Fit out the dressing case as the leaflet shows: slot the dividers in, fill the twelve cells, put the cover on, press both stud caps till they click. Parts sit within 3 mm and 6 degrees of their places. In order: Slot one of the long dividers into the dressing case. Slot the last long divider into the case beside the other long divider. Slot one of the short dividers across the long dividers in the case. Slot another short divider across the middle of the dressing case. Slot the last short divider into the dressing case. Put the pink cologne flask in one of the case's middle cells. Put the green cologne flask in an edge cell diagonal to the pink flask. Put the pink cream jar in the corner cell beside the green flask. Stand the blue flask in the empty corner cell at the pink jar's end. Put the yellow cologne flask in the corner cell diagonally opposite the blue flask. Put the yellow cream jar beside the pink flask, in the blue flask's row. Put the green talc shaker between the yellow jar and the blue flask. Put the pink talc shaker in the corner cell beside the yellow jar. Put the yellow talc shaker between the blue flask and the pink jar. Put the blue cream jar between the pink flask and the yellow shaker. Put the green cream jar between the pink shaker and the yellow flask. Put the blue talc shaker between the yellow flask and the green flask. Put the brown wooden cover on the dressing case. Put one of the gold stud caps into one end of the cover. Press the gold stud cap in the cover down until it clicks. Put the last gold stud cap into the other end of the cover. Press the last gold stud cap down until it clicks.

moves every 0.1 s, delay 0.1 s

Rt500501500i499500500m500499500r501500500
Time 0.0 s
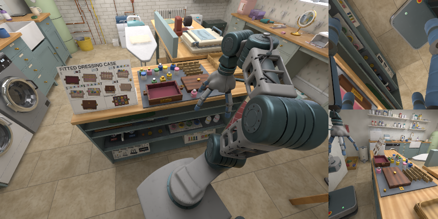C549 R561606352500600500411500454161t500407658i593500658m500593658r407500658e558550282 E473549

Rt500512500i488500500m500488500r512500500
hold
Rt500511499i489500499m500489499r511500499
Rt500511499i490500499m500490499r510500499
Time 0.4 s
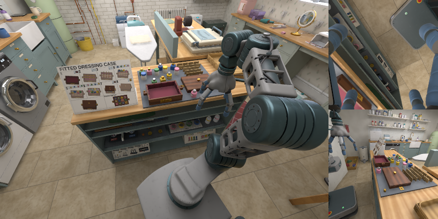C549 R561606352500600500411500454143t500419658i581500658m500581658r419500658e558550282 E473549

Rt500512500i489500500m500489500r511500500
Rt500512500i488500500m500488500r512500500
Rt500513500i488500500m500488500r512500500
Rt500512500i488500500m500488500r512500500 B500500499
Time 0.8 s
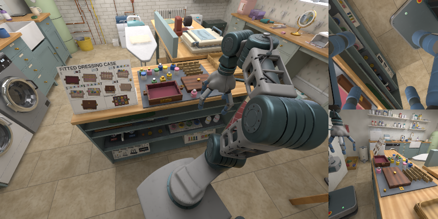C549 R561606352500600500411500454114t500435657i568500658m500568658r432500658e558550282 E473549

Rt500512500i488500500m500488500r512500500 B500500494
Rt500512500i488500500m500488500r512500500 B500500485
Rt500512500i488500500m500488500r512500500 B500500473
Rt500512500i488500500m500488500r512500500 B500500463
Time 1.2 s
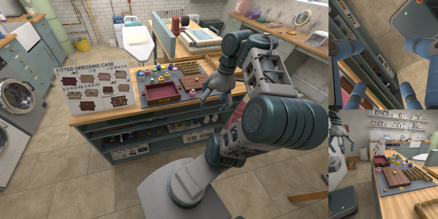C549 R561606352500600500411500454084t500451657i554500658m500554658r446500658e558550282 E473549

R501500500t500512500i488500500m500488500r512500500 B499500454
Rt500512500i488500500m500488500r512500500 B499500447
Rt500512500i487500500m500487500r513500500 B500500440
Rt500512500i487500500m500487500r513500500 B500500433
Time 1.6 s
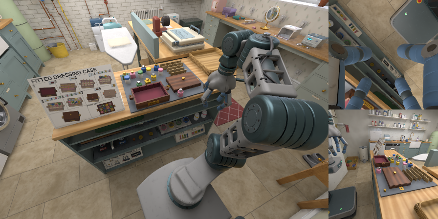C549 R562606352500600500411500454054t500466658i539500658m500539658r461500658e558550282 E473549

R500500500t500505500i487500500m500487500r513500500 B499500428
Rt500505500i494500500m500494500r506500500 B499500424
Ri494500500m500494500r506500500 B500500422
Rt500504499i495500498m500495498r505500498 B500500420
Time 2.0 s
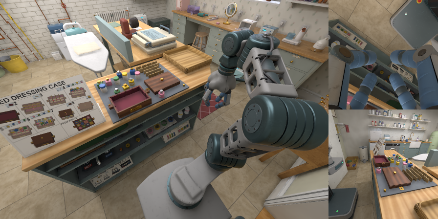C549 R562606352500600500411500454035t500474658i528500658m500528658r472500658e558550282 E473549

R500500500t500509497i487500495m500487495r513500495 B499500420
Rt500499500i499500500m500499500r501500500 B499500422
Rt500497501 B499500425
B500500430
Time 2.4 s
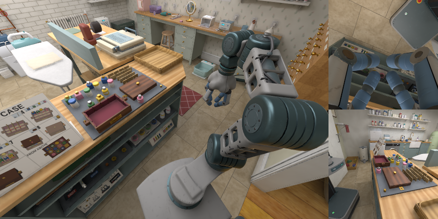C549 R562606351500600500411500454028t500476657i523500656m500523656r477500656e558550282 E473549

B500500435
B499500442
B499500449
B500500458
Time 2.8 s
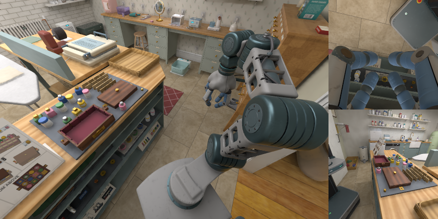C549 R562606352500600500411500454031t500475657i525500657m500525657r475500657e558550282 E473549

R499500501 B500500468
B500500478
B500500488
R499500500 B502500497
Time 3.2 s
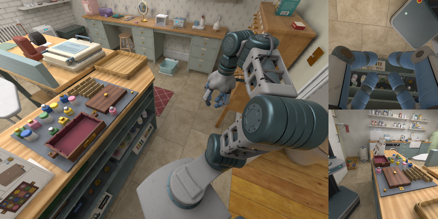C549 R562606352500600500411500454031t500475657i525500657m500525657r475500657e558550282 E473549

B509500505
B520500510
B531500515
B540501519
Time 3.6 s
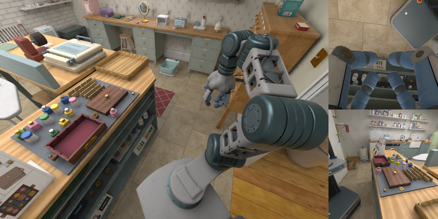C549 R561606352500600500411500454031t500475657i525500657m500525657r475500657e558550282 E473549

B549501524
B556501525
B561502527
B564502530
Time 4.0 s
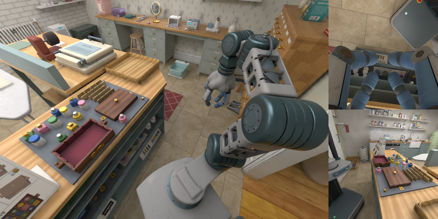C549 R561606352500600500411500454031t500475657i525500657m500525657r475500657e558550282 E473549

R499499500 B566502528
B565502527
B562502527
B558501525
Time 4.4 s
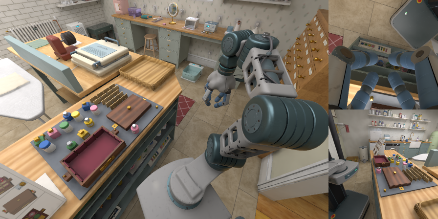C549 R561606352500600500411500454031t500475657i525500657m500525657r475500657e558550282 E473549

B552501522
B543501520
B534501515
B524500509
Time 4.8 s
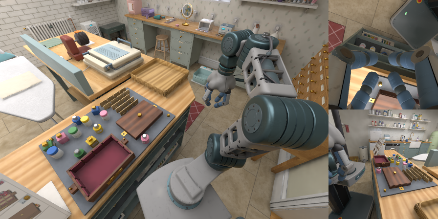C549 R561606352500600500411500454031t500475657i525500657m500525657r475500657e558550282 E473549

B513500503
R501500499
hold
hold
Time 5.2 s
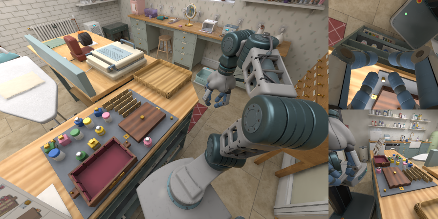C549 R561606352500600500411500454031t500475657i525500657m500525657r475500657e558550282 E473549

hold
E509501
E532503
E562506
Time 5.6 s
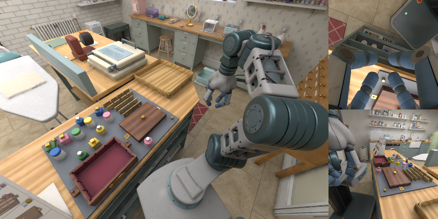C550 R566606349500600500409500458031t500475657i525500657m500525657r475500657e560550280 E475549

E583509
E583509
E561507
hold
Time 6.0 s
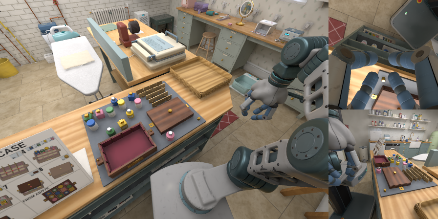C552 R603605322500600500401500490031t500475657i525500657m500525657r475500657e574549259 E494551

hold
hold
hold
hold
hold
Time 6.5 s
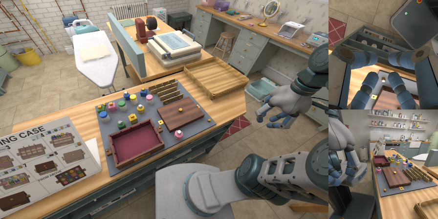C552 R607605318500600500400500495031t500475657i525500657m500525657r475500657e576549255 E497552

hold
R500500502
R499499508500498500500
R497499519500495500500
R495498532501492500500
R491498544501489500500
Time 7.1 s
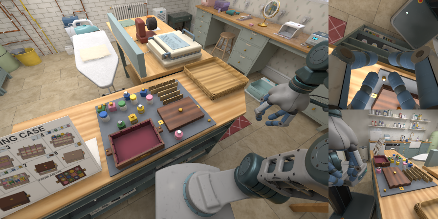C552 R607605323500600500401500490031t500475657i525500657m500525657r475500657e578548261 E497552

R486499555501486500500e506498541
R479500565502483500500e503499549
R470501573502481500500e499500556
R460502578502479500500e493501562
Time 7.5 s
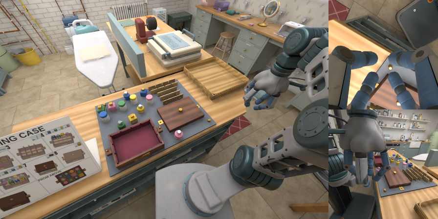C552 R600605347499600502405500469031t500475657i525500657m500525657r475500657e580548281 E497552

R449504581503478499500e486504566
R439506581503477499500e478507566
R429509578503476499500e469509566
R421512572503476499500e461511563
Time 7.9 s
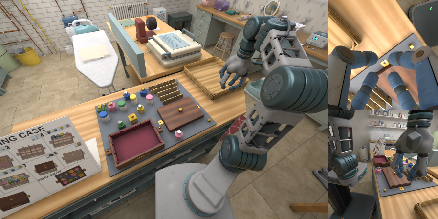C552 R578608380499600503420501440031t500475657i525500657m500525657r475500657e572550310 E497552

R414515564503477499500e454513557
R412517554504478499500e450515549
R413518544504479499500e448515541
R417519534503481499500e448515533
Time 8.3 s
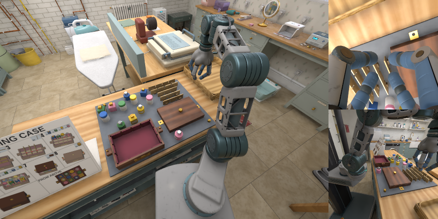C552 R543615405498600506443504418031t500475657i525500657m500525657r475500657e552557332 E497552

R424518525503483499500e451514525
R434516517503486499500e458513517
R447512511503489500500e466510512
R462509506502492500500
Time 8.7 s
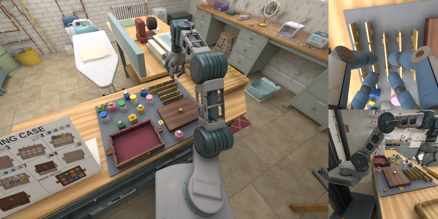C552 R513622414498600508464507407031t500475657i525500657m500525657r475500657e534563341 E497552

R477506503501495500500
hold
hold
R500500500
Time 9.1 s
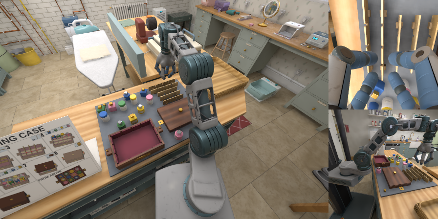C552 R505624416498600509469508405031t500475657i525500657m500525657r475500657e530564342 E497552

hold
hold
R499510505499500500500
R498522510497501499500
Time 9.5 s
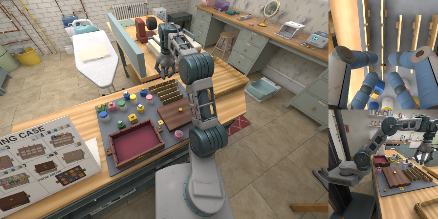C552 R505625416498600509469508405031t500475657i525500657m500525657r475500657e530565343 E497552

R498536510495501498500
R498543506493500498500
R500541503495500499500
R500535502
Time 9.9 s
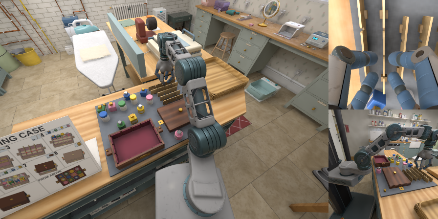C552 R504641419500600500469501405031t500475657i525500657m500525657r475500657e527573350 E497552

R500526500
R500520499500500500500
R500512500
hold
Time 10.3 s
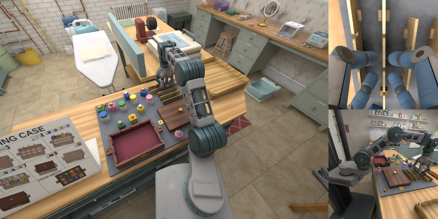C552 R504650419500600500469500405031t500475657i525500657m500525657r475500657e527574351 E497552

hold
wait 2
Rt500505500i495500500m500495500r505500500
hold
Rt500505500i495500500m500495500r505500500
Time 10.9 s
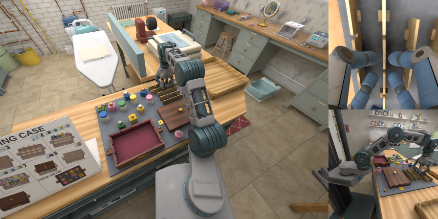C552 R504650419500600500469500405027t500477657i523500657m500523657r477500657e527574351 E497552

Rt500505500i495500500m500495500r505500500
Rt500505500i495500500m500495500r505500500
Rt500505500i495500500m500495500r505500500
Rt500505500i495500500m500495500r505500500
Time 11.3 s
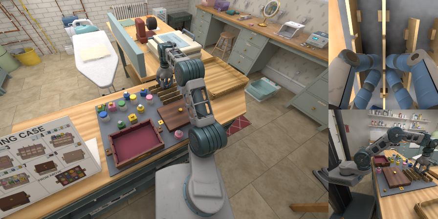C552 R504650419500600500469500405015t500483657i517500657m500517657r483500657e527574351 E497552

Rt500505500i495500500m500495500r505500500
Rt500500499i500500499m500499500r503500500
Rt500504498i494500497m500494497r506500497
Rt500507495i488500493m500488493r511500493
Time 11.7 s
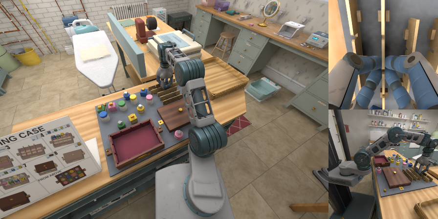C552 R504650419500600500469500405010t500486657i515500658m500515658r486500658e527574351 E497552

Rt500510495i484500491m500484491r515500491
R500495500i485500492r514500492
R500485500
R500472500501500501500i486500493m500486492
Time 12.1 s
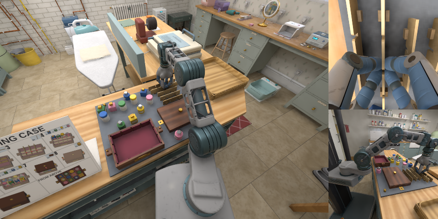C552 R504647419500600500469500405007t500488656i513500657m500513657r488500657e528574351 E497552

R499460500503500501500
R496458491503500501500
R490464476
R485476462499500499500
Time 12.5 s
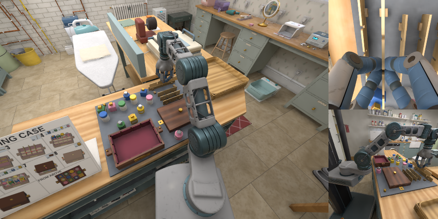C552 R502632415499600504469503405007t500488657i513500657m500513657r488500657e529567345 E497552

R482488453497500499500
R479497449496500499500
R479500447
R479501446
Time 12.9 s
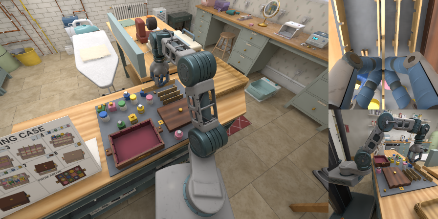C552 R494629394500600501469501405007t500488657i513500657m500513657r488500657e529557331 E497552

R479500446
R479500446
R478500446
R478500446
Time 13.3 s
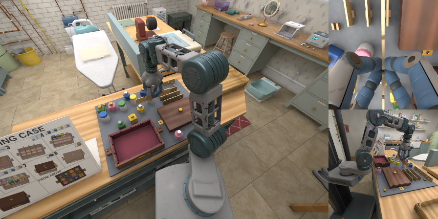C552 R486629372500600501468501405007t500488657i513500657m500513657r488500657e531551317 E497552

R478500447
R478501447
R478501446
R478500446
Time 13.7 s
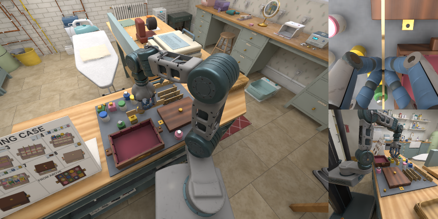C552 R477629349500600501468501405007t500488657i513500657m500513657r488500657e533548307 E497552

R479500446499499499500
R479501447
R479502449
R483507459
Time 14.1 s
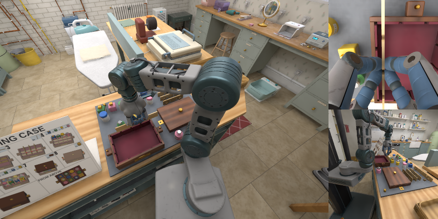C552 R468629327501600501469501405007t500488657i513500657m500513657r488500657e533548301 E497552

R489516475
R495518489
R499510497
R500502499
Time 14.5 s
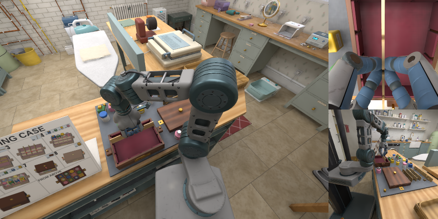C552 R465635320501600500469500405007t500488657i513500657m500513657r488500657e531548301 E497552

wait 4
R500500501
hold
hold
hold
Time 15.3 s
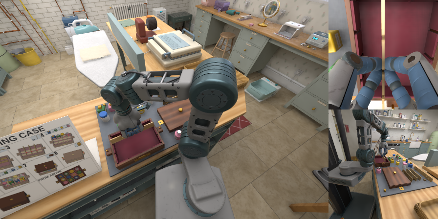C552 R465635320501600500469500405007t500488657i513500657m500513657r488500657e531548301 E497552

R499504500501501500500
R498508500
R498509499
R499508499
R500505500
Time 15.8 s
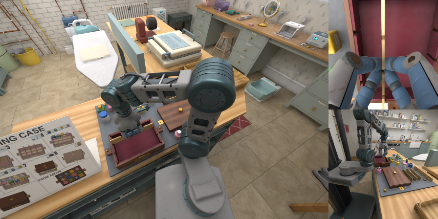C552 R465638320501600501468501405007t500488657i513500657m500513657r488500657e529548301 E497552

hold
hold
R500497500
R500493500
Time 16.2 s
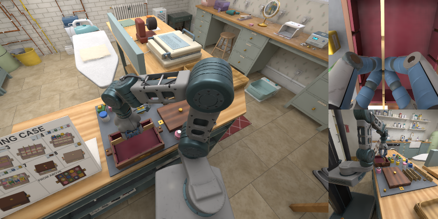C552 R465638320501600501469501405006t500488656i513500657m500513657r488500657e529548301 E497552

R500490500
R500491500
R500495500
hold
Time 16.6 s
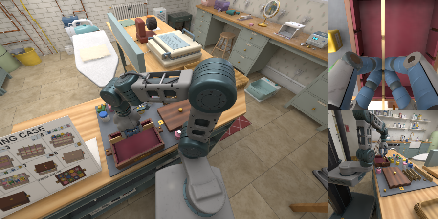C552 R465635320501600501469501405006t500488657i513500657m500513657r488500657e531548301 E497552

hold
R499504500499501501500
R499507500
R500509500499500501500
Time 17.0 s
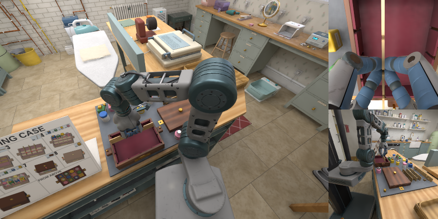C552 R464636320500600500468500405006t500488657i513500657m500513657r488500657e530548301 E497552

R501509500
hold
R500502500
hold
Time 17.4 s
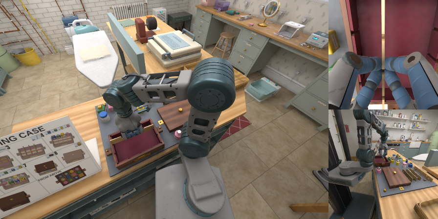C552 R465639320499600499468499405006t500487657i513500657m500513657r488500657e530548301 E497552

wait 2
R500496500
R500493500
R500491500500500499500
R500491500t500507496i486499492m501486492r514499492
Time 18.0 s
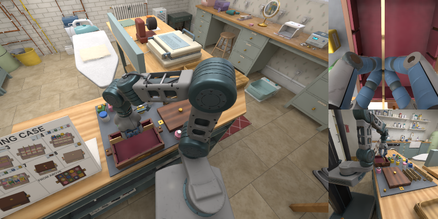C552 R465636320499600499468499405006t500488657i513500657m500513657r488500657e531548301 E497552

R499494500
hold
hold
hold
R500504501
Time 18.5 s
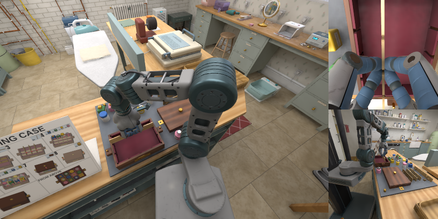C552 R464635320500600499468499405006t500487656i513500657m500513657r488500657e531548301 E497552

R501508501
R501510500
R501508500
R500505500501500500500
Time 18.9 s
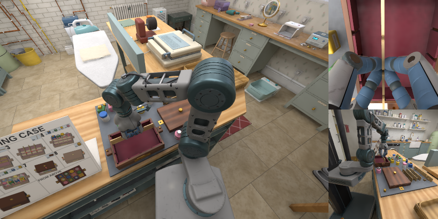C552 R465638320500600499468499405006t500487656i513500657m500513657r488500657e530548301 E497552

hold
hold
hold
R500509500
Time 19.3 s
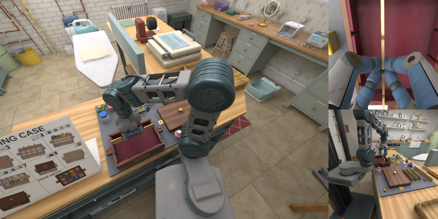C552 R465639320500600500468500405006t500487656i513500657m500513657r488500657e530548301 E497552

R500518500
R500521500
R500516500
R500509500
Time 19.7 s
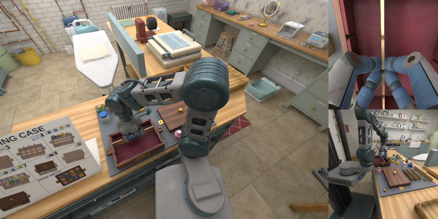C552 R465646320500600500468500405006t500487656i512500657m500513657r488500657e527548302 E497552

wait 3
Rt500503498i493499496m501493496r507499496
Rt500499500i499500500m500501500r500500501
Rt500498500i502500500m500502500r498500500
Rt500496500i504500500m500504500r496500500
Rt500490500i510500500m500509500r490500499
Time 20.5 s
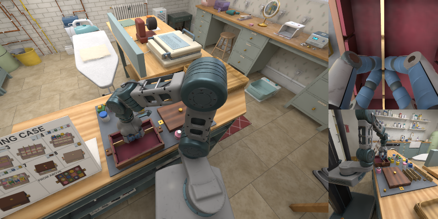C552 R465647320500600500468500405011t500485657i514500657m500515657r486500657e526548302 E497552

R500499500t500489501i512500500m500511500r488500500
R500488500t500494501i508500500m500507500r492500500
R500475501i503500500
R500460502r500500501
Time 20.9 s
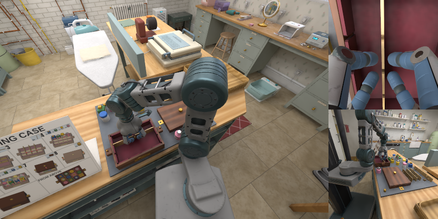C552 R465643320500600500468500405030t500475657i525500657m500524657r475500657e529548302 E497552

R502453506
R507457520r501500500
R512468535
R516483547
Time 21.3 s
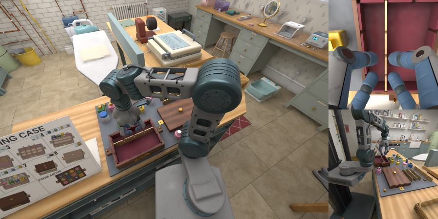C552 R467626326499600500468500405030t500476657i525500657m500525657r476500658e534548301 E497552

R517494552
R518500554
R519501554
R519500554
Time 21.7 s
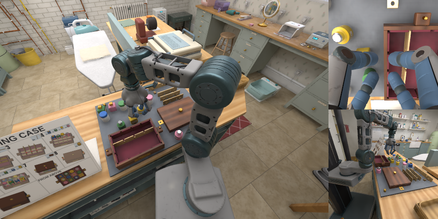C552 R474623347500600500468500405030t500476657i525500657m500525657r476500657e532548307 E497552

R518500554
R518501555
R519501555501499500500
R519500554
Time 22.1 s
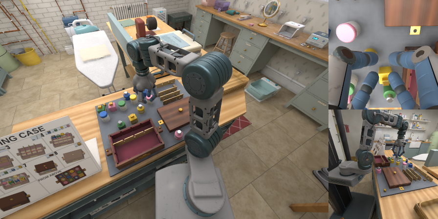C552 R482623370500600500468500405030t500476657i525500657m500525657r476500657e529551318 E497552

R518500554
R518501554502500500500
R518501554503500501500
R518501553505500502500
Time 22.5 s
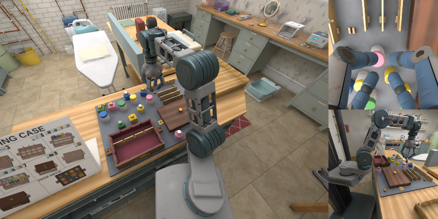C552 R490623392500600500469500405030t500476657i525500657m500525657r476500657e526557331 E497552

R518501553507500502500
R517500553509500502500
R516500550509500502500
R513501540507500501500
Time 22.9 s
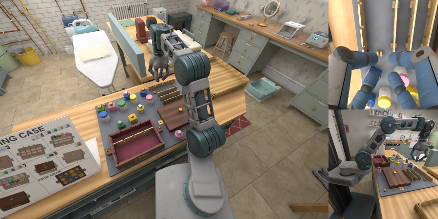C552 R497623414497600509469508405030t500476657i525500657m500525657r476500657e526565343 E497552

R509501528506500501500
R503500514
hold
hold
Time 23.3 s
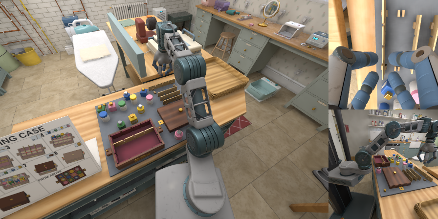C552 R501623424496599515469513406030t500476657i525500657m500525657r476500657e526568346 E497552

hold
hold
R498509506t500499500i501500500m500501500r499500500
R497520511498500499500
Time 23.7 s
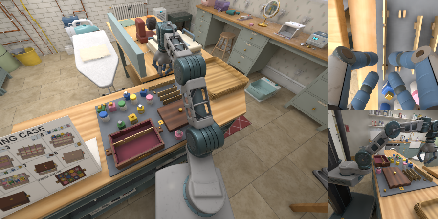C552 R500623424496599516469514406030t500476657i525500657m500525657r476500657e526569347 E497552

R497535512496501498500r499500500
R497543508494501498500
R499543504494500499500
R500537502495500499500
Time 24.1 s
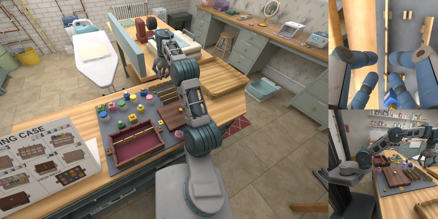C552 R499638428498600509469508405032t500475657i526500657m500525657r475500657e522578354 E497552

R501529501497500499500
R499522500498500499500
R500512500499500500500
R500504501
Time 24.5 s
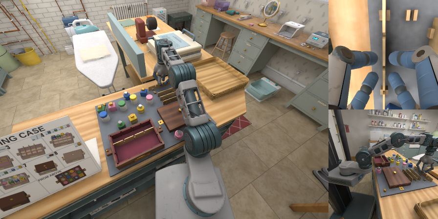C552 R499650428500600504469504405032t500475657i526500657m500526657r475500657e522583357 E497552

hold
hold
Rt500505500i496500500m500496500r505500500
hold
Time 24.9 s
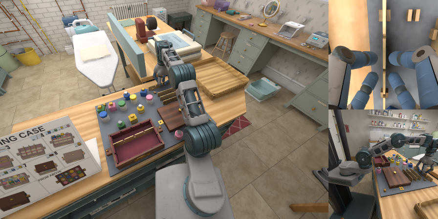C552 R499650428499600504469504405030t500476658i525500657m500525657r476500657e522583357 E497552

Rt500505500i496500500m500496500
Rt500505500i496500500m500496500r505500500
Rt500505500i496500500m500496500r505500500
Rt500505500i496500500m500496500r505500500
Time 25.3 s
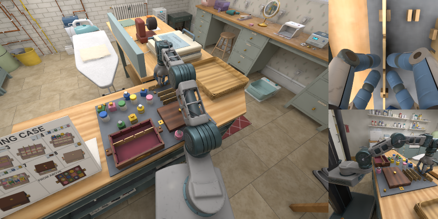C552 R499650428499600504469504405018t500483658i520500657m500520657r482500657e522583357 E497552

Rt500505500i496500500m500496500r505500500
Rt500505500i496500500m500496500r505500500
Rt500505500i496500500m500496500r505500500
Rt500500499i501500500m500501500r505500500
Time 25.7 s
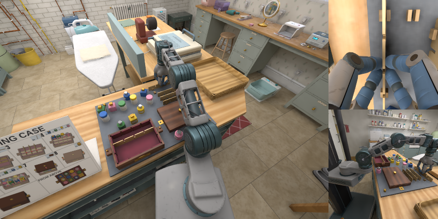C552 R499650428499600504469504405010t500488658i516500658m500516658r487500658e522583357 E497552

Rt500503498i496500498m500496498r504500498
Rt500507496i490500495m500490495r509500494
Rt500511495i484500492m500484492r514500491
Rt500510495
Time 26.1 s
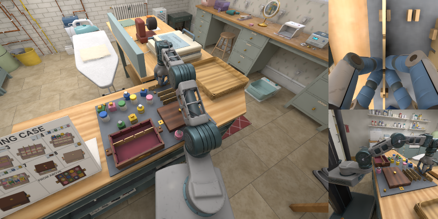C552 R499650428499600504469504405007t500489657i515500657m500515657r489500657e522583357 E497552

R500498500
R500491500501500500500i487500493m500487493
R500481500502500500500
R500468499504500501500
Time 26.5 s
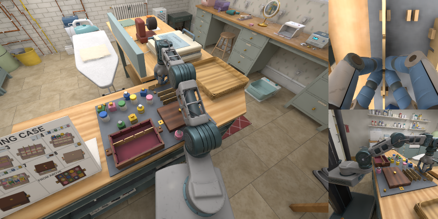C552 R500646428499600506469505405006t500489657i514500657m500514657r489500657e522581356 E497552

R499460497506500502500
R497460487
R494466474e506474479
R489480461496500499500
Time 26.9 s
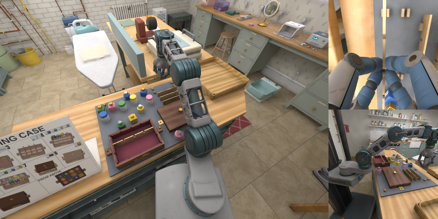C552 R498631423497599511469510405006t500489657i514500657m500514657r489500657e524571348 E497552

R489492451493500498500
R487499447494500498500
R486500446
R487500446
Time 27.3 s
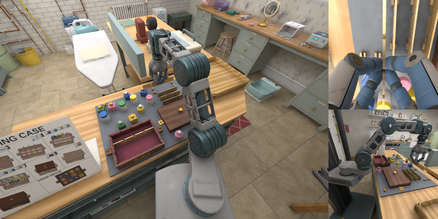C552 R493629402499600505469505405006t500489657i514500657m500514657r489500657e527560335 E497552

R487500446
R486501446
R487500447
R487500447
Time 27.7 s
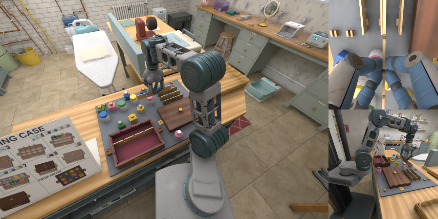C552 R488629380499600506469505405006t500489657i514500657m500514657r489500657e532552320 E497552

R486500447
R486500446
R486500446
R486500447
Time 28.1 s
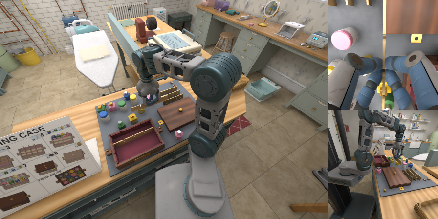C552 R482629357499600505469505405006t500489657i514500657m500514657r489500657e536549308 E497552

R486500447
R487500447
R487500446
R486500446
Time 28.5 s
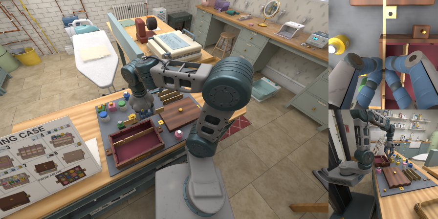C552 R477629335499600505469505405006t500489657i514500657m500514657r489500657e541548301 E497552

R486500447
R486502449
R488505452
R491512467
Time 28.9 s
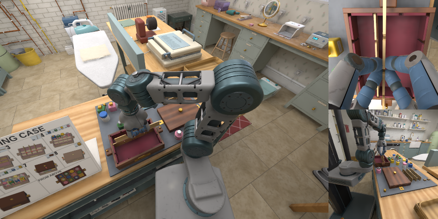C552 R472630314499600505469505405006t500489657i514500657m500514657r489500657e541548300 E497552

R495518483
R498514494
hold
hold
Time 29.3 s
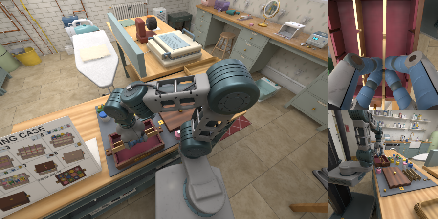C552 R470635309499600505469504405006t500489657i514500657m500514657r489500657e539548300 E497552

hold
hold
R500504500500500499500
R500508500500499498500
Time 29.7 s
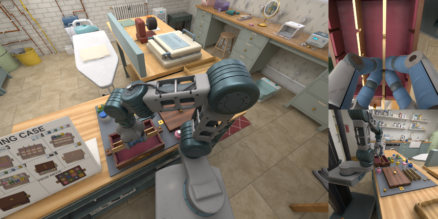C552 R470635309500600504469504405006t500489657i514500657m500514657r489500657e539548300 E497552

R500509500i487499493r514499492
R500508500
R500505500
hold
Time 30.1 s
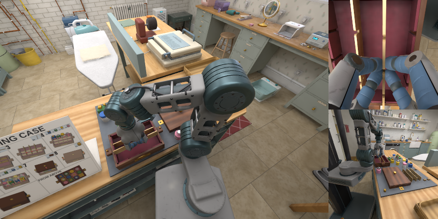C552 R470638309501600504470505405006t500489657i514500656m500514657r489500657e537548300 E497552

hold
hold
R500496500
R500492500
R500490500
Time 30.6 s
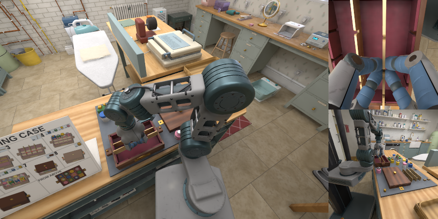C552 R470637309501600504470505405006t500489657i514500657m500514656r489500657e537548300 E497552

R500491501
hold
hold
R500500500
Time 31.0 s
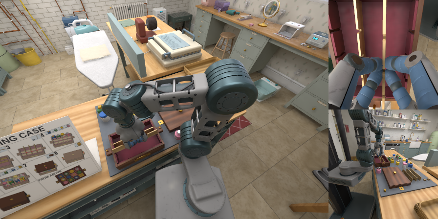C552 R470635309501600504470504405006t500489657i514500657m500514656r489500657e538548300 E497552

Ri487499493r514499491
hold
Ri487499493r514499491
Ri487499493r514499492
R499500499
Ri487499493r514499492
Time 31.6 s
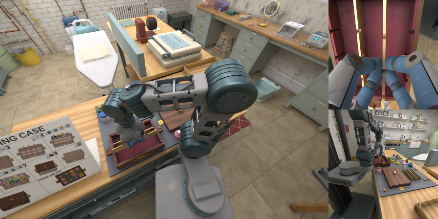C552 R470634309501600504470504405006t500489657i514500657m500514656r489500656e538548300 E497552

Ri487499493r514499492
Ri487499493r514499492
Ri487499493r514499492
Ri487499493r514499492
R500502500i487499493r514499492
R500507500499500501500i487499493r514499492
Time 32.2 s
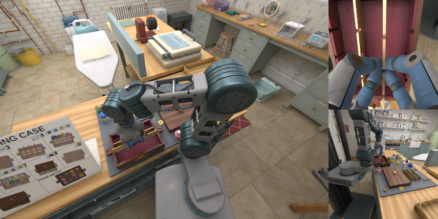C552 R470635309501600504470504405006t500489657i514500657m500514656r489500656e538548300 E497552

R500510500i487499493r514499492
R500509501i487498493r514498492
R500507500i487498493r514498492
Ri487498493r514498492
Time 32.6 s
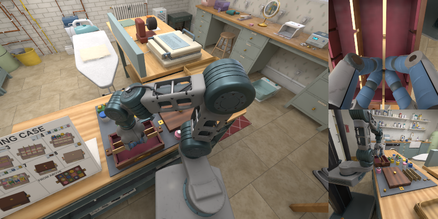C552 R470639309500600503470503405006t500489657i514500657m500514656r489500656e537548300 E497552

Ri487498493r514498492
Ri487498493r514498492
Ri487498493r514498492
R500501500i487498493r514498492
R500509500i487498493r514498492
R500518500i487498493r514498492
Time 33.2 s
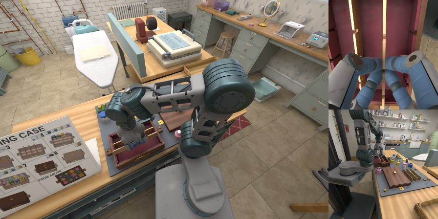C552 R470639309500600504470503405006t500489657i514500657m500514656r489500656e537548300 E497552

R500520501i487498493r514498492
R500516501i487498493r514498492
R500509500i487498493r514498492
Ri487498493r514498492
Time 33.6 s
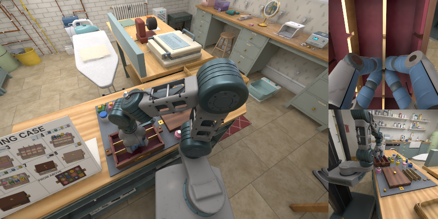C552 R470647309500600503470503405006t500489657i514500657m500514656r489500656e533548300 E497552

Ri487498493r514498492
Ri487498493r514498492
Ri487498493r514498492
Rt500504498i493499497m500494497r507499496
Rt500499500i499500500m500499500r501500500
Rt500498500i502500500m500502500r498500500
R500501500500499500500t500496500i504500500m500504500r496500500
Rt500488500i511500500m500511500r489500500
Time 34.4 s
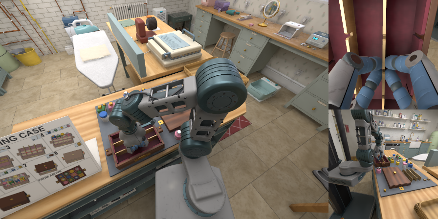C552 R470647309500600504470503405011t500486657i517500657m500516657r486500657e533548300 E497552

Rt500487500i512500500m500513500r487500500
R500493500t500492500i507500500m500507500r491500500
R500482500500501500500t500498500i501500500m500501500r497500500
R500467501
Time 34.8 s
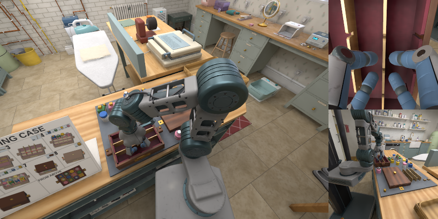C552 R470643309500600504470503405032t500475657i526500657m500526657r475500657e535548300 E497552

R501455502
R504454506500503500500
R508464514500508500500
R512477522500513500500
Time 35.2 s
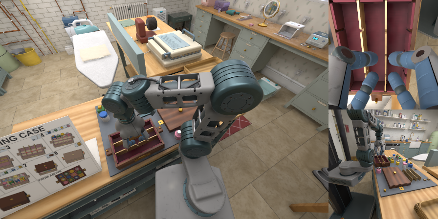C552 R472626312499600504465503406031t500475657i525500657m500525657r476500657e543548300 E497552

R516489527500516499500
R516496527500516499500
R513499523500513499500
R508500515500509500500
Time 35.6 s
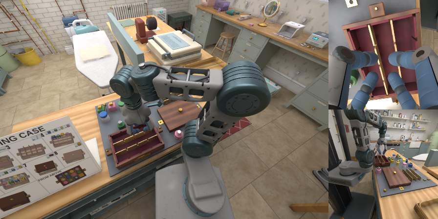C552 R478623322501600503446503416031t500475657i525500657m500525657r476500657e546548298 E497552

R504501507
hold
R500500500
hold
Rt500501500m500500501r500500501
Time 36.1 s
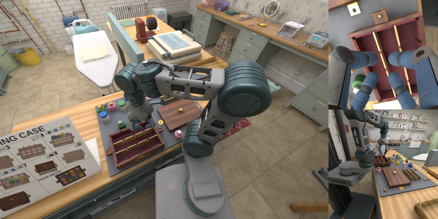C552 R479623324500600503443503418031t500475657i525500657m500525657r476500657e546548298 E497552

Rt500509500i500500503m500500503r501500502
Rt500525498i502500507m500500507r500500506
Rt500544490i505500510m500499508r500500509
Rt500543484i499500507m500500507r499500508
Rm500498504r501500504
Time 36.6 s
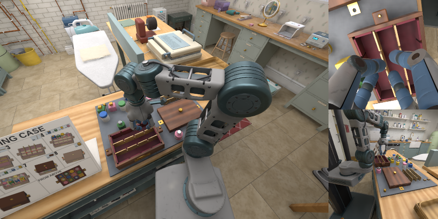C552 R479623324500600503443503418000t500510654i529500666m500525665r475500665e546548298 E497552

Rt500513491m500498501r505500500
Rt500508494i495500499m500498500r501500500
Rt500504497i495500497m500491497r502500498
Rt500495502i494500487m500488487r504500489
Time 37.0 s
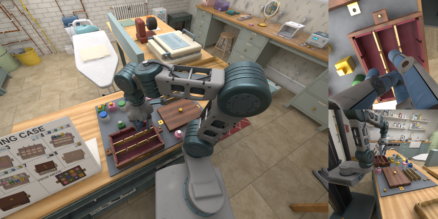C552 R479623324500600503443503418000t500521648i524500667m500532668r477500667e546548298 E497552

Rt500485507i495500472m500489469r504500471
Rt500481508i501500464m500489460r504500462
Rt500486506i504500470m500493466r497500471
Rt500495501m500497482r496500482
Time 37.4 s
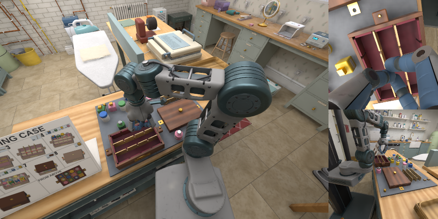C552 R479623324500600503443503418000t500506655i518500637m500521639r483500637e546548298 E497552

Rt500495502i502500493m500502492r497500493
Ri501500497m500501496r498500496
Rt500491501m500494502
Rt500488500m500494503
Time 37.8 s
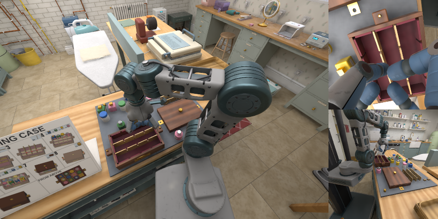C552 R479623324500600503443503418003t500500657i521500625m500521626r479500625e546548298 E497552

Rt500489500m500493502
Rt500490501m500493502
Rt500494501m500493502
Rm500493501
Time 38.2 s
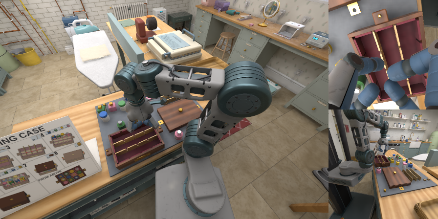C552 R479623324500600503443503418007t500486657i521500624m500513630r479500624e546548298 E497552

Rm500493501
Rm500493501
Rm500493501
Rm500493500
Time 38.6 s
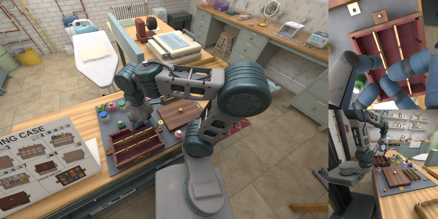C552 R479623324500600503443503418001t500484658i521500624m500504631r479500624e546548298 E497552

Rm500493500
Rm500495502
Rm500498503
Rm500501505
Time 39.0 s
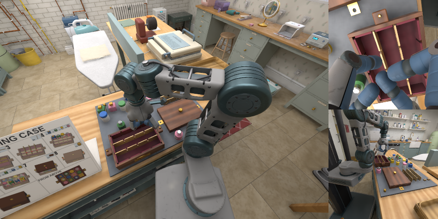C552 R479623324500600503443503418000t500484658i521500624m500497633r479500624e546548298 E497552

R501500503500502500500m500502506
R504500508500507500500m500503506
R508500514500512500500m500503506
R511500518500516500500m500504506
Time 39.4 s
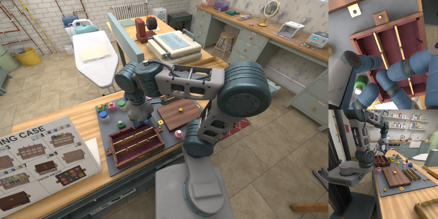C552 R480623326501600503438503422000t500484658i521500624m500500639r479500624e546548298 E497552

R512500520500518500500m500504506
R512500521500519500500m500504505
R512500521500519500500m500504505
R513500522500519500500m500504505
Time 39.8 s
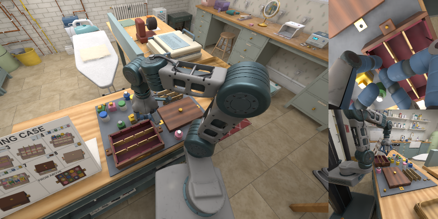C552 R485623334501600503420503441001t500484658i521500624m500504646r479500624e547548298 E497552

R513500521500519500500m500505505
R513500521500519500500m500505505
R512500521500518500500m500505505
R512500521500518500500m500505504
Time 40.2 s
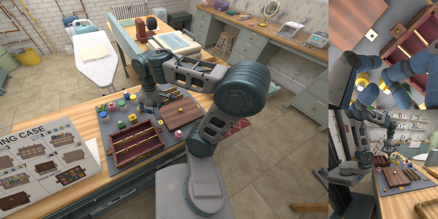C552 R491623343502600501406502465007t500484658i521500624m500510652r479500624e546548299 E497552

R512500522500519500500m500505504
R513500521500519500500
R512500521501519500500
R512500521501519500500
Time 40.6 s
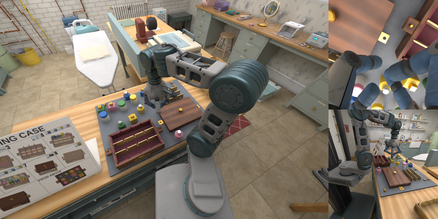C552 R496623352502600500400502491012t500484658i521500624m500515657r479500624e544548301 E497552

R513500521500518500500
R513500522500518500500
R512500521500519500500
R512500521501519500500
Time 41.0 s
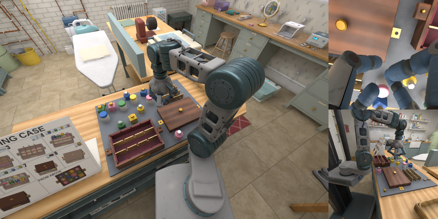C552 R501623361502600500402502519012t500484658i521500624m500516657r479500624e542548305 E497552

R512500521501519501500
R513500521501518501500
R513500522500518500500
R512501521500519500500
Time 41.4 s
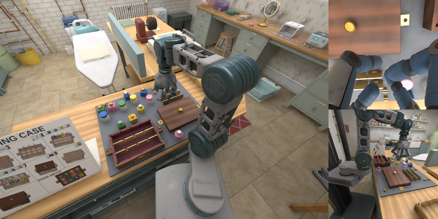C552 R506623370501600500410501544012t500484658i521500624m500516657r479500624e541548309 E497552

R512501521500519500500
R512500521501518500500
R512500521501518500500
R512500521501519500500
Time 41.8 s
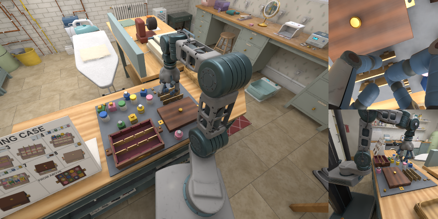C552 R511623379501600499426501567012t500484658i521500624m500516657r479500624e540549315 E497552

R513500521500519500500
R513500521500518500500
R511500519501516500500
R508500514501512500500
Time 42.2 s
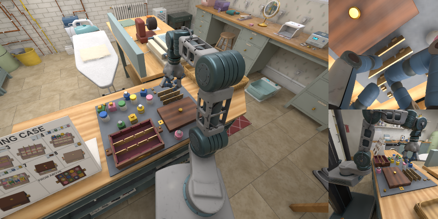C552 R517623388500600499446501584012t500484658i521500624m500516657r479500624e539551321 E497552

R504500508501508500500
R502500504
hold
R500500500
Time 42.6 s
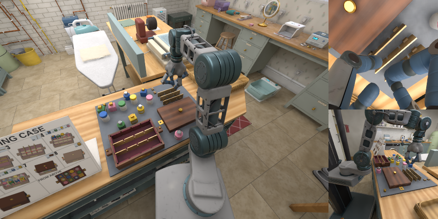C552 R519623391500600500455500589012t500484658i521500624m500516657r479500624e539551322 E497552

hold
R499502499
R499512500
R499525500
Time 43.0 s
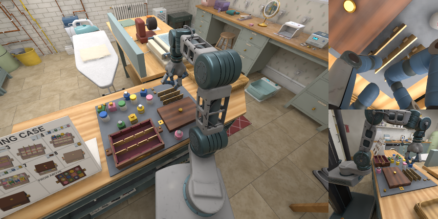C552 R518625391500600500455500589012t500484658i521500624m500516657r479500624e539551322 E497552

R500537500
R500543499
R500540499500499501500
R500533499
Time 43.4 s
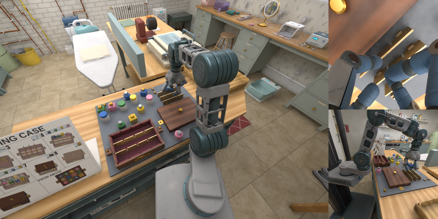C552 R518642391500600500454500589012t500484658i521500624m500516657r479500624e539553326 E497552

R501525499
R500519500
R500511500
R500504500
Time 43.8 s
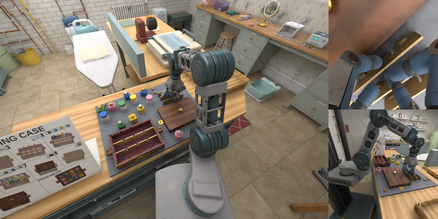C552 R518650390500600500454500589012t500484658i521500624m500516657r479500624e538554328 E497552

hold
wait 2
Rt500508499m500492499
hold
hold
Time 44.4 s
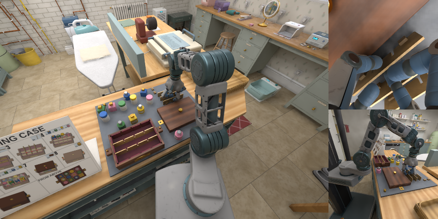C552 R518650391500600500454500589005t500489657i521500624m500512657r479500624e538554328 E497552

Rt500503499m500496499
Rt500504498m500493498
Rt500506498m500490496
Rt500507497m500488495
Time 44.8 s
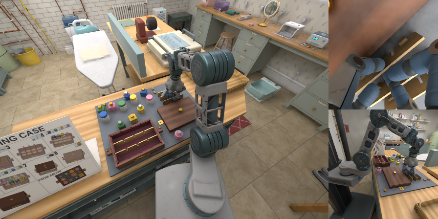C552 R518650391500600500454500589000t500491657i521500624m500510658r479500624e538554328 E497552

Rt500508496m500487493
Rt500509495m500487492
Rt500510494m500488493
hold
hold
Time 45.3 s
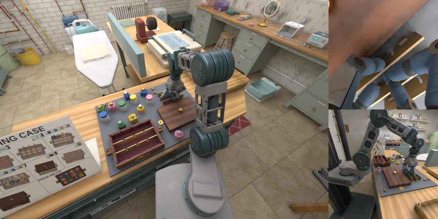C552 R518650391500600500454500589000t500492657i521500624m500509658r479500624e538554328 E497552

R500491500e504499497
R500480500e505497493
R500466500e505495490
R498458499
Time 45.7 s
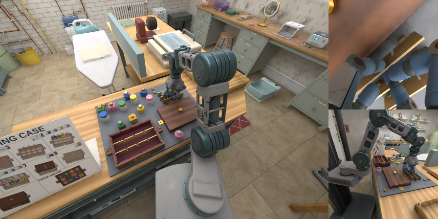C552 R518644390500600500454500589000t500492657i521500624m500509658r479500624e539553326 E497552

R494460492500496500500
R488468484500491500500
R480482475500486500500
R475494470499483499500
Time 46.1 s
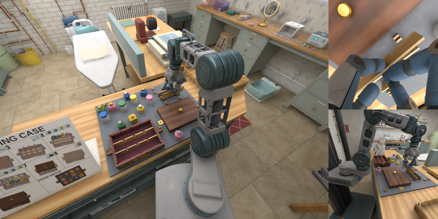C552 R515629386499600501447499585000t500492657i521500624m500509658r479500624e540550318 E497552

R474500467499482499500
R474500466499481500500
R474500466499481500500
R474500466499482500500
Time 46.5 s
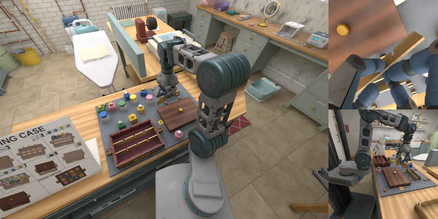C552 R504629372500600500426500567000t500492657i521500624m500509658r479500624e539548310 E497552

R474500467500482500500
R475499466500481500500
R475500466499481500500
R474500467499482500500
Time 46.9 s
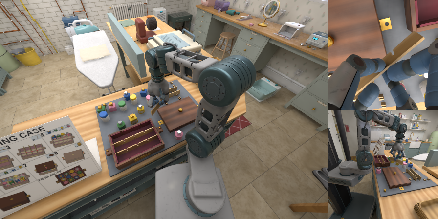C552 R494629358500600501411500545000t500492657i521500624m500509658r479500624e539548304 E497552

R473500467499482500500
R474500466499481500500
R474500466499481500500
R474500466499482500500
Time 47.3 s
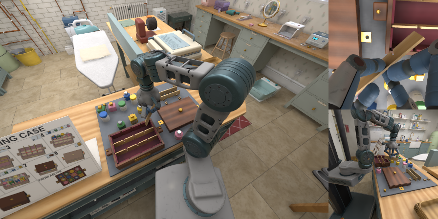C552 R483629344501600500402501519000t500492657i521500624m500509658r479500624e538548301 E497552

R474500467499482500500
R474500467499481500500
R474500467500481501500
R474500466500481501500
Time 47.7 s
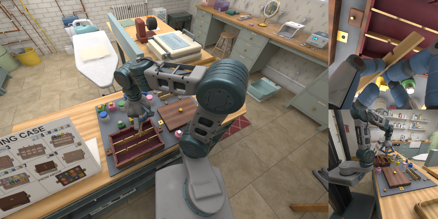C552 R472629329501600500400501493000t500492657i521500624m500509658r479500624e535548300 E497552

R474500466499482500500
R474500467499482500500
R475502469500482500500
R478505472500483500500
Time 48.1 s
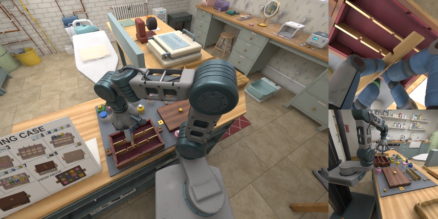C552 R461629315501600500406501466000t500492657i521500624m500509658r479500624e528548299 E497552

R485512481499489500500
R492518490499495500500
R498514496
R500506499500500501500
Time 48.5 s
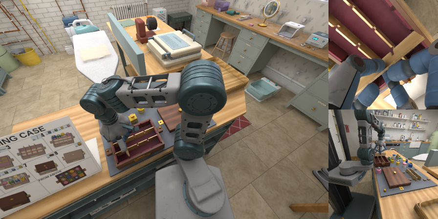C552 R455634308502600500411501454000t500492657i521500624m500509658r479500624e523548299 E497552

R500500500
hold
hold
R500502501499500502500
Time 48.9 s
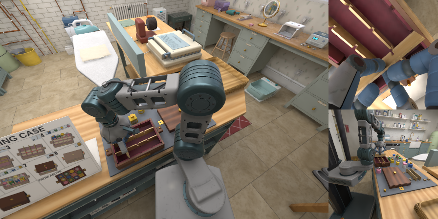C552 R455635308501600500411500454000t500492657i521500624m500509658r479500624e523548299 E497552

R500504501498500503500
R501505501
R500505500499500502500
R500506500
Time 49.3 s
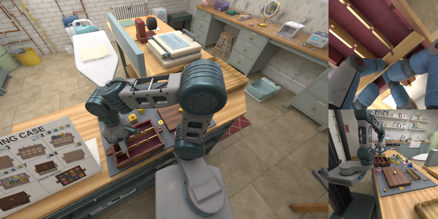C552 R455637308498600498411497454000t500492657i521500624m500509658r479500624e524548299 E497552

R501506500
R500504500
hold
hold
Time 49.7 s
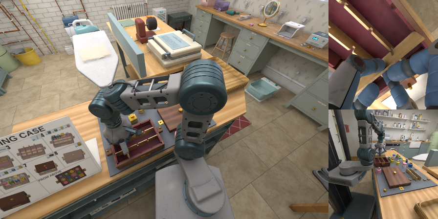C552 R455639308497600498411496454000t500492657i521500624m500509658r479500624e524548299 E497552

hold
hold
R500510500
R500519500
R500520500
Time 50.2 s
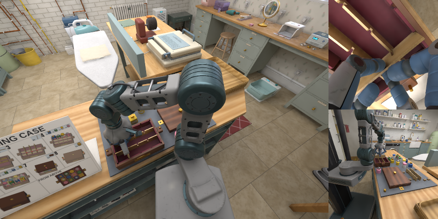C552 R455642308497600498411496454000t500492657i521500624m500509658r479500624e523548300 E497552

R500516500
R500509500
hold
hold
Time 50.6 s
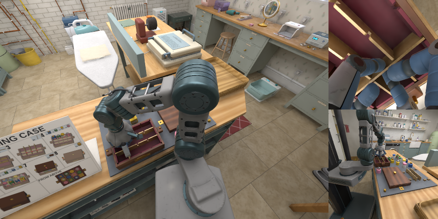C552 R455647308497600498411496454000t500492657i521500624m500509658r479500624e521548300 E497552

hold
Rt500488499m500508500
Rt500489498
Rt500489498m500508500
Rt500492501m500508500
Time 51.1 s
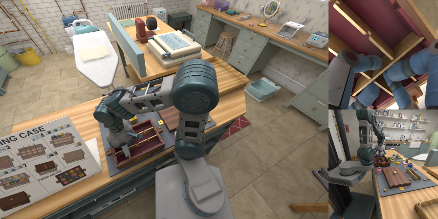C552 R455647308497600498411496454016t500481655i521500624m500516657r479500624e521548300 E497552

Rt500497502m500505500
Rt500501502m500503500
hold
hold
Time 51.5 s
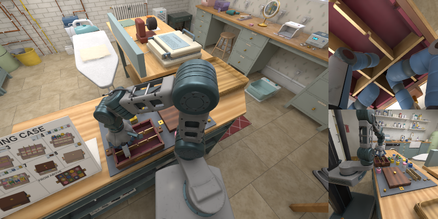C552 R455647308497600498411496454022t500479657i521500624m500521657r479500624e521548300 E497552

Rm500499500
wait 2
R500484500
R500467501
R502454504
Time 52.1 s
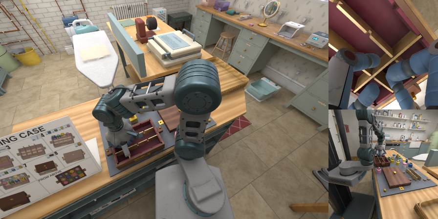C552 R455640308496600498411496454021t500480657i521500624m500520657r479500624e524548299 E497552

R505451509500502499500
R510461517500508499500
R516476525500514499500
R520490532500518499500
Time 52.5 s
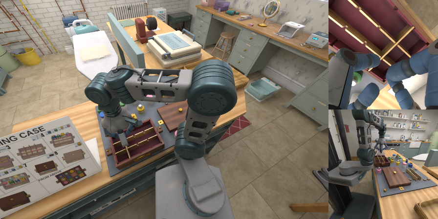C552 R459624315497600498407496463021t500480657i521500624m500520657r479500624e531548299 E497552

R523497536500519499500
R524499538500519499500
R525500539500519499500
R525500539500519499500
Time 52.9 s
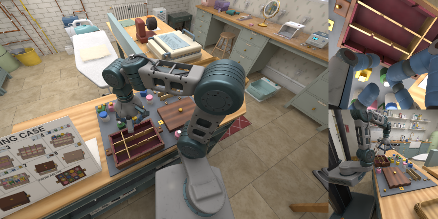C552 R469623330497600498401497490021t500480657i521500624m500520657r479500624e535548300 E497552

R525500539500519499500
R525500539500519499500
R524500539501519499500
R524500539501519499500
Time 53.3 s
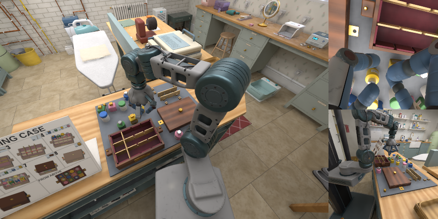C552 R480623347498600499402498518021t500480657i521500624m500520657r479500624e536548302 E497552

R524500539501519499500
R525500539500519500500
R524500539500519500500
R524500539501519499500
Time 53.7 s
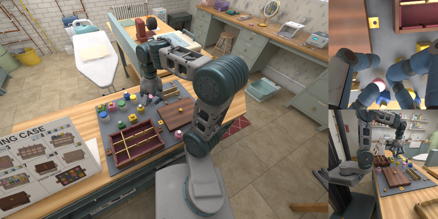C552 R490623363498600499410499544021t500480657i521500624m500520657r479500624e536548308 E497552

R524500538501519499500
R524500538501519499500
R525500539501519499500
R524500539501519499500
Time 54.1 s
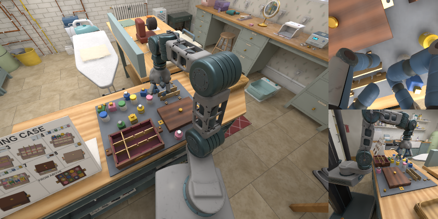C552 R500623379499600499426500567021t500480657i521500624m500520657r479500624e535550317 E497552

R524500539500519500500
R524500538500519500500
R523501536501518499500
R517501528501514499500
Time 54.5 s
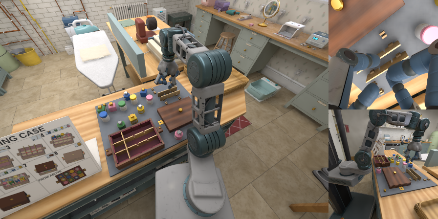C552 R511623395500600499447501585021t500480657i521500624m500520657r479500624e534554328 E497552

R511500519501509500500
R505500509501504500500
hold
hold
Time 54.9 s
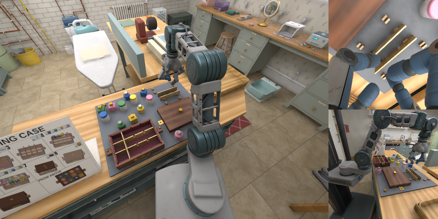C552 R514623400500600500454500589021t500480657i521500624m500520657r479500624e535556331 E497552

R500512500
R500526500
R500538500
R500543499501501500500
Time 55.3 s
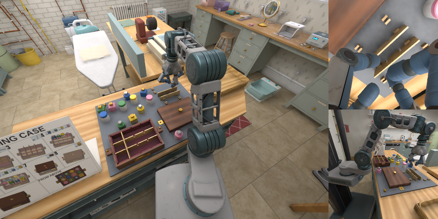C552 R514633400500600500454500589021t500480657i521500624m500520657r479500624e534556332 E497552

R500539499
R500532499
R500526500
R500520500
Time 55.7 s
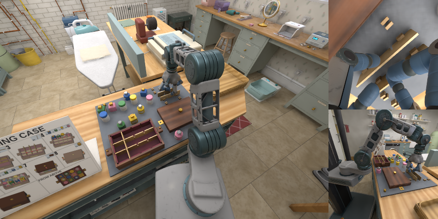C552 R514647400500600500455500589021t500480657i521500624m500520657r479500624e534558335 E497552

R500511500
hold
hold
R500500500
hold
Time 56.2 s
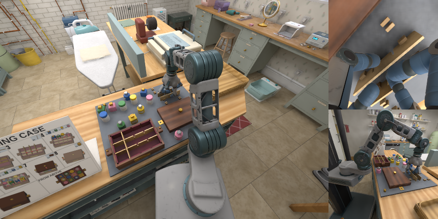C552 R514650400500600501455499589021t500480657i521500624m500520657r479500624e534558335 E497552

Rt500512500m500492500
hold
Rm500491499
Rm500493499
Rt500502499m500494499
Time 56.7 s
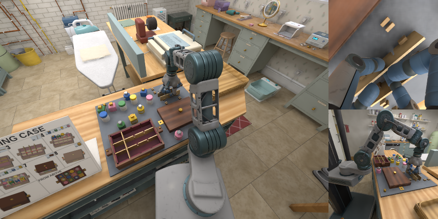C552 R514650400500600501455499589002t500491657i521500624m500512657r479500624e534558335 E497552

Rt500503498m500491497
Rt500504497m500489495
Rt500506497m500487494
Rt500508496m500487492
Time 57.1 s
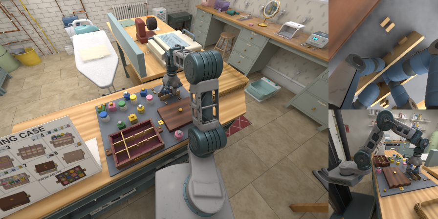C552 R514650400500600501455499589000t500490657i521500624m500509657r479500624e534558335 E497552

Rt500510496m500487492
Rt500512495m500489493
hold
hold
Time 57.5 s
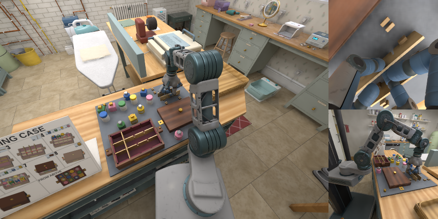C552 R514650400500600501455499589000t500492657i521500624m500510658r479500624e534558335 E497552

R499491500
R499480500
R500466500
R500459499500499499500
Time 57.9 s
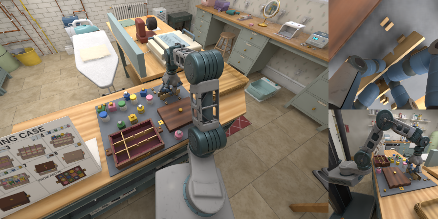C552 R514644400500600501455499589000t500493657i521500624m500510658r479500624e534557333 E497552

R496460492500496499500
R490468483500491500500
R486482474499486500500
R483494469499483500500e504492479
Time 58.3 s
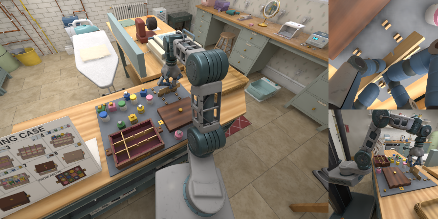C552 R511629395500600502447499585000t500493657i521500624m500510658r479500624e535553326 E497552

R481500466499482500500
R481500465499482500500
R480499465500481500500
R480500465500481500500
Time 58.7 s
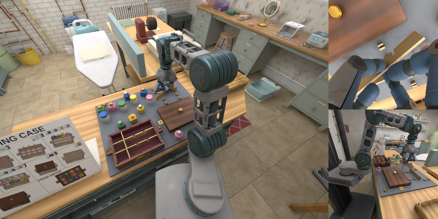C552 R503629381500600501427499568000t500493657i521500624m500510658r479500624e536550316 E497552

R481500465499482500500
R481500465499482500500
R481500465499482500500
R481500465499481500500
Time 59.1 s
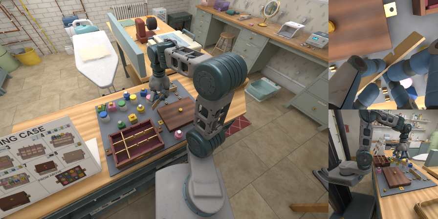C552 R495629366500600501411499546000t500493657i521500624m500510658r479500624e538548308 E497552

R481500465499481500500
R481500465499481500500
R481500465499482500500
R481500465499482500500
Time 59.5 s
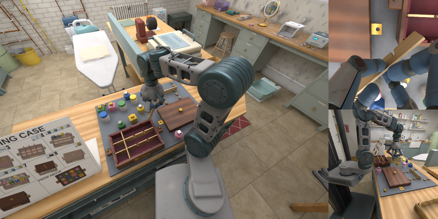C552 R487629351500600501402500520000t500493657i521500624m500510658r479500624e539548302 E497552

R481500465499482500500
R481500465499481500500
R481500466499481500500
R480500466500482500500
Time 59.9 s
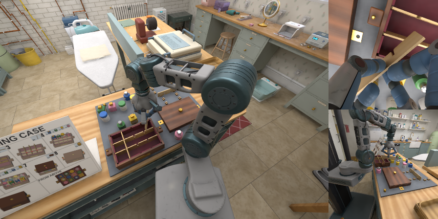C552 R479629336500600500400500494000t500493657i521500624m500510658r479500624e539548299 E497552

R481500465500482500500
R481500465499482500500
R482501468499482500500
R484505471499483500500
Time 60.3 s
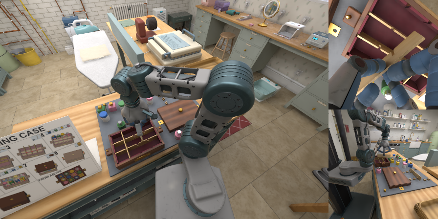C552 R471629322500600500405500468000t500493657i521500624m500510658r479500624e537548299 E497552

R489512479499489500500
R494518489500495500500
R497513496
R499505499
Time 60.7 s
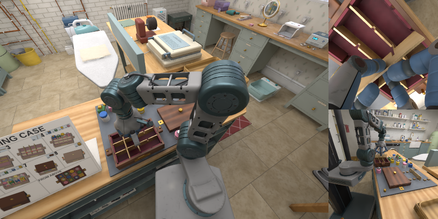C552 R467634314500600500411500455000t500493657i521500624m500510658r479500624e534548299 E497552

hold
hold
R501502501499500502500
R502504501498500503500
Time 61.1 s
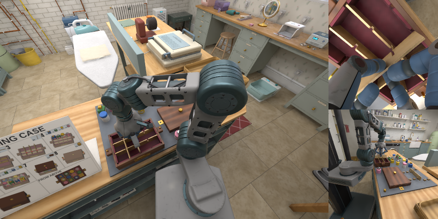C552 R467635314500600500411500455000t500493657i521500624m500510658r479500624e535548299 E497552

R503505501
R501505501499500501500
R499506500
R500506501
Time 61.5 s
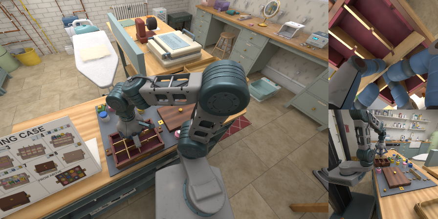C552 R468637314497600498411497455000t500493657i521500624m500510658r479500624e535548299 E497552

hold
R501501500
hold
hold
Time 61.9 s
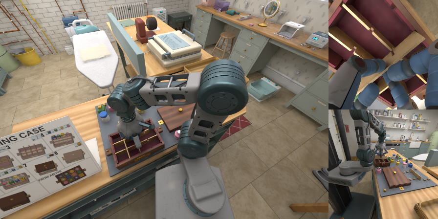C552 R468638315497600498411497455000t500493657i521500624m500510658r479500624e535548299 E497552

hold
R500510500
R500519500
R499520500
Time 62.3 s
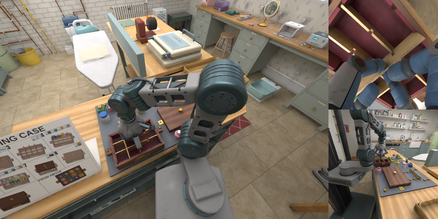C552 R468642314497600498411497455000t500493657i521500624m500510658r479500624e533548300 E497552

R500516500
R500509500
hold
hold
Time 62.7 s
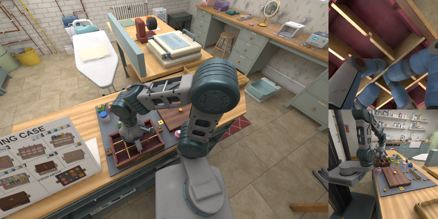C552 R468647314497600498411497455000t500493657i521500624m500510658r479500624e531548300 E497552

hold
Rt500487500m500508500
Rt500489499
Rt500489498m500508500
Rt500495500m500508500
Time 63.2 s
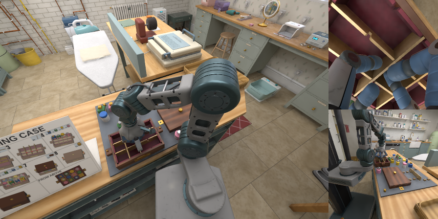C552 R468647314497600498411497455016t500482656i521500624m500517657r479500624e532548300 E497552

Rt500499501m500506500
Rt500502502m500503500
Rt500502501
hold
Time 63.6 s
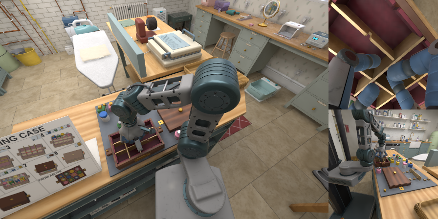C552 R468647314497600498411497455021t500482658i521500624m500522657r479500624e532548300 E497552

hold
R500485500
R500468501
R502454504
R504450509500501500500
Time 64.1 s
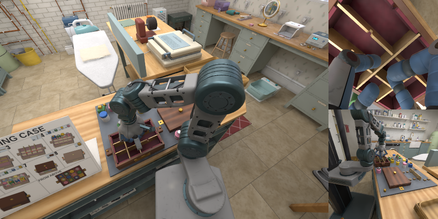C552 R468638315497600498411496455021t500482658i521500624m500522657r479500624e536548299 E497552

R507461517500507499500
R511477525500514499500
R514490533500518499500
R516496537500519499500
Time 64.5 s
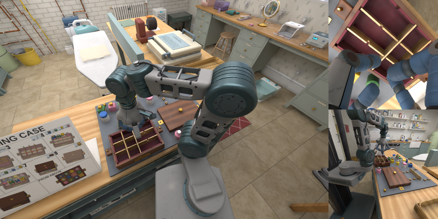C552 R471624323497600499406497467021t500482658i521500624m500522657r479500624e540548298 E497552

R517499539500519499500
R517500540500519499500
R518501540500519499500
R518501540500519500500
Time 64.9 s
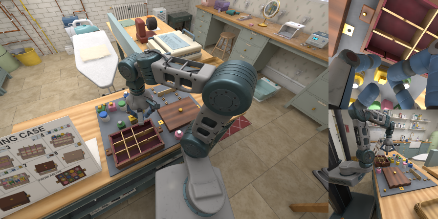C552 R478623339498600499400498494021t500482658i521500624m500522657r479500624e539548301 E497552

R517500540501519500500
R517499539501519499500
R517500539500519499500
R518500540500519500500
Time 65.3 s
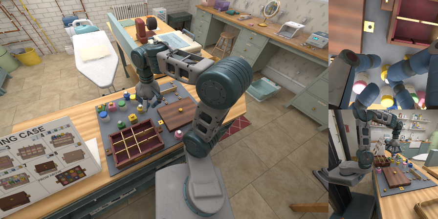C552 R486623356498600499402499522021t500482658i521500624m500522657r479500624e536548306 E497552

R518500540501519500500
R518500539501519499500
R517500539501519499500
R517501540501519499500
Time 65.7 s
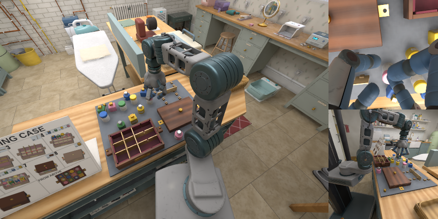C552 R494623372499600499412499548021t500482658i521500624m500522657r479500624e534550315 E497552

R517500540501519499500
R517500539500519500500
R517500539500519500500
R518501540501519499500
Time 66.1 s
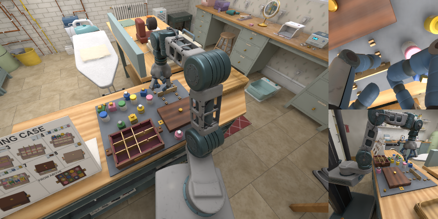C552 R501623389499600499429500570021t500482658i521500624m500522657r479500624e532553326 E497552

R517501539503519500500
R515500536504518501500
R513499528504514501500
R508500519503509500500
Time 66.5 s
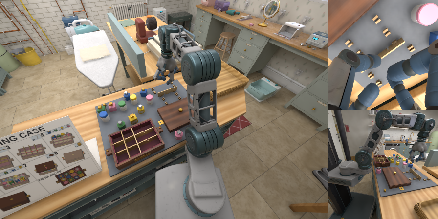C552 R508623405499600502450498586021t500482658i521500624m500522657r479500624e531558335 E497552

R503500510
hold
R500500500501500500500
hold
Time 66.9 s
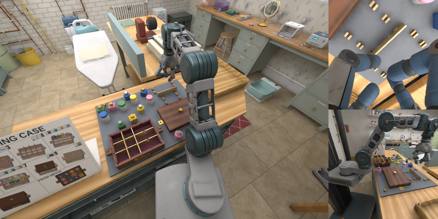C552 R509623408499600504454496589021t500482658i521500624m500522657r479500624e531559336 E497552

hold
Rt500498500m500498500
hold
hold
hold
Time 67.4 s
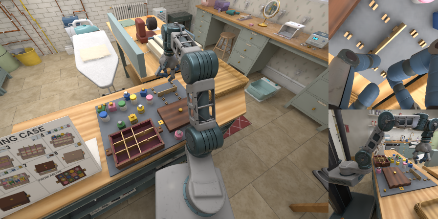C552 R509623408499600505454495589021t500480658i521500624m500520657r479500624e531559336 E497552

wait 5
R500512501499500500500
R500526501
R500539502498500499500
R499543502498500499500
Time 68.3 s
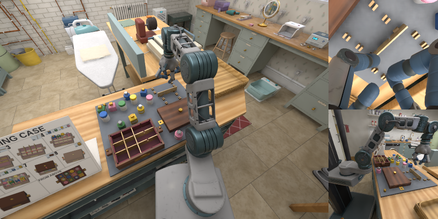C552 R509630409499600503454497589021t500480658i521500624m500520657r479500624e530560338 E497552

R498540502498500500500
R499533501498500500500
R501525501
R500520500
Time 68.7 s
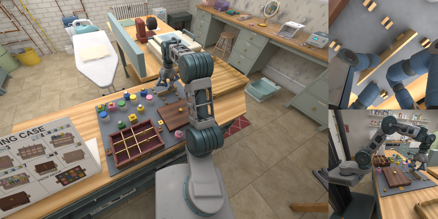C552 R509646409500600500454500589021t500480658i521500624m500520657r479500624e529564343 E497552

R500511500
hold
hold
hold
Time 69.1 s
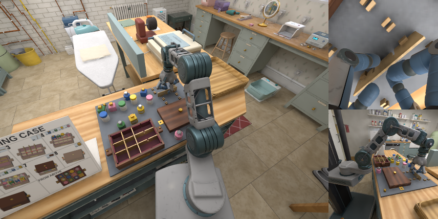C552 R509650409500600500454500589021t500480658i521500624m500520657r479500624e529564343 E497552

hold
Rt500512499m500492500
hold
Rm500491500
Rm500493499
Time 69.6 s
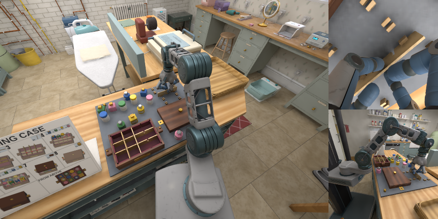C552 R509650409500600500454500589003t500491657i521500624m500513658r479500624e529564343 E497552

Rm500494498
Rt500502499m500491496
Rt500504499m500488495
Rt500505498m500486493
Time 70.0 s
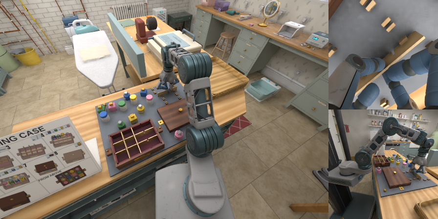C552 R509650409500600500454500589000t500490657i521500624m500509657r479500624e529564343 E497552

Rt500507497m500485492
Rt500508496m500485491
Rt500510494m500486491
hold
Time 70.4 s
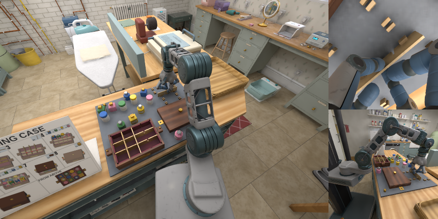C552 R509650409500600500454500589000t500491658i521500624m500508657r479500624e529564343 E497552

hold
R500491500
R500480500
R500466500
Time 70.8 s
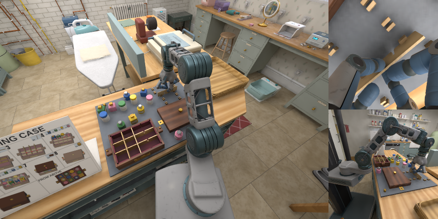C552 R509646409500600500454500589000t500491657i521500624m500509657r479500624e530563342 E497552

R499459499
R497460492500496500500
R494468482500491500500
R491482473500486500500
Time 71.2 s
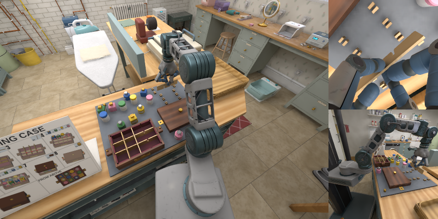C552 R508631406500600501449499586000t500491657i521500624m500509657r479500624e530559337 E497552

R489493467499483500500e506487476
R488499465499482499500e507488475
R488500464499482500500
R487500463499481500500
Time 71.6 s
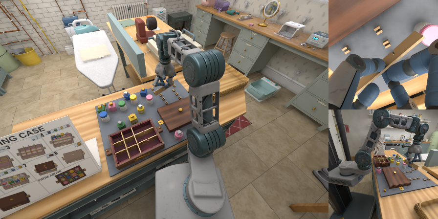C552 R503629391500600501429500571000t500491657i521500624m500509657r479500624e533553326 E497552

R488500464499481500500
R488500464499482500500
R488500464499482500500
R487500464500481500500
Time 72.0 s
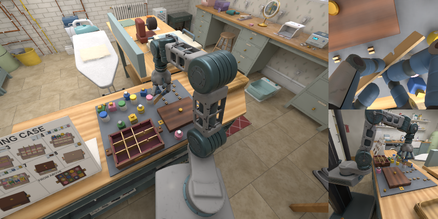C552 R498629376500600500413500549000t500491657i521500624m500509657r479500624e535550316 E497552

R487500464499481500500
R488500463499482500500
R488500464499482500500
R488500464499481500500
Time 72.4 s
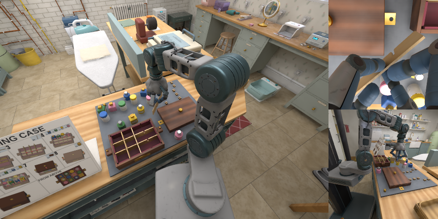C552 R493629361500600501403500524000t500491657i521500624m500509657r479500624e539548307 E497552

R487500464499481500500
R487500464499482500500
R488499464499482499500
R488500464500481499500
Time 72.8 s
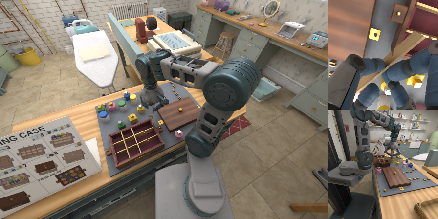C552 R488629346500600500400500497000t500491657i521500624m500509657r479500624e542548301 E497552

R488500464500481500500
R488500464499482500500
R488500464499482500500
R488502466499482500500
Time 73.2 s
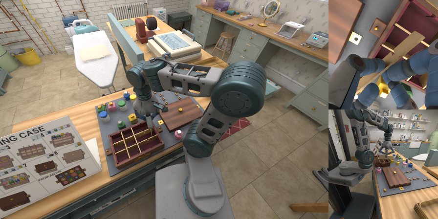C552 R483629330501600501405501470000t500491657i521500624m500509657r479500624e545548298 E497552

R490505470499483500500
R493512480499489500500
R496518489499495500500
R498514495
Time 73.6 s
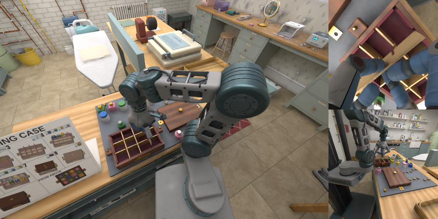C552 R479633321501600500411501455000t500491657i521500624m500509657r479500624e545548298 E497552

hold
hold
hold
hold
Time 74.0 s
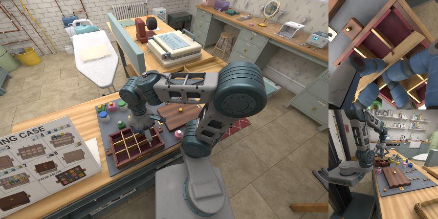C552 R479635321501600500411500455000t500491657i521500624m500509657r479500624e544548298 E497552

hold
R500503500
R500507500
R500509500
R500508500
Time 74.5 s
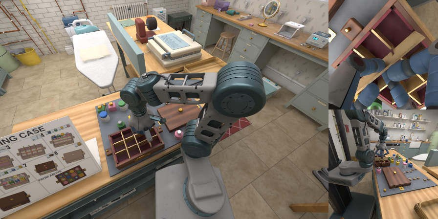C552 R479637321501600500411500455000t500491657i521500624m500509657r479500624e543548298 E497552

hold
hold
R500500500
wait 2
R500510501
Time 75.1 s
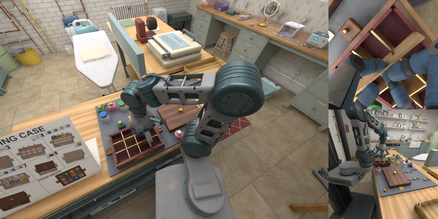C552 R479638321500600500411500455000t500491657i521500624m500509657r479500624e543548298 E497552

R500519501
R500521500
R500516500
R500509500
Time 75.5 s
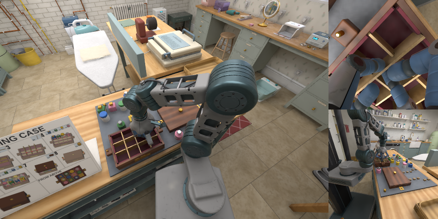C552 R479646321501600500411501455000t500491657i521500624m500509657r479500624e540548300 E497552

hold
hold
Rt500489501m500508500
Rt500489498
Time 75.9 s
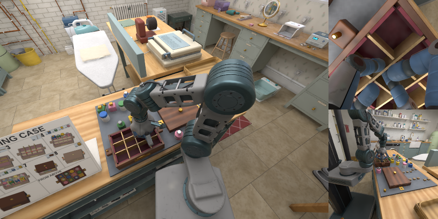C552 R479647321500600500411500455001t500490657i521500624m500510657r479500624e539548300 E497552

Rt500489498m500508500
Rt500491500m500508500
Rt500497502m500506501
Rt500501502m500503501
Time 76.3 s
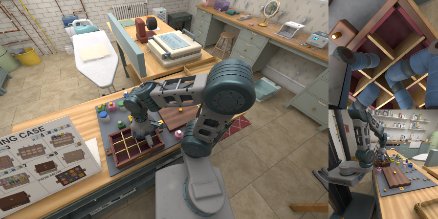C552 R479647321500600500411500455024t500477656i521500624m500520657r479500624e539548300 E497552

hold
hold
Rt500501500
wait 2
R500488500
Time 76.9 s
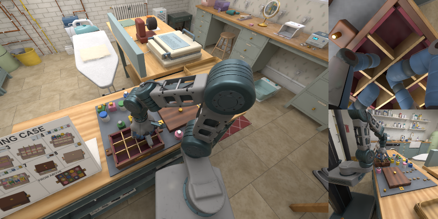C552 R479647321500600500411500455022t500480657i521500624m500520658r479500624e539548300 E497552

R500474500
R499459501
R499453504500501499500
R498459513500506499500
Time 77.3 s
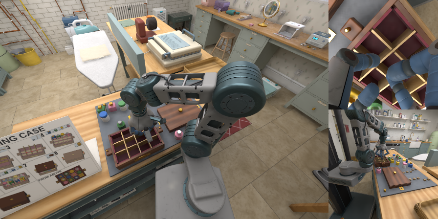C552 R479632321500600500411500455022t500480657i521500624m500520658r479500624e545548298 E497552

R497471521500511499500
R496484529500515499500
R496494532500516500500
R496499529500514500500
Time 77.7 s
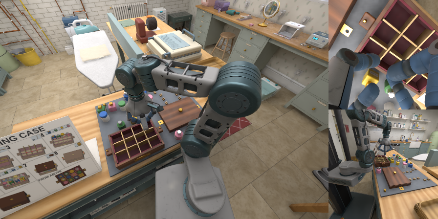C552 R478623332501600500404501473022t500480657i521500624m500520658r479500624e541548299 E497552

R497500522500511500500
R498500512501507500500
hold
hold
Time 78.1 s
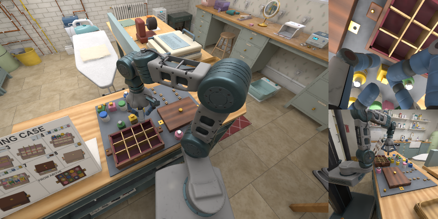C552 R477623338501600500401501484022t500480657i521500624m500520658r479500624e537548301 E497552

R500500500
hold
Rt500496501i502500504m500503501r498500504
Rt500479506i515500521m500521506r485500521
Rt500453507i542500534m500547507r458500534
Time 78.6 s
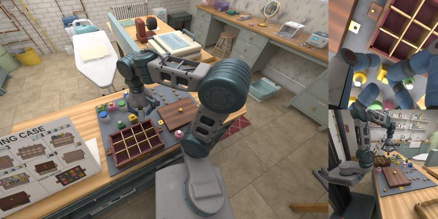C552 R477623338501600500401501483026t500477658i522500627m500522658r478500627e538548301 E497552

Rt500443501i559500528m500562500r441500528
Rt500450494i552500513m500553494r448500513
hold
Ri518500497r482500497
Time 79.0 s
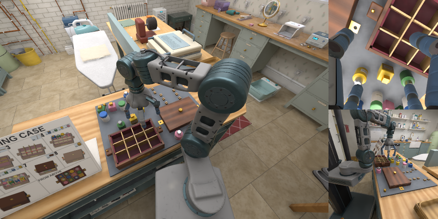C552 R477623338501600500401501483153t500413660i580500660m500585661r419500660e538548301 E497552

Ri510500498
Rt500499499
R499500507t500512500i489500500m500489500r511500500
R498500520500502500500t500512500i488500500
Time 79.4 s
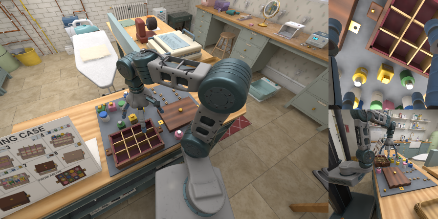C552 R477623338501600500401501483161t500407658i593500657m500593658r408500657e537548301 E497552

R496500534500504500500t500510499i489500499m500490499r511500499
R494500544500505500500t500510499i490500499m500491499r510500499
R493500550500505500500t500511500i489500500m500490500r511500500
R493501552500505500500t500512500i488500500m500489500r512500500
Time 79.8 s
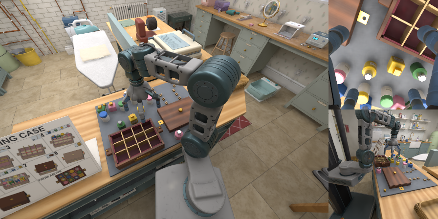C552 R475623353501600499401501489135t500424657i577500657m500578658r424500657e528549310 E497552

R493501553501505501500t500512500i488500500m500489500r512500500
R493500552501506501500t500511500i488500500m500489500r512500500
R493500552502506501500t500512500i488500500m500489500r512500500
R493500552503505501500t500512500i488500500m500489500r512500500
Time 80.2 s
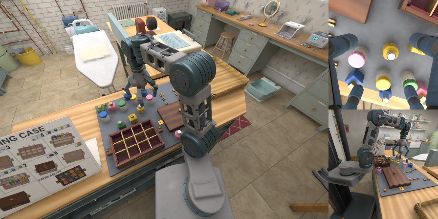C552 R472623375501600499400501497107t500439658i563500657m500565658r438500657e518554323 E497552

R493500551505505502500t500512500i488500500m500489500r512500500
R493500550506506503500t500512500i488500500m500489500r512500500
R494500545507505504500t500512500i488500500m500488500r512500500
R495500535506504503500t500512500i488500500m500488500r512500500
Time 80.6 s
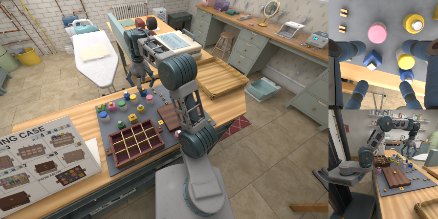C552 R470623396498600504400498504079t500454658i548500658m500552658r452500658e512562335 E497552

R496500522505502502500t500513500i488500500m500487500r512500500
R497500510t500513500i488500500m500487500r512500500
Rt500506500i488500500m500487500r512500500
Rt500504500i495500500m500488500r506500500
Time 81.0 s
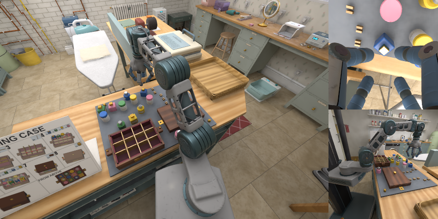C552 R469623404496599509400495507047t500471658i534500658m500537658r466500658e510565337 E497552

Ri495500500m500493500r505500500
Rt500503499i497500499m500497498r503500499
Rt500501500i497500500m500498500r502500500
R499508501498500500500m500499500
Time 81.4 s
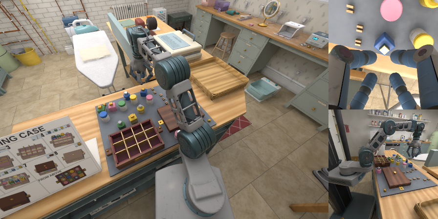C552 R469623404496599510400495507036t500473657i528500657m500528657r473500657e510564337 E497552

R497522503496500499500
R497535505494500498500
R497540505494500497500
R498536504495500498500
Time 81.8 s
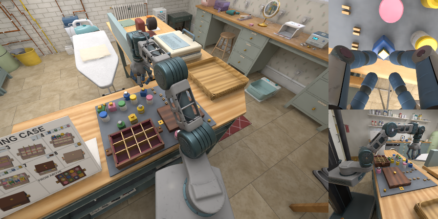C552 R468634405498600503400498507035t500473658i527500658m500527658r473500658e507571343 E497552

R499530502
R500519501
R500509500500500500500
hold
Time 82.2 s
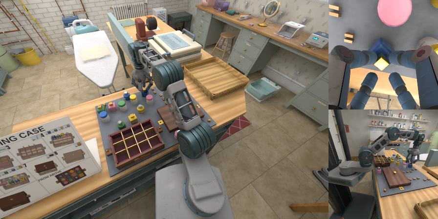C552 R468644406499600500400499507036t500473658i527500658m500527658r473500658e506574345 E497552

hold
R499486500501500501500t500501499
R499470499503500501500
R500456499506500503500
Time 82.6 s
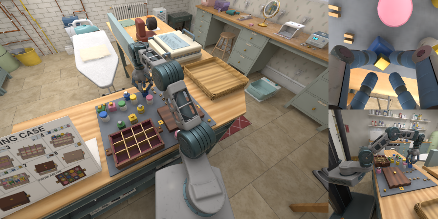C552 R468641406499600501400499507035t500473657i527500658m500527658r473500658e507572343 E497552

R500451499508500504500
R502457500507500504500
R500468499506500503500
R500483500
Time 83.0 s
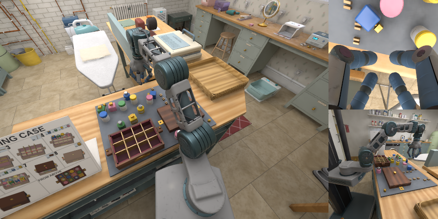C552 R468622406494599511400493506035t500474657i527500658m500527658r473500658e510564338 E497552

hold
hold
hold
hold
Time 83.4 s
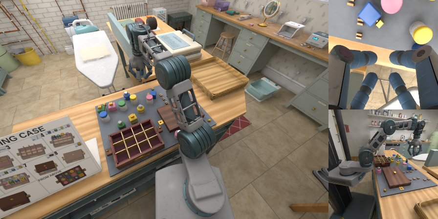C552 R468620406493599513401492506035t500474657i527500658m500527658r473500658e510564337 E497552

R488501492500498500500
R476502483499496499500
R465503474499494499500
R461503470499493499500
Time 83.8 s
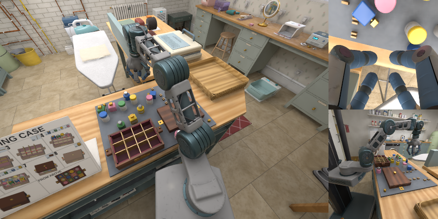C552 R461620401493599512400493503035t500473657i527500658m500527658r473500658e506564334 E497552

R459503469499492499500
R457503468499492499500
R457504468499493500500
R458504468499493500500
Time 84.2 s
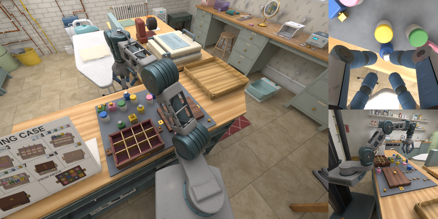C552 R444621388493599510401494492035t500473657i527500658m500527658r473500658e497564329 E497552

R458503469500493500500
R459503470500493500500
R467503475500494501500
R477502482500495501500
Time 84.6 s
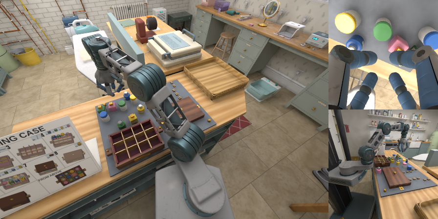C552 R427623375492599509402494482035t500473657i527500658m500527658r473500658e487566324 E497552

R488501491
R495500496
R499500500
hold
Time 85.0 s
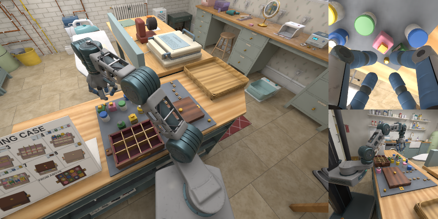C552 R422623371491599509403493479035t500473657i527500658m500527658r473500658e485567323 E497552

hold
R499515502498497498500
R498531504496493496500
R497540506496491495500
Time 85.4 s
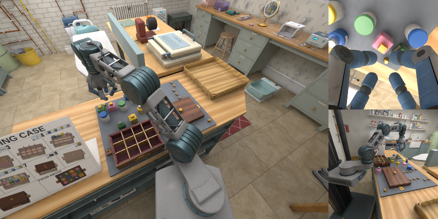C552 R422627372493600507403495476035t500473657i527500658m500527658r473500658e483570326 E497552

R497539506496492495500
R498532503497495496500
R499525501498498498500
R500514500
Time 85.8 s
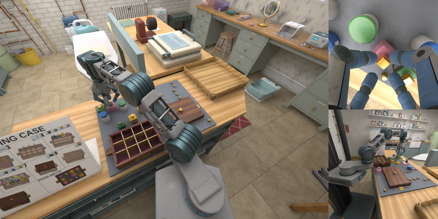C552 R421642373499600501406500467035t500474657i527500658m500527658r473500658e479577329 E497552

R500504500500500500500
hold
hold
R501500501
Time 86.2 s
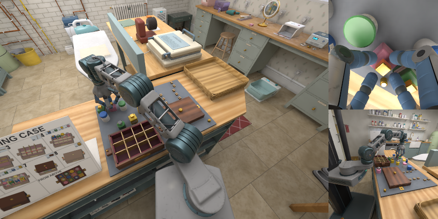C552 R421644373500600500406500467035t500473657i527500658m500527658r473500658e479577329 E497552

hold
Rt500504501i494500500m500495500r505500500
hold
Rt500504500i494500500m500494500r506500500
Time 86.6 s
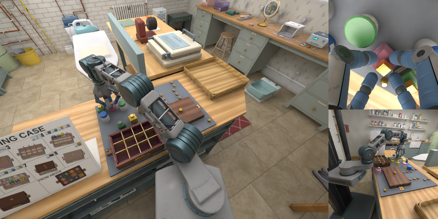C552 R421644373499600501406500467031t500475658i524500658m500525658r475500658e479577329 E497552

Rt500506500i494500500m500494500r506500500
Rt500506500i494500500m500494500r506500500
Rt500505500i494500500m500494500r506500500
Rt500503500i499500500m500497500r501500500
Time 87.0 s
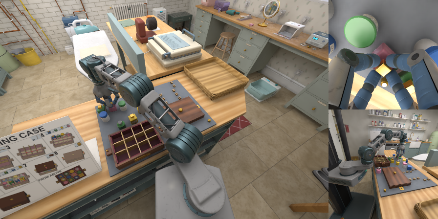C552 R421644373499600501406500467018t500482658i518500658m500519658r481500658e479577329 E497552

Rt500505497i492500496m500493496r507500496
Rt500509495i485500492m500486492r514500492
Rt500512493i480500489m500481489r519500489
R500497500
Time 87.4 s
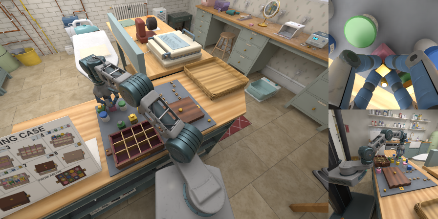C552 R421645373499600500406500467015t500483657i517500658m500517657r483500657e479577329 E497552

R500486500501500501500
R500473500503500503500
R501459499505500505500
R503453496505500506500
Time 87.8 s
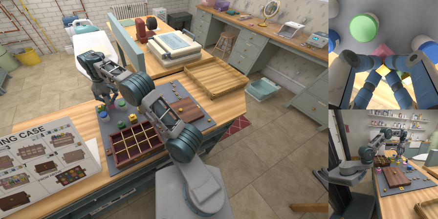C552 R421634373495600504406497467015t500484657i517500658m500517657r483500657e481573327 E497552

R513461485503499503500
R524474474499498499500e527476486
R531487466496498495500e530479485
R535496463495497494500e532481487
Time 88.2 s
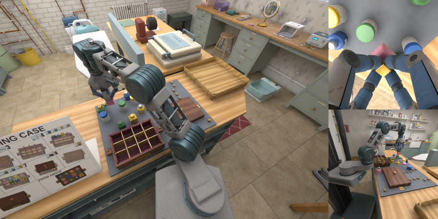C552 R429622364495600505406497465015t500484657i517500658m500517657r483500657e492562321 E497552

R536500461496497495500e536480485
R537500460497497497500e539480483
R537499460498498498500
R537500460498498499500
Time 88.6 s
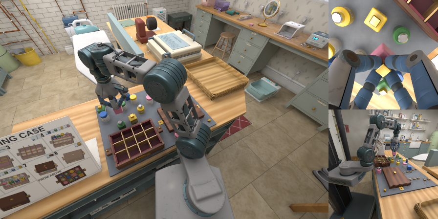C552 R444622348499600502408500461015t500484657i517500658m500517657r483500657e509554313 E497552

R537500461498497499500
R537500461499497499500
R536500460499497499500
R536500461499497499500
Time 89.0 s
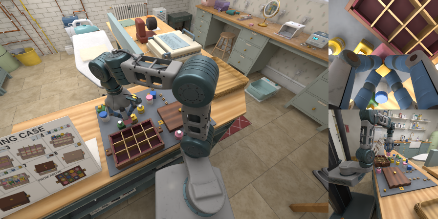C552 R460622331499600501409500458015t500484657i517500658m500517657r483500657e527548305 E497552

R535502463
R531506467499498499500
R521514477
R510519489
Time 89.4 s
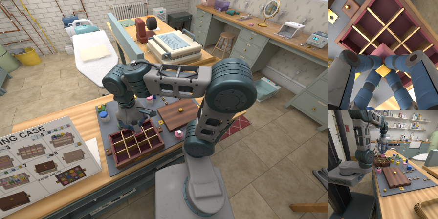C552 R472625318499600501411500455015t500484657i517500658m500517657r483500657e541548300 E497552

R503514497
hold
R500500500
hold
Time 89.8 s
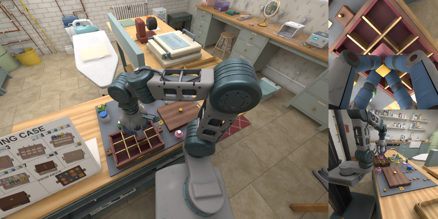C552 R473629317500600501411500455015t500484657i517500658m500517657r483500657e541548300 E497552

hold
hold
R501504499
R501508499499500500500
R501510499
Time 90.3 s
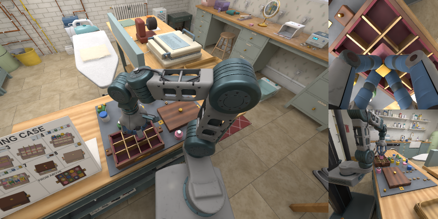C552 R473630317500600500411500455015t500484657i517500658m500517657r483500657e541548301 E497552

R500510500
R500514500
R500518500t500510495i481500489r517500491
R501519500
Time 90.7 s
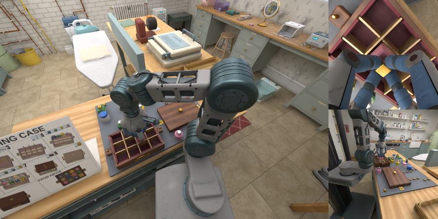C552 R473635317500600500411500455015t500484657i517500658m500517657r483500657e539548301 E497552

R500516500
R500509500
hold
hold
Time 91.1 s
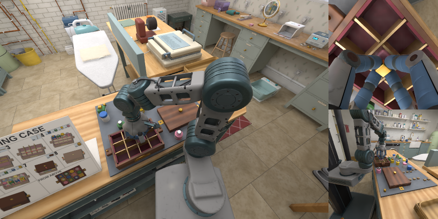C552 R473641317500600500411500455015t500483657i516500657m500517657r483500657e538548301 E497552

hold
Rt500505498i490500495m500491495r509500496
R500500500500499500500t500501500i500500501m500501500r499500500
Rt500498500i502500500m500502500r498500500
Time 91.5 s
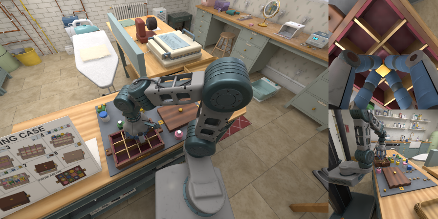C552 R473641317500600500411500455016t500483657i517500658m500518657r482500657e538548301 E497552

Rt500496500i504500500m500504500r496500500
Rt500495500i506500499m500505500r495500500
R500498500t500495500
R500488500t500497500m500502500
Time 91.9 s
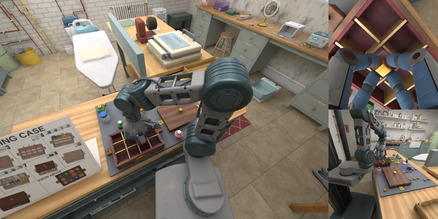C552 R473641317500600500411500454027t500477657i523500658m500523658r477500658e538548301 E497552

R499476501t500499500i501500500
R493464506500501500500
R484459512
R471470521500503499500
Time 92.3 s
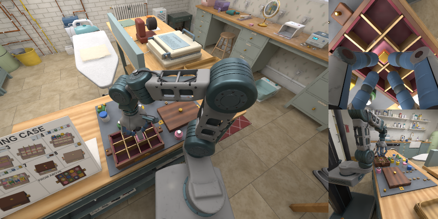C552 R470627319499600500411499455028t500476657i524500657m500523658r476500658e539548301 E497552

R461485529500504499500
R455496533500505500500
R454499534501504500500
R455500535501504500500
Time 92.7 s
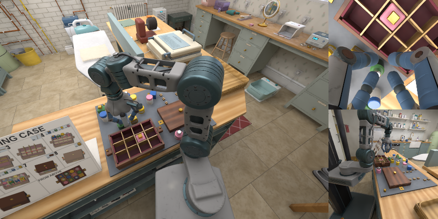C552 R453623332500600499408500460028t500476657i524500657m500523658r476500658e520550306 E497552

R454501535501504500500
R454502535501505501500
R454502534501505502500
R454501534503504504500
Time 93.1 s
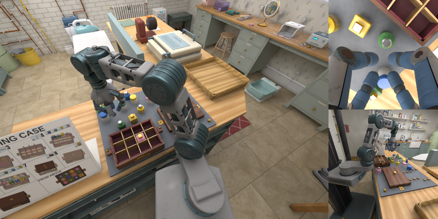C552 R435623346500600499406500466028t500476657i524500658m500523658r476500658e499557314 E497552

R454501534505504506500
R455501533506505507500
R457502532506504508500
R465502526506503507500
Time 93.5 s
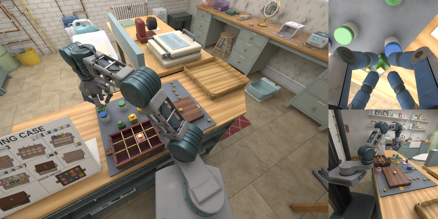C552 R416623360492600506404494472028t500476657i524500657m500523658r476500658e483567319 E497552

R475501519505503505500
R486500509503502503500
hold
hold
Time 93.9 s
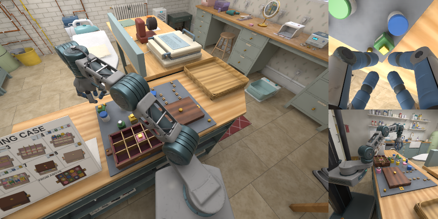C552 R409623365488599510404491474028t500476657i524500657m500523658r476500658e477570319 E497552

hold
R499501500
R496508502t500497500i503500500m500504500r497500500
R491521505498502499500
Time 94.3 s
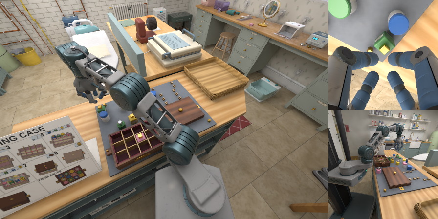C552 R409624365488599510404491474029t500476657i524500658m500524658r476500658e476571320 E497552

R489534506497503497500t500497500
R492541505496502496500
R496537501497500496500
R500530501
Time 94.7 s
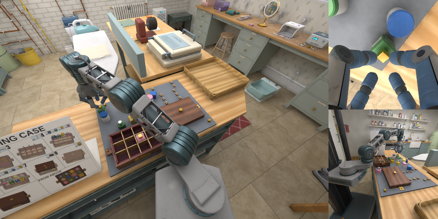C552 R406639367493600506403495477035t500473657i527500658m500527658r473500658e470580324 E497552

R499520500499500499500
R500509500
hold
hold
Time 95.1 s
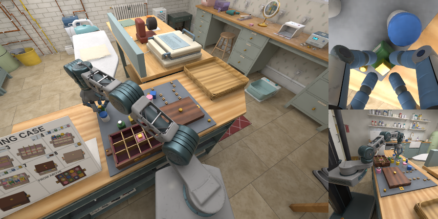C552 R406644367494600505403495477035t500473657i527500658m500527658r473500658e470582325 E497552

hold
Rt500505500i495500500m500495500r506500500
hold
Rt500505500i495500500m500495500r506500500
Rt500505500i495500500m500495500r506500500
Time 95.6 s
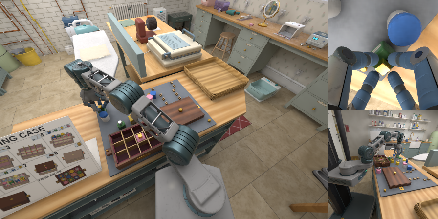C552 R406644367494600505403495477026t500478657i522500658m500523658r479500658e470582325 E497552

Rt500505500i495500500m500495500r506500500
Rt500505500i495500500m500495500r506500500
Rt500501500i499500500m500494500r503500500
Rm500494499r501500499
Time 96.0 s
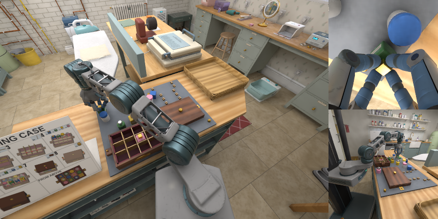C552 R406644367494600505403495477018t500481658i519500658m500518658r483500659e470582325 E497552

Rt500506497i492500496m500494496r509500495
Rt500511495i484500492m500488493r515500492
R500498500t500514493i479500489m500483490r520500489
R500486500501500501500
R500472500502500503500i481500490
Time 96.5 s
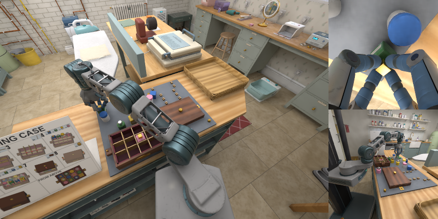C552 R406644367494600505403495477015t500483657i518500657m500516657r484500657e471581324 E497552

R501458499504500505500
R504452496504500505500
R514460484502498502500
R525475472499497498500
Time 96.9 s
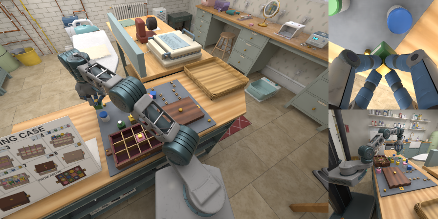C552 R407627366488599510403490476015t500483657i518500657m500516657r484500657e476571320 E497552

R534488465496496495500
R536496461496496494500e535479489
R536500460497496496500e541479488
R537500459498496498500
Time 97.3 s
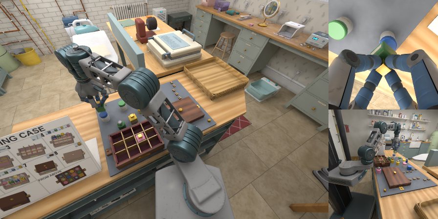C552 R420622351493600506404495471015t500483657i518500657m500516657r484500657e492560314 E497552

R538499458499496499500
R537500459499496499500
R537500459499496499500
R537500459499496499500
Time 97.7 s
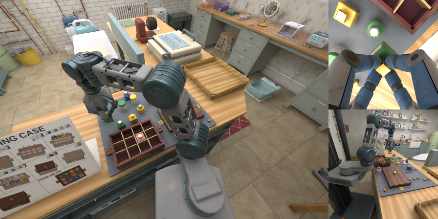C552 R436622334493600505406495466015t500483657i518500657m500516657r484500657e511552307 E497552

R537500459499496499500
R537500460499496499500
R537500460499496499500
R537500460499496499500
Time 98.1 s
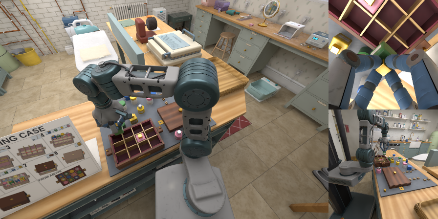C552 R451623317493600505408495461015t500483657i518500657m500516657r484500657e529548301 E497552

R535502461499496499500
R531506465499496499500
R520514477
R510519489
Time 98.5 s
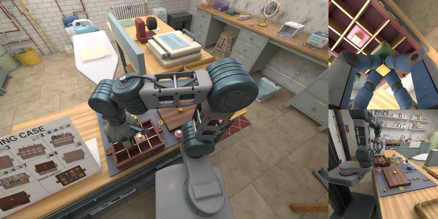C552 R465624302493600504411495456015t500483657i518500657m500516657r484500657e541548301 E497552

R503514496
hold
hold
R499500500499500500500
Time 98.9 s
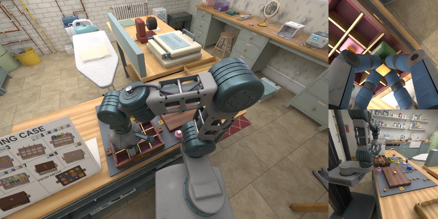C552 R467629300493600504411496455015t500483657i518500657m500516657r484500657e541548301 E497552

hold
hold
Rt500512494i481499490m500483490r519499490
R500502500
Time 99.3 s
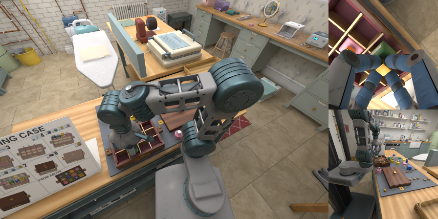C552 R467629300493600503411495455015t500483657i518500657m500516657r484500657e541548301 E497552

R501506500500499499500i481499490r519499490
R501508499i481499490m500483491r519499490
R500509499i481499490r519499490
R500512500i481499490r519499490
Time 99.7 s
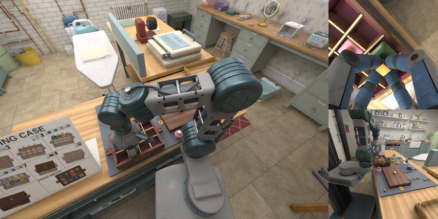C552 R467632300494600503411496455015t500483657i518500657m500516657r484500657e540548301 E497552

R500517500i481499490r519499490
R500519500i481499490r519499490
R499517500i481498490r519498490
R500512500i481498490r519498490
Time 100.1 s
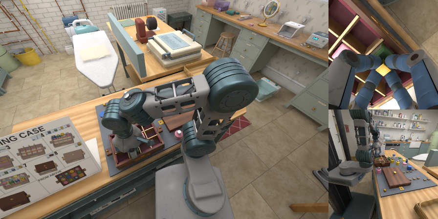C552 R467639300494600503411496455015t500483657i518500657m500516657r484500658e537548301 E497552

R500506501i481498490r519498490
Ri481498490r519498490
Ri481498490r518498490
Ri481498490r519498490
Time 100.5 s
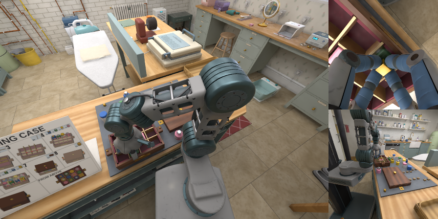C552 R467641300494600503411496455016t500482658i518500658m500517657r484500658e537548301 E497552

Rt500509496i485499493m500487493r514499493
Rt500503499i495500498m500496498r505500498
Rt500499500i501500500m500501500r499500500
Rt500497500i503500500m500503500r497500500
Rt500495500i505500500m500505500r495500500
Rt500495500i505500500m500505500r493500500
R500498500t500497500i503500500
R500489500r497500500
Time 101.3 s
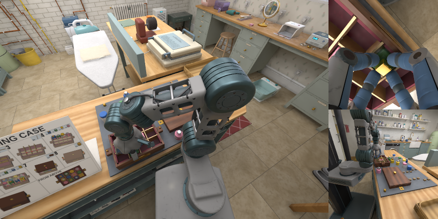C552 R467641300494600503411496455027t500477658i524500658m500522657r478500658e537548301 E497552

R500477501
R501465507
R502459516500500499500
R505469532
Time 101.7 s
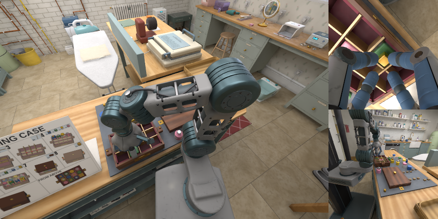C552 R467630302494600503411496455028t500476658i524500658m500523657r476500658e542548301 E497552

R506483546499500498500
R508494553
R508499555
R508501554500500499500
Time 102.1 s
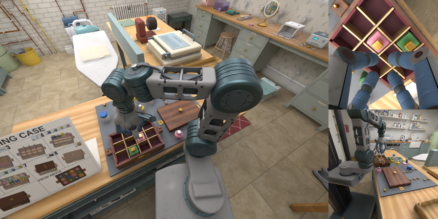C552 R470623321496600501411497455028t500476658i524500658m500523657r476500658e541548301 E497552

R508501555
R507500555
R507500554501501499500
R508500554
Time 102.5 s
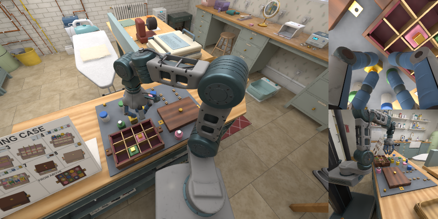C552 R473623343497600501411498454028t500476658i524500658m500523657r476500658e535549307 E497552

R507501555500500499500
R508500555
R508501555500500499500
R507501553
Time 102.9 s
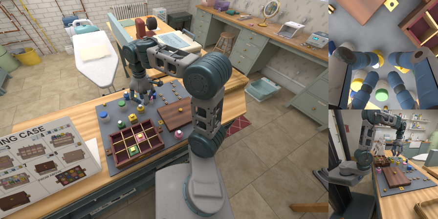C552 R477623366499600500411499454028t500476658i524500658m500523657r476500658e529552318 E497552

R506501551501500499500
R505500541
R503500528
R500500514
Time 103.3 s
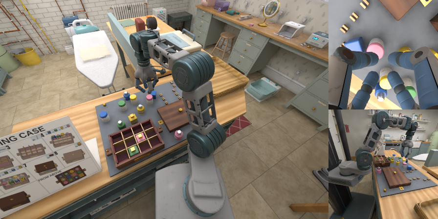C552 R480623385500600499411500454028t500476658i524500658m500523657r476500658e523557329 E497552

hold
hold
R500500500
hold
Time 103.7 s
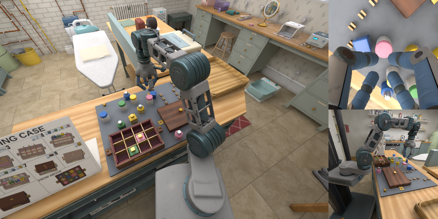C552 R479623387500600500411500454028t500476658i524500658m500523657r476500658e523558329 E497552

R500508500t500489500i511500500m500512500r489500500
R499523499t500486500i514500500m500514500r486500500
R499535499
R499539500
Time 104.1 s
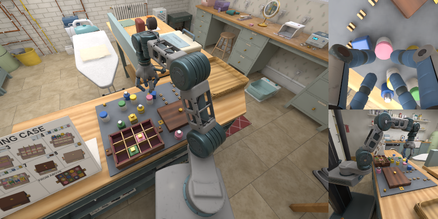C552 R479630387500600500411500455050t500465658i534500658m500534658r466500658e523558330 E497552

R500536499
R500530500
R500519500
R500509500
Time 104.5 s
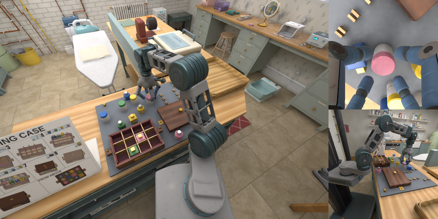C552 R479643387500600500411500454056t500462658i538500658m500537657r462500658e522560332 E497552

hold
hold
R500499500
hold
R500500500500501500500
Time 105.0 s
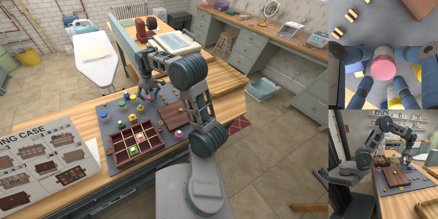C552 R479644387500600500411500454056t500462658i538500658m500537657r462500658e522560332 E497552

Rt500505500i494500500m500495500r506500500
hold
Rt500505500i494500500m500495500r507500500
Rt500505500i494500500m500495500r507500500
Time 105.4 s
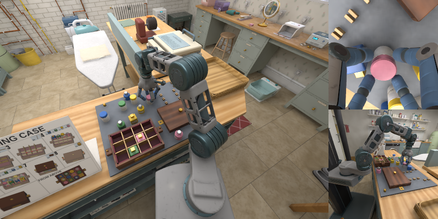C552 R479645387500600500411500455047t500467658i532500658m500533657r468500658e522560332 E497552

Rt500505500i494500500m500495500r506500500
Rt500505500i494500500m500495500r506500500
Rt500501500i498500499m500499500r503500499
Rt500505498i491500496m500492497r510500496
Rt500509496i484500493m500485494r517500493
Rt500512494i479500490m500481491r521500490
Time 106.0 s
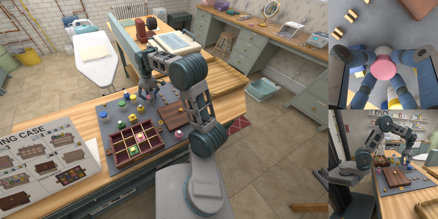C552 R479645387500600500411500455039t500472658i529500658m500529658r472500658e522560332 E497552

R500492500
R500477500i480500491
R500462499t500511496m500482492e505496495
R499451497
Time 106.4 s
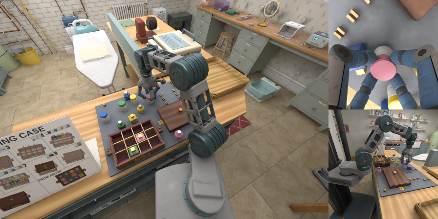C552 R479638387500600500411500455037t500473656i528500657m500528657r473500658e523559330 E497552

R497455486500503500500
R491470467500508500500
R487486452499511500500
R486494446499513500500
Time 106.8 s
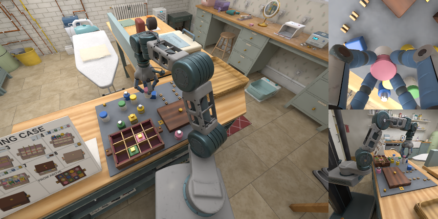C552 R477623378500600501408500462037t500472657i528500657m500528657r473500658e526554322 E497552

R485499445499513499500
R485500444499513499500
R485500444499514500500
R486500445499514500500
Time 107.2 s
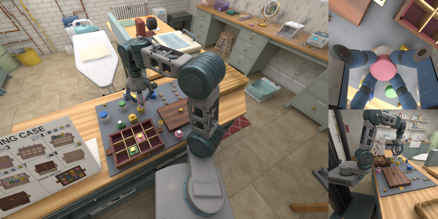C552 R471622355500600501402500480037t500472657i528500657m500528657r473500658e529550310 E497552

R485500445499513500500
R484500444499513500500
R485500444499513500500
R486500444499513500500
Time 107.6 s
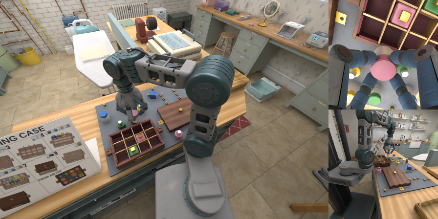C552 R465622332500600501400500500037t500472657i528500657m500528657r473500658e531548303 E497552

R485500444499513499500
R485500444499514499500
R485501445499514500500
R486503448499513500500
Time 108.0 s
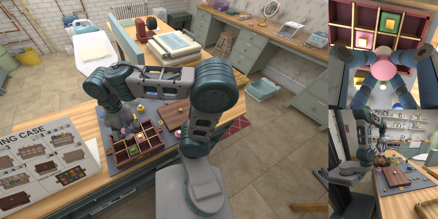C552 R459622309501600500402500520037t500472657i528500657m500528657r473500658e529548300 E497552

R489509459499510500500
R493518476
R497519490
R499511498500500500500
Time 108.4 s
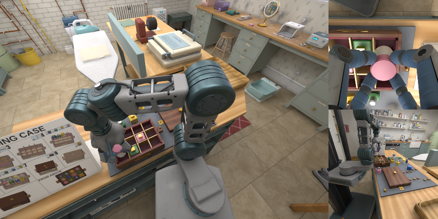C552 R455627294501600500405500531037t500472657i528500657m500528657r473500658e525548298 E497552

hold
hold
hold
R500503501499500501500
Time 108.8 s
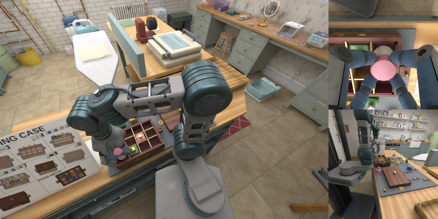C552 R455629294501600500405500531037t500472657i528500657m500528657r473500658e525548298 E497552

R500508500499501501500
R500510501
R500510500
R500514500
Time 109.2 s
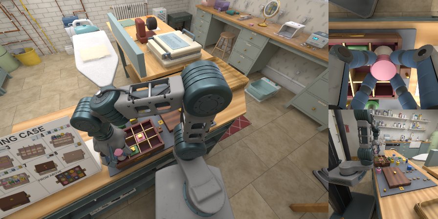C552 R455632294500600500405500532037t500472657i528500657m500528657r473500658e524548298 E497552

R500518500
R500519500
R500516500
R501509500
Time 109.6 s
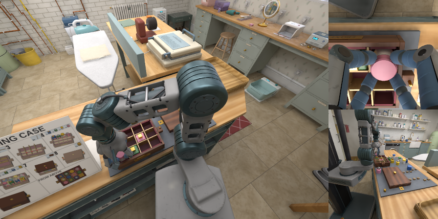C552 R455640294500600500405500532037t500472657i528500657m500528657r473500658e522548298 E497552

R500503500
hold
hold
Rt500505498i490500496m500491496r510500496
Rt500500501i501500500m500500499r500500501
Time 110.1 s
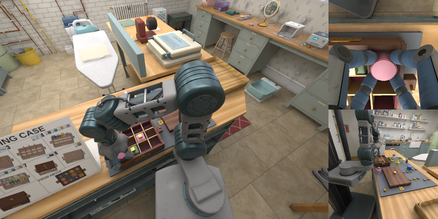C552 R455641294500600500405500532037t500472657i528500657m500528657r473500658e522548298 E497552

R500500501500499500500t500498500i502500500m500502500r498500500
Rt500496500i504500500m500504500r496500500
Rt500496499r496500499
R500499500
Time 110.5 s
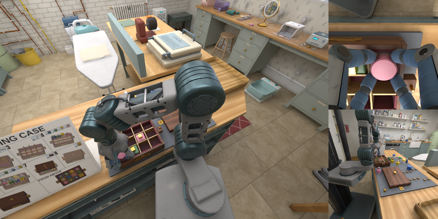C552 R455641294500600500405500531044t500469657i532500658m500532657r470500658e522548298 E497552

R500490500t500499500i502500500r497500500
R500479500500501500500t500499501i501500500r498500500
R501468505
R502463510500502500500m500501500
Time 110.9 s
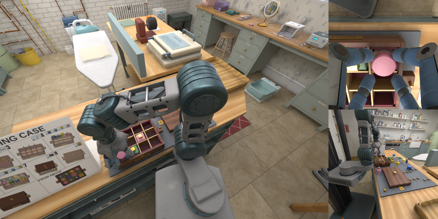C552 R455635294500600500405500531048t500467657i534500658m500533657r466500658e525548298 E497552

R503471517500507500500
R504484521500513499500
R505493526500516499500
R505497528500516500500
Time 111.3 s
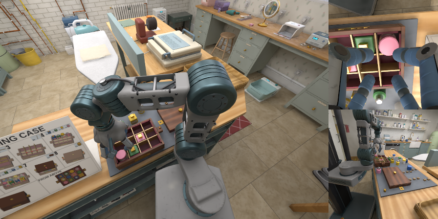C552 R456625302500600499410500543049t500466658i534500658m500534657r466500658e528548299 E497552

R506500525500513500500
R504500519500509500500
R502500510
hold
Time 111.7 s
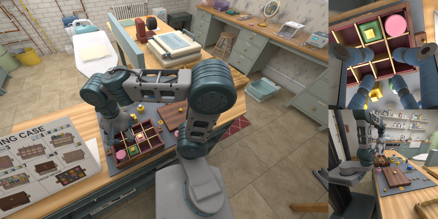C552 R458624311499600499418500558049t500466658i534500658m500534657r466500658e529548300 E497552

hold
R499500500
R499500500500501500500
hold
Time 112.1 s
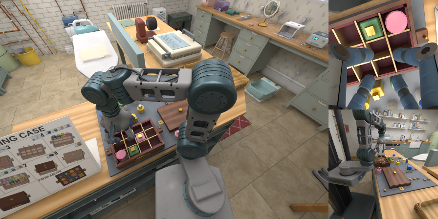C552 R458625311499600499418500558049t500466658i534500658m500534657r466500658e529548300 E497552

R500500500
hold
Rt500503500i500500501m500500501r500500501
Rt500518501i497500505m500496503r503500504
Rt500539497i494500508m500500509r506500508
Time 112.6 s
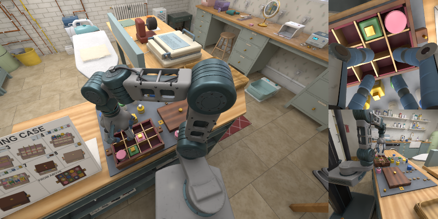C552 R458625311499600499419500558043t500472658i534500659m500534658r466500659e529548300 E497552

Rt500555485i493500508m500493509r507500508
Rt500545481i494500505m500493506r507500505
Rt500526485i495500502
Ri495500500m500496500r507500499
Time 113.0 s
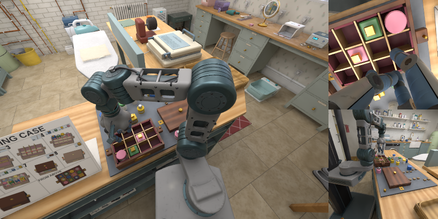C552 R458625311499600499419500558000t500522647i527500668m500533668r473500667e529548300 E497552

Rt500502499i495500499r506500498
Rt500498501i491500493m500489493r512500491
Rt500490505i495500479m500485478r504500480
Rt500481508i495500464m500489462r503500465
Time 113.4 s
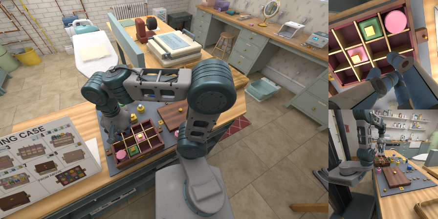C552 R458625311499600499419500558000t500520648i517500661m500529663r485500659e529548300 E497552

Rt500480509i502500464m500493465r496500466
Rt500484508i504500479m500490472r494500477
Rt500492503m500499485
Rt500497501i504500497m500501493
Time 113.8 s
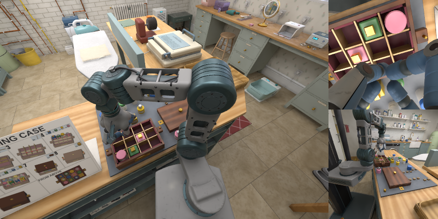C552 R458625311499600499419500558001t500501657i519500628m500520628r480500626e529548300 E497552

Ri502500496
Rt500488500m500494503
Rt500488500i500500498m500494503
Rt500488500m500494502
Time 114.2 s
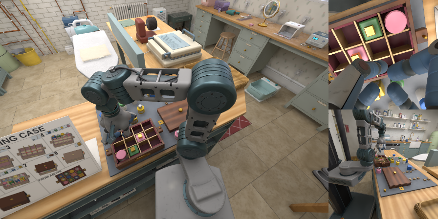C552 R458625311499600499419500558008t500491657i521500624m500518628r479500625e529548300 E497552

Rt500487499m500493502
Rt500486500m500493502
Rm500493502
Rm500493501
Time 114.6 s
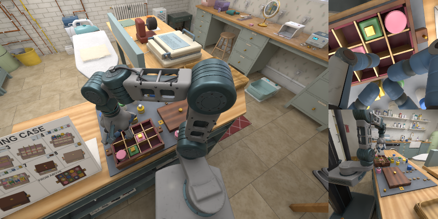C552 R458625311499600499419500558016t500475657i521500624m500510630r479500625e529548300 E497552

Rm500495502
Rm500498504
Rm500500505
Rm500502505
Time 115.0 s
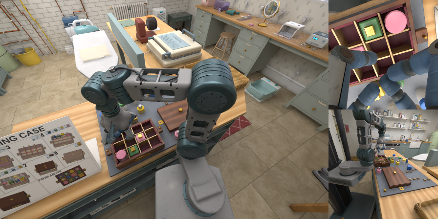C552 R458625311499600499419500558014t500474657i521500624m500506634r479500625e529548300 E497552

Rm500503506
Rm500503506
R501500503m500503506
R503500514500504500500m500504505
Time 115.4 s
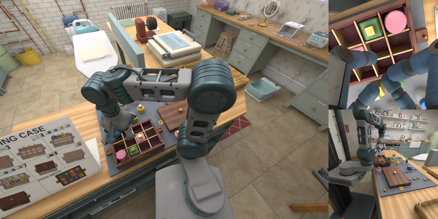C552 R458625312499600499419500558017t500474657i521500624m500510641r479500625e529548300 E497552

R505501527500509500500m500504505e501501507
R508501541500514500500m500504505
R510502549501516500500m500504505
R511502553501517500500m500504505
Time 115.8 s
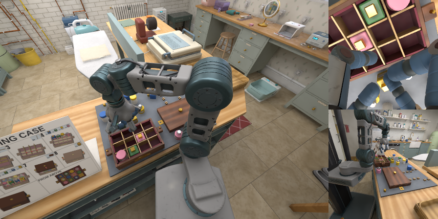C552 R461625327499600499430500571022t500474657i521500624m500515647r479500625e529548303 E497552

R511502553501517500500m500505505
R511501554501517501500m500505505
R510502553501517501500m500505504
R510503553501518500500m500505504
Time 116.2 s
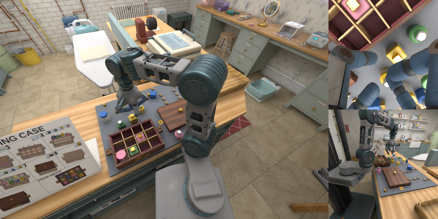C552 R466626349499600500450500586028t500474657i521500624m500520653r479500625e526549310 E497552

R510503553501518500500m500505504
R510504553501517500500m500505503
R511505553501517500500m500503502
R510505553501517500500
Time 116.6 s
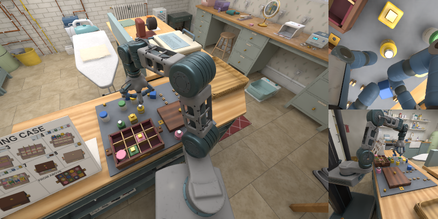C552 R470627371499600500473500596033t500474657i521500624m500526657r479500625e521553320 E497552

R510505553501517500500
R510505552501517501500
R509505550501517501500
R507504541502514500500
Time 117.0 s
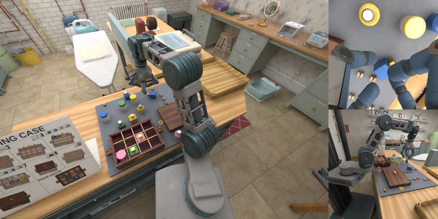C552 R475629393499600500498500600034t500474657i521500624m500526657r479500625e516560333 E497552

R504503529502509500500
R502501515501505500500
hold
hold
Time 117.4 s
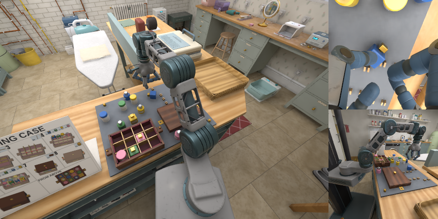C552 R477630401499600501507499600034t500474657i521500624m500526657r479500625e514564339 E497552

R498500499
hold
hold
hold
R499499500
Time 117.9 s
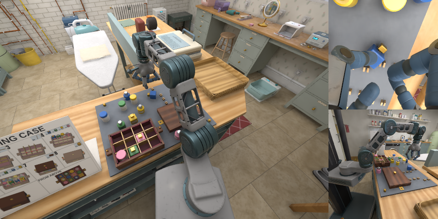C552 R476630401499600501507499600034t500474657i521500624m500526657r479500625e514564338 E497552

hold
hold
hold
R500515500499500498500
R499531500499501495500
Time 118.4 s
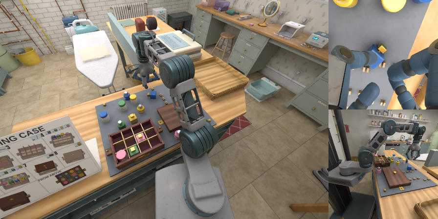C552 R476630401499600501507499600034t500474657i521500624m500526657r479500625e513565339 E497552

R498539500499501493500
R499536499499501491500
R499529499499501490500
R498523500500500491500
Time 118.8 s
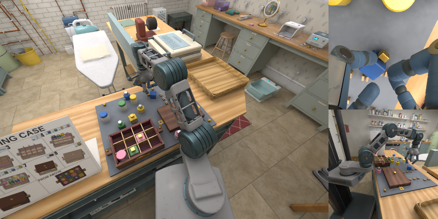C552 R476645401510600499508500600034t500474657i521500624m500526657r479500625e504571341 E497552

R498519499500500494500
R501516499501500496500
R501510499
R499504499
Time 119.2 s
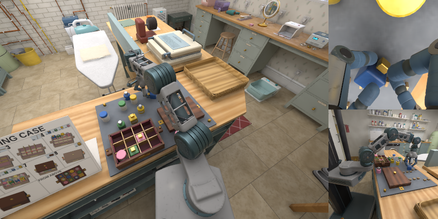C552 R476652401517599499509500600034t500474657i521500624m500526657r479500625e499575342 E497552

hold
hold
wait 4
R501500500t500510500m500492501
hold
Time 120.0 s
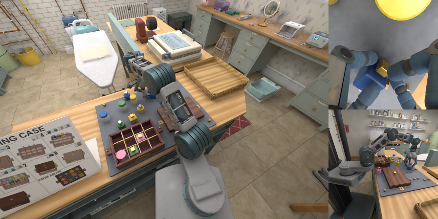C552 R476653401517598499508499600033t500474657i521500624m500526657r479500625e499574342 E497552

Rt500508500m500491500
hold
Rt500502500m500494499
Rt500503499m500491497
Rt500505499m500489496
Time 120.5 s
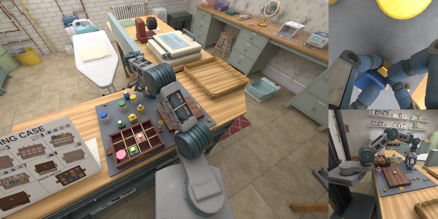C552 R476653401517598499508499600016t500483658i521500624m500518659r479500625e499574342 E497552

Rt500506498m500487494
Rt500507497m500486493
Rt500508496
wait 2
R500494500
R500489500
R499488501501501502500
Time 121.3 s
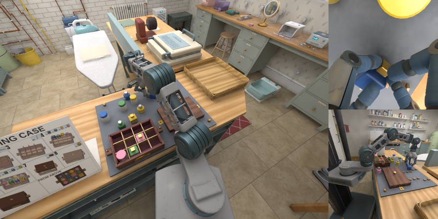C552 R476651401517598499508499600015t500483658i521500624m500517659r479500625e498574341 E497552

R500490500502503505500e524491498
R502489500504505509500
R503488499506507513500
R500488498507507515500
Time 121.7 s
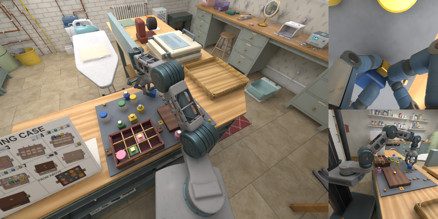C552 R476646401507600504515495599015t500483658i521500624m500517659r479500625e511568339 E497552

R500488498506508516500
R500488498506508516500
R501489498506508516500
R500490498506507516500
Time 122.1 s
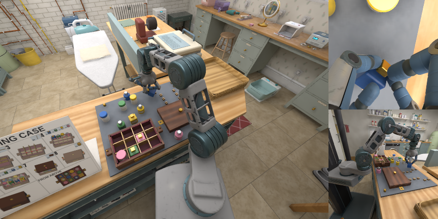C552 R476642401487598514528490596015t500483658i521500624m500517659r479500625e525561334 E497552

R500493498506507515500
R500496499507508515500
R500498498507508515500
R501499498507508515500
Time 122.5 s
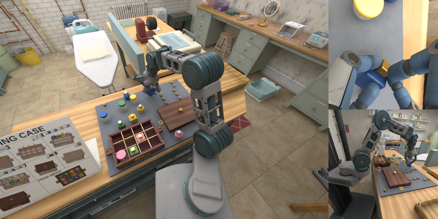C552 R475640400469591526540488591015t500483658i521500624m500517659r479500625e534556328 E497552

R501500499506508515500
R501500499506507515500
R501500499507507515500
R501500499507508515500
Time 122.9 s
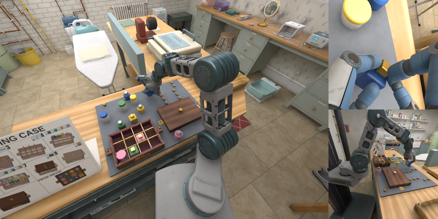C552 R475640400454580539553490584015t500483658i521500624m500517659r479500625e541554323 E497552

R500500498507508514500
R500501499507507514500
R501501499507507514500
R500501498507508515500
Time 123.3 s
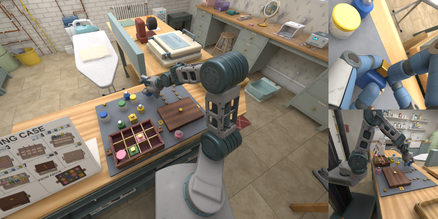C552 R475639400444565552563494577015t500483658i521500624m500517659r479500625e544553320 E497552

R500502499506508514500
R499506499505506511500
R500509500504504507500
R500507500
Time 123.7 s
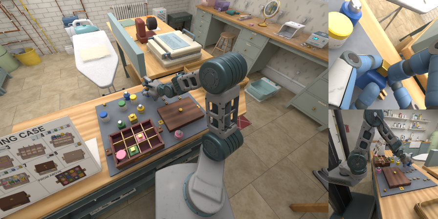C552 R475641400439551561571499571015t500483658i521500624m500517659r479500625e543554322 E497552

hold
hold
R500503500
R500505500
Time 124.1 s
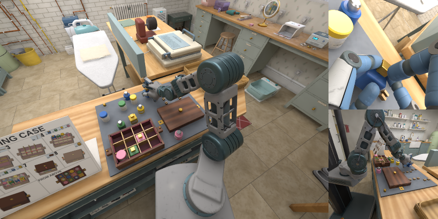C552 R475642400439550562571499570015t500483658i521500624m500517659r479500625e543555323 E497552

R500506500
R500506500
hold
hold
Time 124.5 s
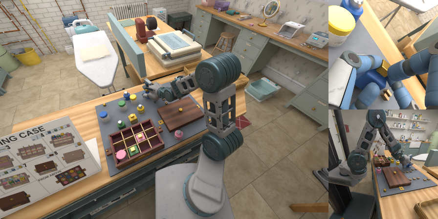C552 R475645400439550562571499570015t500483658i521500624m500517659r479500625e542556324 E497552

R500500499
hold
hold
Rt500486499m500509500
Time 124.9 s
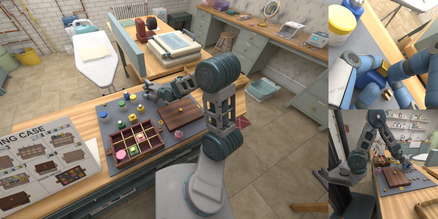C552 R475645400439550562571499570015t500483658i521500624m500517659r479500625e542555324 E497552

Rt500489497m500508499
Rt500489497
Rt500495500m500506500
Rt500500502m500503500
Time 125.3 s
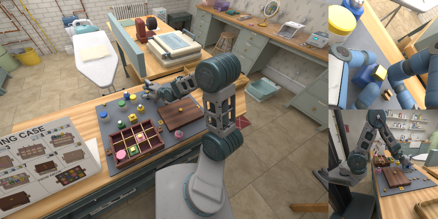C552 R475645400439550562571499570036t500471655i521500624m500525658r479500625e542555324 E497552

Rt500502502m500501500
Rt500503501
hold
hold
R502497498
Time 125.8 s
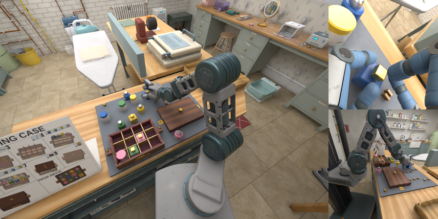C552 R475645400439550562571499570034t500473658i521500624m500526658r479500625e542555324 E497552

R505495495
R507493493
R507493494
R506494494
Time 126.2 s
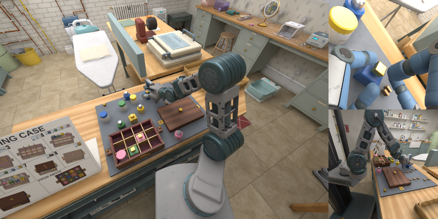C552 R477642397439550562571499570034t500473658i521500624m500526658r479500625e544554321 E497552

R506492494
R505486494
R505480495
R502482498497500498500
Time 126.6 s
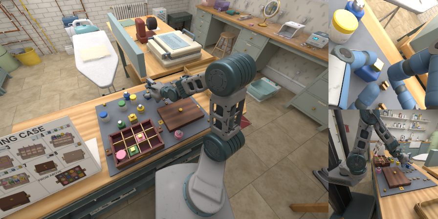C552 R479636395439550562571499570034t500473658i521500624m500526658r479500625e548551315 E497552

R500487500493500494500
R498491502490500491500
R498492502489500489500e501499496
R498493502488500488500
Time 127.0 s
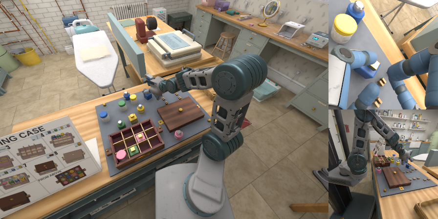C552 R479632395446564555571500571034t500473658i521500624m500526658r479500625e550550312 E497552

R499494503487501487500
R497494503487501487500
R496494503487500487500
R497495503487500488500
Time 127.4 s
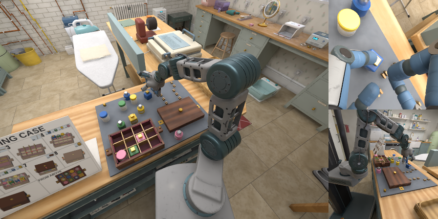C552 R479630396459581542571500570034t500473658i521500624m500526658r479500625e545550315 E497552

R497495504488500488500
R496495504488500487500
R496495504487501487500
R496495504487501487500
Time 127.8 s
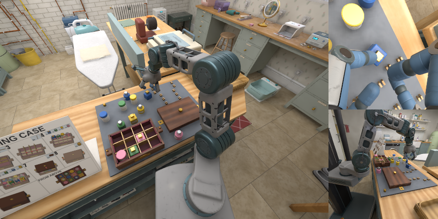C552 R478628397475593526571500570034t500473658i521500624m500526658r479500625e536553323 E497552

R497496504488500487500
R497496504488500488500
R496496504488501488500
R497497503491501490500
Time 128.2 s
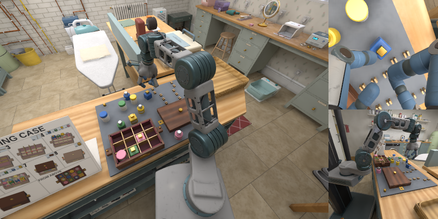C552 R477626398492599509572500570034t500473658i521500624m500526658r479500625e523559333 E497552

R497499501494500493500
hold
R500500500499500499500
hold
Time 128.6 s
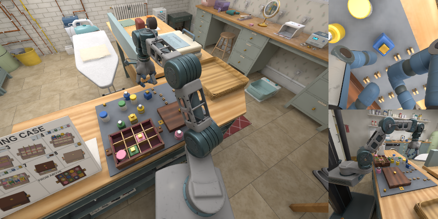C552 R477626398498600503572499569034t500473658i521500624m500526658r479500625e518562336 E497552

hold
hold
R497514502499500499500
R495528503498499498500
R494535503497499498500
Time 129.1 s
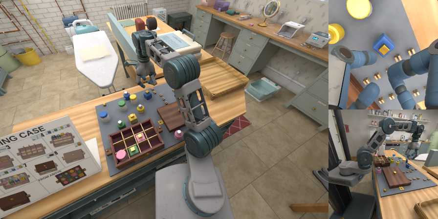C552 R476631399499600502572499570034t500473658i521500624m500526658r479500625e516564337 E497552

R496534502
R498528501499500500500
R499522501
R499513500
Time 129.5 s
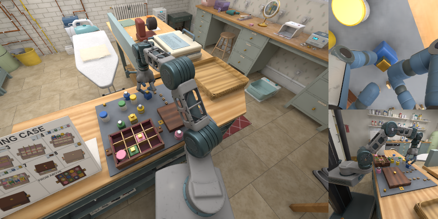C552 R475643399500600499571500570034t500473658i521500624m500526658r479500625e515567340 E497552

R500504500
hold
hold
hold
Rt500511500m500491500
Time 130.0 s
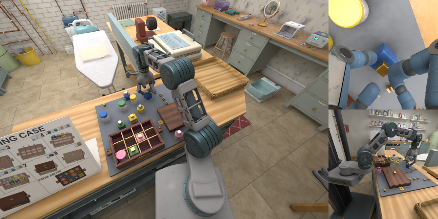C552 R475644399500600500571500570034t500473658i521500624m500526658r479500625e515567340 E497552

hold
Rm500491500
hold
Rt500503499m500494499
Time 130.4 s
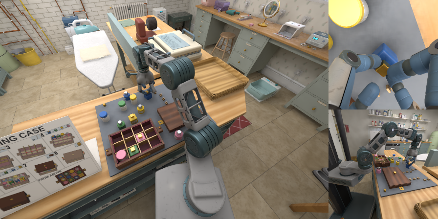C552 R475644399500600500571500570017t500483658i521500624m500519659r479500625e515567340 E497552

Rt500505498m500491497
Rt500506498m500489496
Rt500507497m500488494
Rt500508497m500487493
Rt500509496
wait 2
R500487500
R500472500
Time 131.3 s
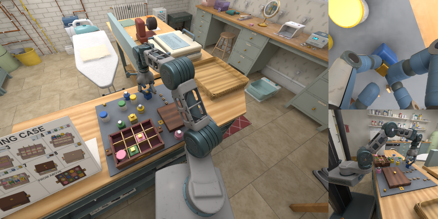C552 R475643399500600499571500570015t500484658i521500624m500518658r479500625e515567340 E497552

R500457499503500501500
R499452496504499502500
R495460486503494501500
R491475476501489500500
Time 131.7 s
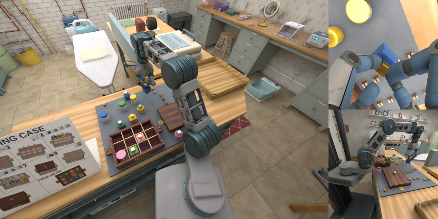C552 R474625397498600504569499572015t500484658i521500624m500518658r479500625e516562335 E497552

R486489466499485499500
R485496462497483498500
R484500460497482498500
R484501459497482498500e502494485
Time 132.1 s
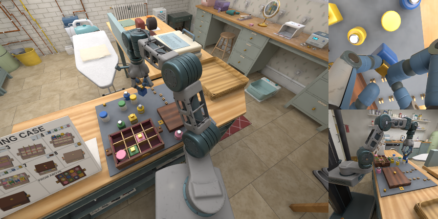C552 R468622382499600502550499587015t500484658i521500624m500518658r479500625e517557327 E497552

R485500459498482499500
R485499460499483499500
R484499459499482500500
R484500459499482500500
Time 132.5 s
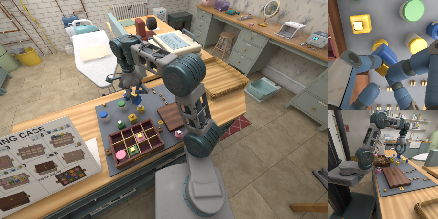C552 R462622364500600500526500597015t500484658i521500624m500518658r479500625e518554319 E497552

R485500460499482500500
R484500460499483500500
R484499459500482500500
R485499459500482500500
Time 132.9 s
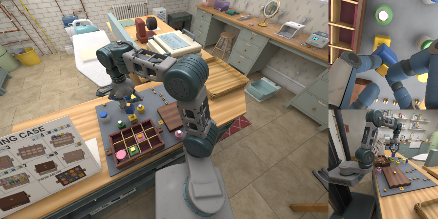C552 R455622347500600500500500600015t500484658i521500624m500518658r479500625e518552312 E497552

R485499459499482500500
R484500460499483500500
R484500460499483500500
R485500460500482500500
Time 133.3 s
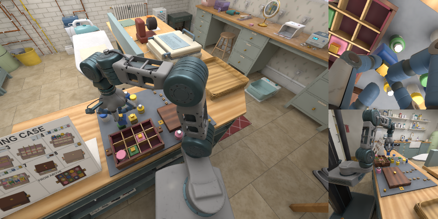C552 R449622330500600500475500597015t500484658i521500624m500518658r479500625e517551307 E497552

R486502463500483500500
R488506469499485500500
R492514480499491500500
R496519490
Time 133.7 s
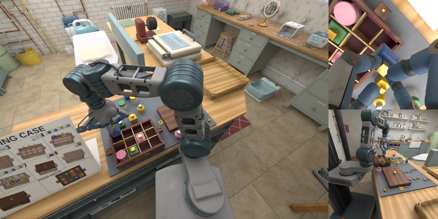C552 R444625317501600500455500590015t500484658i521500624m500518658r479500625e514551304 E497552

R499514496
hold
R500500501500500500500
R500499501
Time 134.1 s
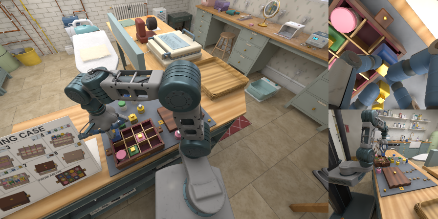C552 R443629316501600500455500589015t500484658i521500624m500518658r479500625e513551304 E497552

hold
R500502500
R500506501499499501500
R500509501498499501500
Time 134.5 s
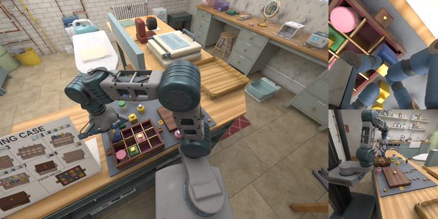C552 R443630316500600500455501589015t500484658i521500624m500518658r479500625e513551304 E497552

R501509501
R501512500
R500517500
R500519501
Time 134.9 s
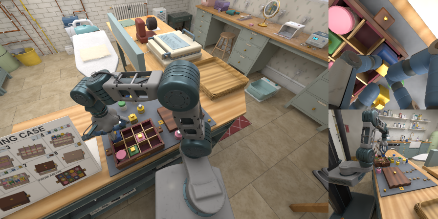C552 R444636317500600498454502589015t500484658i521500624m500518658r479500625e512552305 E497552

R500518500
R500513500
R500506500
R500501500
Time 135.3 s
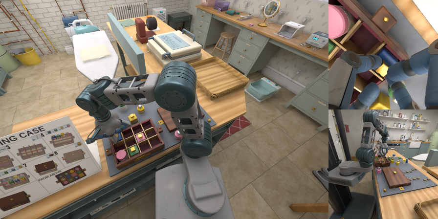C552 R444641317500600498454501589015t500484658i521500624m500517658r479500625e511553305 E497552

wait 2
Rt500489500m500508500
Rt500487498m500508499
Rt500488497m500508499
Rt500497500m500503500
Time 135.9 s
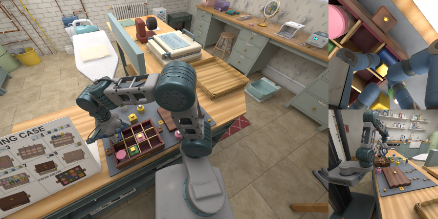C552 R444641317500600498454502589031t500474657i521500624m500523658r479500625e511552305 E497552

Rt500504501m500499500
Rt500506502m500497500
hold
hold
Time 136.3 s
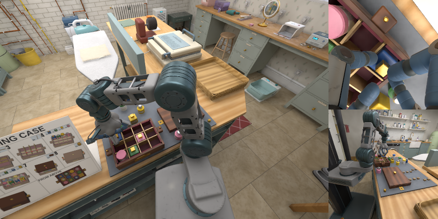C552 R444641317500600498454501589028t500476658i521500624m500523657r479500625e511552305 E497552

Rt500501500
hold
hold
R500485500
R501469502
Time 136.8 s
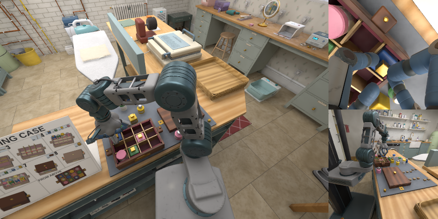C552 R444639316500600498454502589026t500478658i521500624m500522657r479500625e512552305 E497552

R505459512
R510460524
R515473538501500499500
R520488548
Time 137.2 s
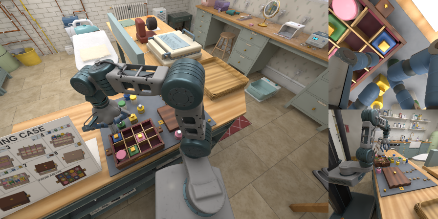C552 R447624326499600499454501589026t500478658i521500624m500522657r479500625e517551306 E497552

R521498552
R521500552
R518500542e506505515
R513500531
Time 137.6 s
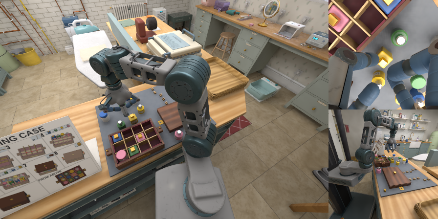C552 R456623346500600499454501589026t500478658i521500624m500522657r479500625e519552313 E497552

R507500517
R502501506501501500500
hold
hold
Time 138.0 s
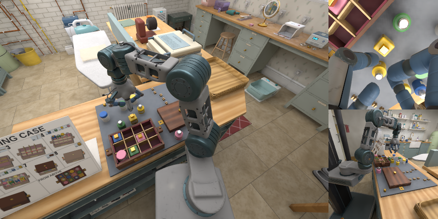C552 R458623350500600500455500589026t500478658i521500624m500522657r479500625e520553314 E497552

hold
R499515499500498500500
R499530499501496500500
R499539500501495500500
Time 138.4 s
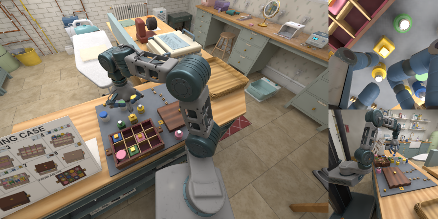C552 R457630350500600500452500588026t500478658i521500624m500522657r479500625e519553315 E497552

R499539500501495500500
R500533500
R500524501500499501500
R500513500
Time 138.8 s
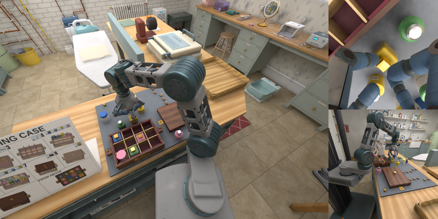C552 R457643350500600501448500586026t500478658i521500624m500522657r479500625e517555316 E497552

hold
hold
hold
hold
Rt500507500m500494500
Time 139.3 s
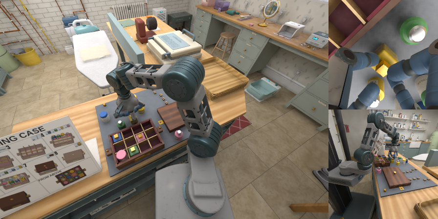C552 R457644350500600500448499586026t500478658i521500624m500522657r479500625e517555316 E497552

hold
hold
Rt500503499m500494500
Rt500504498m500492499
Rt500506498m500490498
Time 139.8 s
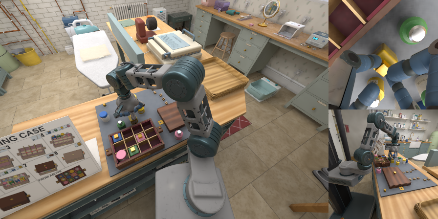C552 R457644350500600501448499586017t500483658i521500624m500518659r479500625e517555316 E497552

R500501500t500507497m500488496
Rt500508496m500488494
Rt500510495m500489494
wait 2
R500488500
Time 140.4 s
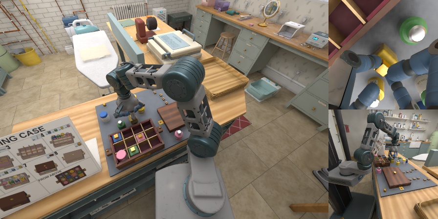C552 R457644350500600501448499586015t500483658i521500624m500517659r479500625e517555316 E497552

R500474500
R500460500
R502455498
R511460489500501499500
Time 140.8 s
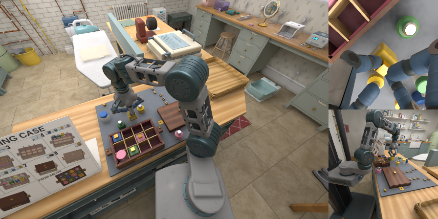C552 R458630350499600501448499586015t500484658i521500624m500518659r479500625e520553314 E497552

R521472476
R529485467500502500500
R532495464
R534500462499502499500
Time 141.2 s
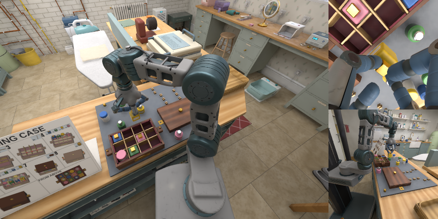C552 R468622338499600501450498587015t500484658i521500624m500518659r479500625e533549306 E497552

R535500461499502499500
R535500461499503499500
R535500462
R532503464499502500500
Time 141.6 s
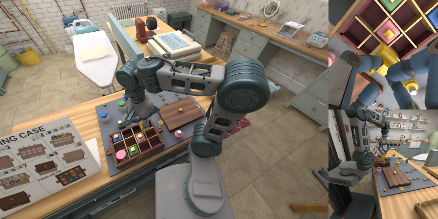C552 R483622322500600501453499588015t500484658i521500624m500518659r479500625e551548300 E497552

R528507468499502500500
R519514479
R509519491
R502514497
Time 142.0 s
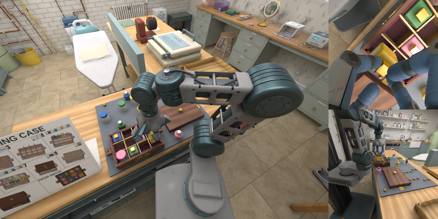C552 R491628313499600501454499589015t500484658i521500624m500518659r479500625e561549298 E497552

hold
R500500500
hold
hold
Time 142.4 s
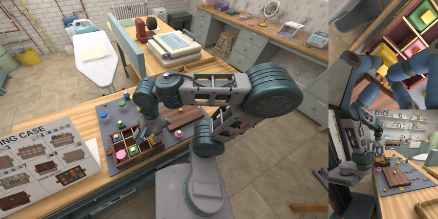C552 R491629312500600500455500589015t500484658i521500624m500518659r479500625e561549298 E497552

R500500499502500501500
R501500499503500503500
R501502499503500503500
R501504500503501502500
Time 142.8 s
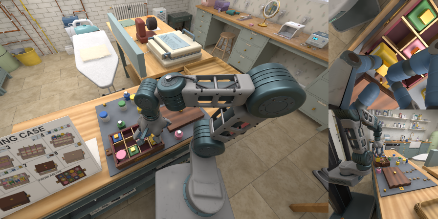C552 R491629312497600504455495589015t500484658i521500624m500518659r479500625e563550299 E497552

R500506500
R500508500
R500508500
R500510500
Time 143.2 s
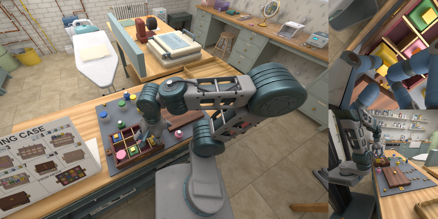C552 R491632312496600505455494589015t500484658i521500624m500518659r479500625e563550299 E497552

R500514500
R500518500
R500517500
R500514500
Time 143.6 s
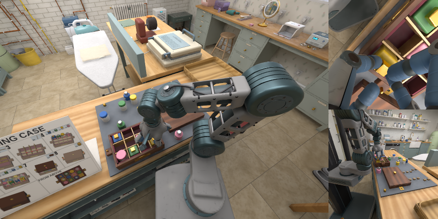C552 R491639312496600505455494589015t500484658i521500624m500518659r479500625e561549300 E497552

R501508500
hold
hold
Rt500492500m500503500
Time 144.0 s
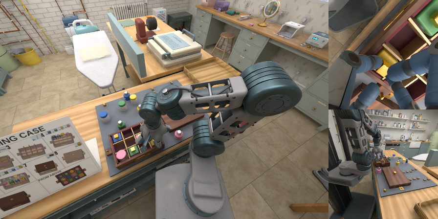C552 R491641312496600505455493589015t500484657i521500624m500518659r479500625e560549300 E497552

Rt500486499m500505500
Rt500487498m500506500
Rt500494500m500503500
Rt500503501m500500499
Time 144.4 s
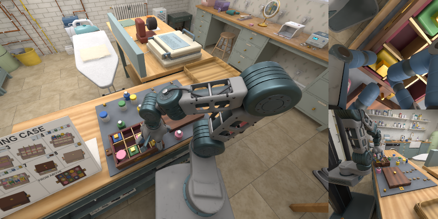C552 R491641312496600505455494589033t500471656i521500624m500523659r479500625e560549300 E497552

Rt500506502
hold
Rt500503500
hold
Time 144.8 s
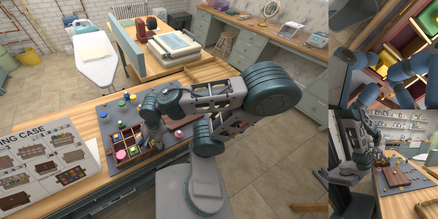C552 R491641312496600505455494589026t500477658i521500624m500522658r479500625e560549300 E497552

hold
R499490500
R499478501
R498466504
R495461510
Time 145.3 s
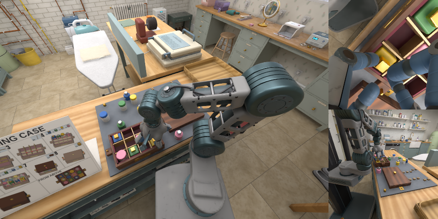C552 R491635312496600505455493589026t500478657i521500624m500522658r479500625e563550299 E497552

R489468522
R483480533
R483492534
R487498527
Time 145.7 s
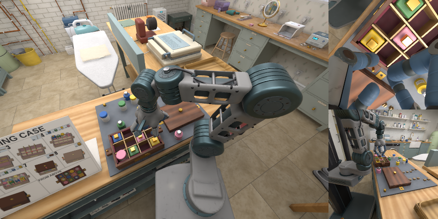C552 R486623322496600505455494589026t500478657i521500624m500522658r479500625e556548298 E497552

R493500515
R497500506
hold
hold
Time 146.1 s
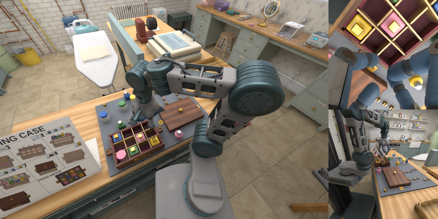C552 R483623328496600505455494589026t500478657i521500624m500522658r479500625e553548299 E497552

Ri500500501m500501500r500500501
Rt500490503i507500511m500510503r493500511
Rt500467507i528500529m500533506r472500529
Rt500448504i555500533m500556503r445500532
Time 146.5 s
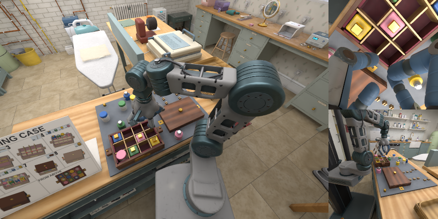C552 R483623328496600505455494589037t500471660i524500631m500527660r476500632e553548299 E497552

Rt500446497i563500520m500559496r437500520
Rt500461493m500542493
Ri525500498r475500498
hold
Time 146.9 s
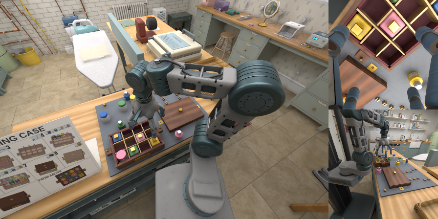C552 R483623328496600505455494589160t500410659i587500659m500589659r412500659e553548299 E497552

hold
R494500512t500506500i494500500m500494500r505500500
R488500525499500499500t500512500i488500500m500488500r512500500
R481500537t500512500m500488500
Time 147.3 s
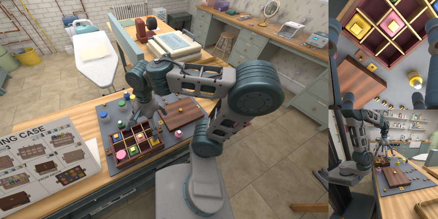C552 R482623331496600505455494589160t500411658i590500658m500589658r410500658e548548300 E497552

R478501543499500499500t500511499i490500499m500489499r510500499
R477500546t500511499i490500499m500489499r510500499
R476500547499500500500t500512500i489500500m500489500r511500500e465509527
R476500547t500513500i488500500m500488500r511500500e465512530
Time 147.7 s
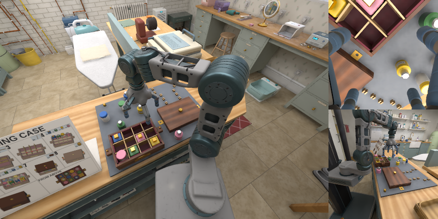C552 R473623349498600503455497589129t500427657i576500657m500574657r424500658e533550310 E497552

R477501547500500500500t500513500i488500500m500487500r512500500
R476501546500500500500t500512500i489500500m500488500r511500500
R476500546t500512500i488500500m500488500r511500500
R477500546502500501500t500512500i488500500m500488500r512500500
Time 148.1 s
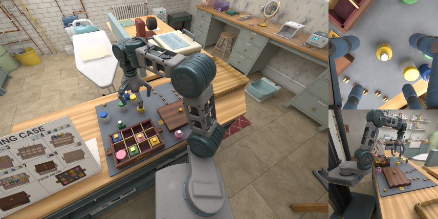C552 R464623368499600501455499589098t500443657i562500658m500560657r437500658e518556323 E497552

R477500544503500502500t500512500i488500500m500488500r512500500
R481500535504500502500t500512500i488500500m500488500r512500500
R486500526504500502500t500510500i488500500m500488500r512500500
R492499513503500502500t500505500i488500500m500490500r512500500
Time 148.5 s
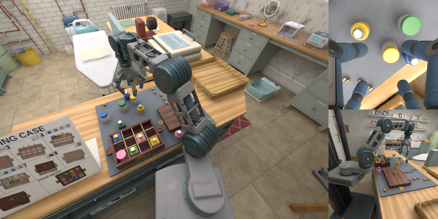C552 R456623384497600503455496589069t500458657i548500658m500546658r451500658e507564331 E497552

Rt500503500i494500500m500495500r506500500
R500500501i495500500m500497500r506500500
R500500500t500505499i494500498m500494498r506500498
Rt500501500i499500500m500499500r501500500
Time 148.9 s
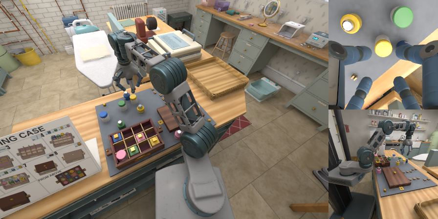C552 R454623387496600505455494589057t500463657i539500658m500538657r461500658e507564332 E497552

R499508500t500499500i499500500r501500500
R498523501498500498500i501500501
R497535502497500497500
R497540503497500497500
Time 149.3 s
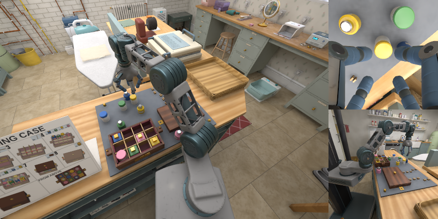C552 R454629387498600503455496589056t500463657i538500658m500537657r462500657e505566334 E497552

R498536502498500498500
R499529501
R500519500
R501509499
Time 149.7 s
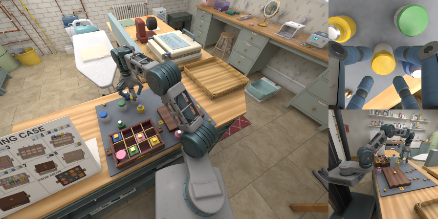C552 R453643388500600501455499589056t500463657i538500658m500537657r463500657e503569336 E497552

R500502500
hold
hold
Rt500504500i494500499m500495500r505500500
hold
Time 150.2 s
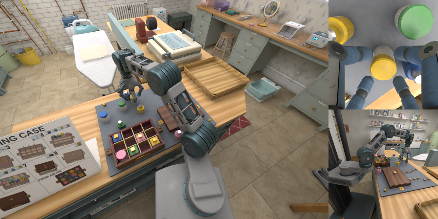C552 R453644388500600501455499589056t500463657i538500658m500537657r463500657e503569336 E497552

Rt500504500i494500500m500495500r505500500
Rt500504500i496500500m500495500r505500500
Rt500504500i496500500m500495500r505500500
Rt500504500i495500500m500495500r505500500
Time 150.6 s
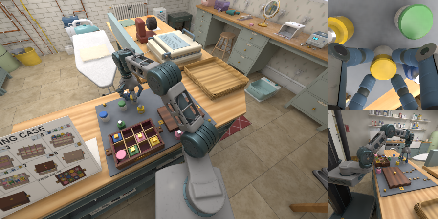C552 R453644388500600501455499589044t500468657i531500657m500531657r469500657e503569336 E497552

Rt500504500i499500500m500495500r505500500
Rt500502500i496500499m500496499r504500499
R500500500499500500500t500506497i489500495m500489495r511500495
Rt500510496i483500493m500484493r516500493
R500498500t500507497i487500495m500487495r513500495
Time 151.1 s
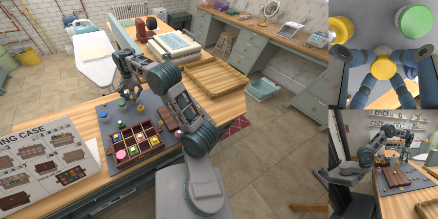C552 R453644388500600500455500589039t500471657i529500657m500528657r472500657e503570336 E497552

R500485500t500508497i486500494m500487494r513500494
R500470500501500500500t500509496i485500493m500485493r515500493
R500456499503500502500t500510496i483500493m500483493r517500493
R501450494504499503500i482500492m500483492r517500492
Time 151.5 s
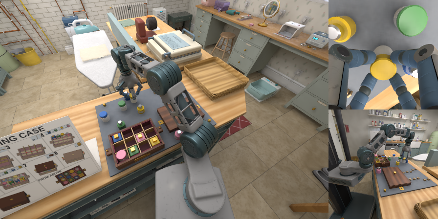C552 R453636387500600501455499589038t500471657i529500657m500528657r472500657e504567334 E497552

R505461481502494502500
R508478468500487499500
R511491459498483497500
R511497454497482497500e522486480
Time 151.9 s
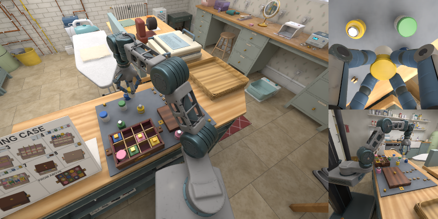C552 R455623378498600504444496583038t500471657i529500657m500528657r472500657e510559325 E497552

R512500452497482498500
R513500451498481499500
R512500451499481499500
R511500451499481499500
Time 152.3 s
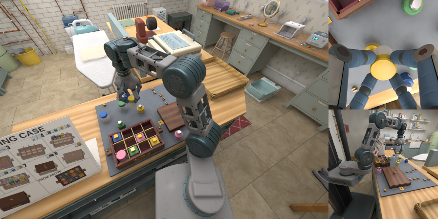C552 R460622358499600501424499565038t500471657i529500657m500528657r472500657e522553315 E497552

R512500451499481500500
R512500452499481500500
R511502455499482499500
R509506461499484499500
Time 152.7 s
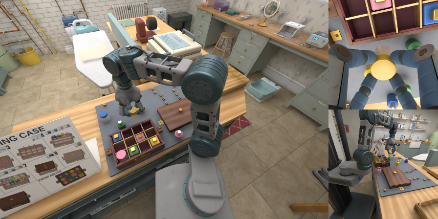C552 R465623338499600501409499542038t500471657i529500657m500528657r472500657e532549307 E497552

R506514474499490500500
R503519487499496500500
R501514496
R500506499
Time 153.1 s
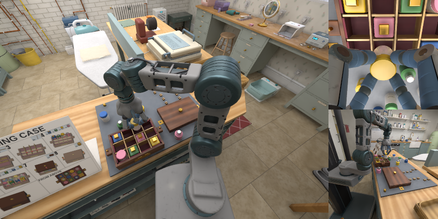C552 R468629329500600501405499531038t500471657i529500657m500528657r472500657e535549305 E497552

hold
hold
hold
R499503501
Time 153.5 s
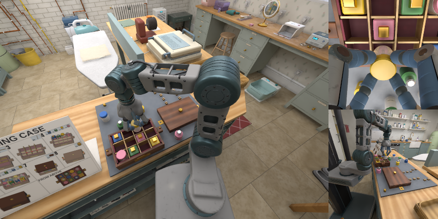C552 R468629328500600500405499531038t500471657i529500657m500528657r472500657e535549305 E497552

R499507501
R499510501
R500510500
R500514500
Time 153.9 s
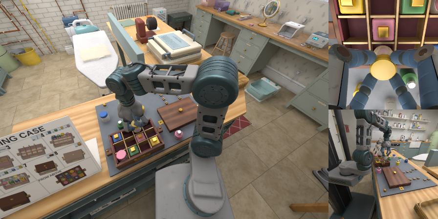C552 R467632329500600500405500531038t500471657i529500657m500528657r472500657e533549305 E497552

R500518500
R500519500
R500516500
R500509500
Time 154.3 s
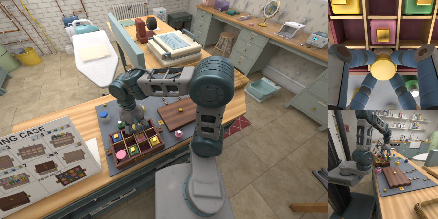C552 R467640329500600500405500531038t500471657i529500657m500528657r472500657e531550306 E497552

hold
hold
Rt500508497i487500495m501487495r513500495
R500500500500499500500t500503499i495500498m500496498r504500498
Rt500499500i501500500m500501500r499500500
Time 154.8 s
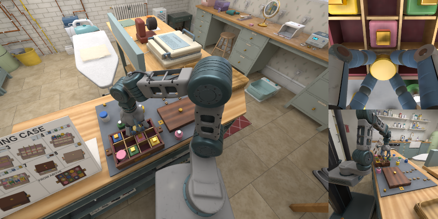C552 R467641329500600500405499531038t500471657i529500657m500528657r472500657e531550306 E497552

Rt500497500i503500500m500503500r497500500
Rt500497500i503500500
R500499500
R500490500m500502500r498500500
R499479501t500499500i501500500m500502500r498500500
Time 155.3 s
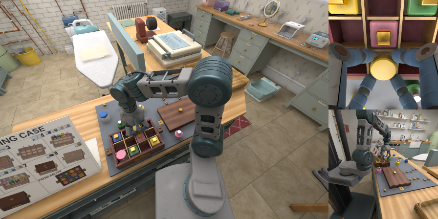C552 R467640329500600500405499530045t500467657i532500657m500531657r469500657e532549306 E497552

R496468502i501500500m500502500r498500500
R489462504m500502500r498500500
R476468510i501500500
R464479516499501499500
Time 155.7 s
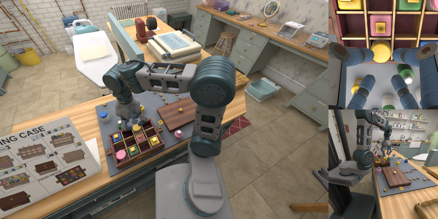C552 R462626331499600500405499530048t500467657i533500657m500534657r466500657e530549306 E497552

R457491519
R456498519
R464500515
R473501511
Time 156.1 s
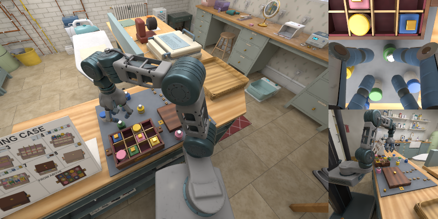C552 R446623338501600499405501531048t500467657i534500657m500534657r466500657e513553311 E497552

R486501506
R495501502
hold
R500500500
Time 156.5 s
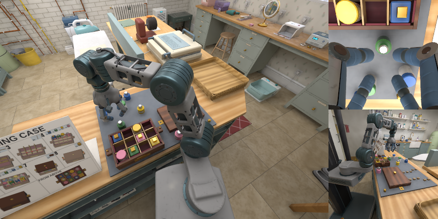C552 R442623339500600499405500531048t500467657i534500657m500534657r466500657e509555312 E497552

hold
R500508500
R500523500
R500535500501499500500
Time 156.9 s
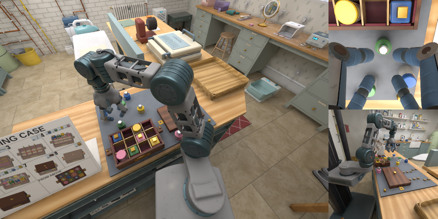C552 R442628339500600500405500531048t500467657i534500657m500534657r466500657e509555313 E497552

R500539499
R500536499e497508504
R500530500
R501520500
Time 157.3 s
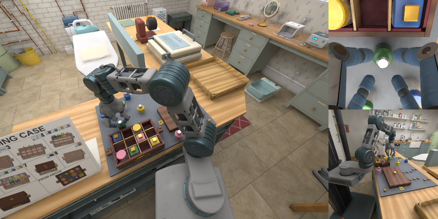C552 R442642339500600501405500530048t500467657i534500657m500534657r466500657e507558314 E497552

hold
R500501500
hold
hold
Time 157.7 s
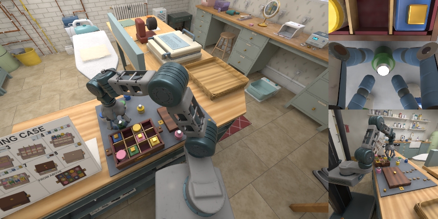C552 R442645339500600501405500530048t500467657i534500657m500534657r466500657e507558314 E497552

Rt500504500i496500500m500496500r504500500
hold
Ri496500500m500496500r504500500
Rt500504500i496500500m500496500r504500500
Ri496500500m500496500r504500500
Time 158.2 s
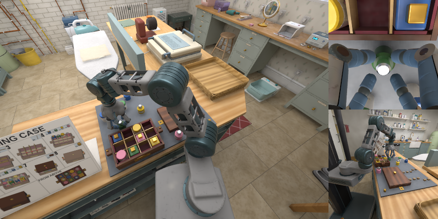C552 R442645339500600501405500530039t500471657i529500657m500529657r471500657e507558314 E497552

Rt500504500i496500500m500496500r504500500
Rt500504500i496500500m500496500r504500500
Ri496500500m500496500r504500500
Rt500504500i496500500m500496500r504500500
Rt500504500i496500500m500496500r504500500
Ri496500500m500496500r504500500
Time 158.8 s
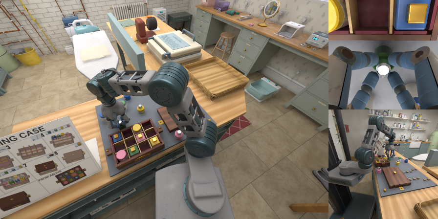C552 R442645339500600501405500530026t500478657i523500657m500523657r477500657e507558314 E497552

Rt500504500i496500500m500496500r504500500
Rt500502500i495500500m500496500r504500500
Rt500499500i499500500m500499500r501500500
Rt500504498i493500497m500493497r507500497
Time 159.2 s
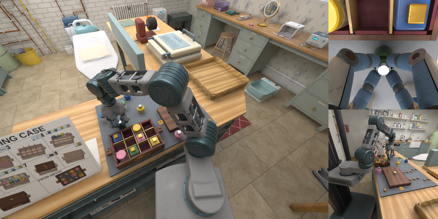C552 R442644339500600501405500530022t500480658i520500658m500520658r480500658e507558314 E497552

Rt500509496i486500493m500486493r513500493
R500498500t500512494i482500490m500482490r518500490
R500486500r517500491
R500472500
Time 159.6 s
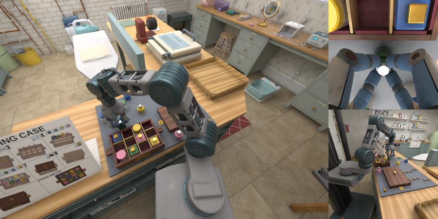C552 R443642339500600500405500530018t500482656i519500657m500519657r482500657e507558314 E497552

R500459499t500510495
R502453496
R512462484
R523476471
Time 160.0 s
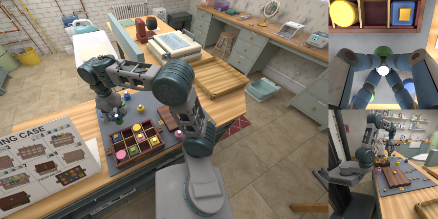C552 R444625336500600501405499530018t500482656i519500657m500519657r482500657e512554311 E497552

R529491464
R528502466
R519514477499501499500
R509519488
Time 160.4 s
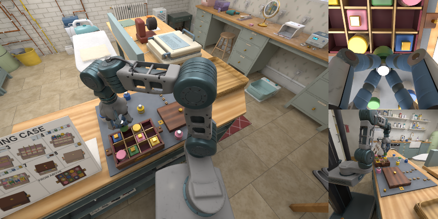C552 R455625324500600501405499531018t500482656i519500657m500519657r482500657e524550305 E497552

R502515496
hold
hold
hold
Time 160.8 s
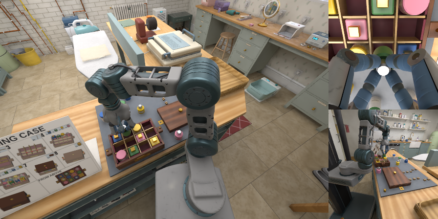C552 R455629322500600500405500531018t500482656i519500657m500519657r482500657e524550305 E497552

hold
R500504500
R500508501499499500500
R501510501
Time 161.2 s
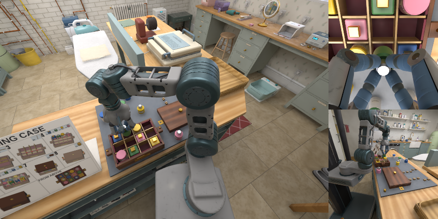C552 R455631322500600500405500531018t500482656i519500657m500519657r482500657e524550306 E497552

R501510501500500500500
R500514500
R499519499
R500520500
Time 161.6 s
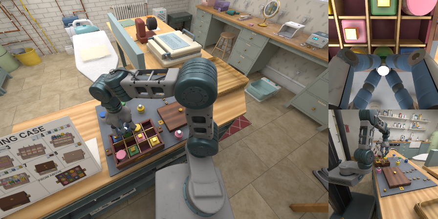C552 R456637323501600500405501531018t500482656i519500657m500519657r482500657e522551306 E497552

R500516500
R500509500
hold
hold
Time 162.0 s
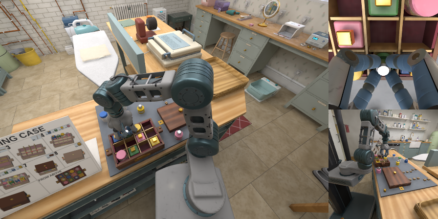C552 R455641322500600500405500531018t500482656i519500657m500519657r482500657e521551306 E497552

Rt500507497i487500494m500488494r512500494
Rt500502499i495500498m500496498r504500498
Rt500499500i501500500m500501500r499500500
R500501500500499500500t500497500i503500500m500503500r497500500
Rt500496500i504500500m500504500r496500500
R500499500500500500500
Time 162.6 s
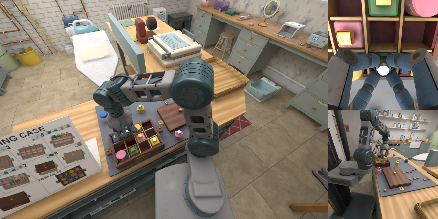C552 R455641322500600500405500530024t500479657i521500657m500521657r479500657e521551306 E497552

R500488500i503500500m500503500r497500500
R501475501t500498500i503500500m500502500r497500500
R508463501m500502500
R518459501
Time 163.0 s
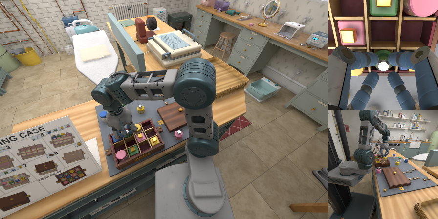C552 R456634323500600500405500530030t500476657i525500657m500525657r475500657e525550306 E497552

R533469501t500499501
R546484501
R554494502
R556498502
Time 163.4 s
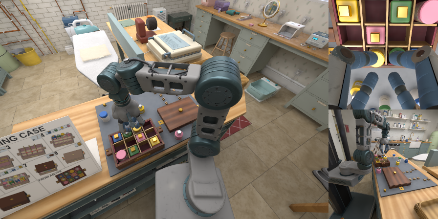C552 R471624323500600500405500530032t500474658i526500657m500526657r475500657e542548302 E497552

R556500502
R556500502
R556500502
R556500502500501499500
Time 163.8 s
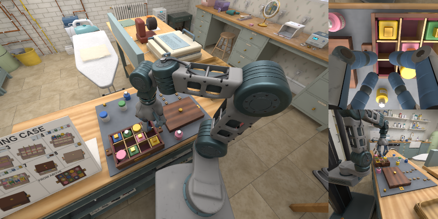C552 R494623324499600500405499530032t500474658i526500657m500526657r474500657e563549296 E497552

R555500502
R553500502
R543501502
R530501501
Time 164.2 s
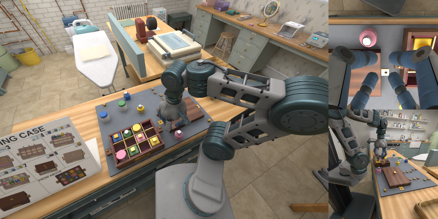C552 R517623325499600500405499531032t500474658i526500657m500526657r474500657e579552285 E497552

R515500500
hold
hold
hold
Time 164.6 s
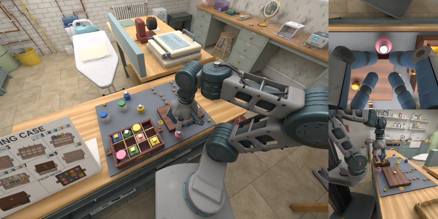C552 R523623325500600500405500531032t500474658i526500657m500526657r474500657e581552283 E497552

R500500501
R500502500t500497500i503500500m500503501r497500501
R500515500
R500530499m500503500r497500500
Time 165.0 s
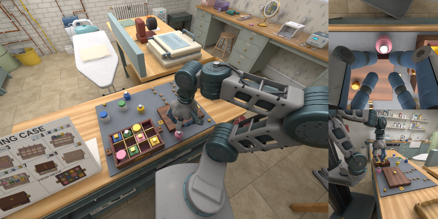C552 R523624325500600500405500531035t500473658i527500657m500527657r473500657e581552283 E497552

R500538499e496494505
R500539499500500501500e493492507
R501533499e492492507
R500525499
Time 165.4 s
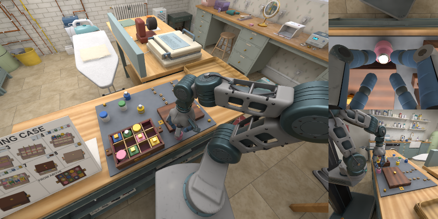C552 R523640325500600500405500531039t500471658i529500658m500529657r471500657e577549286 E497552

R500513500
R500504500
hold
R500500500
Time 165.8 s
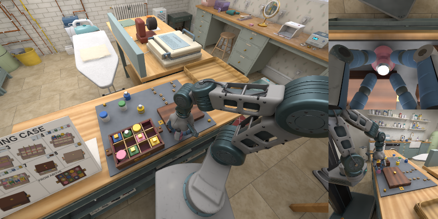C552 R523645324500600500405500531039t500471658i529500658m500529657r471500657e576549287 E497552

hold
Rt500506500i495500500m500495500r504500500
hold
Rt500506500i495500500r504500500
Rt500506500i495500500m500495500r504500500
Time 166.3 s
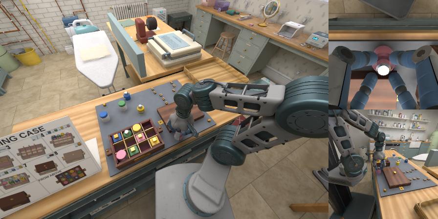C552 R523645324500600500405500531030t500477658i525500658m500525657r474500657e576549287 E497552

Rt500506500i495500500m500495500r504500500
Rt500506500i495500500m500495500r504500500
Rt500501499i495500500m500501500r504500500
Ri500500499m500501500r504500500
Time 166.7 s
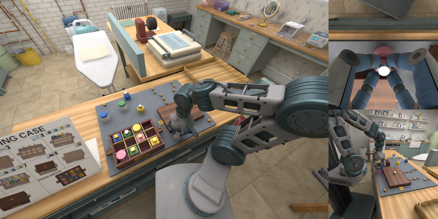C552 R523645324500600500405500531021t500482659i520500658m500522658r479500657e576549287 E497552

Ri500500499r505500500
Rt500505499i494500498m500494498r503500499
Rt500509497i486500495m500488495r509500496
Rt500510496i484500493m500485494r511500494
R500493500r511500494
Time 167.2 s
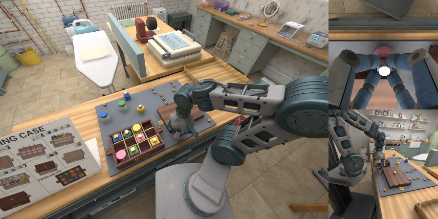C552 R523645324500600500405500531020t500483658i519500658m500521658r481500658e576549287 E497552

R500480500m500486494r511500494
R499465500
R498454501i485500493m500486493r512500494
R489456503t500510495i483500491m500484492r514500493
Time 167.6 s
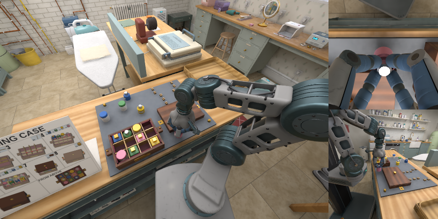C552 R523634324499600500405499531019t500483657i519500658m500521658r482500657e580550284 E497552

R472468507t500511494i481500490m500482491r515500492
R456483511t500512494i480500489m500481490r516500491
R448494513t500511494
R447499513
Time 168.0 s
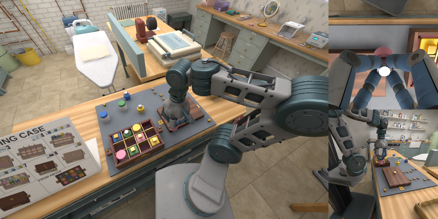C552 R510623328500600500405500531018t500484657i519500658m500521657r482500657e569548292 E497552

R447500513
R448501512
R450504511
R461510509
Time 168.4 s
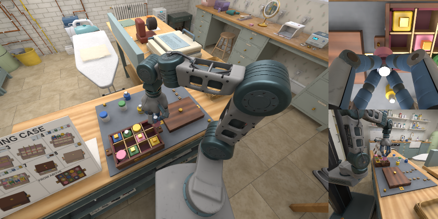C552 R488623333500600500405500531018t500484657i519500658m500521657r482500657e550548302 E497552

R478518506
R492517502
R499509500
R500502500
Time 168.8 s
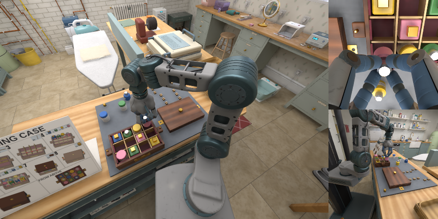C552 R480629335500600500405500531018t500484657i519500658m500521657r482500657e543548304 E497552

Rt500509496i484500492m501484492r513500493
Rt500507497i486500494m501486494r510500495
R500501500i486500493m501486493
R501504500499500500500m501486494
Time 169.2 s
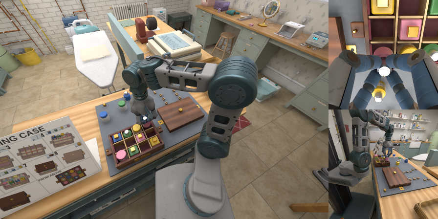C552 R480629335500600500405500531019t500483657i519500658m500521658r482500657e544548304 E497552

R502508501498500501500m501486494
R502509501498500501500m501486494
R501510500m501486493
R499514499m501486493e498504503
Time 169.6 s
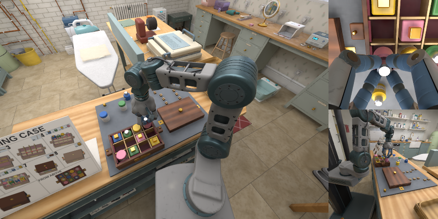C552 R480632335499600498405499531019t500483657i519500658m500521658r482500657e543549305 E497552

R500519500m502486493
R501519501i485500492m502485492r512500494
R500516500t500509496i483500491m502483492r514500493
R499510499t500510495i481500490m502482491r515500492
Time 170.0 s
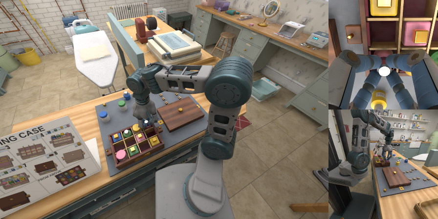C552 R480639335499600498405500531019t500483657i519500658m500521657r482500657e542550306 E497552

R500503500t500509496i483500492m502484492r513500493
Rt500508497i485500493m502485493r512500494
Rt500507497i486500493m502486493r511500495
R500500500m502486494
Rt500504499i493500497m501493497r505500498
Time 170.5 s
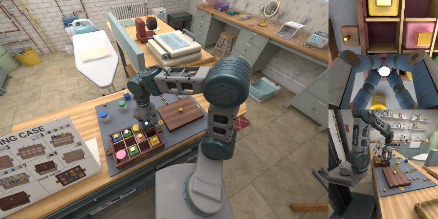C552 R480641335499600498405500531021t500482657i520500658m500522658r480500657e541550307 E497552

Rt500500499i499500500m500499500r500500499
Rt500498500i502500500m500502500r498500500
Rt500496500i504500500m500504500r496500500
Rt500492500i507500499m500506499r493500500
Rm500506499
R500495500i503500500m500501500r497500501
R500486500
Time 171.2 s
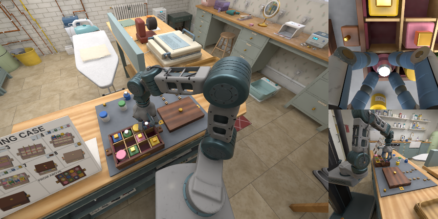C552 R480641335499600498405500531035t500475657i526500657m500528657r474500657e542550306 E497552

R499474502
R498464506
R493464516
R488473529500500499500
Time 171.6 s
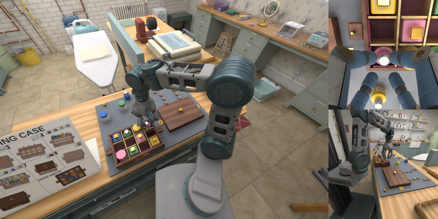C552 R480629336498600498405499531034t500474657i526500658m500526658r474500658e543549306 E497552

R484485539
R482494545501500499500
R482499546
R482501545
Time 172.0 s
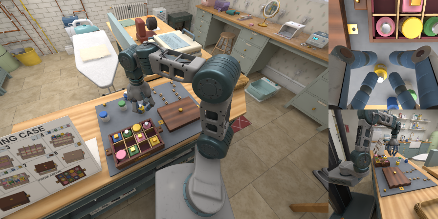C552 R473623353500600498405500531034t500474657i526500658m500526658r474500658e531552315 E497552

R484501540502500500500
R487501531
R492501519
R496501509
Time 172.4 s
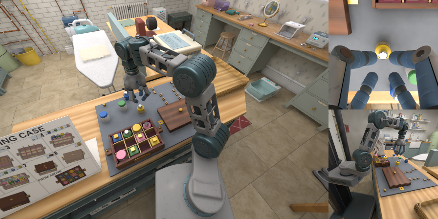C552 R467623367500600499405500531034t500474657i526500658m500526658r474500658e523557322 E497552

hold
hold
hold
R500516500t500497500i503500500m500503500r497500500
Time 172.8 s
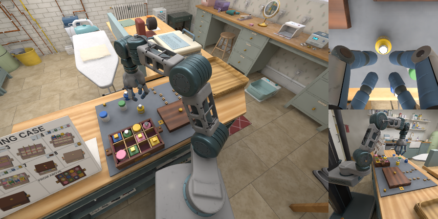C552 R467623369500600500405500531034t500474657i526500658m500526658r474500658e522557322 E497552

R500531500500500499500
R500539500m500502500
R499539500e498508505
R500533499e500508504
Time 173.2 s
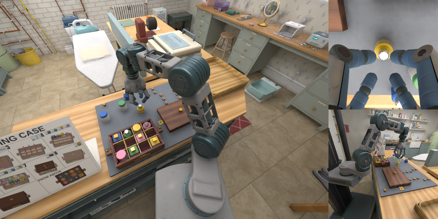C552 R467636369501600500405501531039t500471657i529500658m500529658r471500658e521559324 E497552

R501525500
R500514500
hold
hold
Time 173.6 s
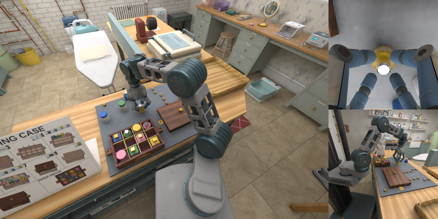C552 R467645368501600500405501531039t500471657i529500658m500529658r471500658e521561325 E497552

hold
hold
R500500500t500505500i494500500m500495500r506500500
hold
Rt500505500i494500500m500494500r506500500
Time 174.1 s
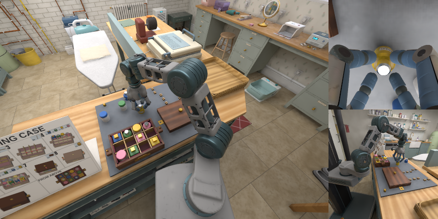C552 R467645368501600500405501531032t500474658i525500658m500526658r475500658e521561325 E497552

Rt500505500i494500500m500494500r506500500
Rt500505500i494500500m500494500r506500500
Rt500505500i494500500m500494500r506500500
Rt500505500i499500499m500497500r502500499
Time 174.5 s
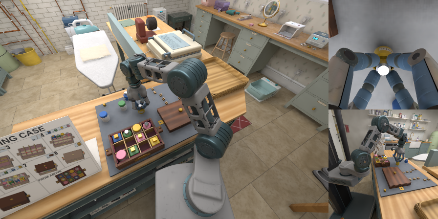C552 R467644368501600500405501531022t500480658i520500659m500520658r480500659e521561325 E497552

Rt500503498i493500497m500494497r506500497
Rt500507496i486500493m500487493r514500493
Rt500511493i480500489m500481489r520500489
R500493500
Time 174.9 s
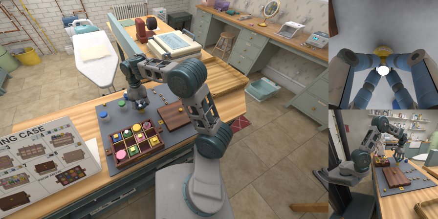C552 R467645368501600500405501531019t500481657i519500658m500519657r482500658e521561325 E497552

R500480500i481500490
R500465500
R499454499t500510495
R496456490
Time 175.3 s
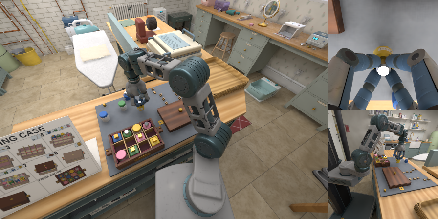C552 R467632368500600500405500531018t500481656i519500657m500519657r482500657e522558323 E497552

R492468473
R489482458
R487492451
R486498449
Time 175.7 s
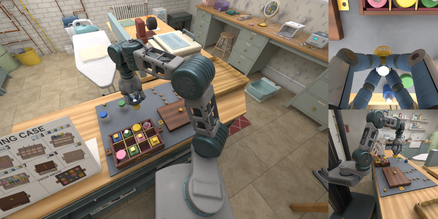C552 R463622354500600500405500531018t500481656i519500657m500519657r482500657e524554316 E497552

R485500449
R485500449
R485500448
R486500448
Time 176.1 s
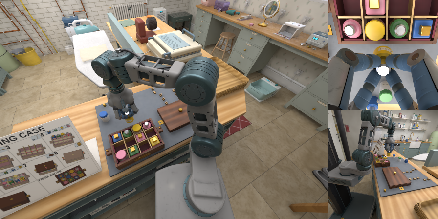C552 R457622332500600501405500531018t500481656i519500657m500519657r482500657e524551308 E497552

R486500448
R486501450
R487504454
R490510465
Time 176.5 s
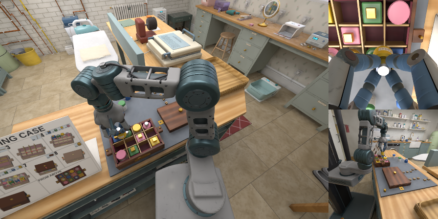C552 R451623311500600500405500531018t500481656i519500657m500519657r482500657e522550303 E497552

R494518480
R498517492
R500509499
hold
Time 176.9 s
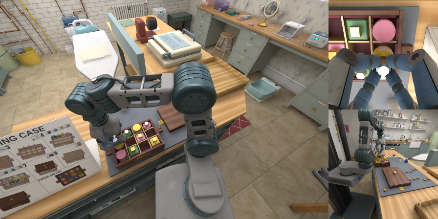C552 R449629305501600500405501531018t500481656i519500657m500519657r482500657e520551302 E497552

R500500501
hold
R500501500
R500504500
R499508499500501501500
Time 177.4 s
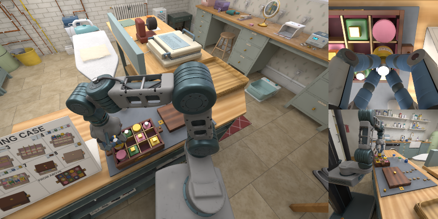C552 R449629305500600500405501531018t500481656i519500657m500519657r482500657e520551302 E497552

R499509499
R500510500
R500514500
R500519500e497506501
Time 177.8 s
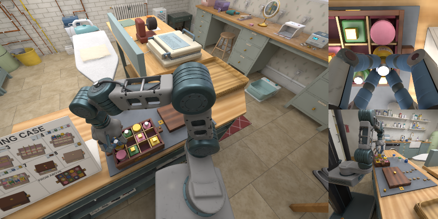C552 R449634305500600500405500532018t500481656i519500657m500519657r482500657e519551302 E497552

R500519500
R501516501
R500510500
hold
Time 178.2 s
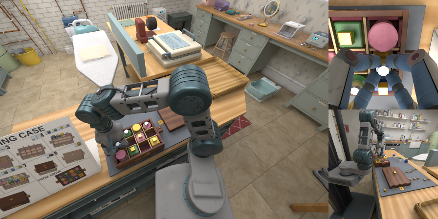C552 R449641305500600500405500532018t500481656i519500657m500519657r482500657e518553302 E497552

hold
hold
Rt500505498i490500495m500490495r510500495
R500500500500499500500t500499500i501500500m500501500r499500500
Rt500498500i502500500m500502500r498500500
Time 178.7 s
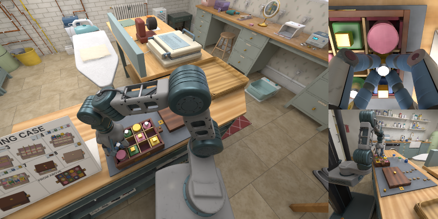C552 R449641305500600500405500531020t500480657i520500658m500519657r481500658e518553302 E497552

Rt500496500i504500500m500504500r496500500
Rt500496500i504500500m500504500r496500500
R500498501
R500488501i503500500m500503500r496500500
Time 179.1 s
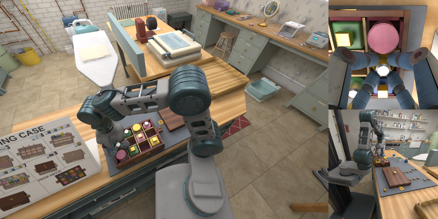C552 R449641305500600500405500531029t500476657i524500658m500524658r477500658e518553302 E497552

R499475501t500499501
R495463507
R489458515m500501500
R480469529t500499500
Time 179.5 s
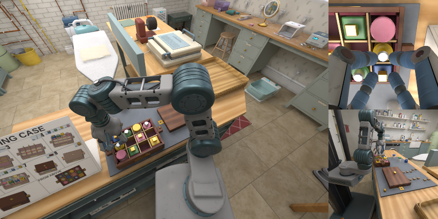C552 R447627308499600500405499531032t500475658i526500658m500525657r474500658e519552303 E497552

R472485540
R468496546
R467500547
R467501547501500502500
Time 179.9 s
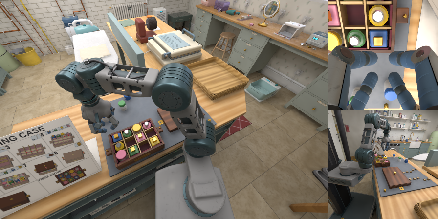C552 R435623326500600499405500531033t500474658i526500658m500526658r474500658e505557309 E497552

R467501547502500505500
R468501547503501506500
R469501545504501506500
R474502537504500505500
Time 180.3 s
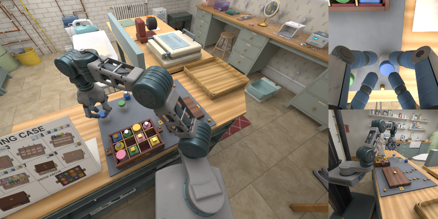C552 R422623345494600502405493532033t500474658i526500658m500526658r474500658e493564317 E497552

R481501527504499504500
R490500514503500502500
hold
R499501501
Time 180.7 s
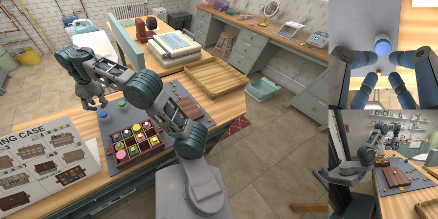C552 R417623352491599505406490531033t500474658i526500658m500526658r474500658e488566318 E497552

hold
hold
R497516500499500498500t500488500i512500500m500512500r489500500
R496531501497500495500
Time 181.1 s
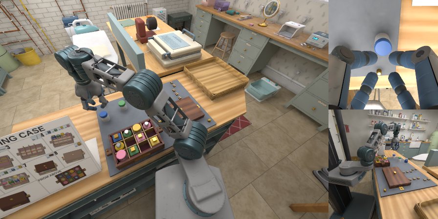C552 R416625353491599505406490531038t500471658i528500658m500528658r472500658e486567318 E497552

R495540502496500493500e485521509
R496539502497500494500e485521508
R499533502498500497500m500501500
R500526501
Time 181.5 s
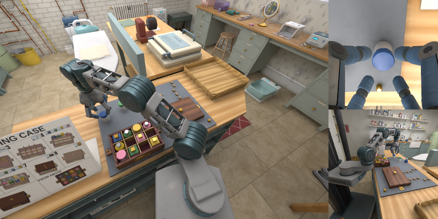C552 R415641353500600501405499531057t500462658i537500658m500538658r463500658e481575322 E497552

R500514500
hold
hold
hold
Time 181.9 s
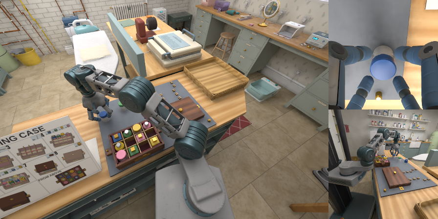C552 R415644353500600501405499531057t500462658i538500658m500537658r463500658e481576322 E497552

Rt500505500i494500500m500495500r506500500
R500500500
Rt500505500i494500500m500495500r506500500
Rt500505500i494500500m500495500r506500500
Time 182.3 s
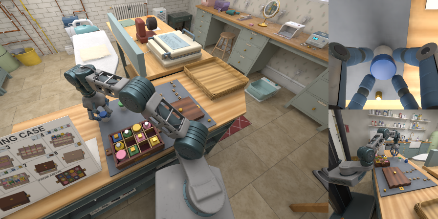C552 R415644353499600501405499531047t500467658i532500658m500533658r468500658e481576322 E497552

Rt500505500i494500500m500495500r506500500
Rt500505500i497500500m500495500r506500500
Rt500501500i500500499m500498500r501500499
Rt500505498i491500496m500493497r508500496
Rt500509496i483500493m500486494r515500493
Ri484500494
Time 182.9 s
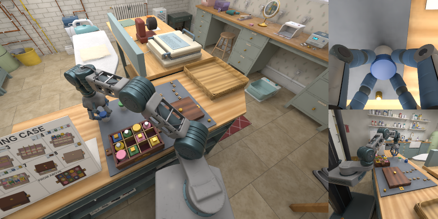C552 R415644353499600501405499531039t500471658i529500658m500529658r472500658e481576322 E497552

R500497500
R500485500501500501500r515500494
R500469500501500502500t500509496i484500494m500487494
R502454498503500505500m500486494
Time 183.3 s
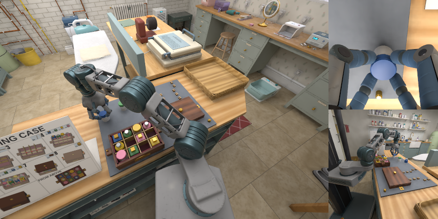C552 R415640353498600501405498531038t500472657i529500657m500528657r472500657e482574321 E497552

R506449495504500507500t500510496i482500493m500484493r517500493
R520461482503500503500t500511496i480500492m500483493r519500492
R534479470500500498500m500482492
R540493463497500495500
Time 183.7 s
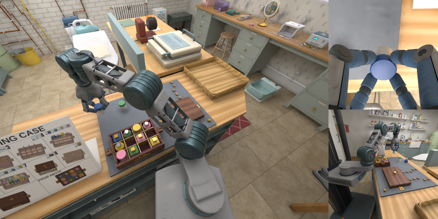C552 R420623348492600505405491531038t500472657i529500658m500528657r472500657e493563315 E497552

R543498462496500495500
R544500461497500495500
R543500460497500496500
R544500460
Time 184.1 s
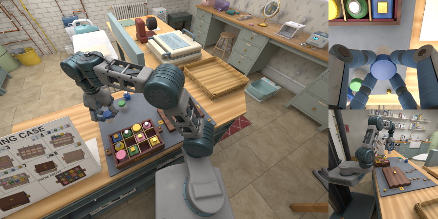C552 R438622332498600502405498531038t500472657i529500658m500528657r472500657e511555309 E497552

R544501461
R542502461
R538505465
R526514477
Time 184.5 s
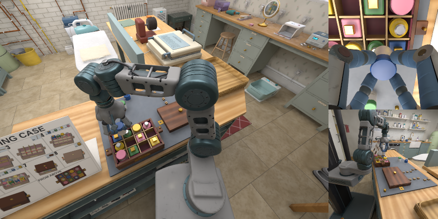C552 R456623316499600501405499531038t500472657i529500658m500528657r472500657e529550304 E497552

R513520488
R504516496
hold
hold
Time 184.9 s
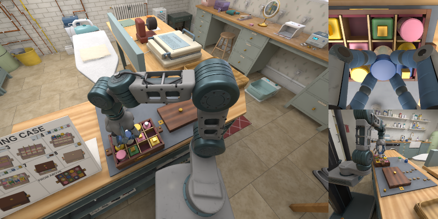C552 R461629311500600500405499531038t500472657i529500658m500528657r472500657e532549303 E497552

hold
R499500500
hold
R500501500
R500504500
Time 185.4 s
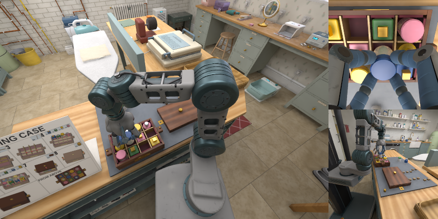C552 R461629311500600500405500531038t500472657i529500658m500528657r472500657e532549303 E497552

R500508500
R500509500
R500510500
R500514500
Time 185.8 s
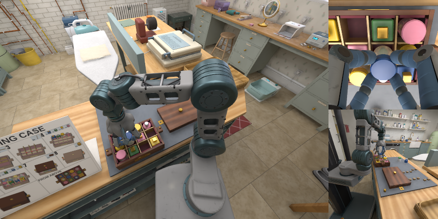C552 R461632311500600500405500531038t500472657i529500658m500528657r472500657e531550303 E497552

R500518500
R500519500
R501516500
R500509500
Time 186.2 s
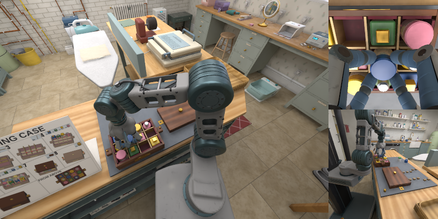C552 R461640311500600500405500531038t500472657i529500658m500528657r472500657e529550303 E497552

hold
R500500500
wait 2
Rt500506498i490500496m500491496r510500496
R500500500500499500500t500500499i500500499m500499500r501500500
Rt500498500i502500500m500502500r498500500
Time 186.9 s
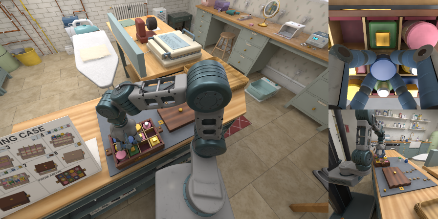C552 R461641311500600500405500531038t500471657i529500658m500529657r472500657e529550303 E497552

Rt500496500i504500500m500504500r496500500
hold
R500499500
R500489500t500499500i502500500m500502500r498500500
R499476501r498500500
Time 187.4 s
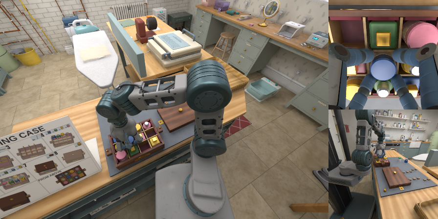C552 R461640311500600500405500531047t500467657i533500658m500533657r468500658e529550303 E497552

R497464507t500499500
R494460516
R489469531
R484483543e480509513
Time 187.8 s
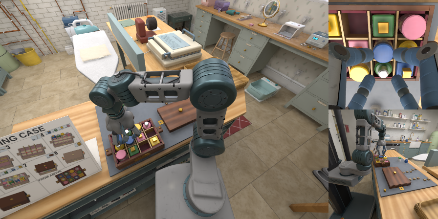C552 R459626316499600500405499530049t500466657i534500658m500534657r466500658e529550304 E497552

R481495551500501499500
R482500553
R481501553500500500500
R481501552
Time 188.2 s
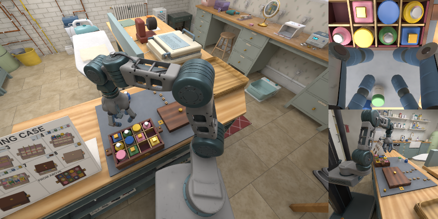C552 R452623336500600499405501531049t500466657i534500658m500534657r466500658e518555313 E497552

R481501553501500502500
R481501553502500503500
R481501552504500504500
R482501549505500504500
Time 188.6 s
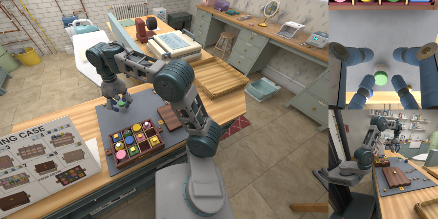C552 R444623358498600500405498531049t500466657i534500658m500534657r466500658e507561323 E497552

R486501540505501504500
R490502529504501503500
R494501515
R497501505
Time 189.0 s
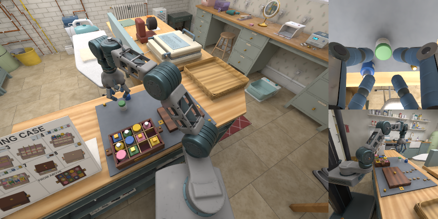C552 R439623373494600505405492531049t500466657i534500658m500534657r466500658e501566327 E497552

hold
R501500501
hold
R499509501500500499500t500496500i503500500m500504500r496500500
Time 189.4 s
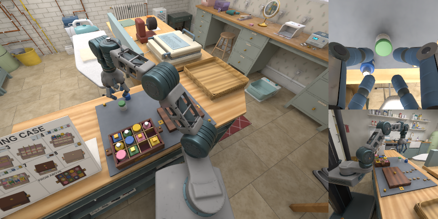C552 R439623374494600506405492531049t500466657i534500658m500534657r466500658e501565327 E497552

R498523501498499497500
R497535502496499496500r497500500
R497540502496500496500
R498536501497500497500
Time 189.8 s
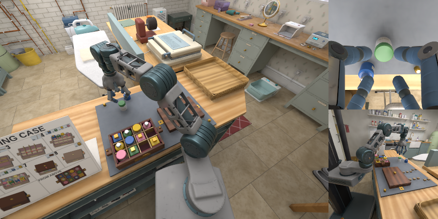C552 R438633374498600502405497531056t500462657i537500658m500537657r463500658e497570330 E497552

R498529500
R499519500
R500509500
hold
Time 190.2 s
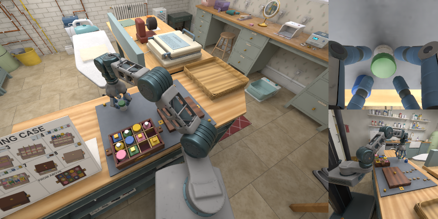C552 R438644374500600500405500531057t500462657i537500658m500538657r463500658e496573331 E497552

hold
hold
Rt500504500i494500500m500495500r506500500
hold
Rt500504500i494500500m500495500
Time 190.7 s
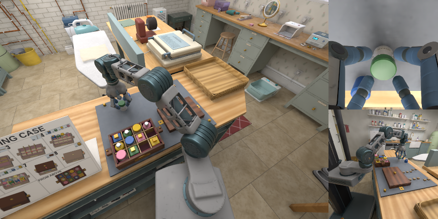C552 R438644374500600501405500531051t500465657i533500658m500534657r466500658e496572331 E497552

Rt500504500i494500500m500495500r506500500
Rt500504500i494500500m500495500r505500500
Rt500504500i499500500m500495500r506500500
Rt500504500m500495500r500500499
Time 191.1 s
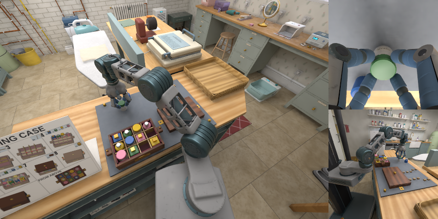C552 R437644374500600501405499531040t500470657i530500658m500529658r471500658e496572331 E497552

Rt500499500i497500499m500499500r502500499
Rt500504498i489500496m500492497r509500496
Rt500509497i482500493m500486494r517500494
Rt500508497i484500494r515500494
Rt500508497i483500493m500485494r516500494
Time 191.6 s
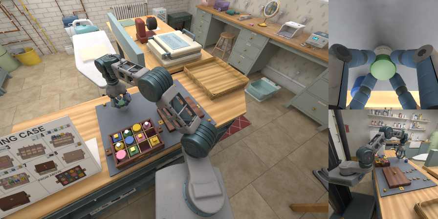C552 R438644374500600501405500531038t500471657i529500658m500528657r472500657e496572331 E497552

R500492500t500507497i485500494m500487495r514500495e502502500
R500479500
R501464500502500502500
R501452498504500504500i484500493m500486494r515500494
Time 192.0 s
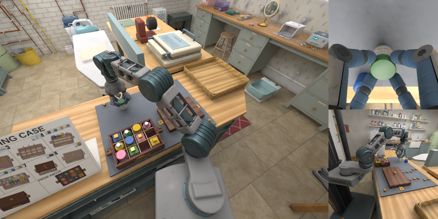C552 R438637374499600501405498531038t500471657i529500658m500528657r472500658e497571330 E497552

R509454490504500504500t500509497i482500493m500485494r517500493
R522468477501500501500t500510496i480500492m500483492r519500492
R532484467498500498500i480500491m500482492r520500491
R537494462496501496500
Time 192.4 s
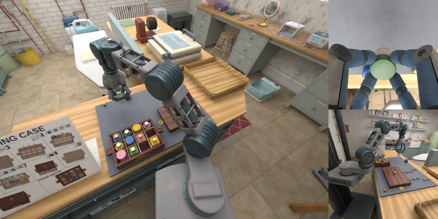C552 R445622366496600504405495531038t500471657i528500658m500528657r472500658e508561323 E497552

R538499460496500496500t500510496
R539500459
R539499458
R539499458
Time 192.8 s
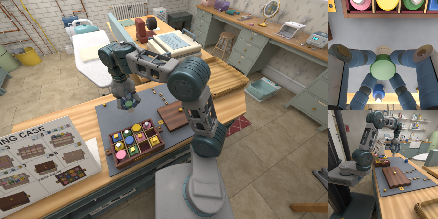C552 R461622349499600502405499531038t500471657i528500658m500528657r472500657e525553313 E497552

R538500459
R539500459
R538501460
R536504462
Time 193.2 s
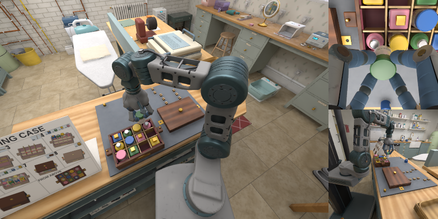C552 R477622332499600502405498531038t500471657i528500658m500528657r472500657e544549304 E497552

R528510471
R516518483
R506518493
R501510498499501499500
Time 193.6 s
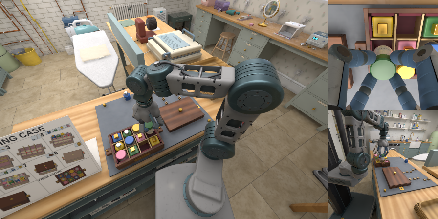C552 R485628324499600501405499531038t500471657i528500658m500528657r472500657e553548300 E497552

hold
R500500500
hold
R500501500
R500504501499499499500
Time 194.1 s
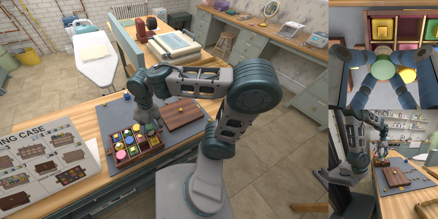C552 R485629323500600501405500531038t500471657i528500658m500528657r472500657e552548300 E497552

R500508501
R499509501
R500510500
R500514500
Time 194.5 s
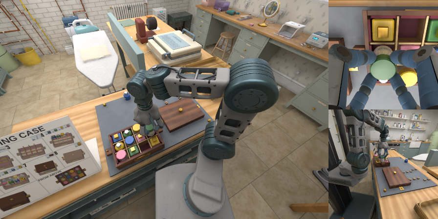C552 R485632324501600500405501531038t500471657i528500658m500528657r472500657e550548301 E497552

R500518500
R500519500
R500516500
R500509500
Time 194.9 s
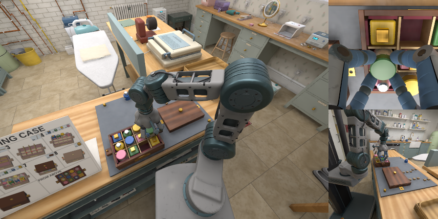C552 R485640324501600500405501531038t500471657i528500658m500528657r472500657e548548302 E497552

R500503500
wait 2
R500501501t500505498i490500496m500491496r510500496
Rt500500501i499500500m500499500r499500500
Rt500498500i502500500m500502500r498500500
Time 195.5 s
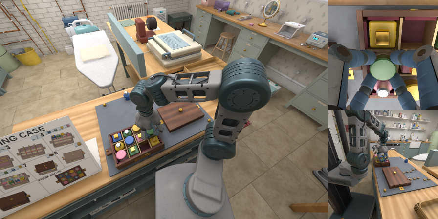C552 R485641324500600500405500531038t500471657i529500658m500528657r472500658e548548302 E497552

Rt500496500i504500500m500504500r496500500
hold
R500499500
R500488500t500501500i502500500m500502500r498500500
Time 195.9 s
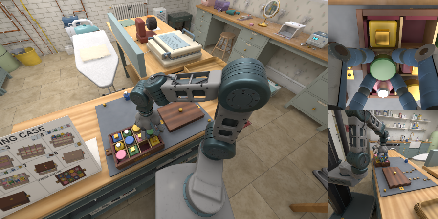C552 R485641324501600500405501531046t500467657i532500658m500532657r468500658e548548302 E497552

R499474501t500500501m500502500r498500500
R495462508t500499500
R489458517t500499500
R480469532
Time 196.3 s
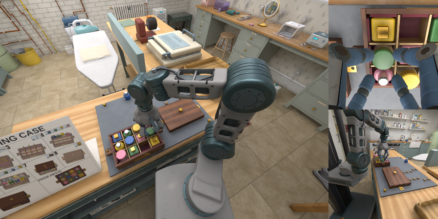C552 R484629326500600500405500531048t500467657i534500658m500534657r466500658e549548302 E497552

R473485543
R469496549
R469500550e460514528
R469501550
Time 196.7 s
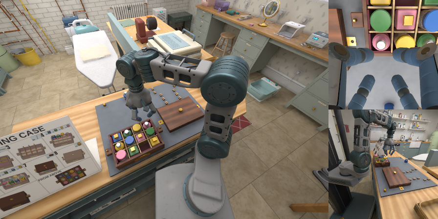C552 R473623343501600499405501531049t500466657i534500658m500534657r466500658e534551311 E497552

R469502550501500501500
R467501550502500502500
R468501550503500503500
R470501550504500504500
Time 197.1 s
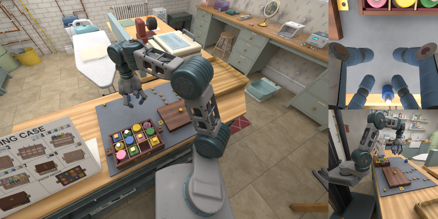C552 R461623364500600500405500531049t500466657i534500658m500534657r466500658e518559324 E497552

R469502550506500505500
R469501550507501505500
R470501547508501505500
R475502538507500504500
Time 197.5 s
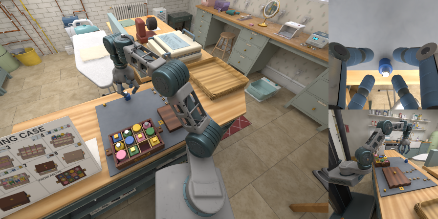C552 R448623385494600506405492531049t500466657i534500658m500534657r466500658e503568333 E497552

R482501527506500503500
R491500515
hold
hold
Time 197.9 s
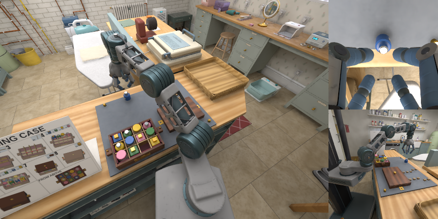C552 R442623394491599512406487530049t500466657i534500658m500534657r466500658e497571335 E497552

hold
hold
hold
R497508503
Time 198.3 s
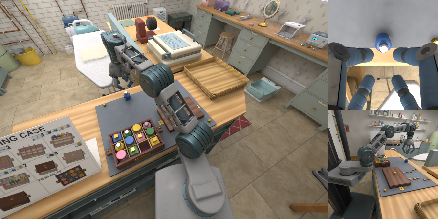C552 R442623394491599513406487530049t500466657i534500658m500534657r466500658e496571334 E497552

R495517506499500499500
R495529507497499498500
R496535505496499497500
R498533503496500497500
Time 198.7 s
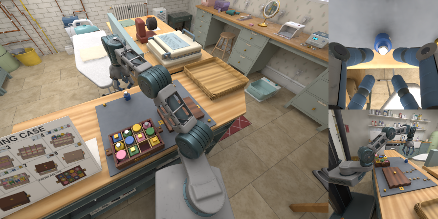C552 R440632396493599510405490530049t500466657i534500658m500534657r466500658e494577339 E497552

R498527501496500497500
R499522500497500498500e497516508
R500518501498500499500
R501511501
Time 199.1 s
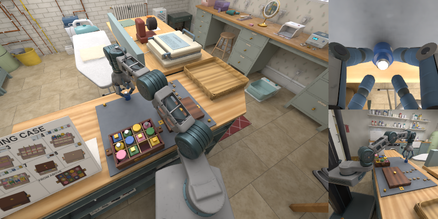C552 R440643397497600505405495530049t500466657i534500658m500534657r466500658e492583342 E497552

hold
hold
hold
Rt500504500i494500499m500495500r506500500
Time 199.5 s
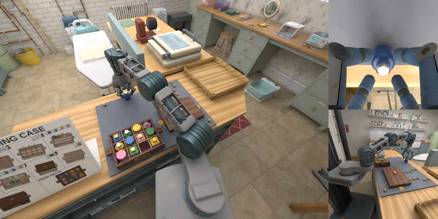C552 R440645397497600504405495530049t500466657i534500658m500534657r466500658e492584342 E497552

hold
Rt500504500i494500500r506500500
Rt500504500i495500500m500495500r506500500
Rt500504500i495500500m500495500r506500500
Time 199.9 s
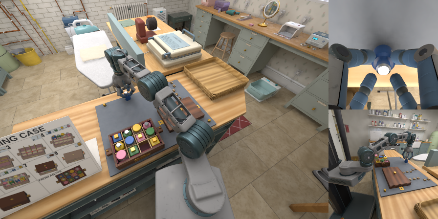C552 R440645397497600504405495530040t500471657i528500658m500529657r472500658e492584342 E497552

Rt500504500i495500500m500495500r506500500
Rt500504500i495500500m500495500r506500500
Rt500504500i495500500m500495500r506500500
Rt500504500i495500500m500495500r506500500
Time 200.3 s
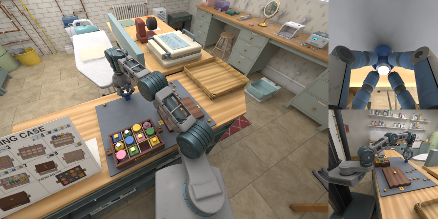C552 R440645397497600505405495530028t500476657i522500658m500523657r479500658e492584342 E497552

Rt500504500i495500500m500495500r506500500
Rt500504500i500500499m500495500r501500499
Rt500505500i500500499m500500499
Rt500503498i491500496m500493496r510500495
Rt500507496i483500493m500486493r517500492
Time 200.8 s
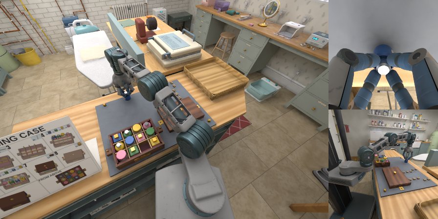C552 R440645397497600505405495530021t500481658i521500658m500520658r481500658e492584342 E497552

Rt500510494i478500490m500480490r522500489
Ri480500490
R500492500501500501500
R500477500503500502500r520500490
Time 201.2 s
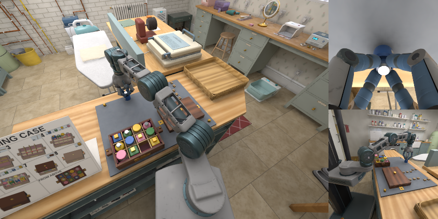C552 R440645397497600505405495530019t500481656i519500658m500519657r483500658e492583342 E497552

R501461498505500504500
R501450496507500505500
R507454486
R514471467500500499500
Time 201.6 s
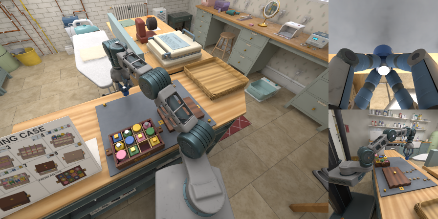C552 R440628396490599512405487530018t500481656i519500658m500519657r483500658e496572335 E497552

R520487453496500496500
R524495448494500496500
R523499447495500496500
R524500447496500497500e535485477
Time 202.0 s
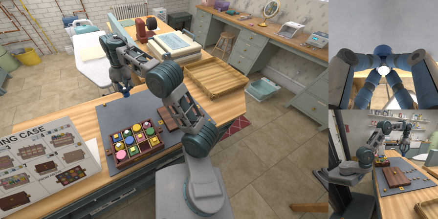C552 R449623377494600508405492530018t500481656i519500658m500519657r483500658e509561325 E497552

R523500445496500498500
R524500446
R523500446
R522500445499500499500
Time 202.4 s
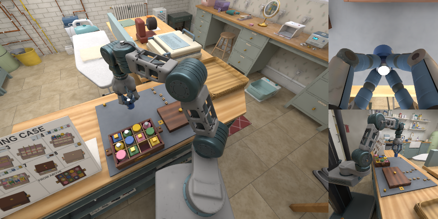C552 R458623354496600505405495531018t500481656i519500658m500519657r483500658e525555313 E497552

R523499446
R523499446
R523500446
R523500446
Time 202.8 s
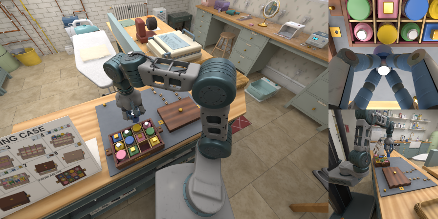C552 R468622332497600505405495531018t500481656i519500658m500519657r483500658e540549304 E497552

R523501447
R522503449
R517509460
R509518477
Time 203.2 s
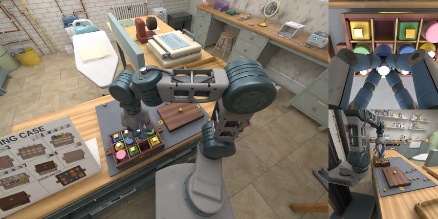C552 R477623310497600505405495531018t500481656i519500658m500519657r483500658e551548300 E497552

R503519491
R501511497
hold
R500500500i480501490r520501490
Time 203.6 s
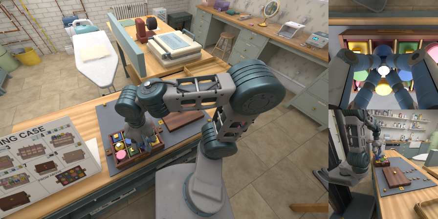C552 R479629306497600505405496531018t500481656i519500658m500519657r483500658e551548299 E497552

Ri480501490r520501490
Ri480501490r520501490
Ri480501490r520501490
R500502500i480501490r520501490
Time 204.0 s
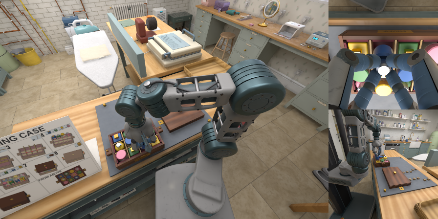C552 R479629306497600504405496531019t500481656i519500658m500519657r483500658e551548299 E497552

R500506500499500500500i480502490r520502490
R500509501i480502490r520502490
R499509501i480502490r520502490
R499512500i480502490r520502490
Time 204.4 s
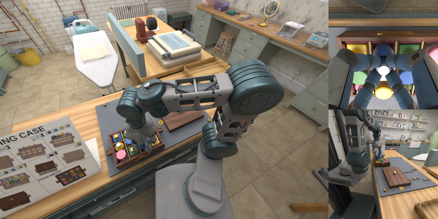C552 R479632307497600503405496531019t500481656i519500658m500519657r483500658e550548299 E497552

R500517500i480502490r520502490
R501519500i480502490r520502490
R500518500i480502489r520502489
R500513500i480502489r520502489
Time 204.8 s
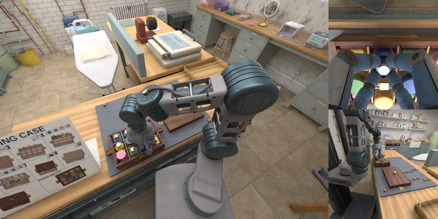C552 R479640306497600503405496531019t500481656i519500658m500519657r483500658e548548299 E497552

Ri480502490r520502490
Ri480502490r520502490
Ri480502490r520502490
R500501500i480502490r520502490
Rt500507497i485502493m500486493r515502493
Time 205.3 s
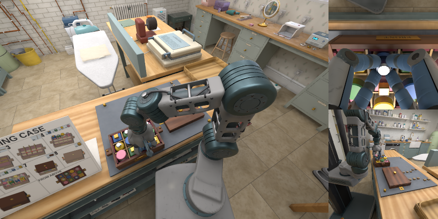C552 R479641306497600504405496531020t500481657i520500658m500519657r482500658e547548299 E497552

Rt500502499i495501498m500495498r505501498
Rt500499500i501500500m500501500r499500500
Rt500497500i503500500m500503500r497500500
Rt500495500i505500500m500505500r495500500
Rt500493500i506500499m500506500r491500499
R500498500t500496500i504500499m500504500r494500499
R500489500
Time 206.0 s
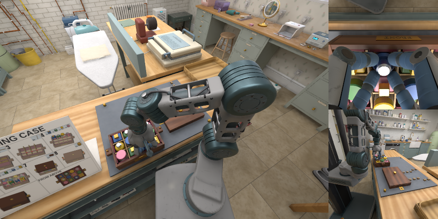C552 R479641306497600503405496531032t500474657i526500658m500525657r475500658e547548299 E497552

R500477501t500500501
R504465505i499500500
R509459511r501500500
R519468523
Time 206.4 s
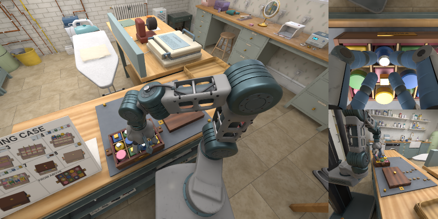C552 R480630308497600503405496531033t500474658i526500657m500526657r473500657e553548299 E497552

R528482533499501499500
R534493540
R536498541499500499500
R535500541
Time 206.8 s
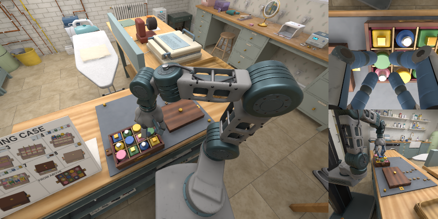C552 R492623322497600502405497531033t500474658i526500657m500526657r474500657e562548297 E497552

R535500541500500499500
R535500540500500498500
R535500540
R535500541500501499500
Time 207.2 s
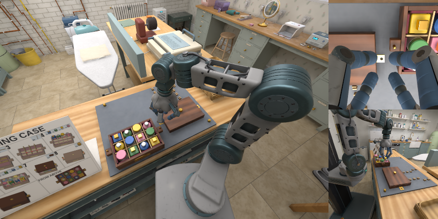C552 R507623339499600501405498531033t500474658i526500657m500526657r474500657e565548295 E497552

R535500541500501499500
R534501540
R532501538500500499500
R526500531
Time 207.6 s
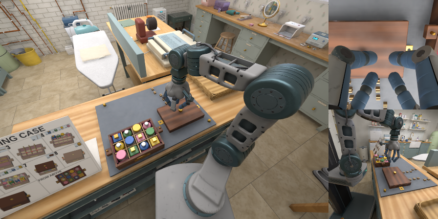C552 R521623355499600500405499531033t500474658i526500657m500526657r474500657e564548299 E497552

R518500522
R508500511
R502500504
hold
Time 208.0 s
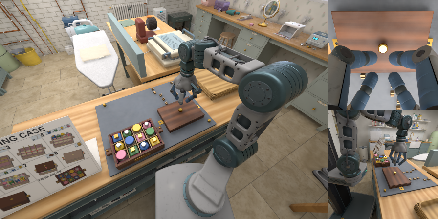C552 R528623363500600500405500531033t500474658i526500657m500526657r474500657e564549301 E497552

hold
hold
hold
R500511500t500495500i505500500m500505500r495500500
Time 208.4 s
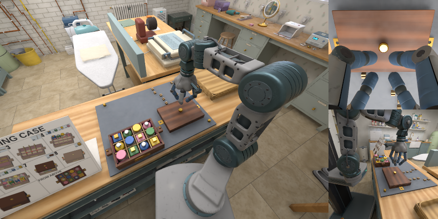C552 R528623363500600500405500531033t500474658i526500657m500526657r474500657e564549301 E497552

R500523500
R500534500
R500538499r498500500e499505509
R500535499
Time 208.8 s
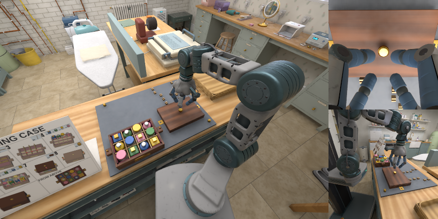C552 R528634363500600500405500531043t500469658i530500657m500530657r470500657e563549304 E497552

R500528499500499500500
R499522500
R499517500
R501510500
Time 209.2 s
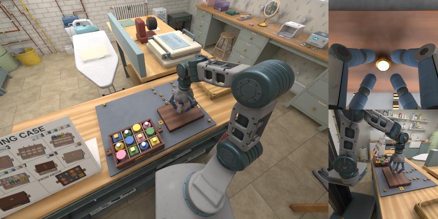C552 R528645363500600499405501531043t500469658i530500657m500531657r469500657e561551307 E497552

hold
hold
hold
Rt500506500i496500500m500495500r505500500
hold
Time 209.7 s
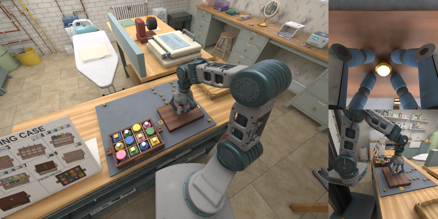C552 R528647363500600500405500531043t500469658i530500657m500531657r469500657e561551307 E497552

Rt500506499i496500500m500495500r505500500
Rt500506499i496500500m500495500r505500500
Rt500505500i496500500m500495500r505500500
Rt500504500i496500500m500495500r505500500
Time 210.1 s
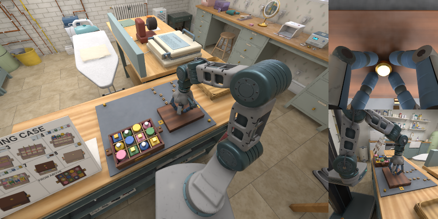C552 R528647363500600500405500531028t500477657i525500657m500524657r476500658e561551307 E497552

Ri496500500m500495500r505500500
Rt500499500i496500500m500495500r505500500
Rt500501500i501500500m500499500r501500500
Rt500510496i487500494m500486493r513500493
Rt500519490i474500485m500473484r526500484
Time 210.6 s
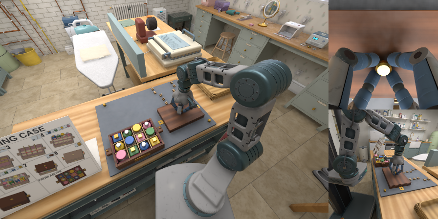C552 R528647363500600500405500531022t500480657i522500657m500520658r480500658e561551307 E497552

Rt500524485i465500477m500464475r535500476
R500493499t500523486m500465476
R500479500i467500478r533500478
R499464500t500522487
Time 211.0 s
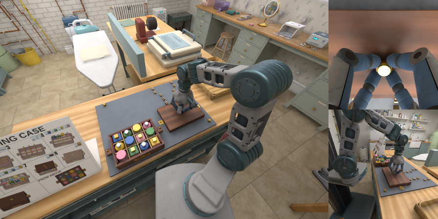C552 R528644363500600500405500531019t500481656i521500657m500519657r482500657e562550306 E497552

R499452500
R494451496
R484458488
R472473479
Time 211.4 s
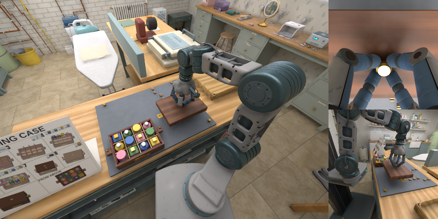C552 R525625361500600500405500531019t500481656i521500657m500519657r482500657e564549301 E497552

R463487471
R459497467
R458499466
R458500467
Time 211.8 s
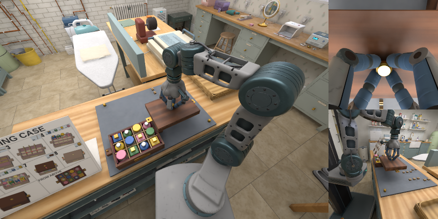C552 R509622348500600500405500531019t500481656i521500657m500519657r482500657e561548299 E497552

R457499467
R457500466
R457499466
R458499467
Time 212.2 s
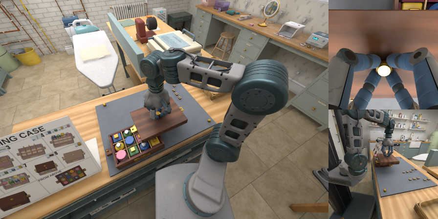C552 R491622334501600500405500531019t500481656i521500657m500519657r482500657e554548300 E497552

R458499467
R458500467
R458500467
R465505472
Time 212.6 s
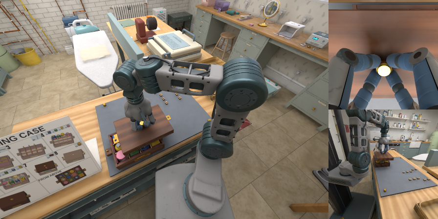C552 R474622320500600500405500531019t500481656i521500657m500519657r482500657e543548302 E497552

R477512481
R489513491
R497507498
hold
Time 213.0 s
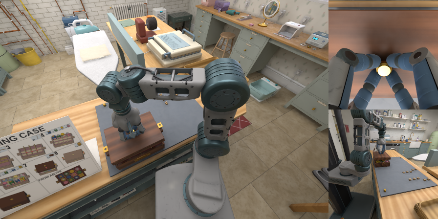C552 R467626314500600500405500531019t500481656i521500657m500519657r482500657e537549303 E497552

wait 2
R500499500
hold
R500502500
R501506500t500521488i466500478m501465476r532500478
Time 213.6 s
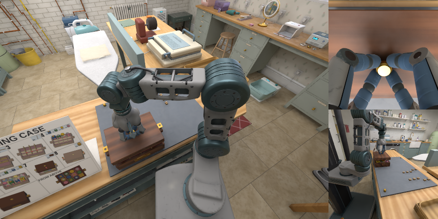C552 R467626314500600500405500531019t500481656i521500657m500519657r482500657e537549303 E497552

R501508500499499501500
R500508500m501465476
R500507500m501465476
R500507500m501465476
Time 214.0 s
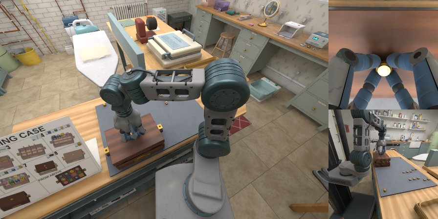C552 R467630314499600499405500530019t500481656i521500657m500519657r482500657e537549303 E497552

R500506500m501465476
R500506500m501465476
R500505500m501465475
Ri466500477m501465475
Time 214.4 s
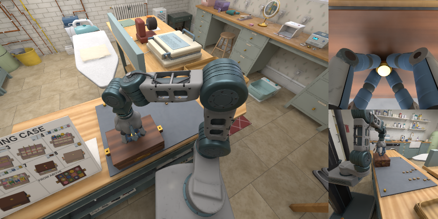C552 R467633314499600499405500530019t500481656i521500657m500519657r482500657e537549303 E497552

Rm502465475
Rm502465476
Rm502465476
R500500500t500516491i473500484m501473483r525500485
Rt500506498i490500496m501490496r509500496
Rt500499500i501500500m500501500r499500500
Rt500497500i503500500m500503500r497500500
Rt500495499i505500499m500505499r495500499
Rt500493500i507500500m500507500r492500500
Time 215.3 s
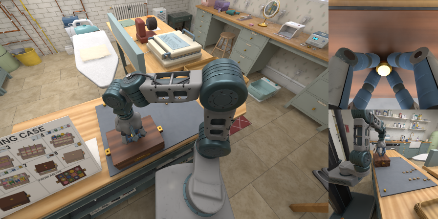C552 R467634314499600499405499530025t500478657i523500657m500522658r479500657e537549303 E497552

R500498500i505500501m500506500
R499489501t500497501i502500501m500503500
R497479504500501500500m500501500
R491476510500506500500
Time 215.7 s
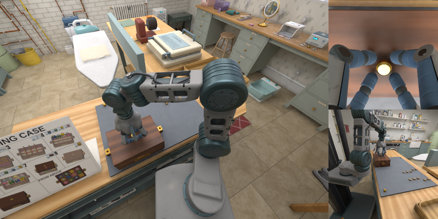C552 R467631315499600499405500530037t500472657i529500657m500528657r472500657e537549303 E497552

R485480516500511499500
R480489521500515499500e480508508
R478495523501516500500
R481499521501514500500
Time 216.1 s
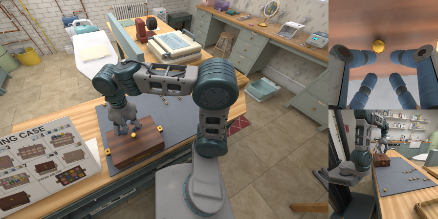C552 R461623322500600499411500545037t500472657i528500658m500528657r472500657e530551306 E497552

R485500516500511500500
R491501509
R498500503500502501500
hold
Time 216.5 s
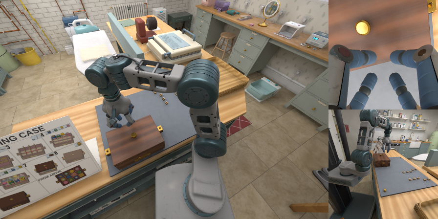C552 R455623327500600499417500556037t500472657i528500658m500528657r472500657e525553308 E497552

hold
hold
Rt500503501i499500501m500500501r500500501
Rt500517501i497500502m500497503r503500503
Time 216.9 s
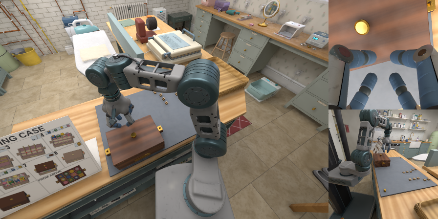C552 R456623327499600499418500557037t500473658i528500658m500528658r472500657e525553308 E497552

Rt500538495i498500508m500498508r500500509
Rt500547486i500500509m500500509r497500510
Rt500538484i498500506m500498506r502500506
Ri497500502m500497502r505500501
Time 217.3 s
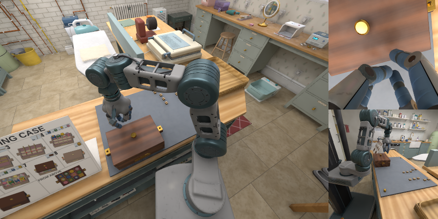C552 R456623327499600499418500557000t500519649i527500667m500529667r470500668e525553308 E497552

Ri495500500m500497500r505500500
Rt500504497i496500499m500496499r504500499
Rt500499500i489500492m500485492r511500492
Rt500489506i495500480m500488479r506500480
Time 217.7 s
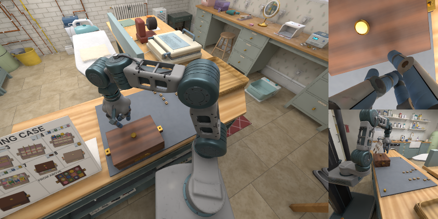C552 R456623327499600499418500557000t500520649i520500665m500530667r479500666e525553308 E497552

Rt500481509i496500465m500488463r501500464
Rt500484507i504500465m500493465r496500468
Rt500489504i506500476m500493471
Ri504500488m500502490
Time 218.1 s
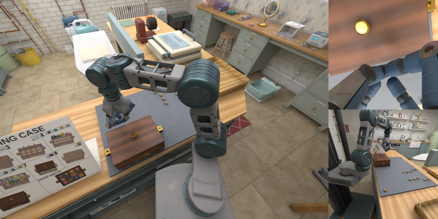C552 R456623327499600499418500557000t500504656i518500629m500520631r481500631e525553308 E497552

Rt500495502m500503497r497500497
Rt500496502m500501496r499500496
Rt500488501m500494503
Rt500488500m500494503
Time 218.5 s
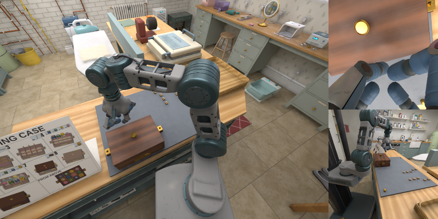C552 R456623327499600499418500557005t500497657i521500625m500521627r479500626e525553308 E497552

Rt500489500m500493502
Rt500487500m500493502
Rt500487500m500493502
Rm500493502
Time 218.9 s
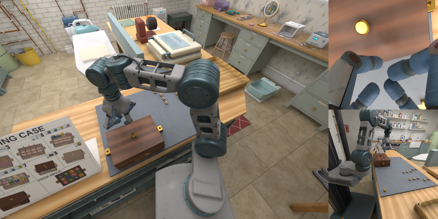C552 R456623327499600499418500557013t500481657i521500625m500512631r479500625e525553308 E497552

Rm500493501
Rm500494502
Rm500497503
Rm500499504
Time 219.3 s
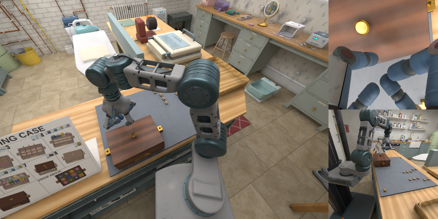C552 R456623327499600499418500557011t500476657i521500625m500506634r479500625e525553308 E497552

Rm500501505
Rm500502505
Rm500503506
R498500502m500504506
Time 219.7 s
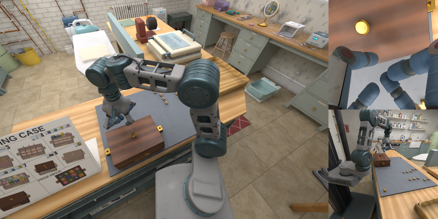C552 R456623327499600499418500557013t500476657i521500625m500508640r479500625e525553308 E497552

R490500510500502500500m500504506
R481500520500503500500m500504505
R472500529500504499500m500505505
R467500535501505500500m500505505
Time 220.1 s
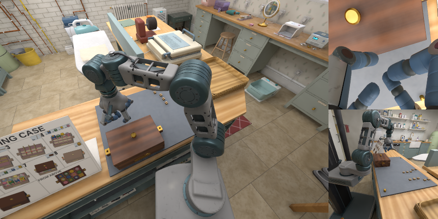C552 R449623335499600499420500560018t500476657i521500625m500513647r479500625e517555312 E497552

R465501538502505502500m500505505
R465501538502505505500m500504505
R465500538503505506500m500505504
R464500538504505506500m500505504
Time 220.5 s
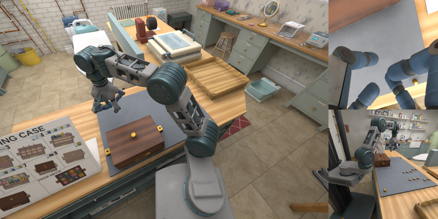C552 R434623350495600501425496566024t500476657i521500625m500518653r479500625e502562319 E497552

R464500538505505506500m500505504
R464500538506506506500m500504503
R464500538506506505500
R465501536506505505500m500501501
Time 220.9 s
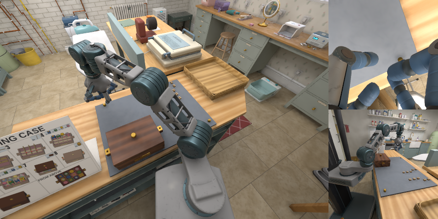C552 R419623367488599508431486571029t500476657i521500625m500523657r479500625e487570324 E497552

R471502529505504505500
R480501522505503504500
R489499512
hold
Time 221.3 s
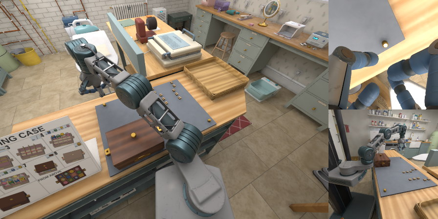C552 R410623376484598513434480573029t500476657i521500625m500524657r479500625e477576325 E497552

hold
hold
hold
hold
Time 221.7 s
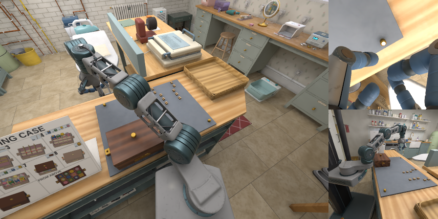C552 R410623376484598514435479573029t500476657i521500625m500524657r479500625e476575325 E497552

R492512506
R485526512500501500500
R485542512498501498500
R491550508497500497500
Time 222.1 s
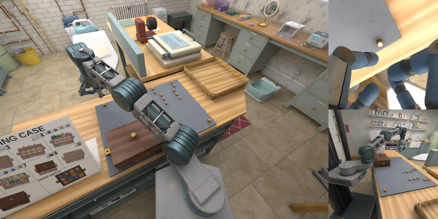C552 R406633379485598513435481573029t500476657i521500625m500524657r479500625e471583327 E497552

R497549504497500497500
R498544501498500498500
R499534500499500499500e503517507
R500525500
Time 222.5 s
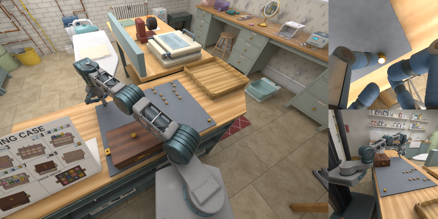C552 R405651380489599510434485574029t500476657i521500625m500524657r479500625e470593331 E497552

R500514501
hold
Rt500499501
hold
Rt500498502
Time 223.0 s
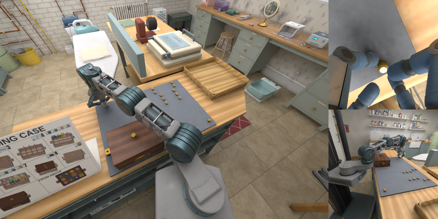C552 R405655380489599510434485574029t500477657i521500625m500524657r479500625e470594332 E497552

Rt500509501m500492500
Rt500511502
Rt500511501
Rt500512499m500496500
Rt500509497m500493499
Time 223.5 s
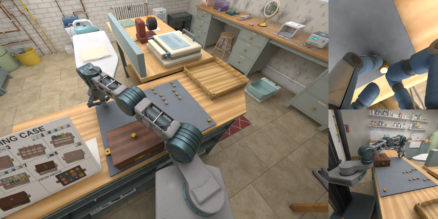C552 R405654380489599510434485574014t500486660i521500625m500520659r479500625e470594332 E497552

Rt500505494m500489497
R500502501t500492498m500485494
Rt500489498m500482491
Rt500489497m500483491
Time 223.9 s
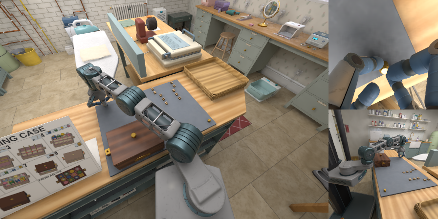C552 R405655380489599510434485574014t500483658i521500625m500516658r479500625e471594332 E497552

Rt500494497
Rt500503498m500495496
hold
hold
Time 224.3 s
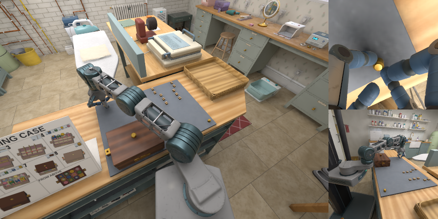C552 R405655380489599510434485574014t500475656i521500625m500508653r479500625e471594332 E497552

R500486500
R500470500
R500455500502500502500
R501449499503500504500
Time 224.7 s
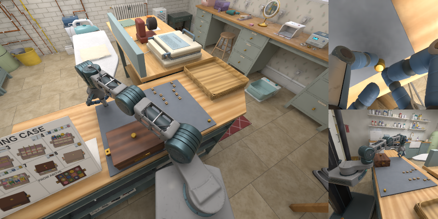C552 R405647380488599510434485574014t500476656i521500625m500509654r479500625e470590330 E497552

R507447497504501504500
R515452494503501503500
R528469486500501499500
R544487481496503495500
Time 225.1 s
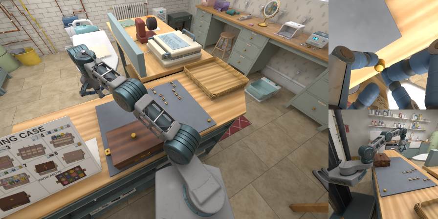C552 R409626379483597515436478573014t500476656i521500625m500509654r479500625e478576326 E497552

R551497478495504495500
R551500476496503497500e557479495
R550500472498503498500e557479488
R545500467499503499500e553479483
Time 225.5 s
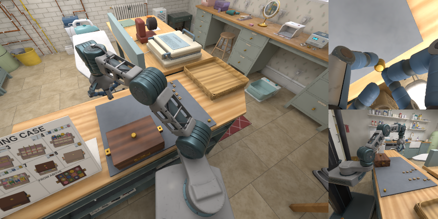C552 R429625369489599511438484577014t500476656i521500625m500509654r479500625e500565322 E497552

R533500457499503499500
R521501450498503499500
R507501445499503499500
R498500444499502500500
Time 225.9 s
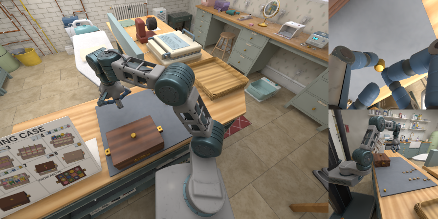C552 R442625351490599511442485580014t500476656i521500625m500509654r479500625e514558313 E497552

R494500443499502500500
R494500444499502499500
R494500444499502499500
R494500444499502500500
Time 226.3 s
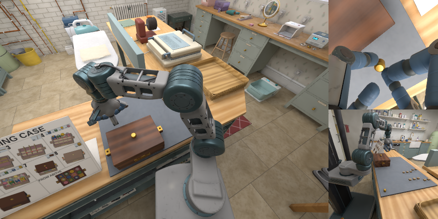C552 R440625327490599511445485582014t500476656i521500625m500509654r479500625e516555304 E497552

R494500444499502500500
R494501446500502500500
R495509456
R497518469499501499500
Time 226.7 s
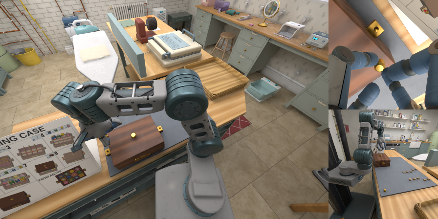C552 R438625304490599512447485583014t500476656i521500625m500509654r479500625e514554298 E497552

R499524485
R499524495e499508499
R500516500
hold
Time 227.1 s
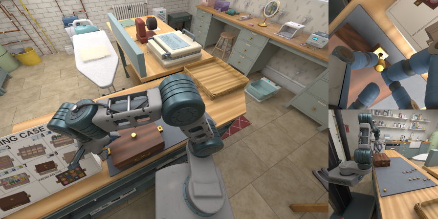C552 R437635298492599511448486584014t500476656i521500625m500509654r479500625e512556296 E497552

hold
hold
hold
hold
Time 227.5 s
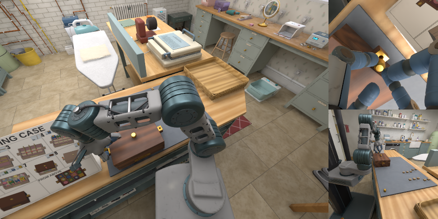C552 R437635299491599511448486584014t500476656i521500625m500509654r479500625e513556296 E497552

R499501501498500499500
R498502502496500498500
R497503504493500497500
R497503505492500496500
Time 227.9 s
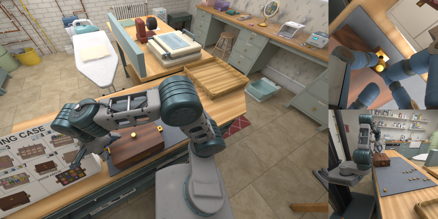C552 R437636299493600507447490584014t500476656i521500625m500509654r479500625e511557298 E497552

R499502505493500496500
R499502503495500497500
R499501502497500499500
hold
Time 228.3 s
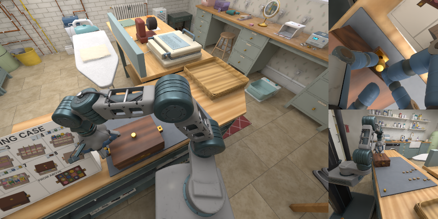C552 R436637300498600499447500585014t500476656i521500625m500509654r479500625e508559302 E497552

hold
hold
R500503500499500500500
R500506500
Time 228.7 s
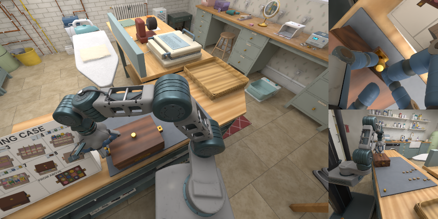C552 R436637300498600498447501585014t500476656i521500625m500509654r479500625e508559302 E497552

R500507500
R500506500
R500506500
R500506500
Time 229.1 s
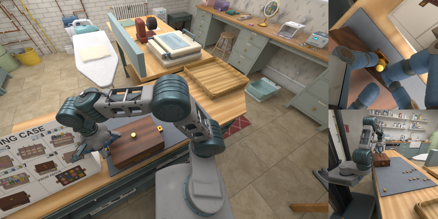C552 R436640300498600497447501585014t500476656i521500625m500509654r479500625e508560302 E497552

R500504500
hold
hold
Rt500492500m500510502
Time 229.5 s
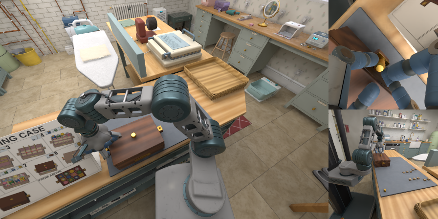C552 R436641300498600497447501585014t500476656i521500625m500509653r479500625e508560302 E497552

Rt500488500m500509500
Rt500488500m500508500
Rt500498501m500502502
Rt500503501m500497502
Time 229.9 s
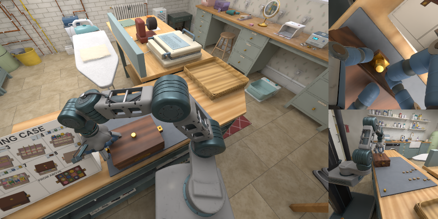C552 R436641300498600497447501585034t500465656i521500625m500518654r479500625e508560302 E497552

Rt500505501m500494501
Rm500497502
hold
hold
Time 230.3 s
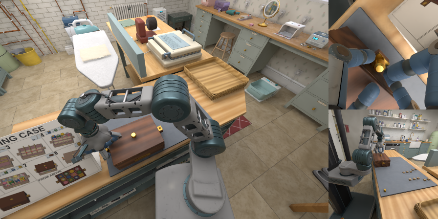C552 R436641300498600497447501585025t500470657i521500625m500514657r479500625e508560302 E497552

R500493500
R500487499
R502487497
R504491495
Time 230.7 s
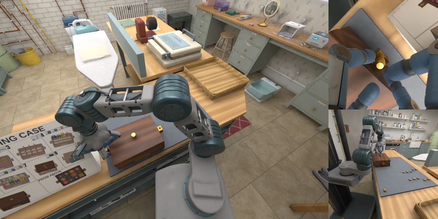C552 R436637300498600497447501585025t500470657i521500625m500514658r479500625e509559302 E497552

R503495496
R501498498
hold
hold
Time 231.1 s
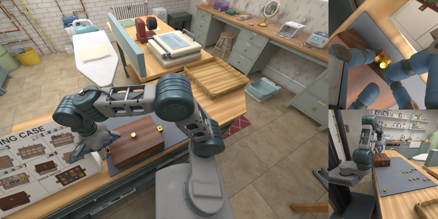C552 R437636299498600497447501585025t500470657i521500625m500514658r479500625e509558302 E497552

hold
Rt500511503m500495500
hold
Rt500514500
Rt500513497
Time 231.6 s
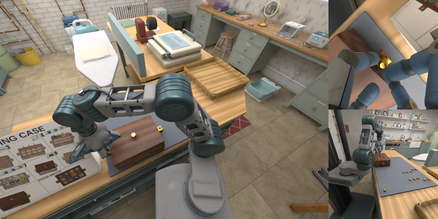C552 R437636299498600497447501585010t500481660i521500625m500510658r479500625e509558302 E497552

hold
hold
hold
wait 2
R500504501
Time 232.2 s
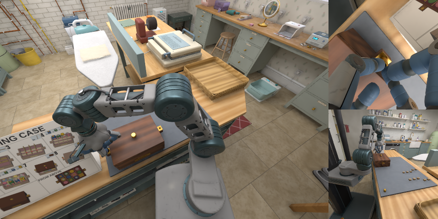C552 R437636299498600497447501585000t500490657i521500625m500509658r479500625e509558302 E497552

R500509501
R501510501
R501510500m500501501
R501510499m500503501
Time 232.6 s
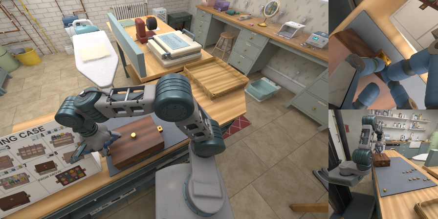C552 R437637299497600497447501585000t500490657i521500625m500508657r479500625e509558302 E497552

Rt500500501m500504502
Rm500505503
Rt500500502
Rt500499502m500505504
R500506500
R500500500
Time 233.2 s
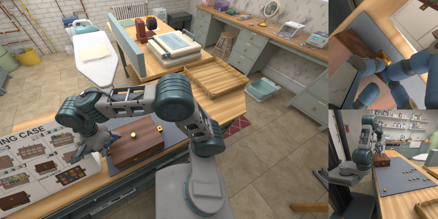C552 R437637299497600497447501585000t500492658i521500625m500509658r479500625e509558302 E497552

R500497500
Rt500498498m500500499
Rm500499497
Rt500500499m500497497
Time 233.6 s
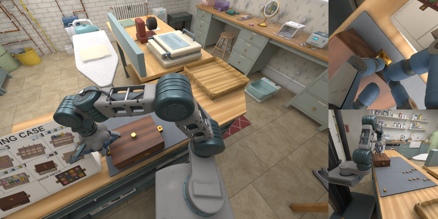C552 R437636299498600497447501585002t500490658i521500625m500511659r479500625e509558302 E497552

Rm500499499
Rt500490501m500508500
Rt500488500
Rm500508500
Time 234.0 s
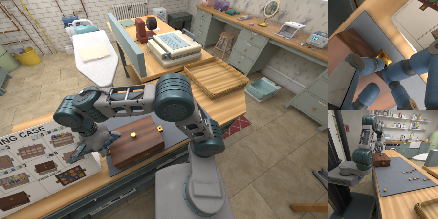C552 R437636299498600497447501585010t500485658i521500625m500513657r479500625e509558302 E497552

Rm500507500
hold
hold
hold
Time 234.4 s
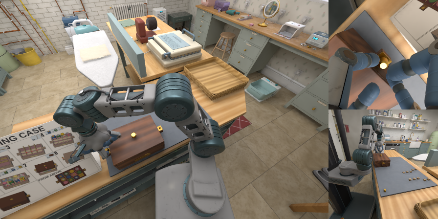C552 R437636299498600497447501585025t500478657i521500625m500522657r479500625e509558302 E497552

hold
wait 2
R500507501
R500513501
R500511500
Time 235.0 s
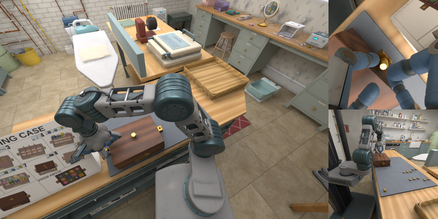C552 R437639299498600497447501585025t500478657i521500625m500522657r479500625e509559302 E497552

hold
hold
hold
Rt500506500m500494500
hold
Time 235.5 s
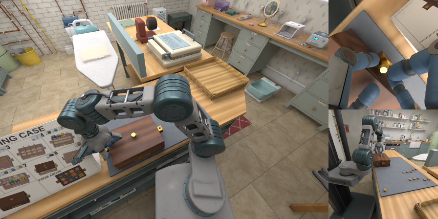C552 R437640299498600497447501585023t500479657i521500625m500521657r479500625e509559302 E497552

R500501500
Rm500497500
Rt500502500m500496500
R500500500t500503500m500494500
Rt500504500m500493499
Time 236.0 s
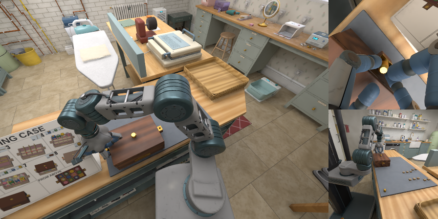C552 R437640299498600497447501585015t500484658i521500625m500517659r479500625e509559302 E497552

Rt500504499m500492498
Rt500504498m500492496
Rt500505496
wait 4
R500496500
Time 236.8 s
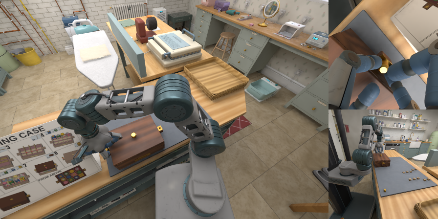C552 R437640299498600497447501585014t500484657i521500625m500516659r479500625e509559302 E497552

R500492500
R500484500
R500480500
R500487500t500496502m500503500
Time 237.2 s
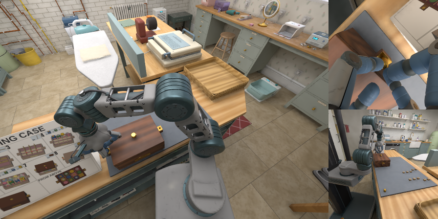C552 R437634299498600497447501585003t500488655i521500625m500510656r479500625e510558302 E497552

Rm500506502
R500500500
Rt500499501
hold
R502492501
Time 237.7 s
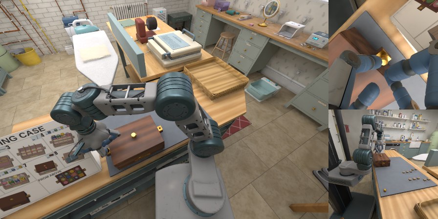C552 R437633299498600497447501585013t500484657i521500625m500516658r479500625e510557302 E497552

R506479503
R518473507
R534479513500501499500
R546487518
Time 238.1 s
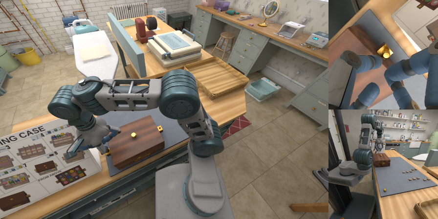C552 R442625301498600497447501585013t500484658i521500625m500516658r479500625e518554303 E497552

R550494520500501499500
R551499520
R551501520500501499500
R551500520
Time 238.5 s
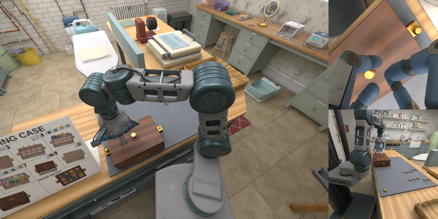C552 R463623309498600497448501586013t500484658i521500625m500516658r479500625e538550302 E497552

R551499520500501499500
R552500520
R551500520501502499500
R551500520
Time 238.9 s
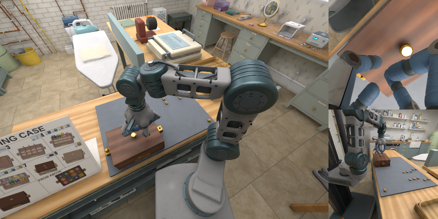C552 R485623317498600498449501586013t500484658i521500625m500516658r479500625e557548298 E497552

R551500520
R551500520500501499500
R551500520
R551500520500501499500
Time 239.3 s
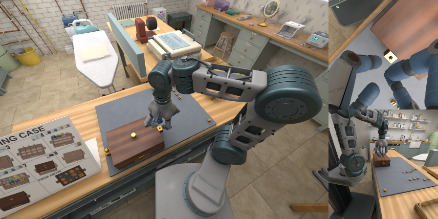C552 R506623326498600498451501587013t500484658i521500625m500516658r479500625e571548291 E497552

R551500520
R551500520501501499500
R550499520501502499500
R551499519
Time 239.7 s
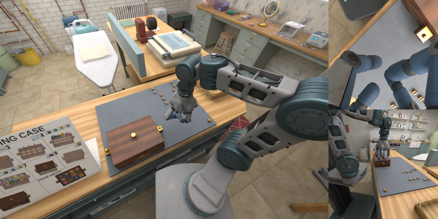C552 R528623334498600499452500588013t500484658i521500625m500516658r479500625e578548282 E497552

R551500520
R551500520501501498500
R550500521
R549500520501501499500
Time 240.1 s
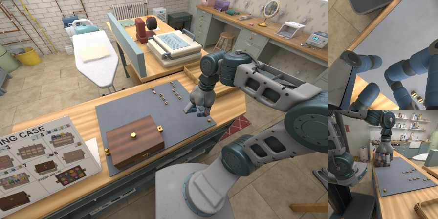C552 R549623342499600499453500588013t500484658i521500625m500516658r479500625e579548278 E497552

R548500520501501499500e503499505
R541500517
R530500512500501499500
R516500508
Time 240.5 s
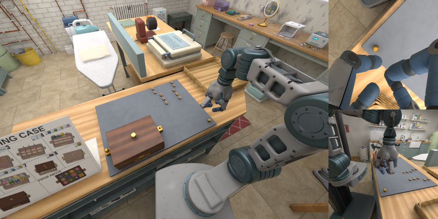C552 R568623350499600499454500589013t500484658i521500625m500516658r479500625e580548280 E497552

R506500504
hold
hold
R499500500
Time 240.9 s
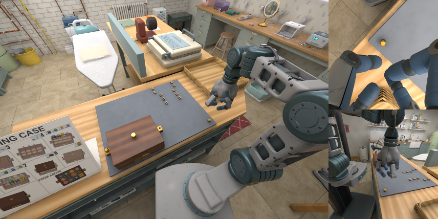C552 R571623351500600499455501589013t500484658i521500625m500516658r479500625e580548281 E497552

Rt500492500m500508500
hold
Rm500507500
hold
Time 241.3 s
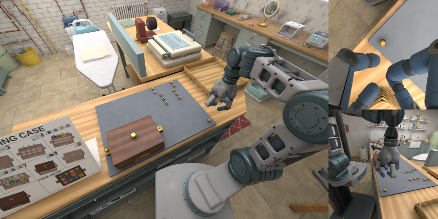C552 R571623351500600499455501589026t500477658i521500625m500522658r479500625e580548280 E497552

hold
hold
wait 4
R500514500
R500530499501500500500
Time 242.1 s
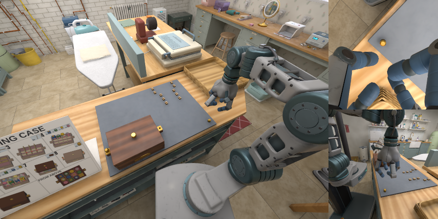C552 R571624351500600500455500589029t500476658i521500625m500524658r479500625e580548281 E497552

R500544498
R500549498
R500547498
R500540498
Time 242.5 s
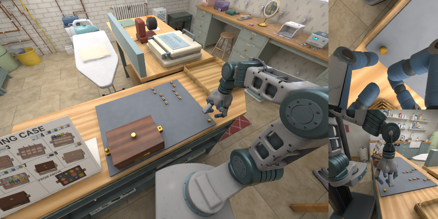C552 R571642350500600500455500589029t500476658i521500625m500524658r479500625e579548286 E497552

R500531499
R500523500
R500513500
hold
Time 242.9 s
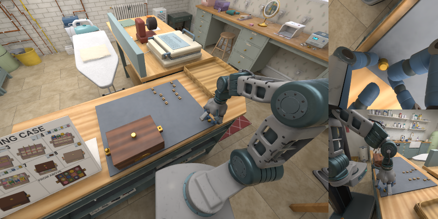C552 R571654350500600500455500589029t500476658i521500625m500524658r479500625e579549290 E497552

hold
hold
hold
Rt500508500m500492500
hold
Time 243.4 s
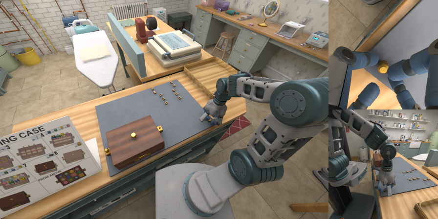C552 R571655350500600500455500589029t500476658i521500625m500524658r479500625e579549290 E497552

hold
hold
Rt500502499m500496499
Rt500503499m500494498
Rt500504498m500493497
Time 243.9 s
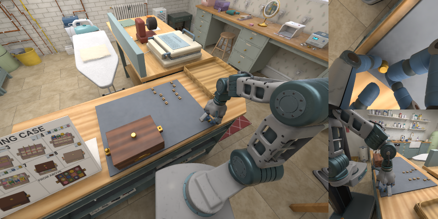C552 R571655350500600500455500589015t500483658i521500625m500517658r479500625e579549290 E497552

Rt500505498m500492497
Rm500491496
Rt500506498
hold
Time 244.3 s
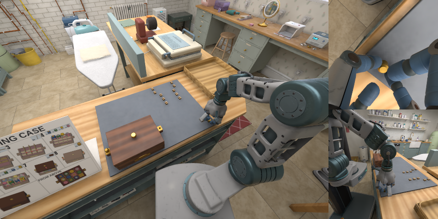C552 R571655350500600500455500589014t500484658i521500625m500516658r479500625e579549290 E497552

hold
R500486500
R500471500
R500457500
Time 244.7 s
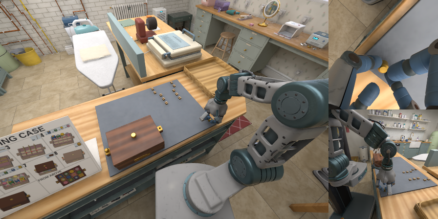C552 R571649350500600500455500589014t500484658i521500625m500516658r479500625e579549287 E497552

R499450500
R495448499
R488452497
R471469493
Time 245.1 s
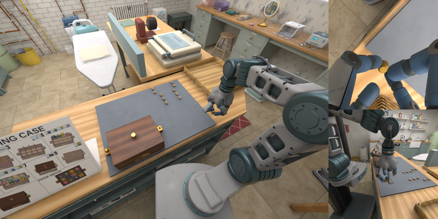C552 R569628349500600501455499589014t500484658i521500625m500516658r479500625e580548279 E497552

R456486489
R448497486
R446499486
R446500485
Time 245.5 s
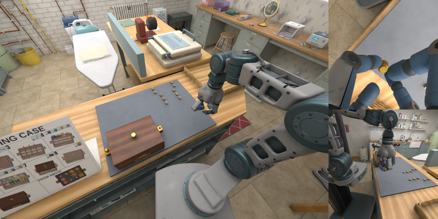C552 R549624344500600501455499589014t500484658i521500625m500516658r479500625e579548279 E497552

R446500485
R447500485
R447500486
R446501486
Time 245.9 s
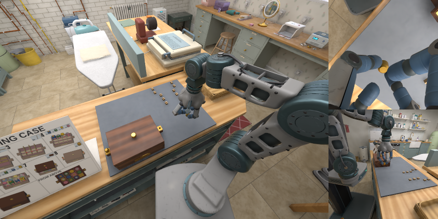C552 R527624338501600501455500589014t500484658i521500625m500516658r479500625e575548285 E497552

R446501486
R447500486
R449501486
R459510489
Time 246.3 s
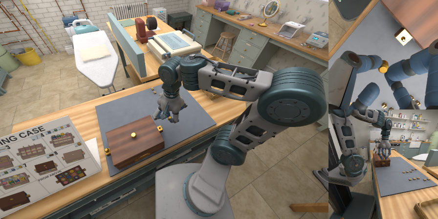C552 R505625332501600500455500589014t500484658i521500625m500516658r479500625e565548294 E497552

R473519493
R487524497
R496524499
R500515500
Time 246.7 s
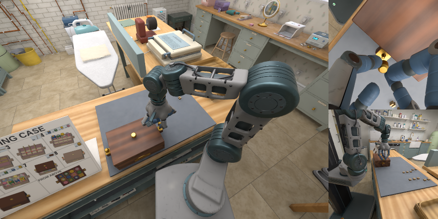C552 R497634330500600500455500589014t500484658i521500625m500516658r479500625e559548298 E497552

R501506500
hold
hold
hold
R500503500
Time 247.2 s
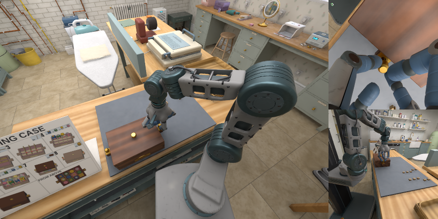C552 R497635330500600500455500589014t500484658i521500625m500516658r479500625e559548298 E497552

R499506500
R499508500
R500507500
R500507501
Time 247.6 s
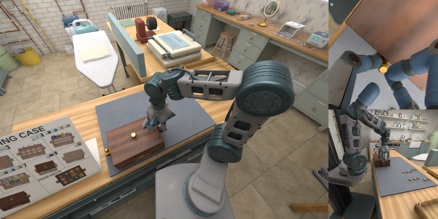C552 R497638330500600500455500589014t500484658i521500625m500516658r479500625e558548299 E497552

R500506501
R500504500
hold
hold
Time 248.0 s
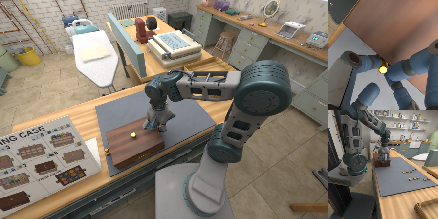C552 R497640330500600500455500589014t500484658i521500625m500516658r479500625e557548299 E497552

hold
Rt500486499m500508500
Rt500489497
Rt500489497m500508499
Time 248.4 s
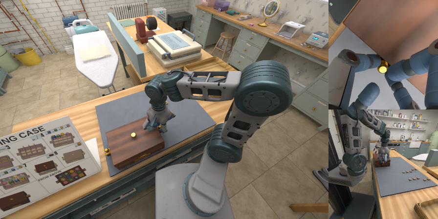C552 R497640330500600500455500589027t500475657i521500625m500521658r479500625e557548299 E497552

Rt500498500m500503500
Rt500503502m500499500
Rt500505502
Rt500504501
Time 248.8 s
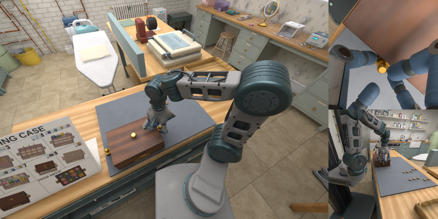C552 R497640330500600500455500589029t500475657i521500625m500523658r479500625e557548299 E497552

Rt500503500
hold
hold
R500493500
R500486500
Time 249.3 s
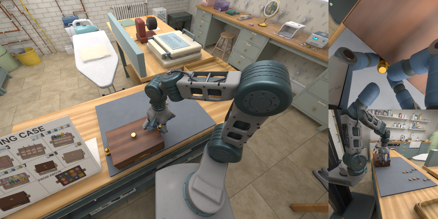C552 R497639330500600500455500589025t500478657i521500625m500522658r479500625e558548299 E497552

R500488500
hold
hold
hold
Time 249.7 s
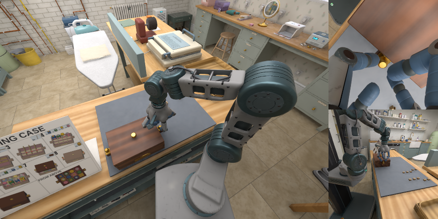C552 R497636330500600500455500589025t500478657i521500625m500522658r479500625e559548298 E497552

Rt500512500m500492500
hold
Rm500492500
Rm500492500
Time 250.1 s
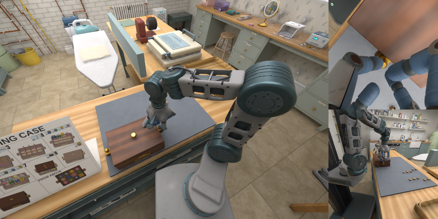C552 R497636330500600500455500589007t500489657i521500625m500515658r479500625e559548298 E497552

hold
Rt500501500
hold
hold
hold
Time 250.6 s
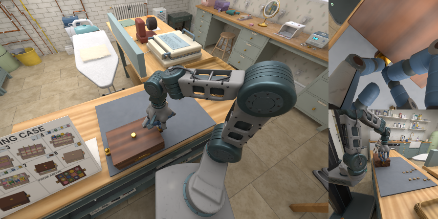C552 R497636330500600500455500589000t500491657i521500625m500509658r479500625e559548298 E497552

R500504501
R500509501
R501510501
R501509500m500501499
R500509500t500499501
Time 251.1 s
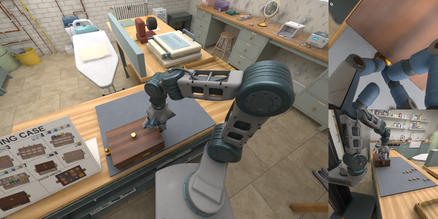C552 R497638330499600500454499589000t500491657i521500625m500509658r479500625e558548299 E497552

hold
R500508501t500497502
Rt500496503m500500501
Rt500495504m500499502
R500504501
R500498501
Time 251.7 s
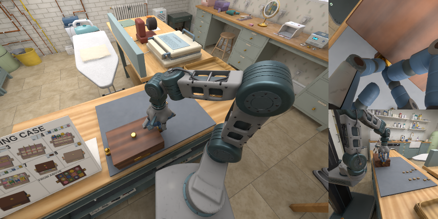C552 R497638330499600500454499589000t500491658i521500625m500510658r479500625e558548299 E497552

R500496501
R500497500t500501498m500500499
Rt500503496
Rt500503498
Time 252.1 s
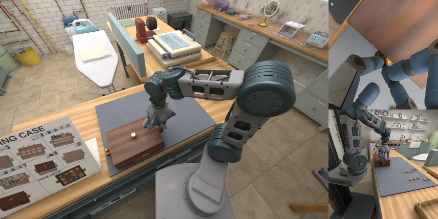C552 R498636330500600500455500589001t500489658i521500625m500509658r479500625e558548298 E497552

hold
Rt500489501m500508500
Rt500487500
Rm500508500
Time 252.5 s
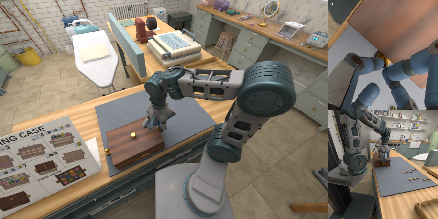C552 R497636330500600500455500589013t500482658i521500625m500514657r479500625e558548298 E497552

Rm500508500
hold
hold
hold
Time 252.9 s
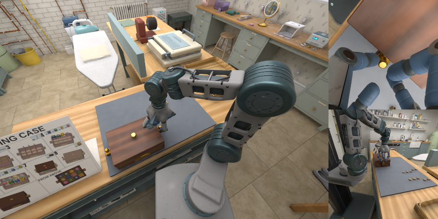C552 R497636330500600500455500589025t500478657i521500625m500522657r479500625e558548298 E497552

hold
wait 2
R500507500
R500514500
R500511500
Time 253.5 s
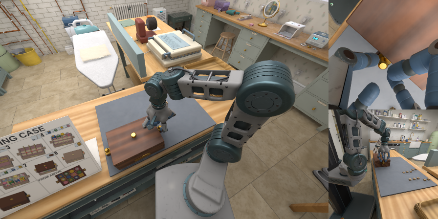C552 R497639330500600500455500589026t500478657i521500625m500522657r479500625e557548299 E497552

hold
hold
Rt500506500m500494500
hold
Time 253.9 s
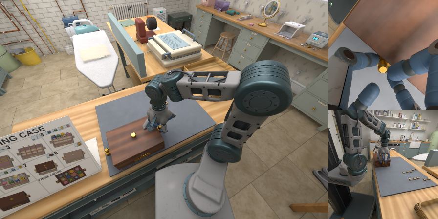C552 R498640330500600500455500589023t500479657i521500625m500521657r479500625e557548299 E497552

Rt500505500
hold
Rt500503500m500497500
Rt500504499m500495499
Rt500505499m500494499
R500501501t500505498m500493498
Rt500505497m500493497
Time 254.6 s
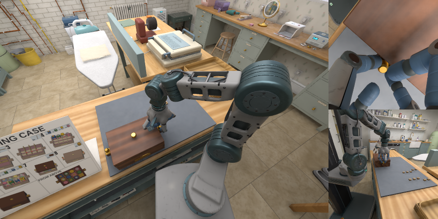C552 R498640330500600500454500589014t500484658i521500625m500516659r479500625e557548299 E497552

Rt500505496m500492495
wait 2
R500500500
R500498500
R500494500
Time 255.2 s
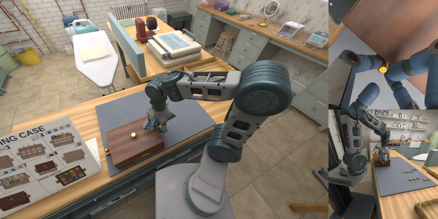C552 R498640330500600500455500589014t500484657i521500625m500516657r479500625e557548299 E497552

R500488500
R500481500
R500483500t500497502m500504502
hold
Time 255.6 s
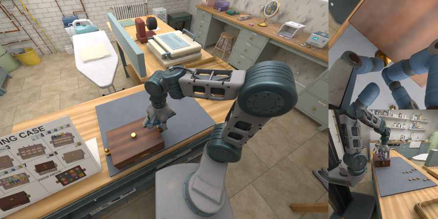C552 R498634330500600500455499589004t500488655i521500625m500510655r479500625e559548298 E497552

hold
hold
R500500500
R500497500
R500485501
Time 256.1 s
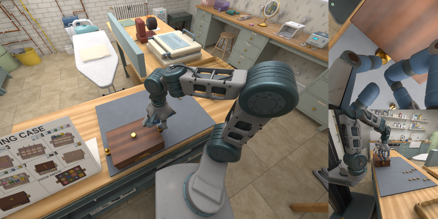C552 R498633330500600500455500589012t500484657i521500625m500516657r479500625e559548298 E497552

R503473505
R511471518
R520477532
R526486542
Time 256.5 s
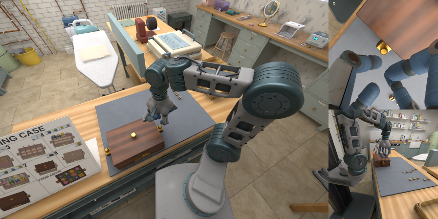C552 R501623335499600500454500589013t500484657i521500625m500516657r479500625e562548297 E497552

R529494546
R529497547
R529497545
R524498537
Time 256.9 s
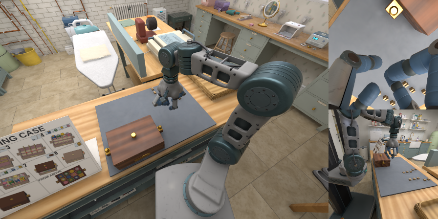C552 R512620353500600499454500589013t500484657i521500625m500516657r479500625e560548301 E497552

R517499527
R508500515
hold
R500500500
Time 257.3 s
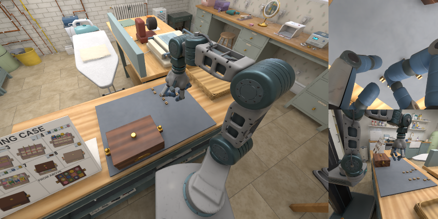C552 R519619363500600500454500589013t500484657i521500625m500516657r479500625e559549304 E497552

hold
R500500500
Rt500496502i502500504m500504502r498500504
Rt500477507i515500521m500523507r485500521
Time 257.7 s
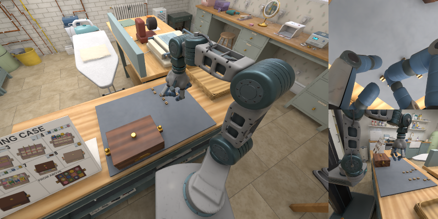C552 R519619363500600500455500589014t500483658i521500626m500516658r479500626e559549304 E497552

Rt500450507i543500533m500550507r457500533
Rt500439501i559500528m500566500r441500528
Rt500447493i552500513m500556493r448500513
Rt500470492
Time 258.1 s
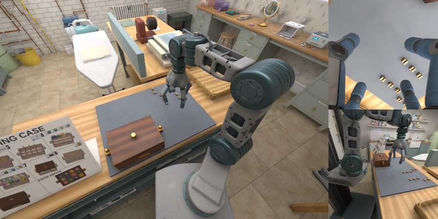C552 R519619363500600500455500589141t500419662i575500660m500579663r425500660e559549304 E497552

Ri518500497r482500497
hold
hold
hold
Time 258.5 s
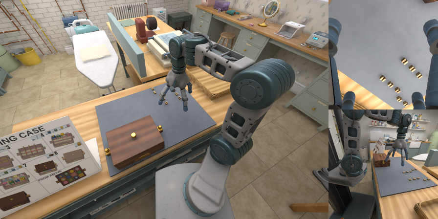C552 R519619363500600500455500589161t500406657i592500658m500593657r408500658e559549304 E497552

hold
hold
hold
hold
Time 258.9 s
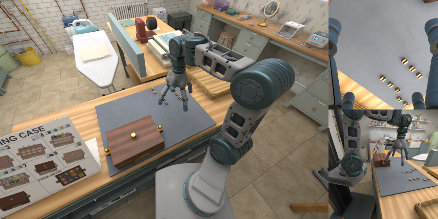C552 R519619363500600500455500589161t500406657i593500657m500593657r407500657e559549304 E497552

hold
hold
hold
hold
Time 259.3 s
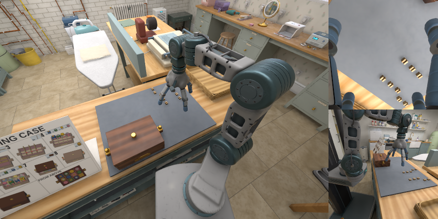C552 R519619363500600500455500589161t500406657i593500657m500593657r407500657e559549304 E497552

done
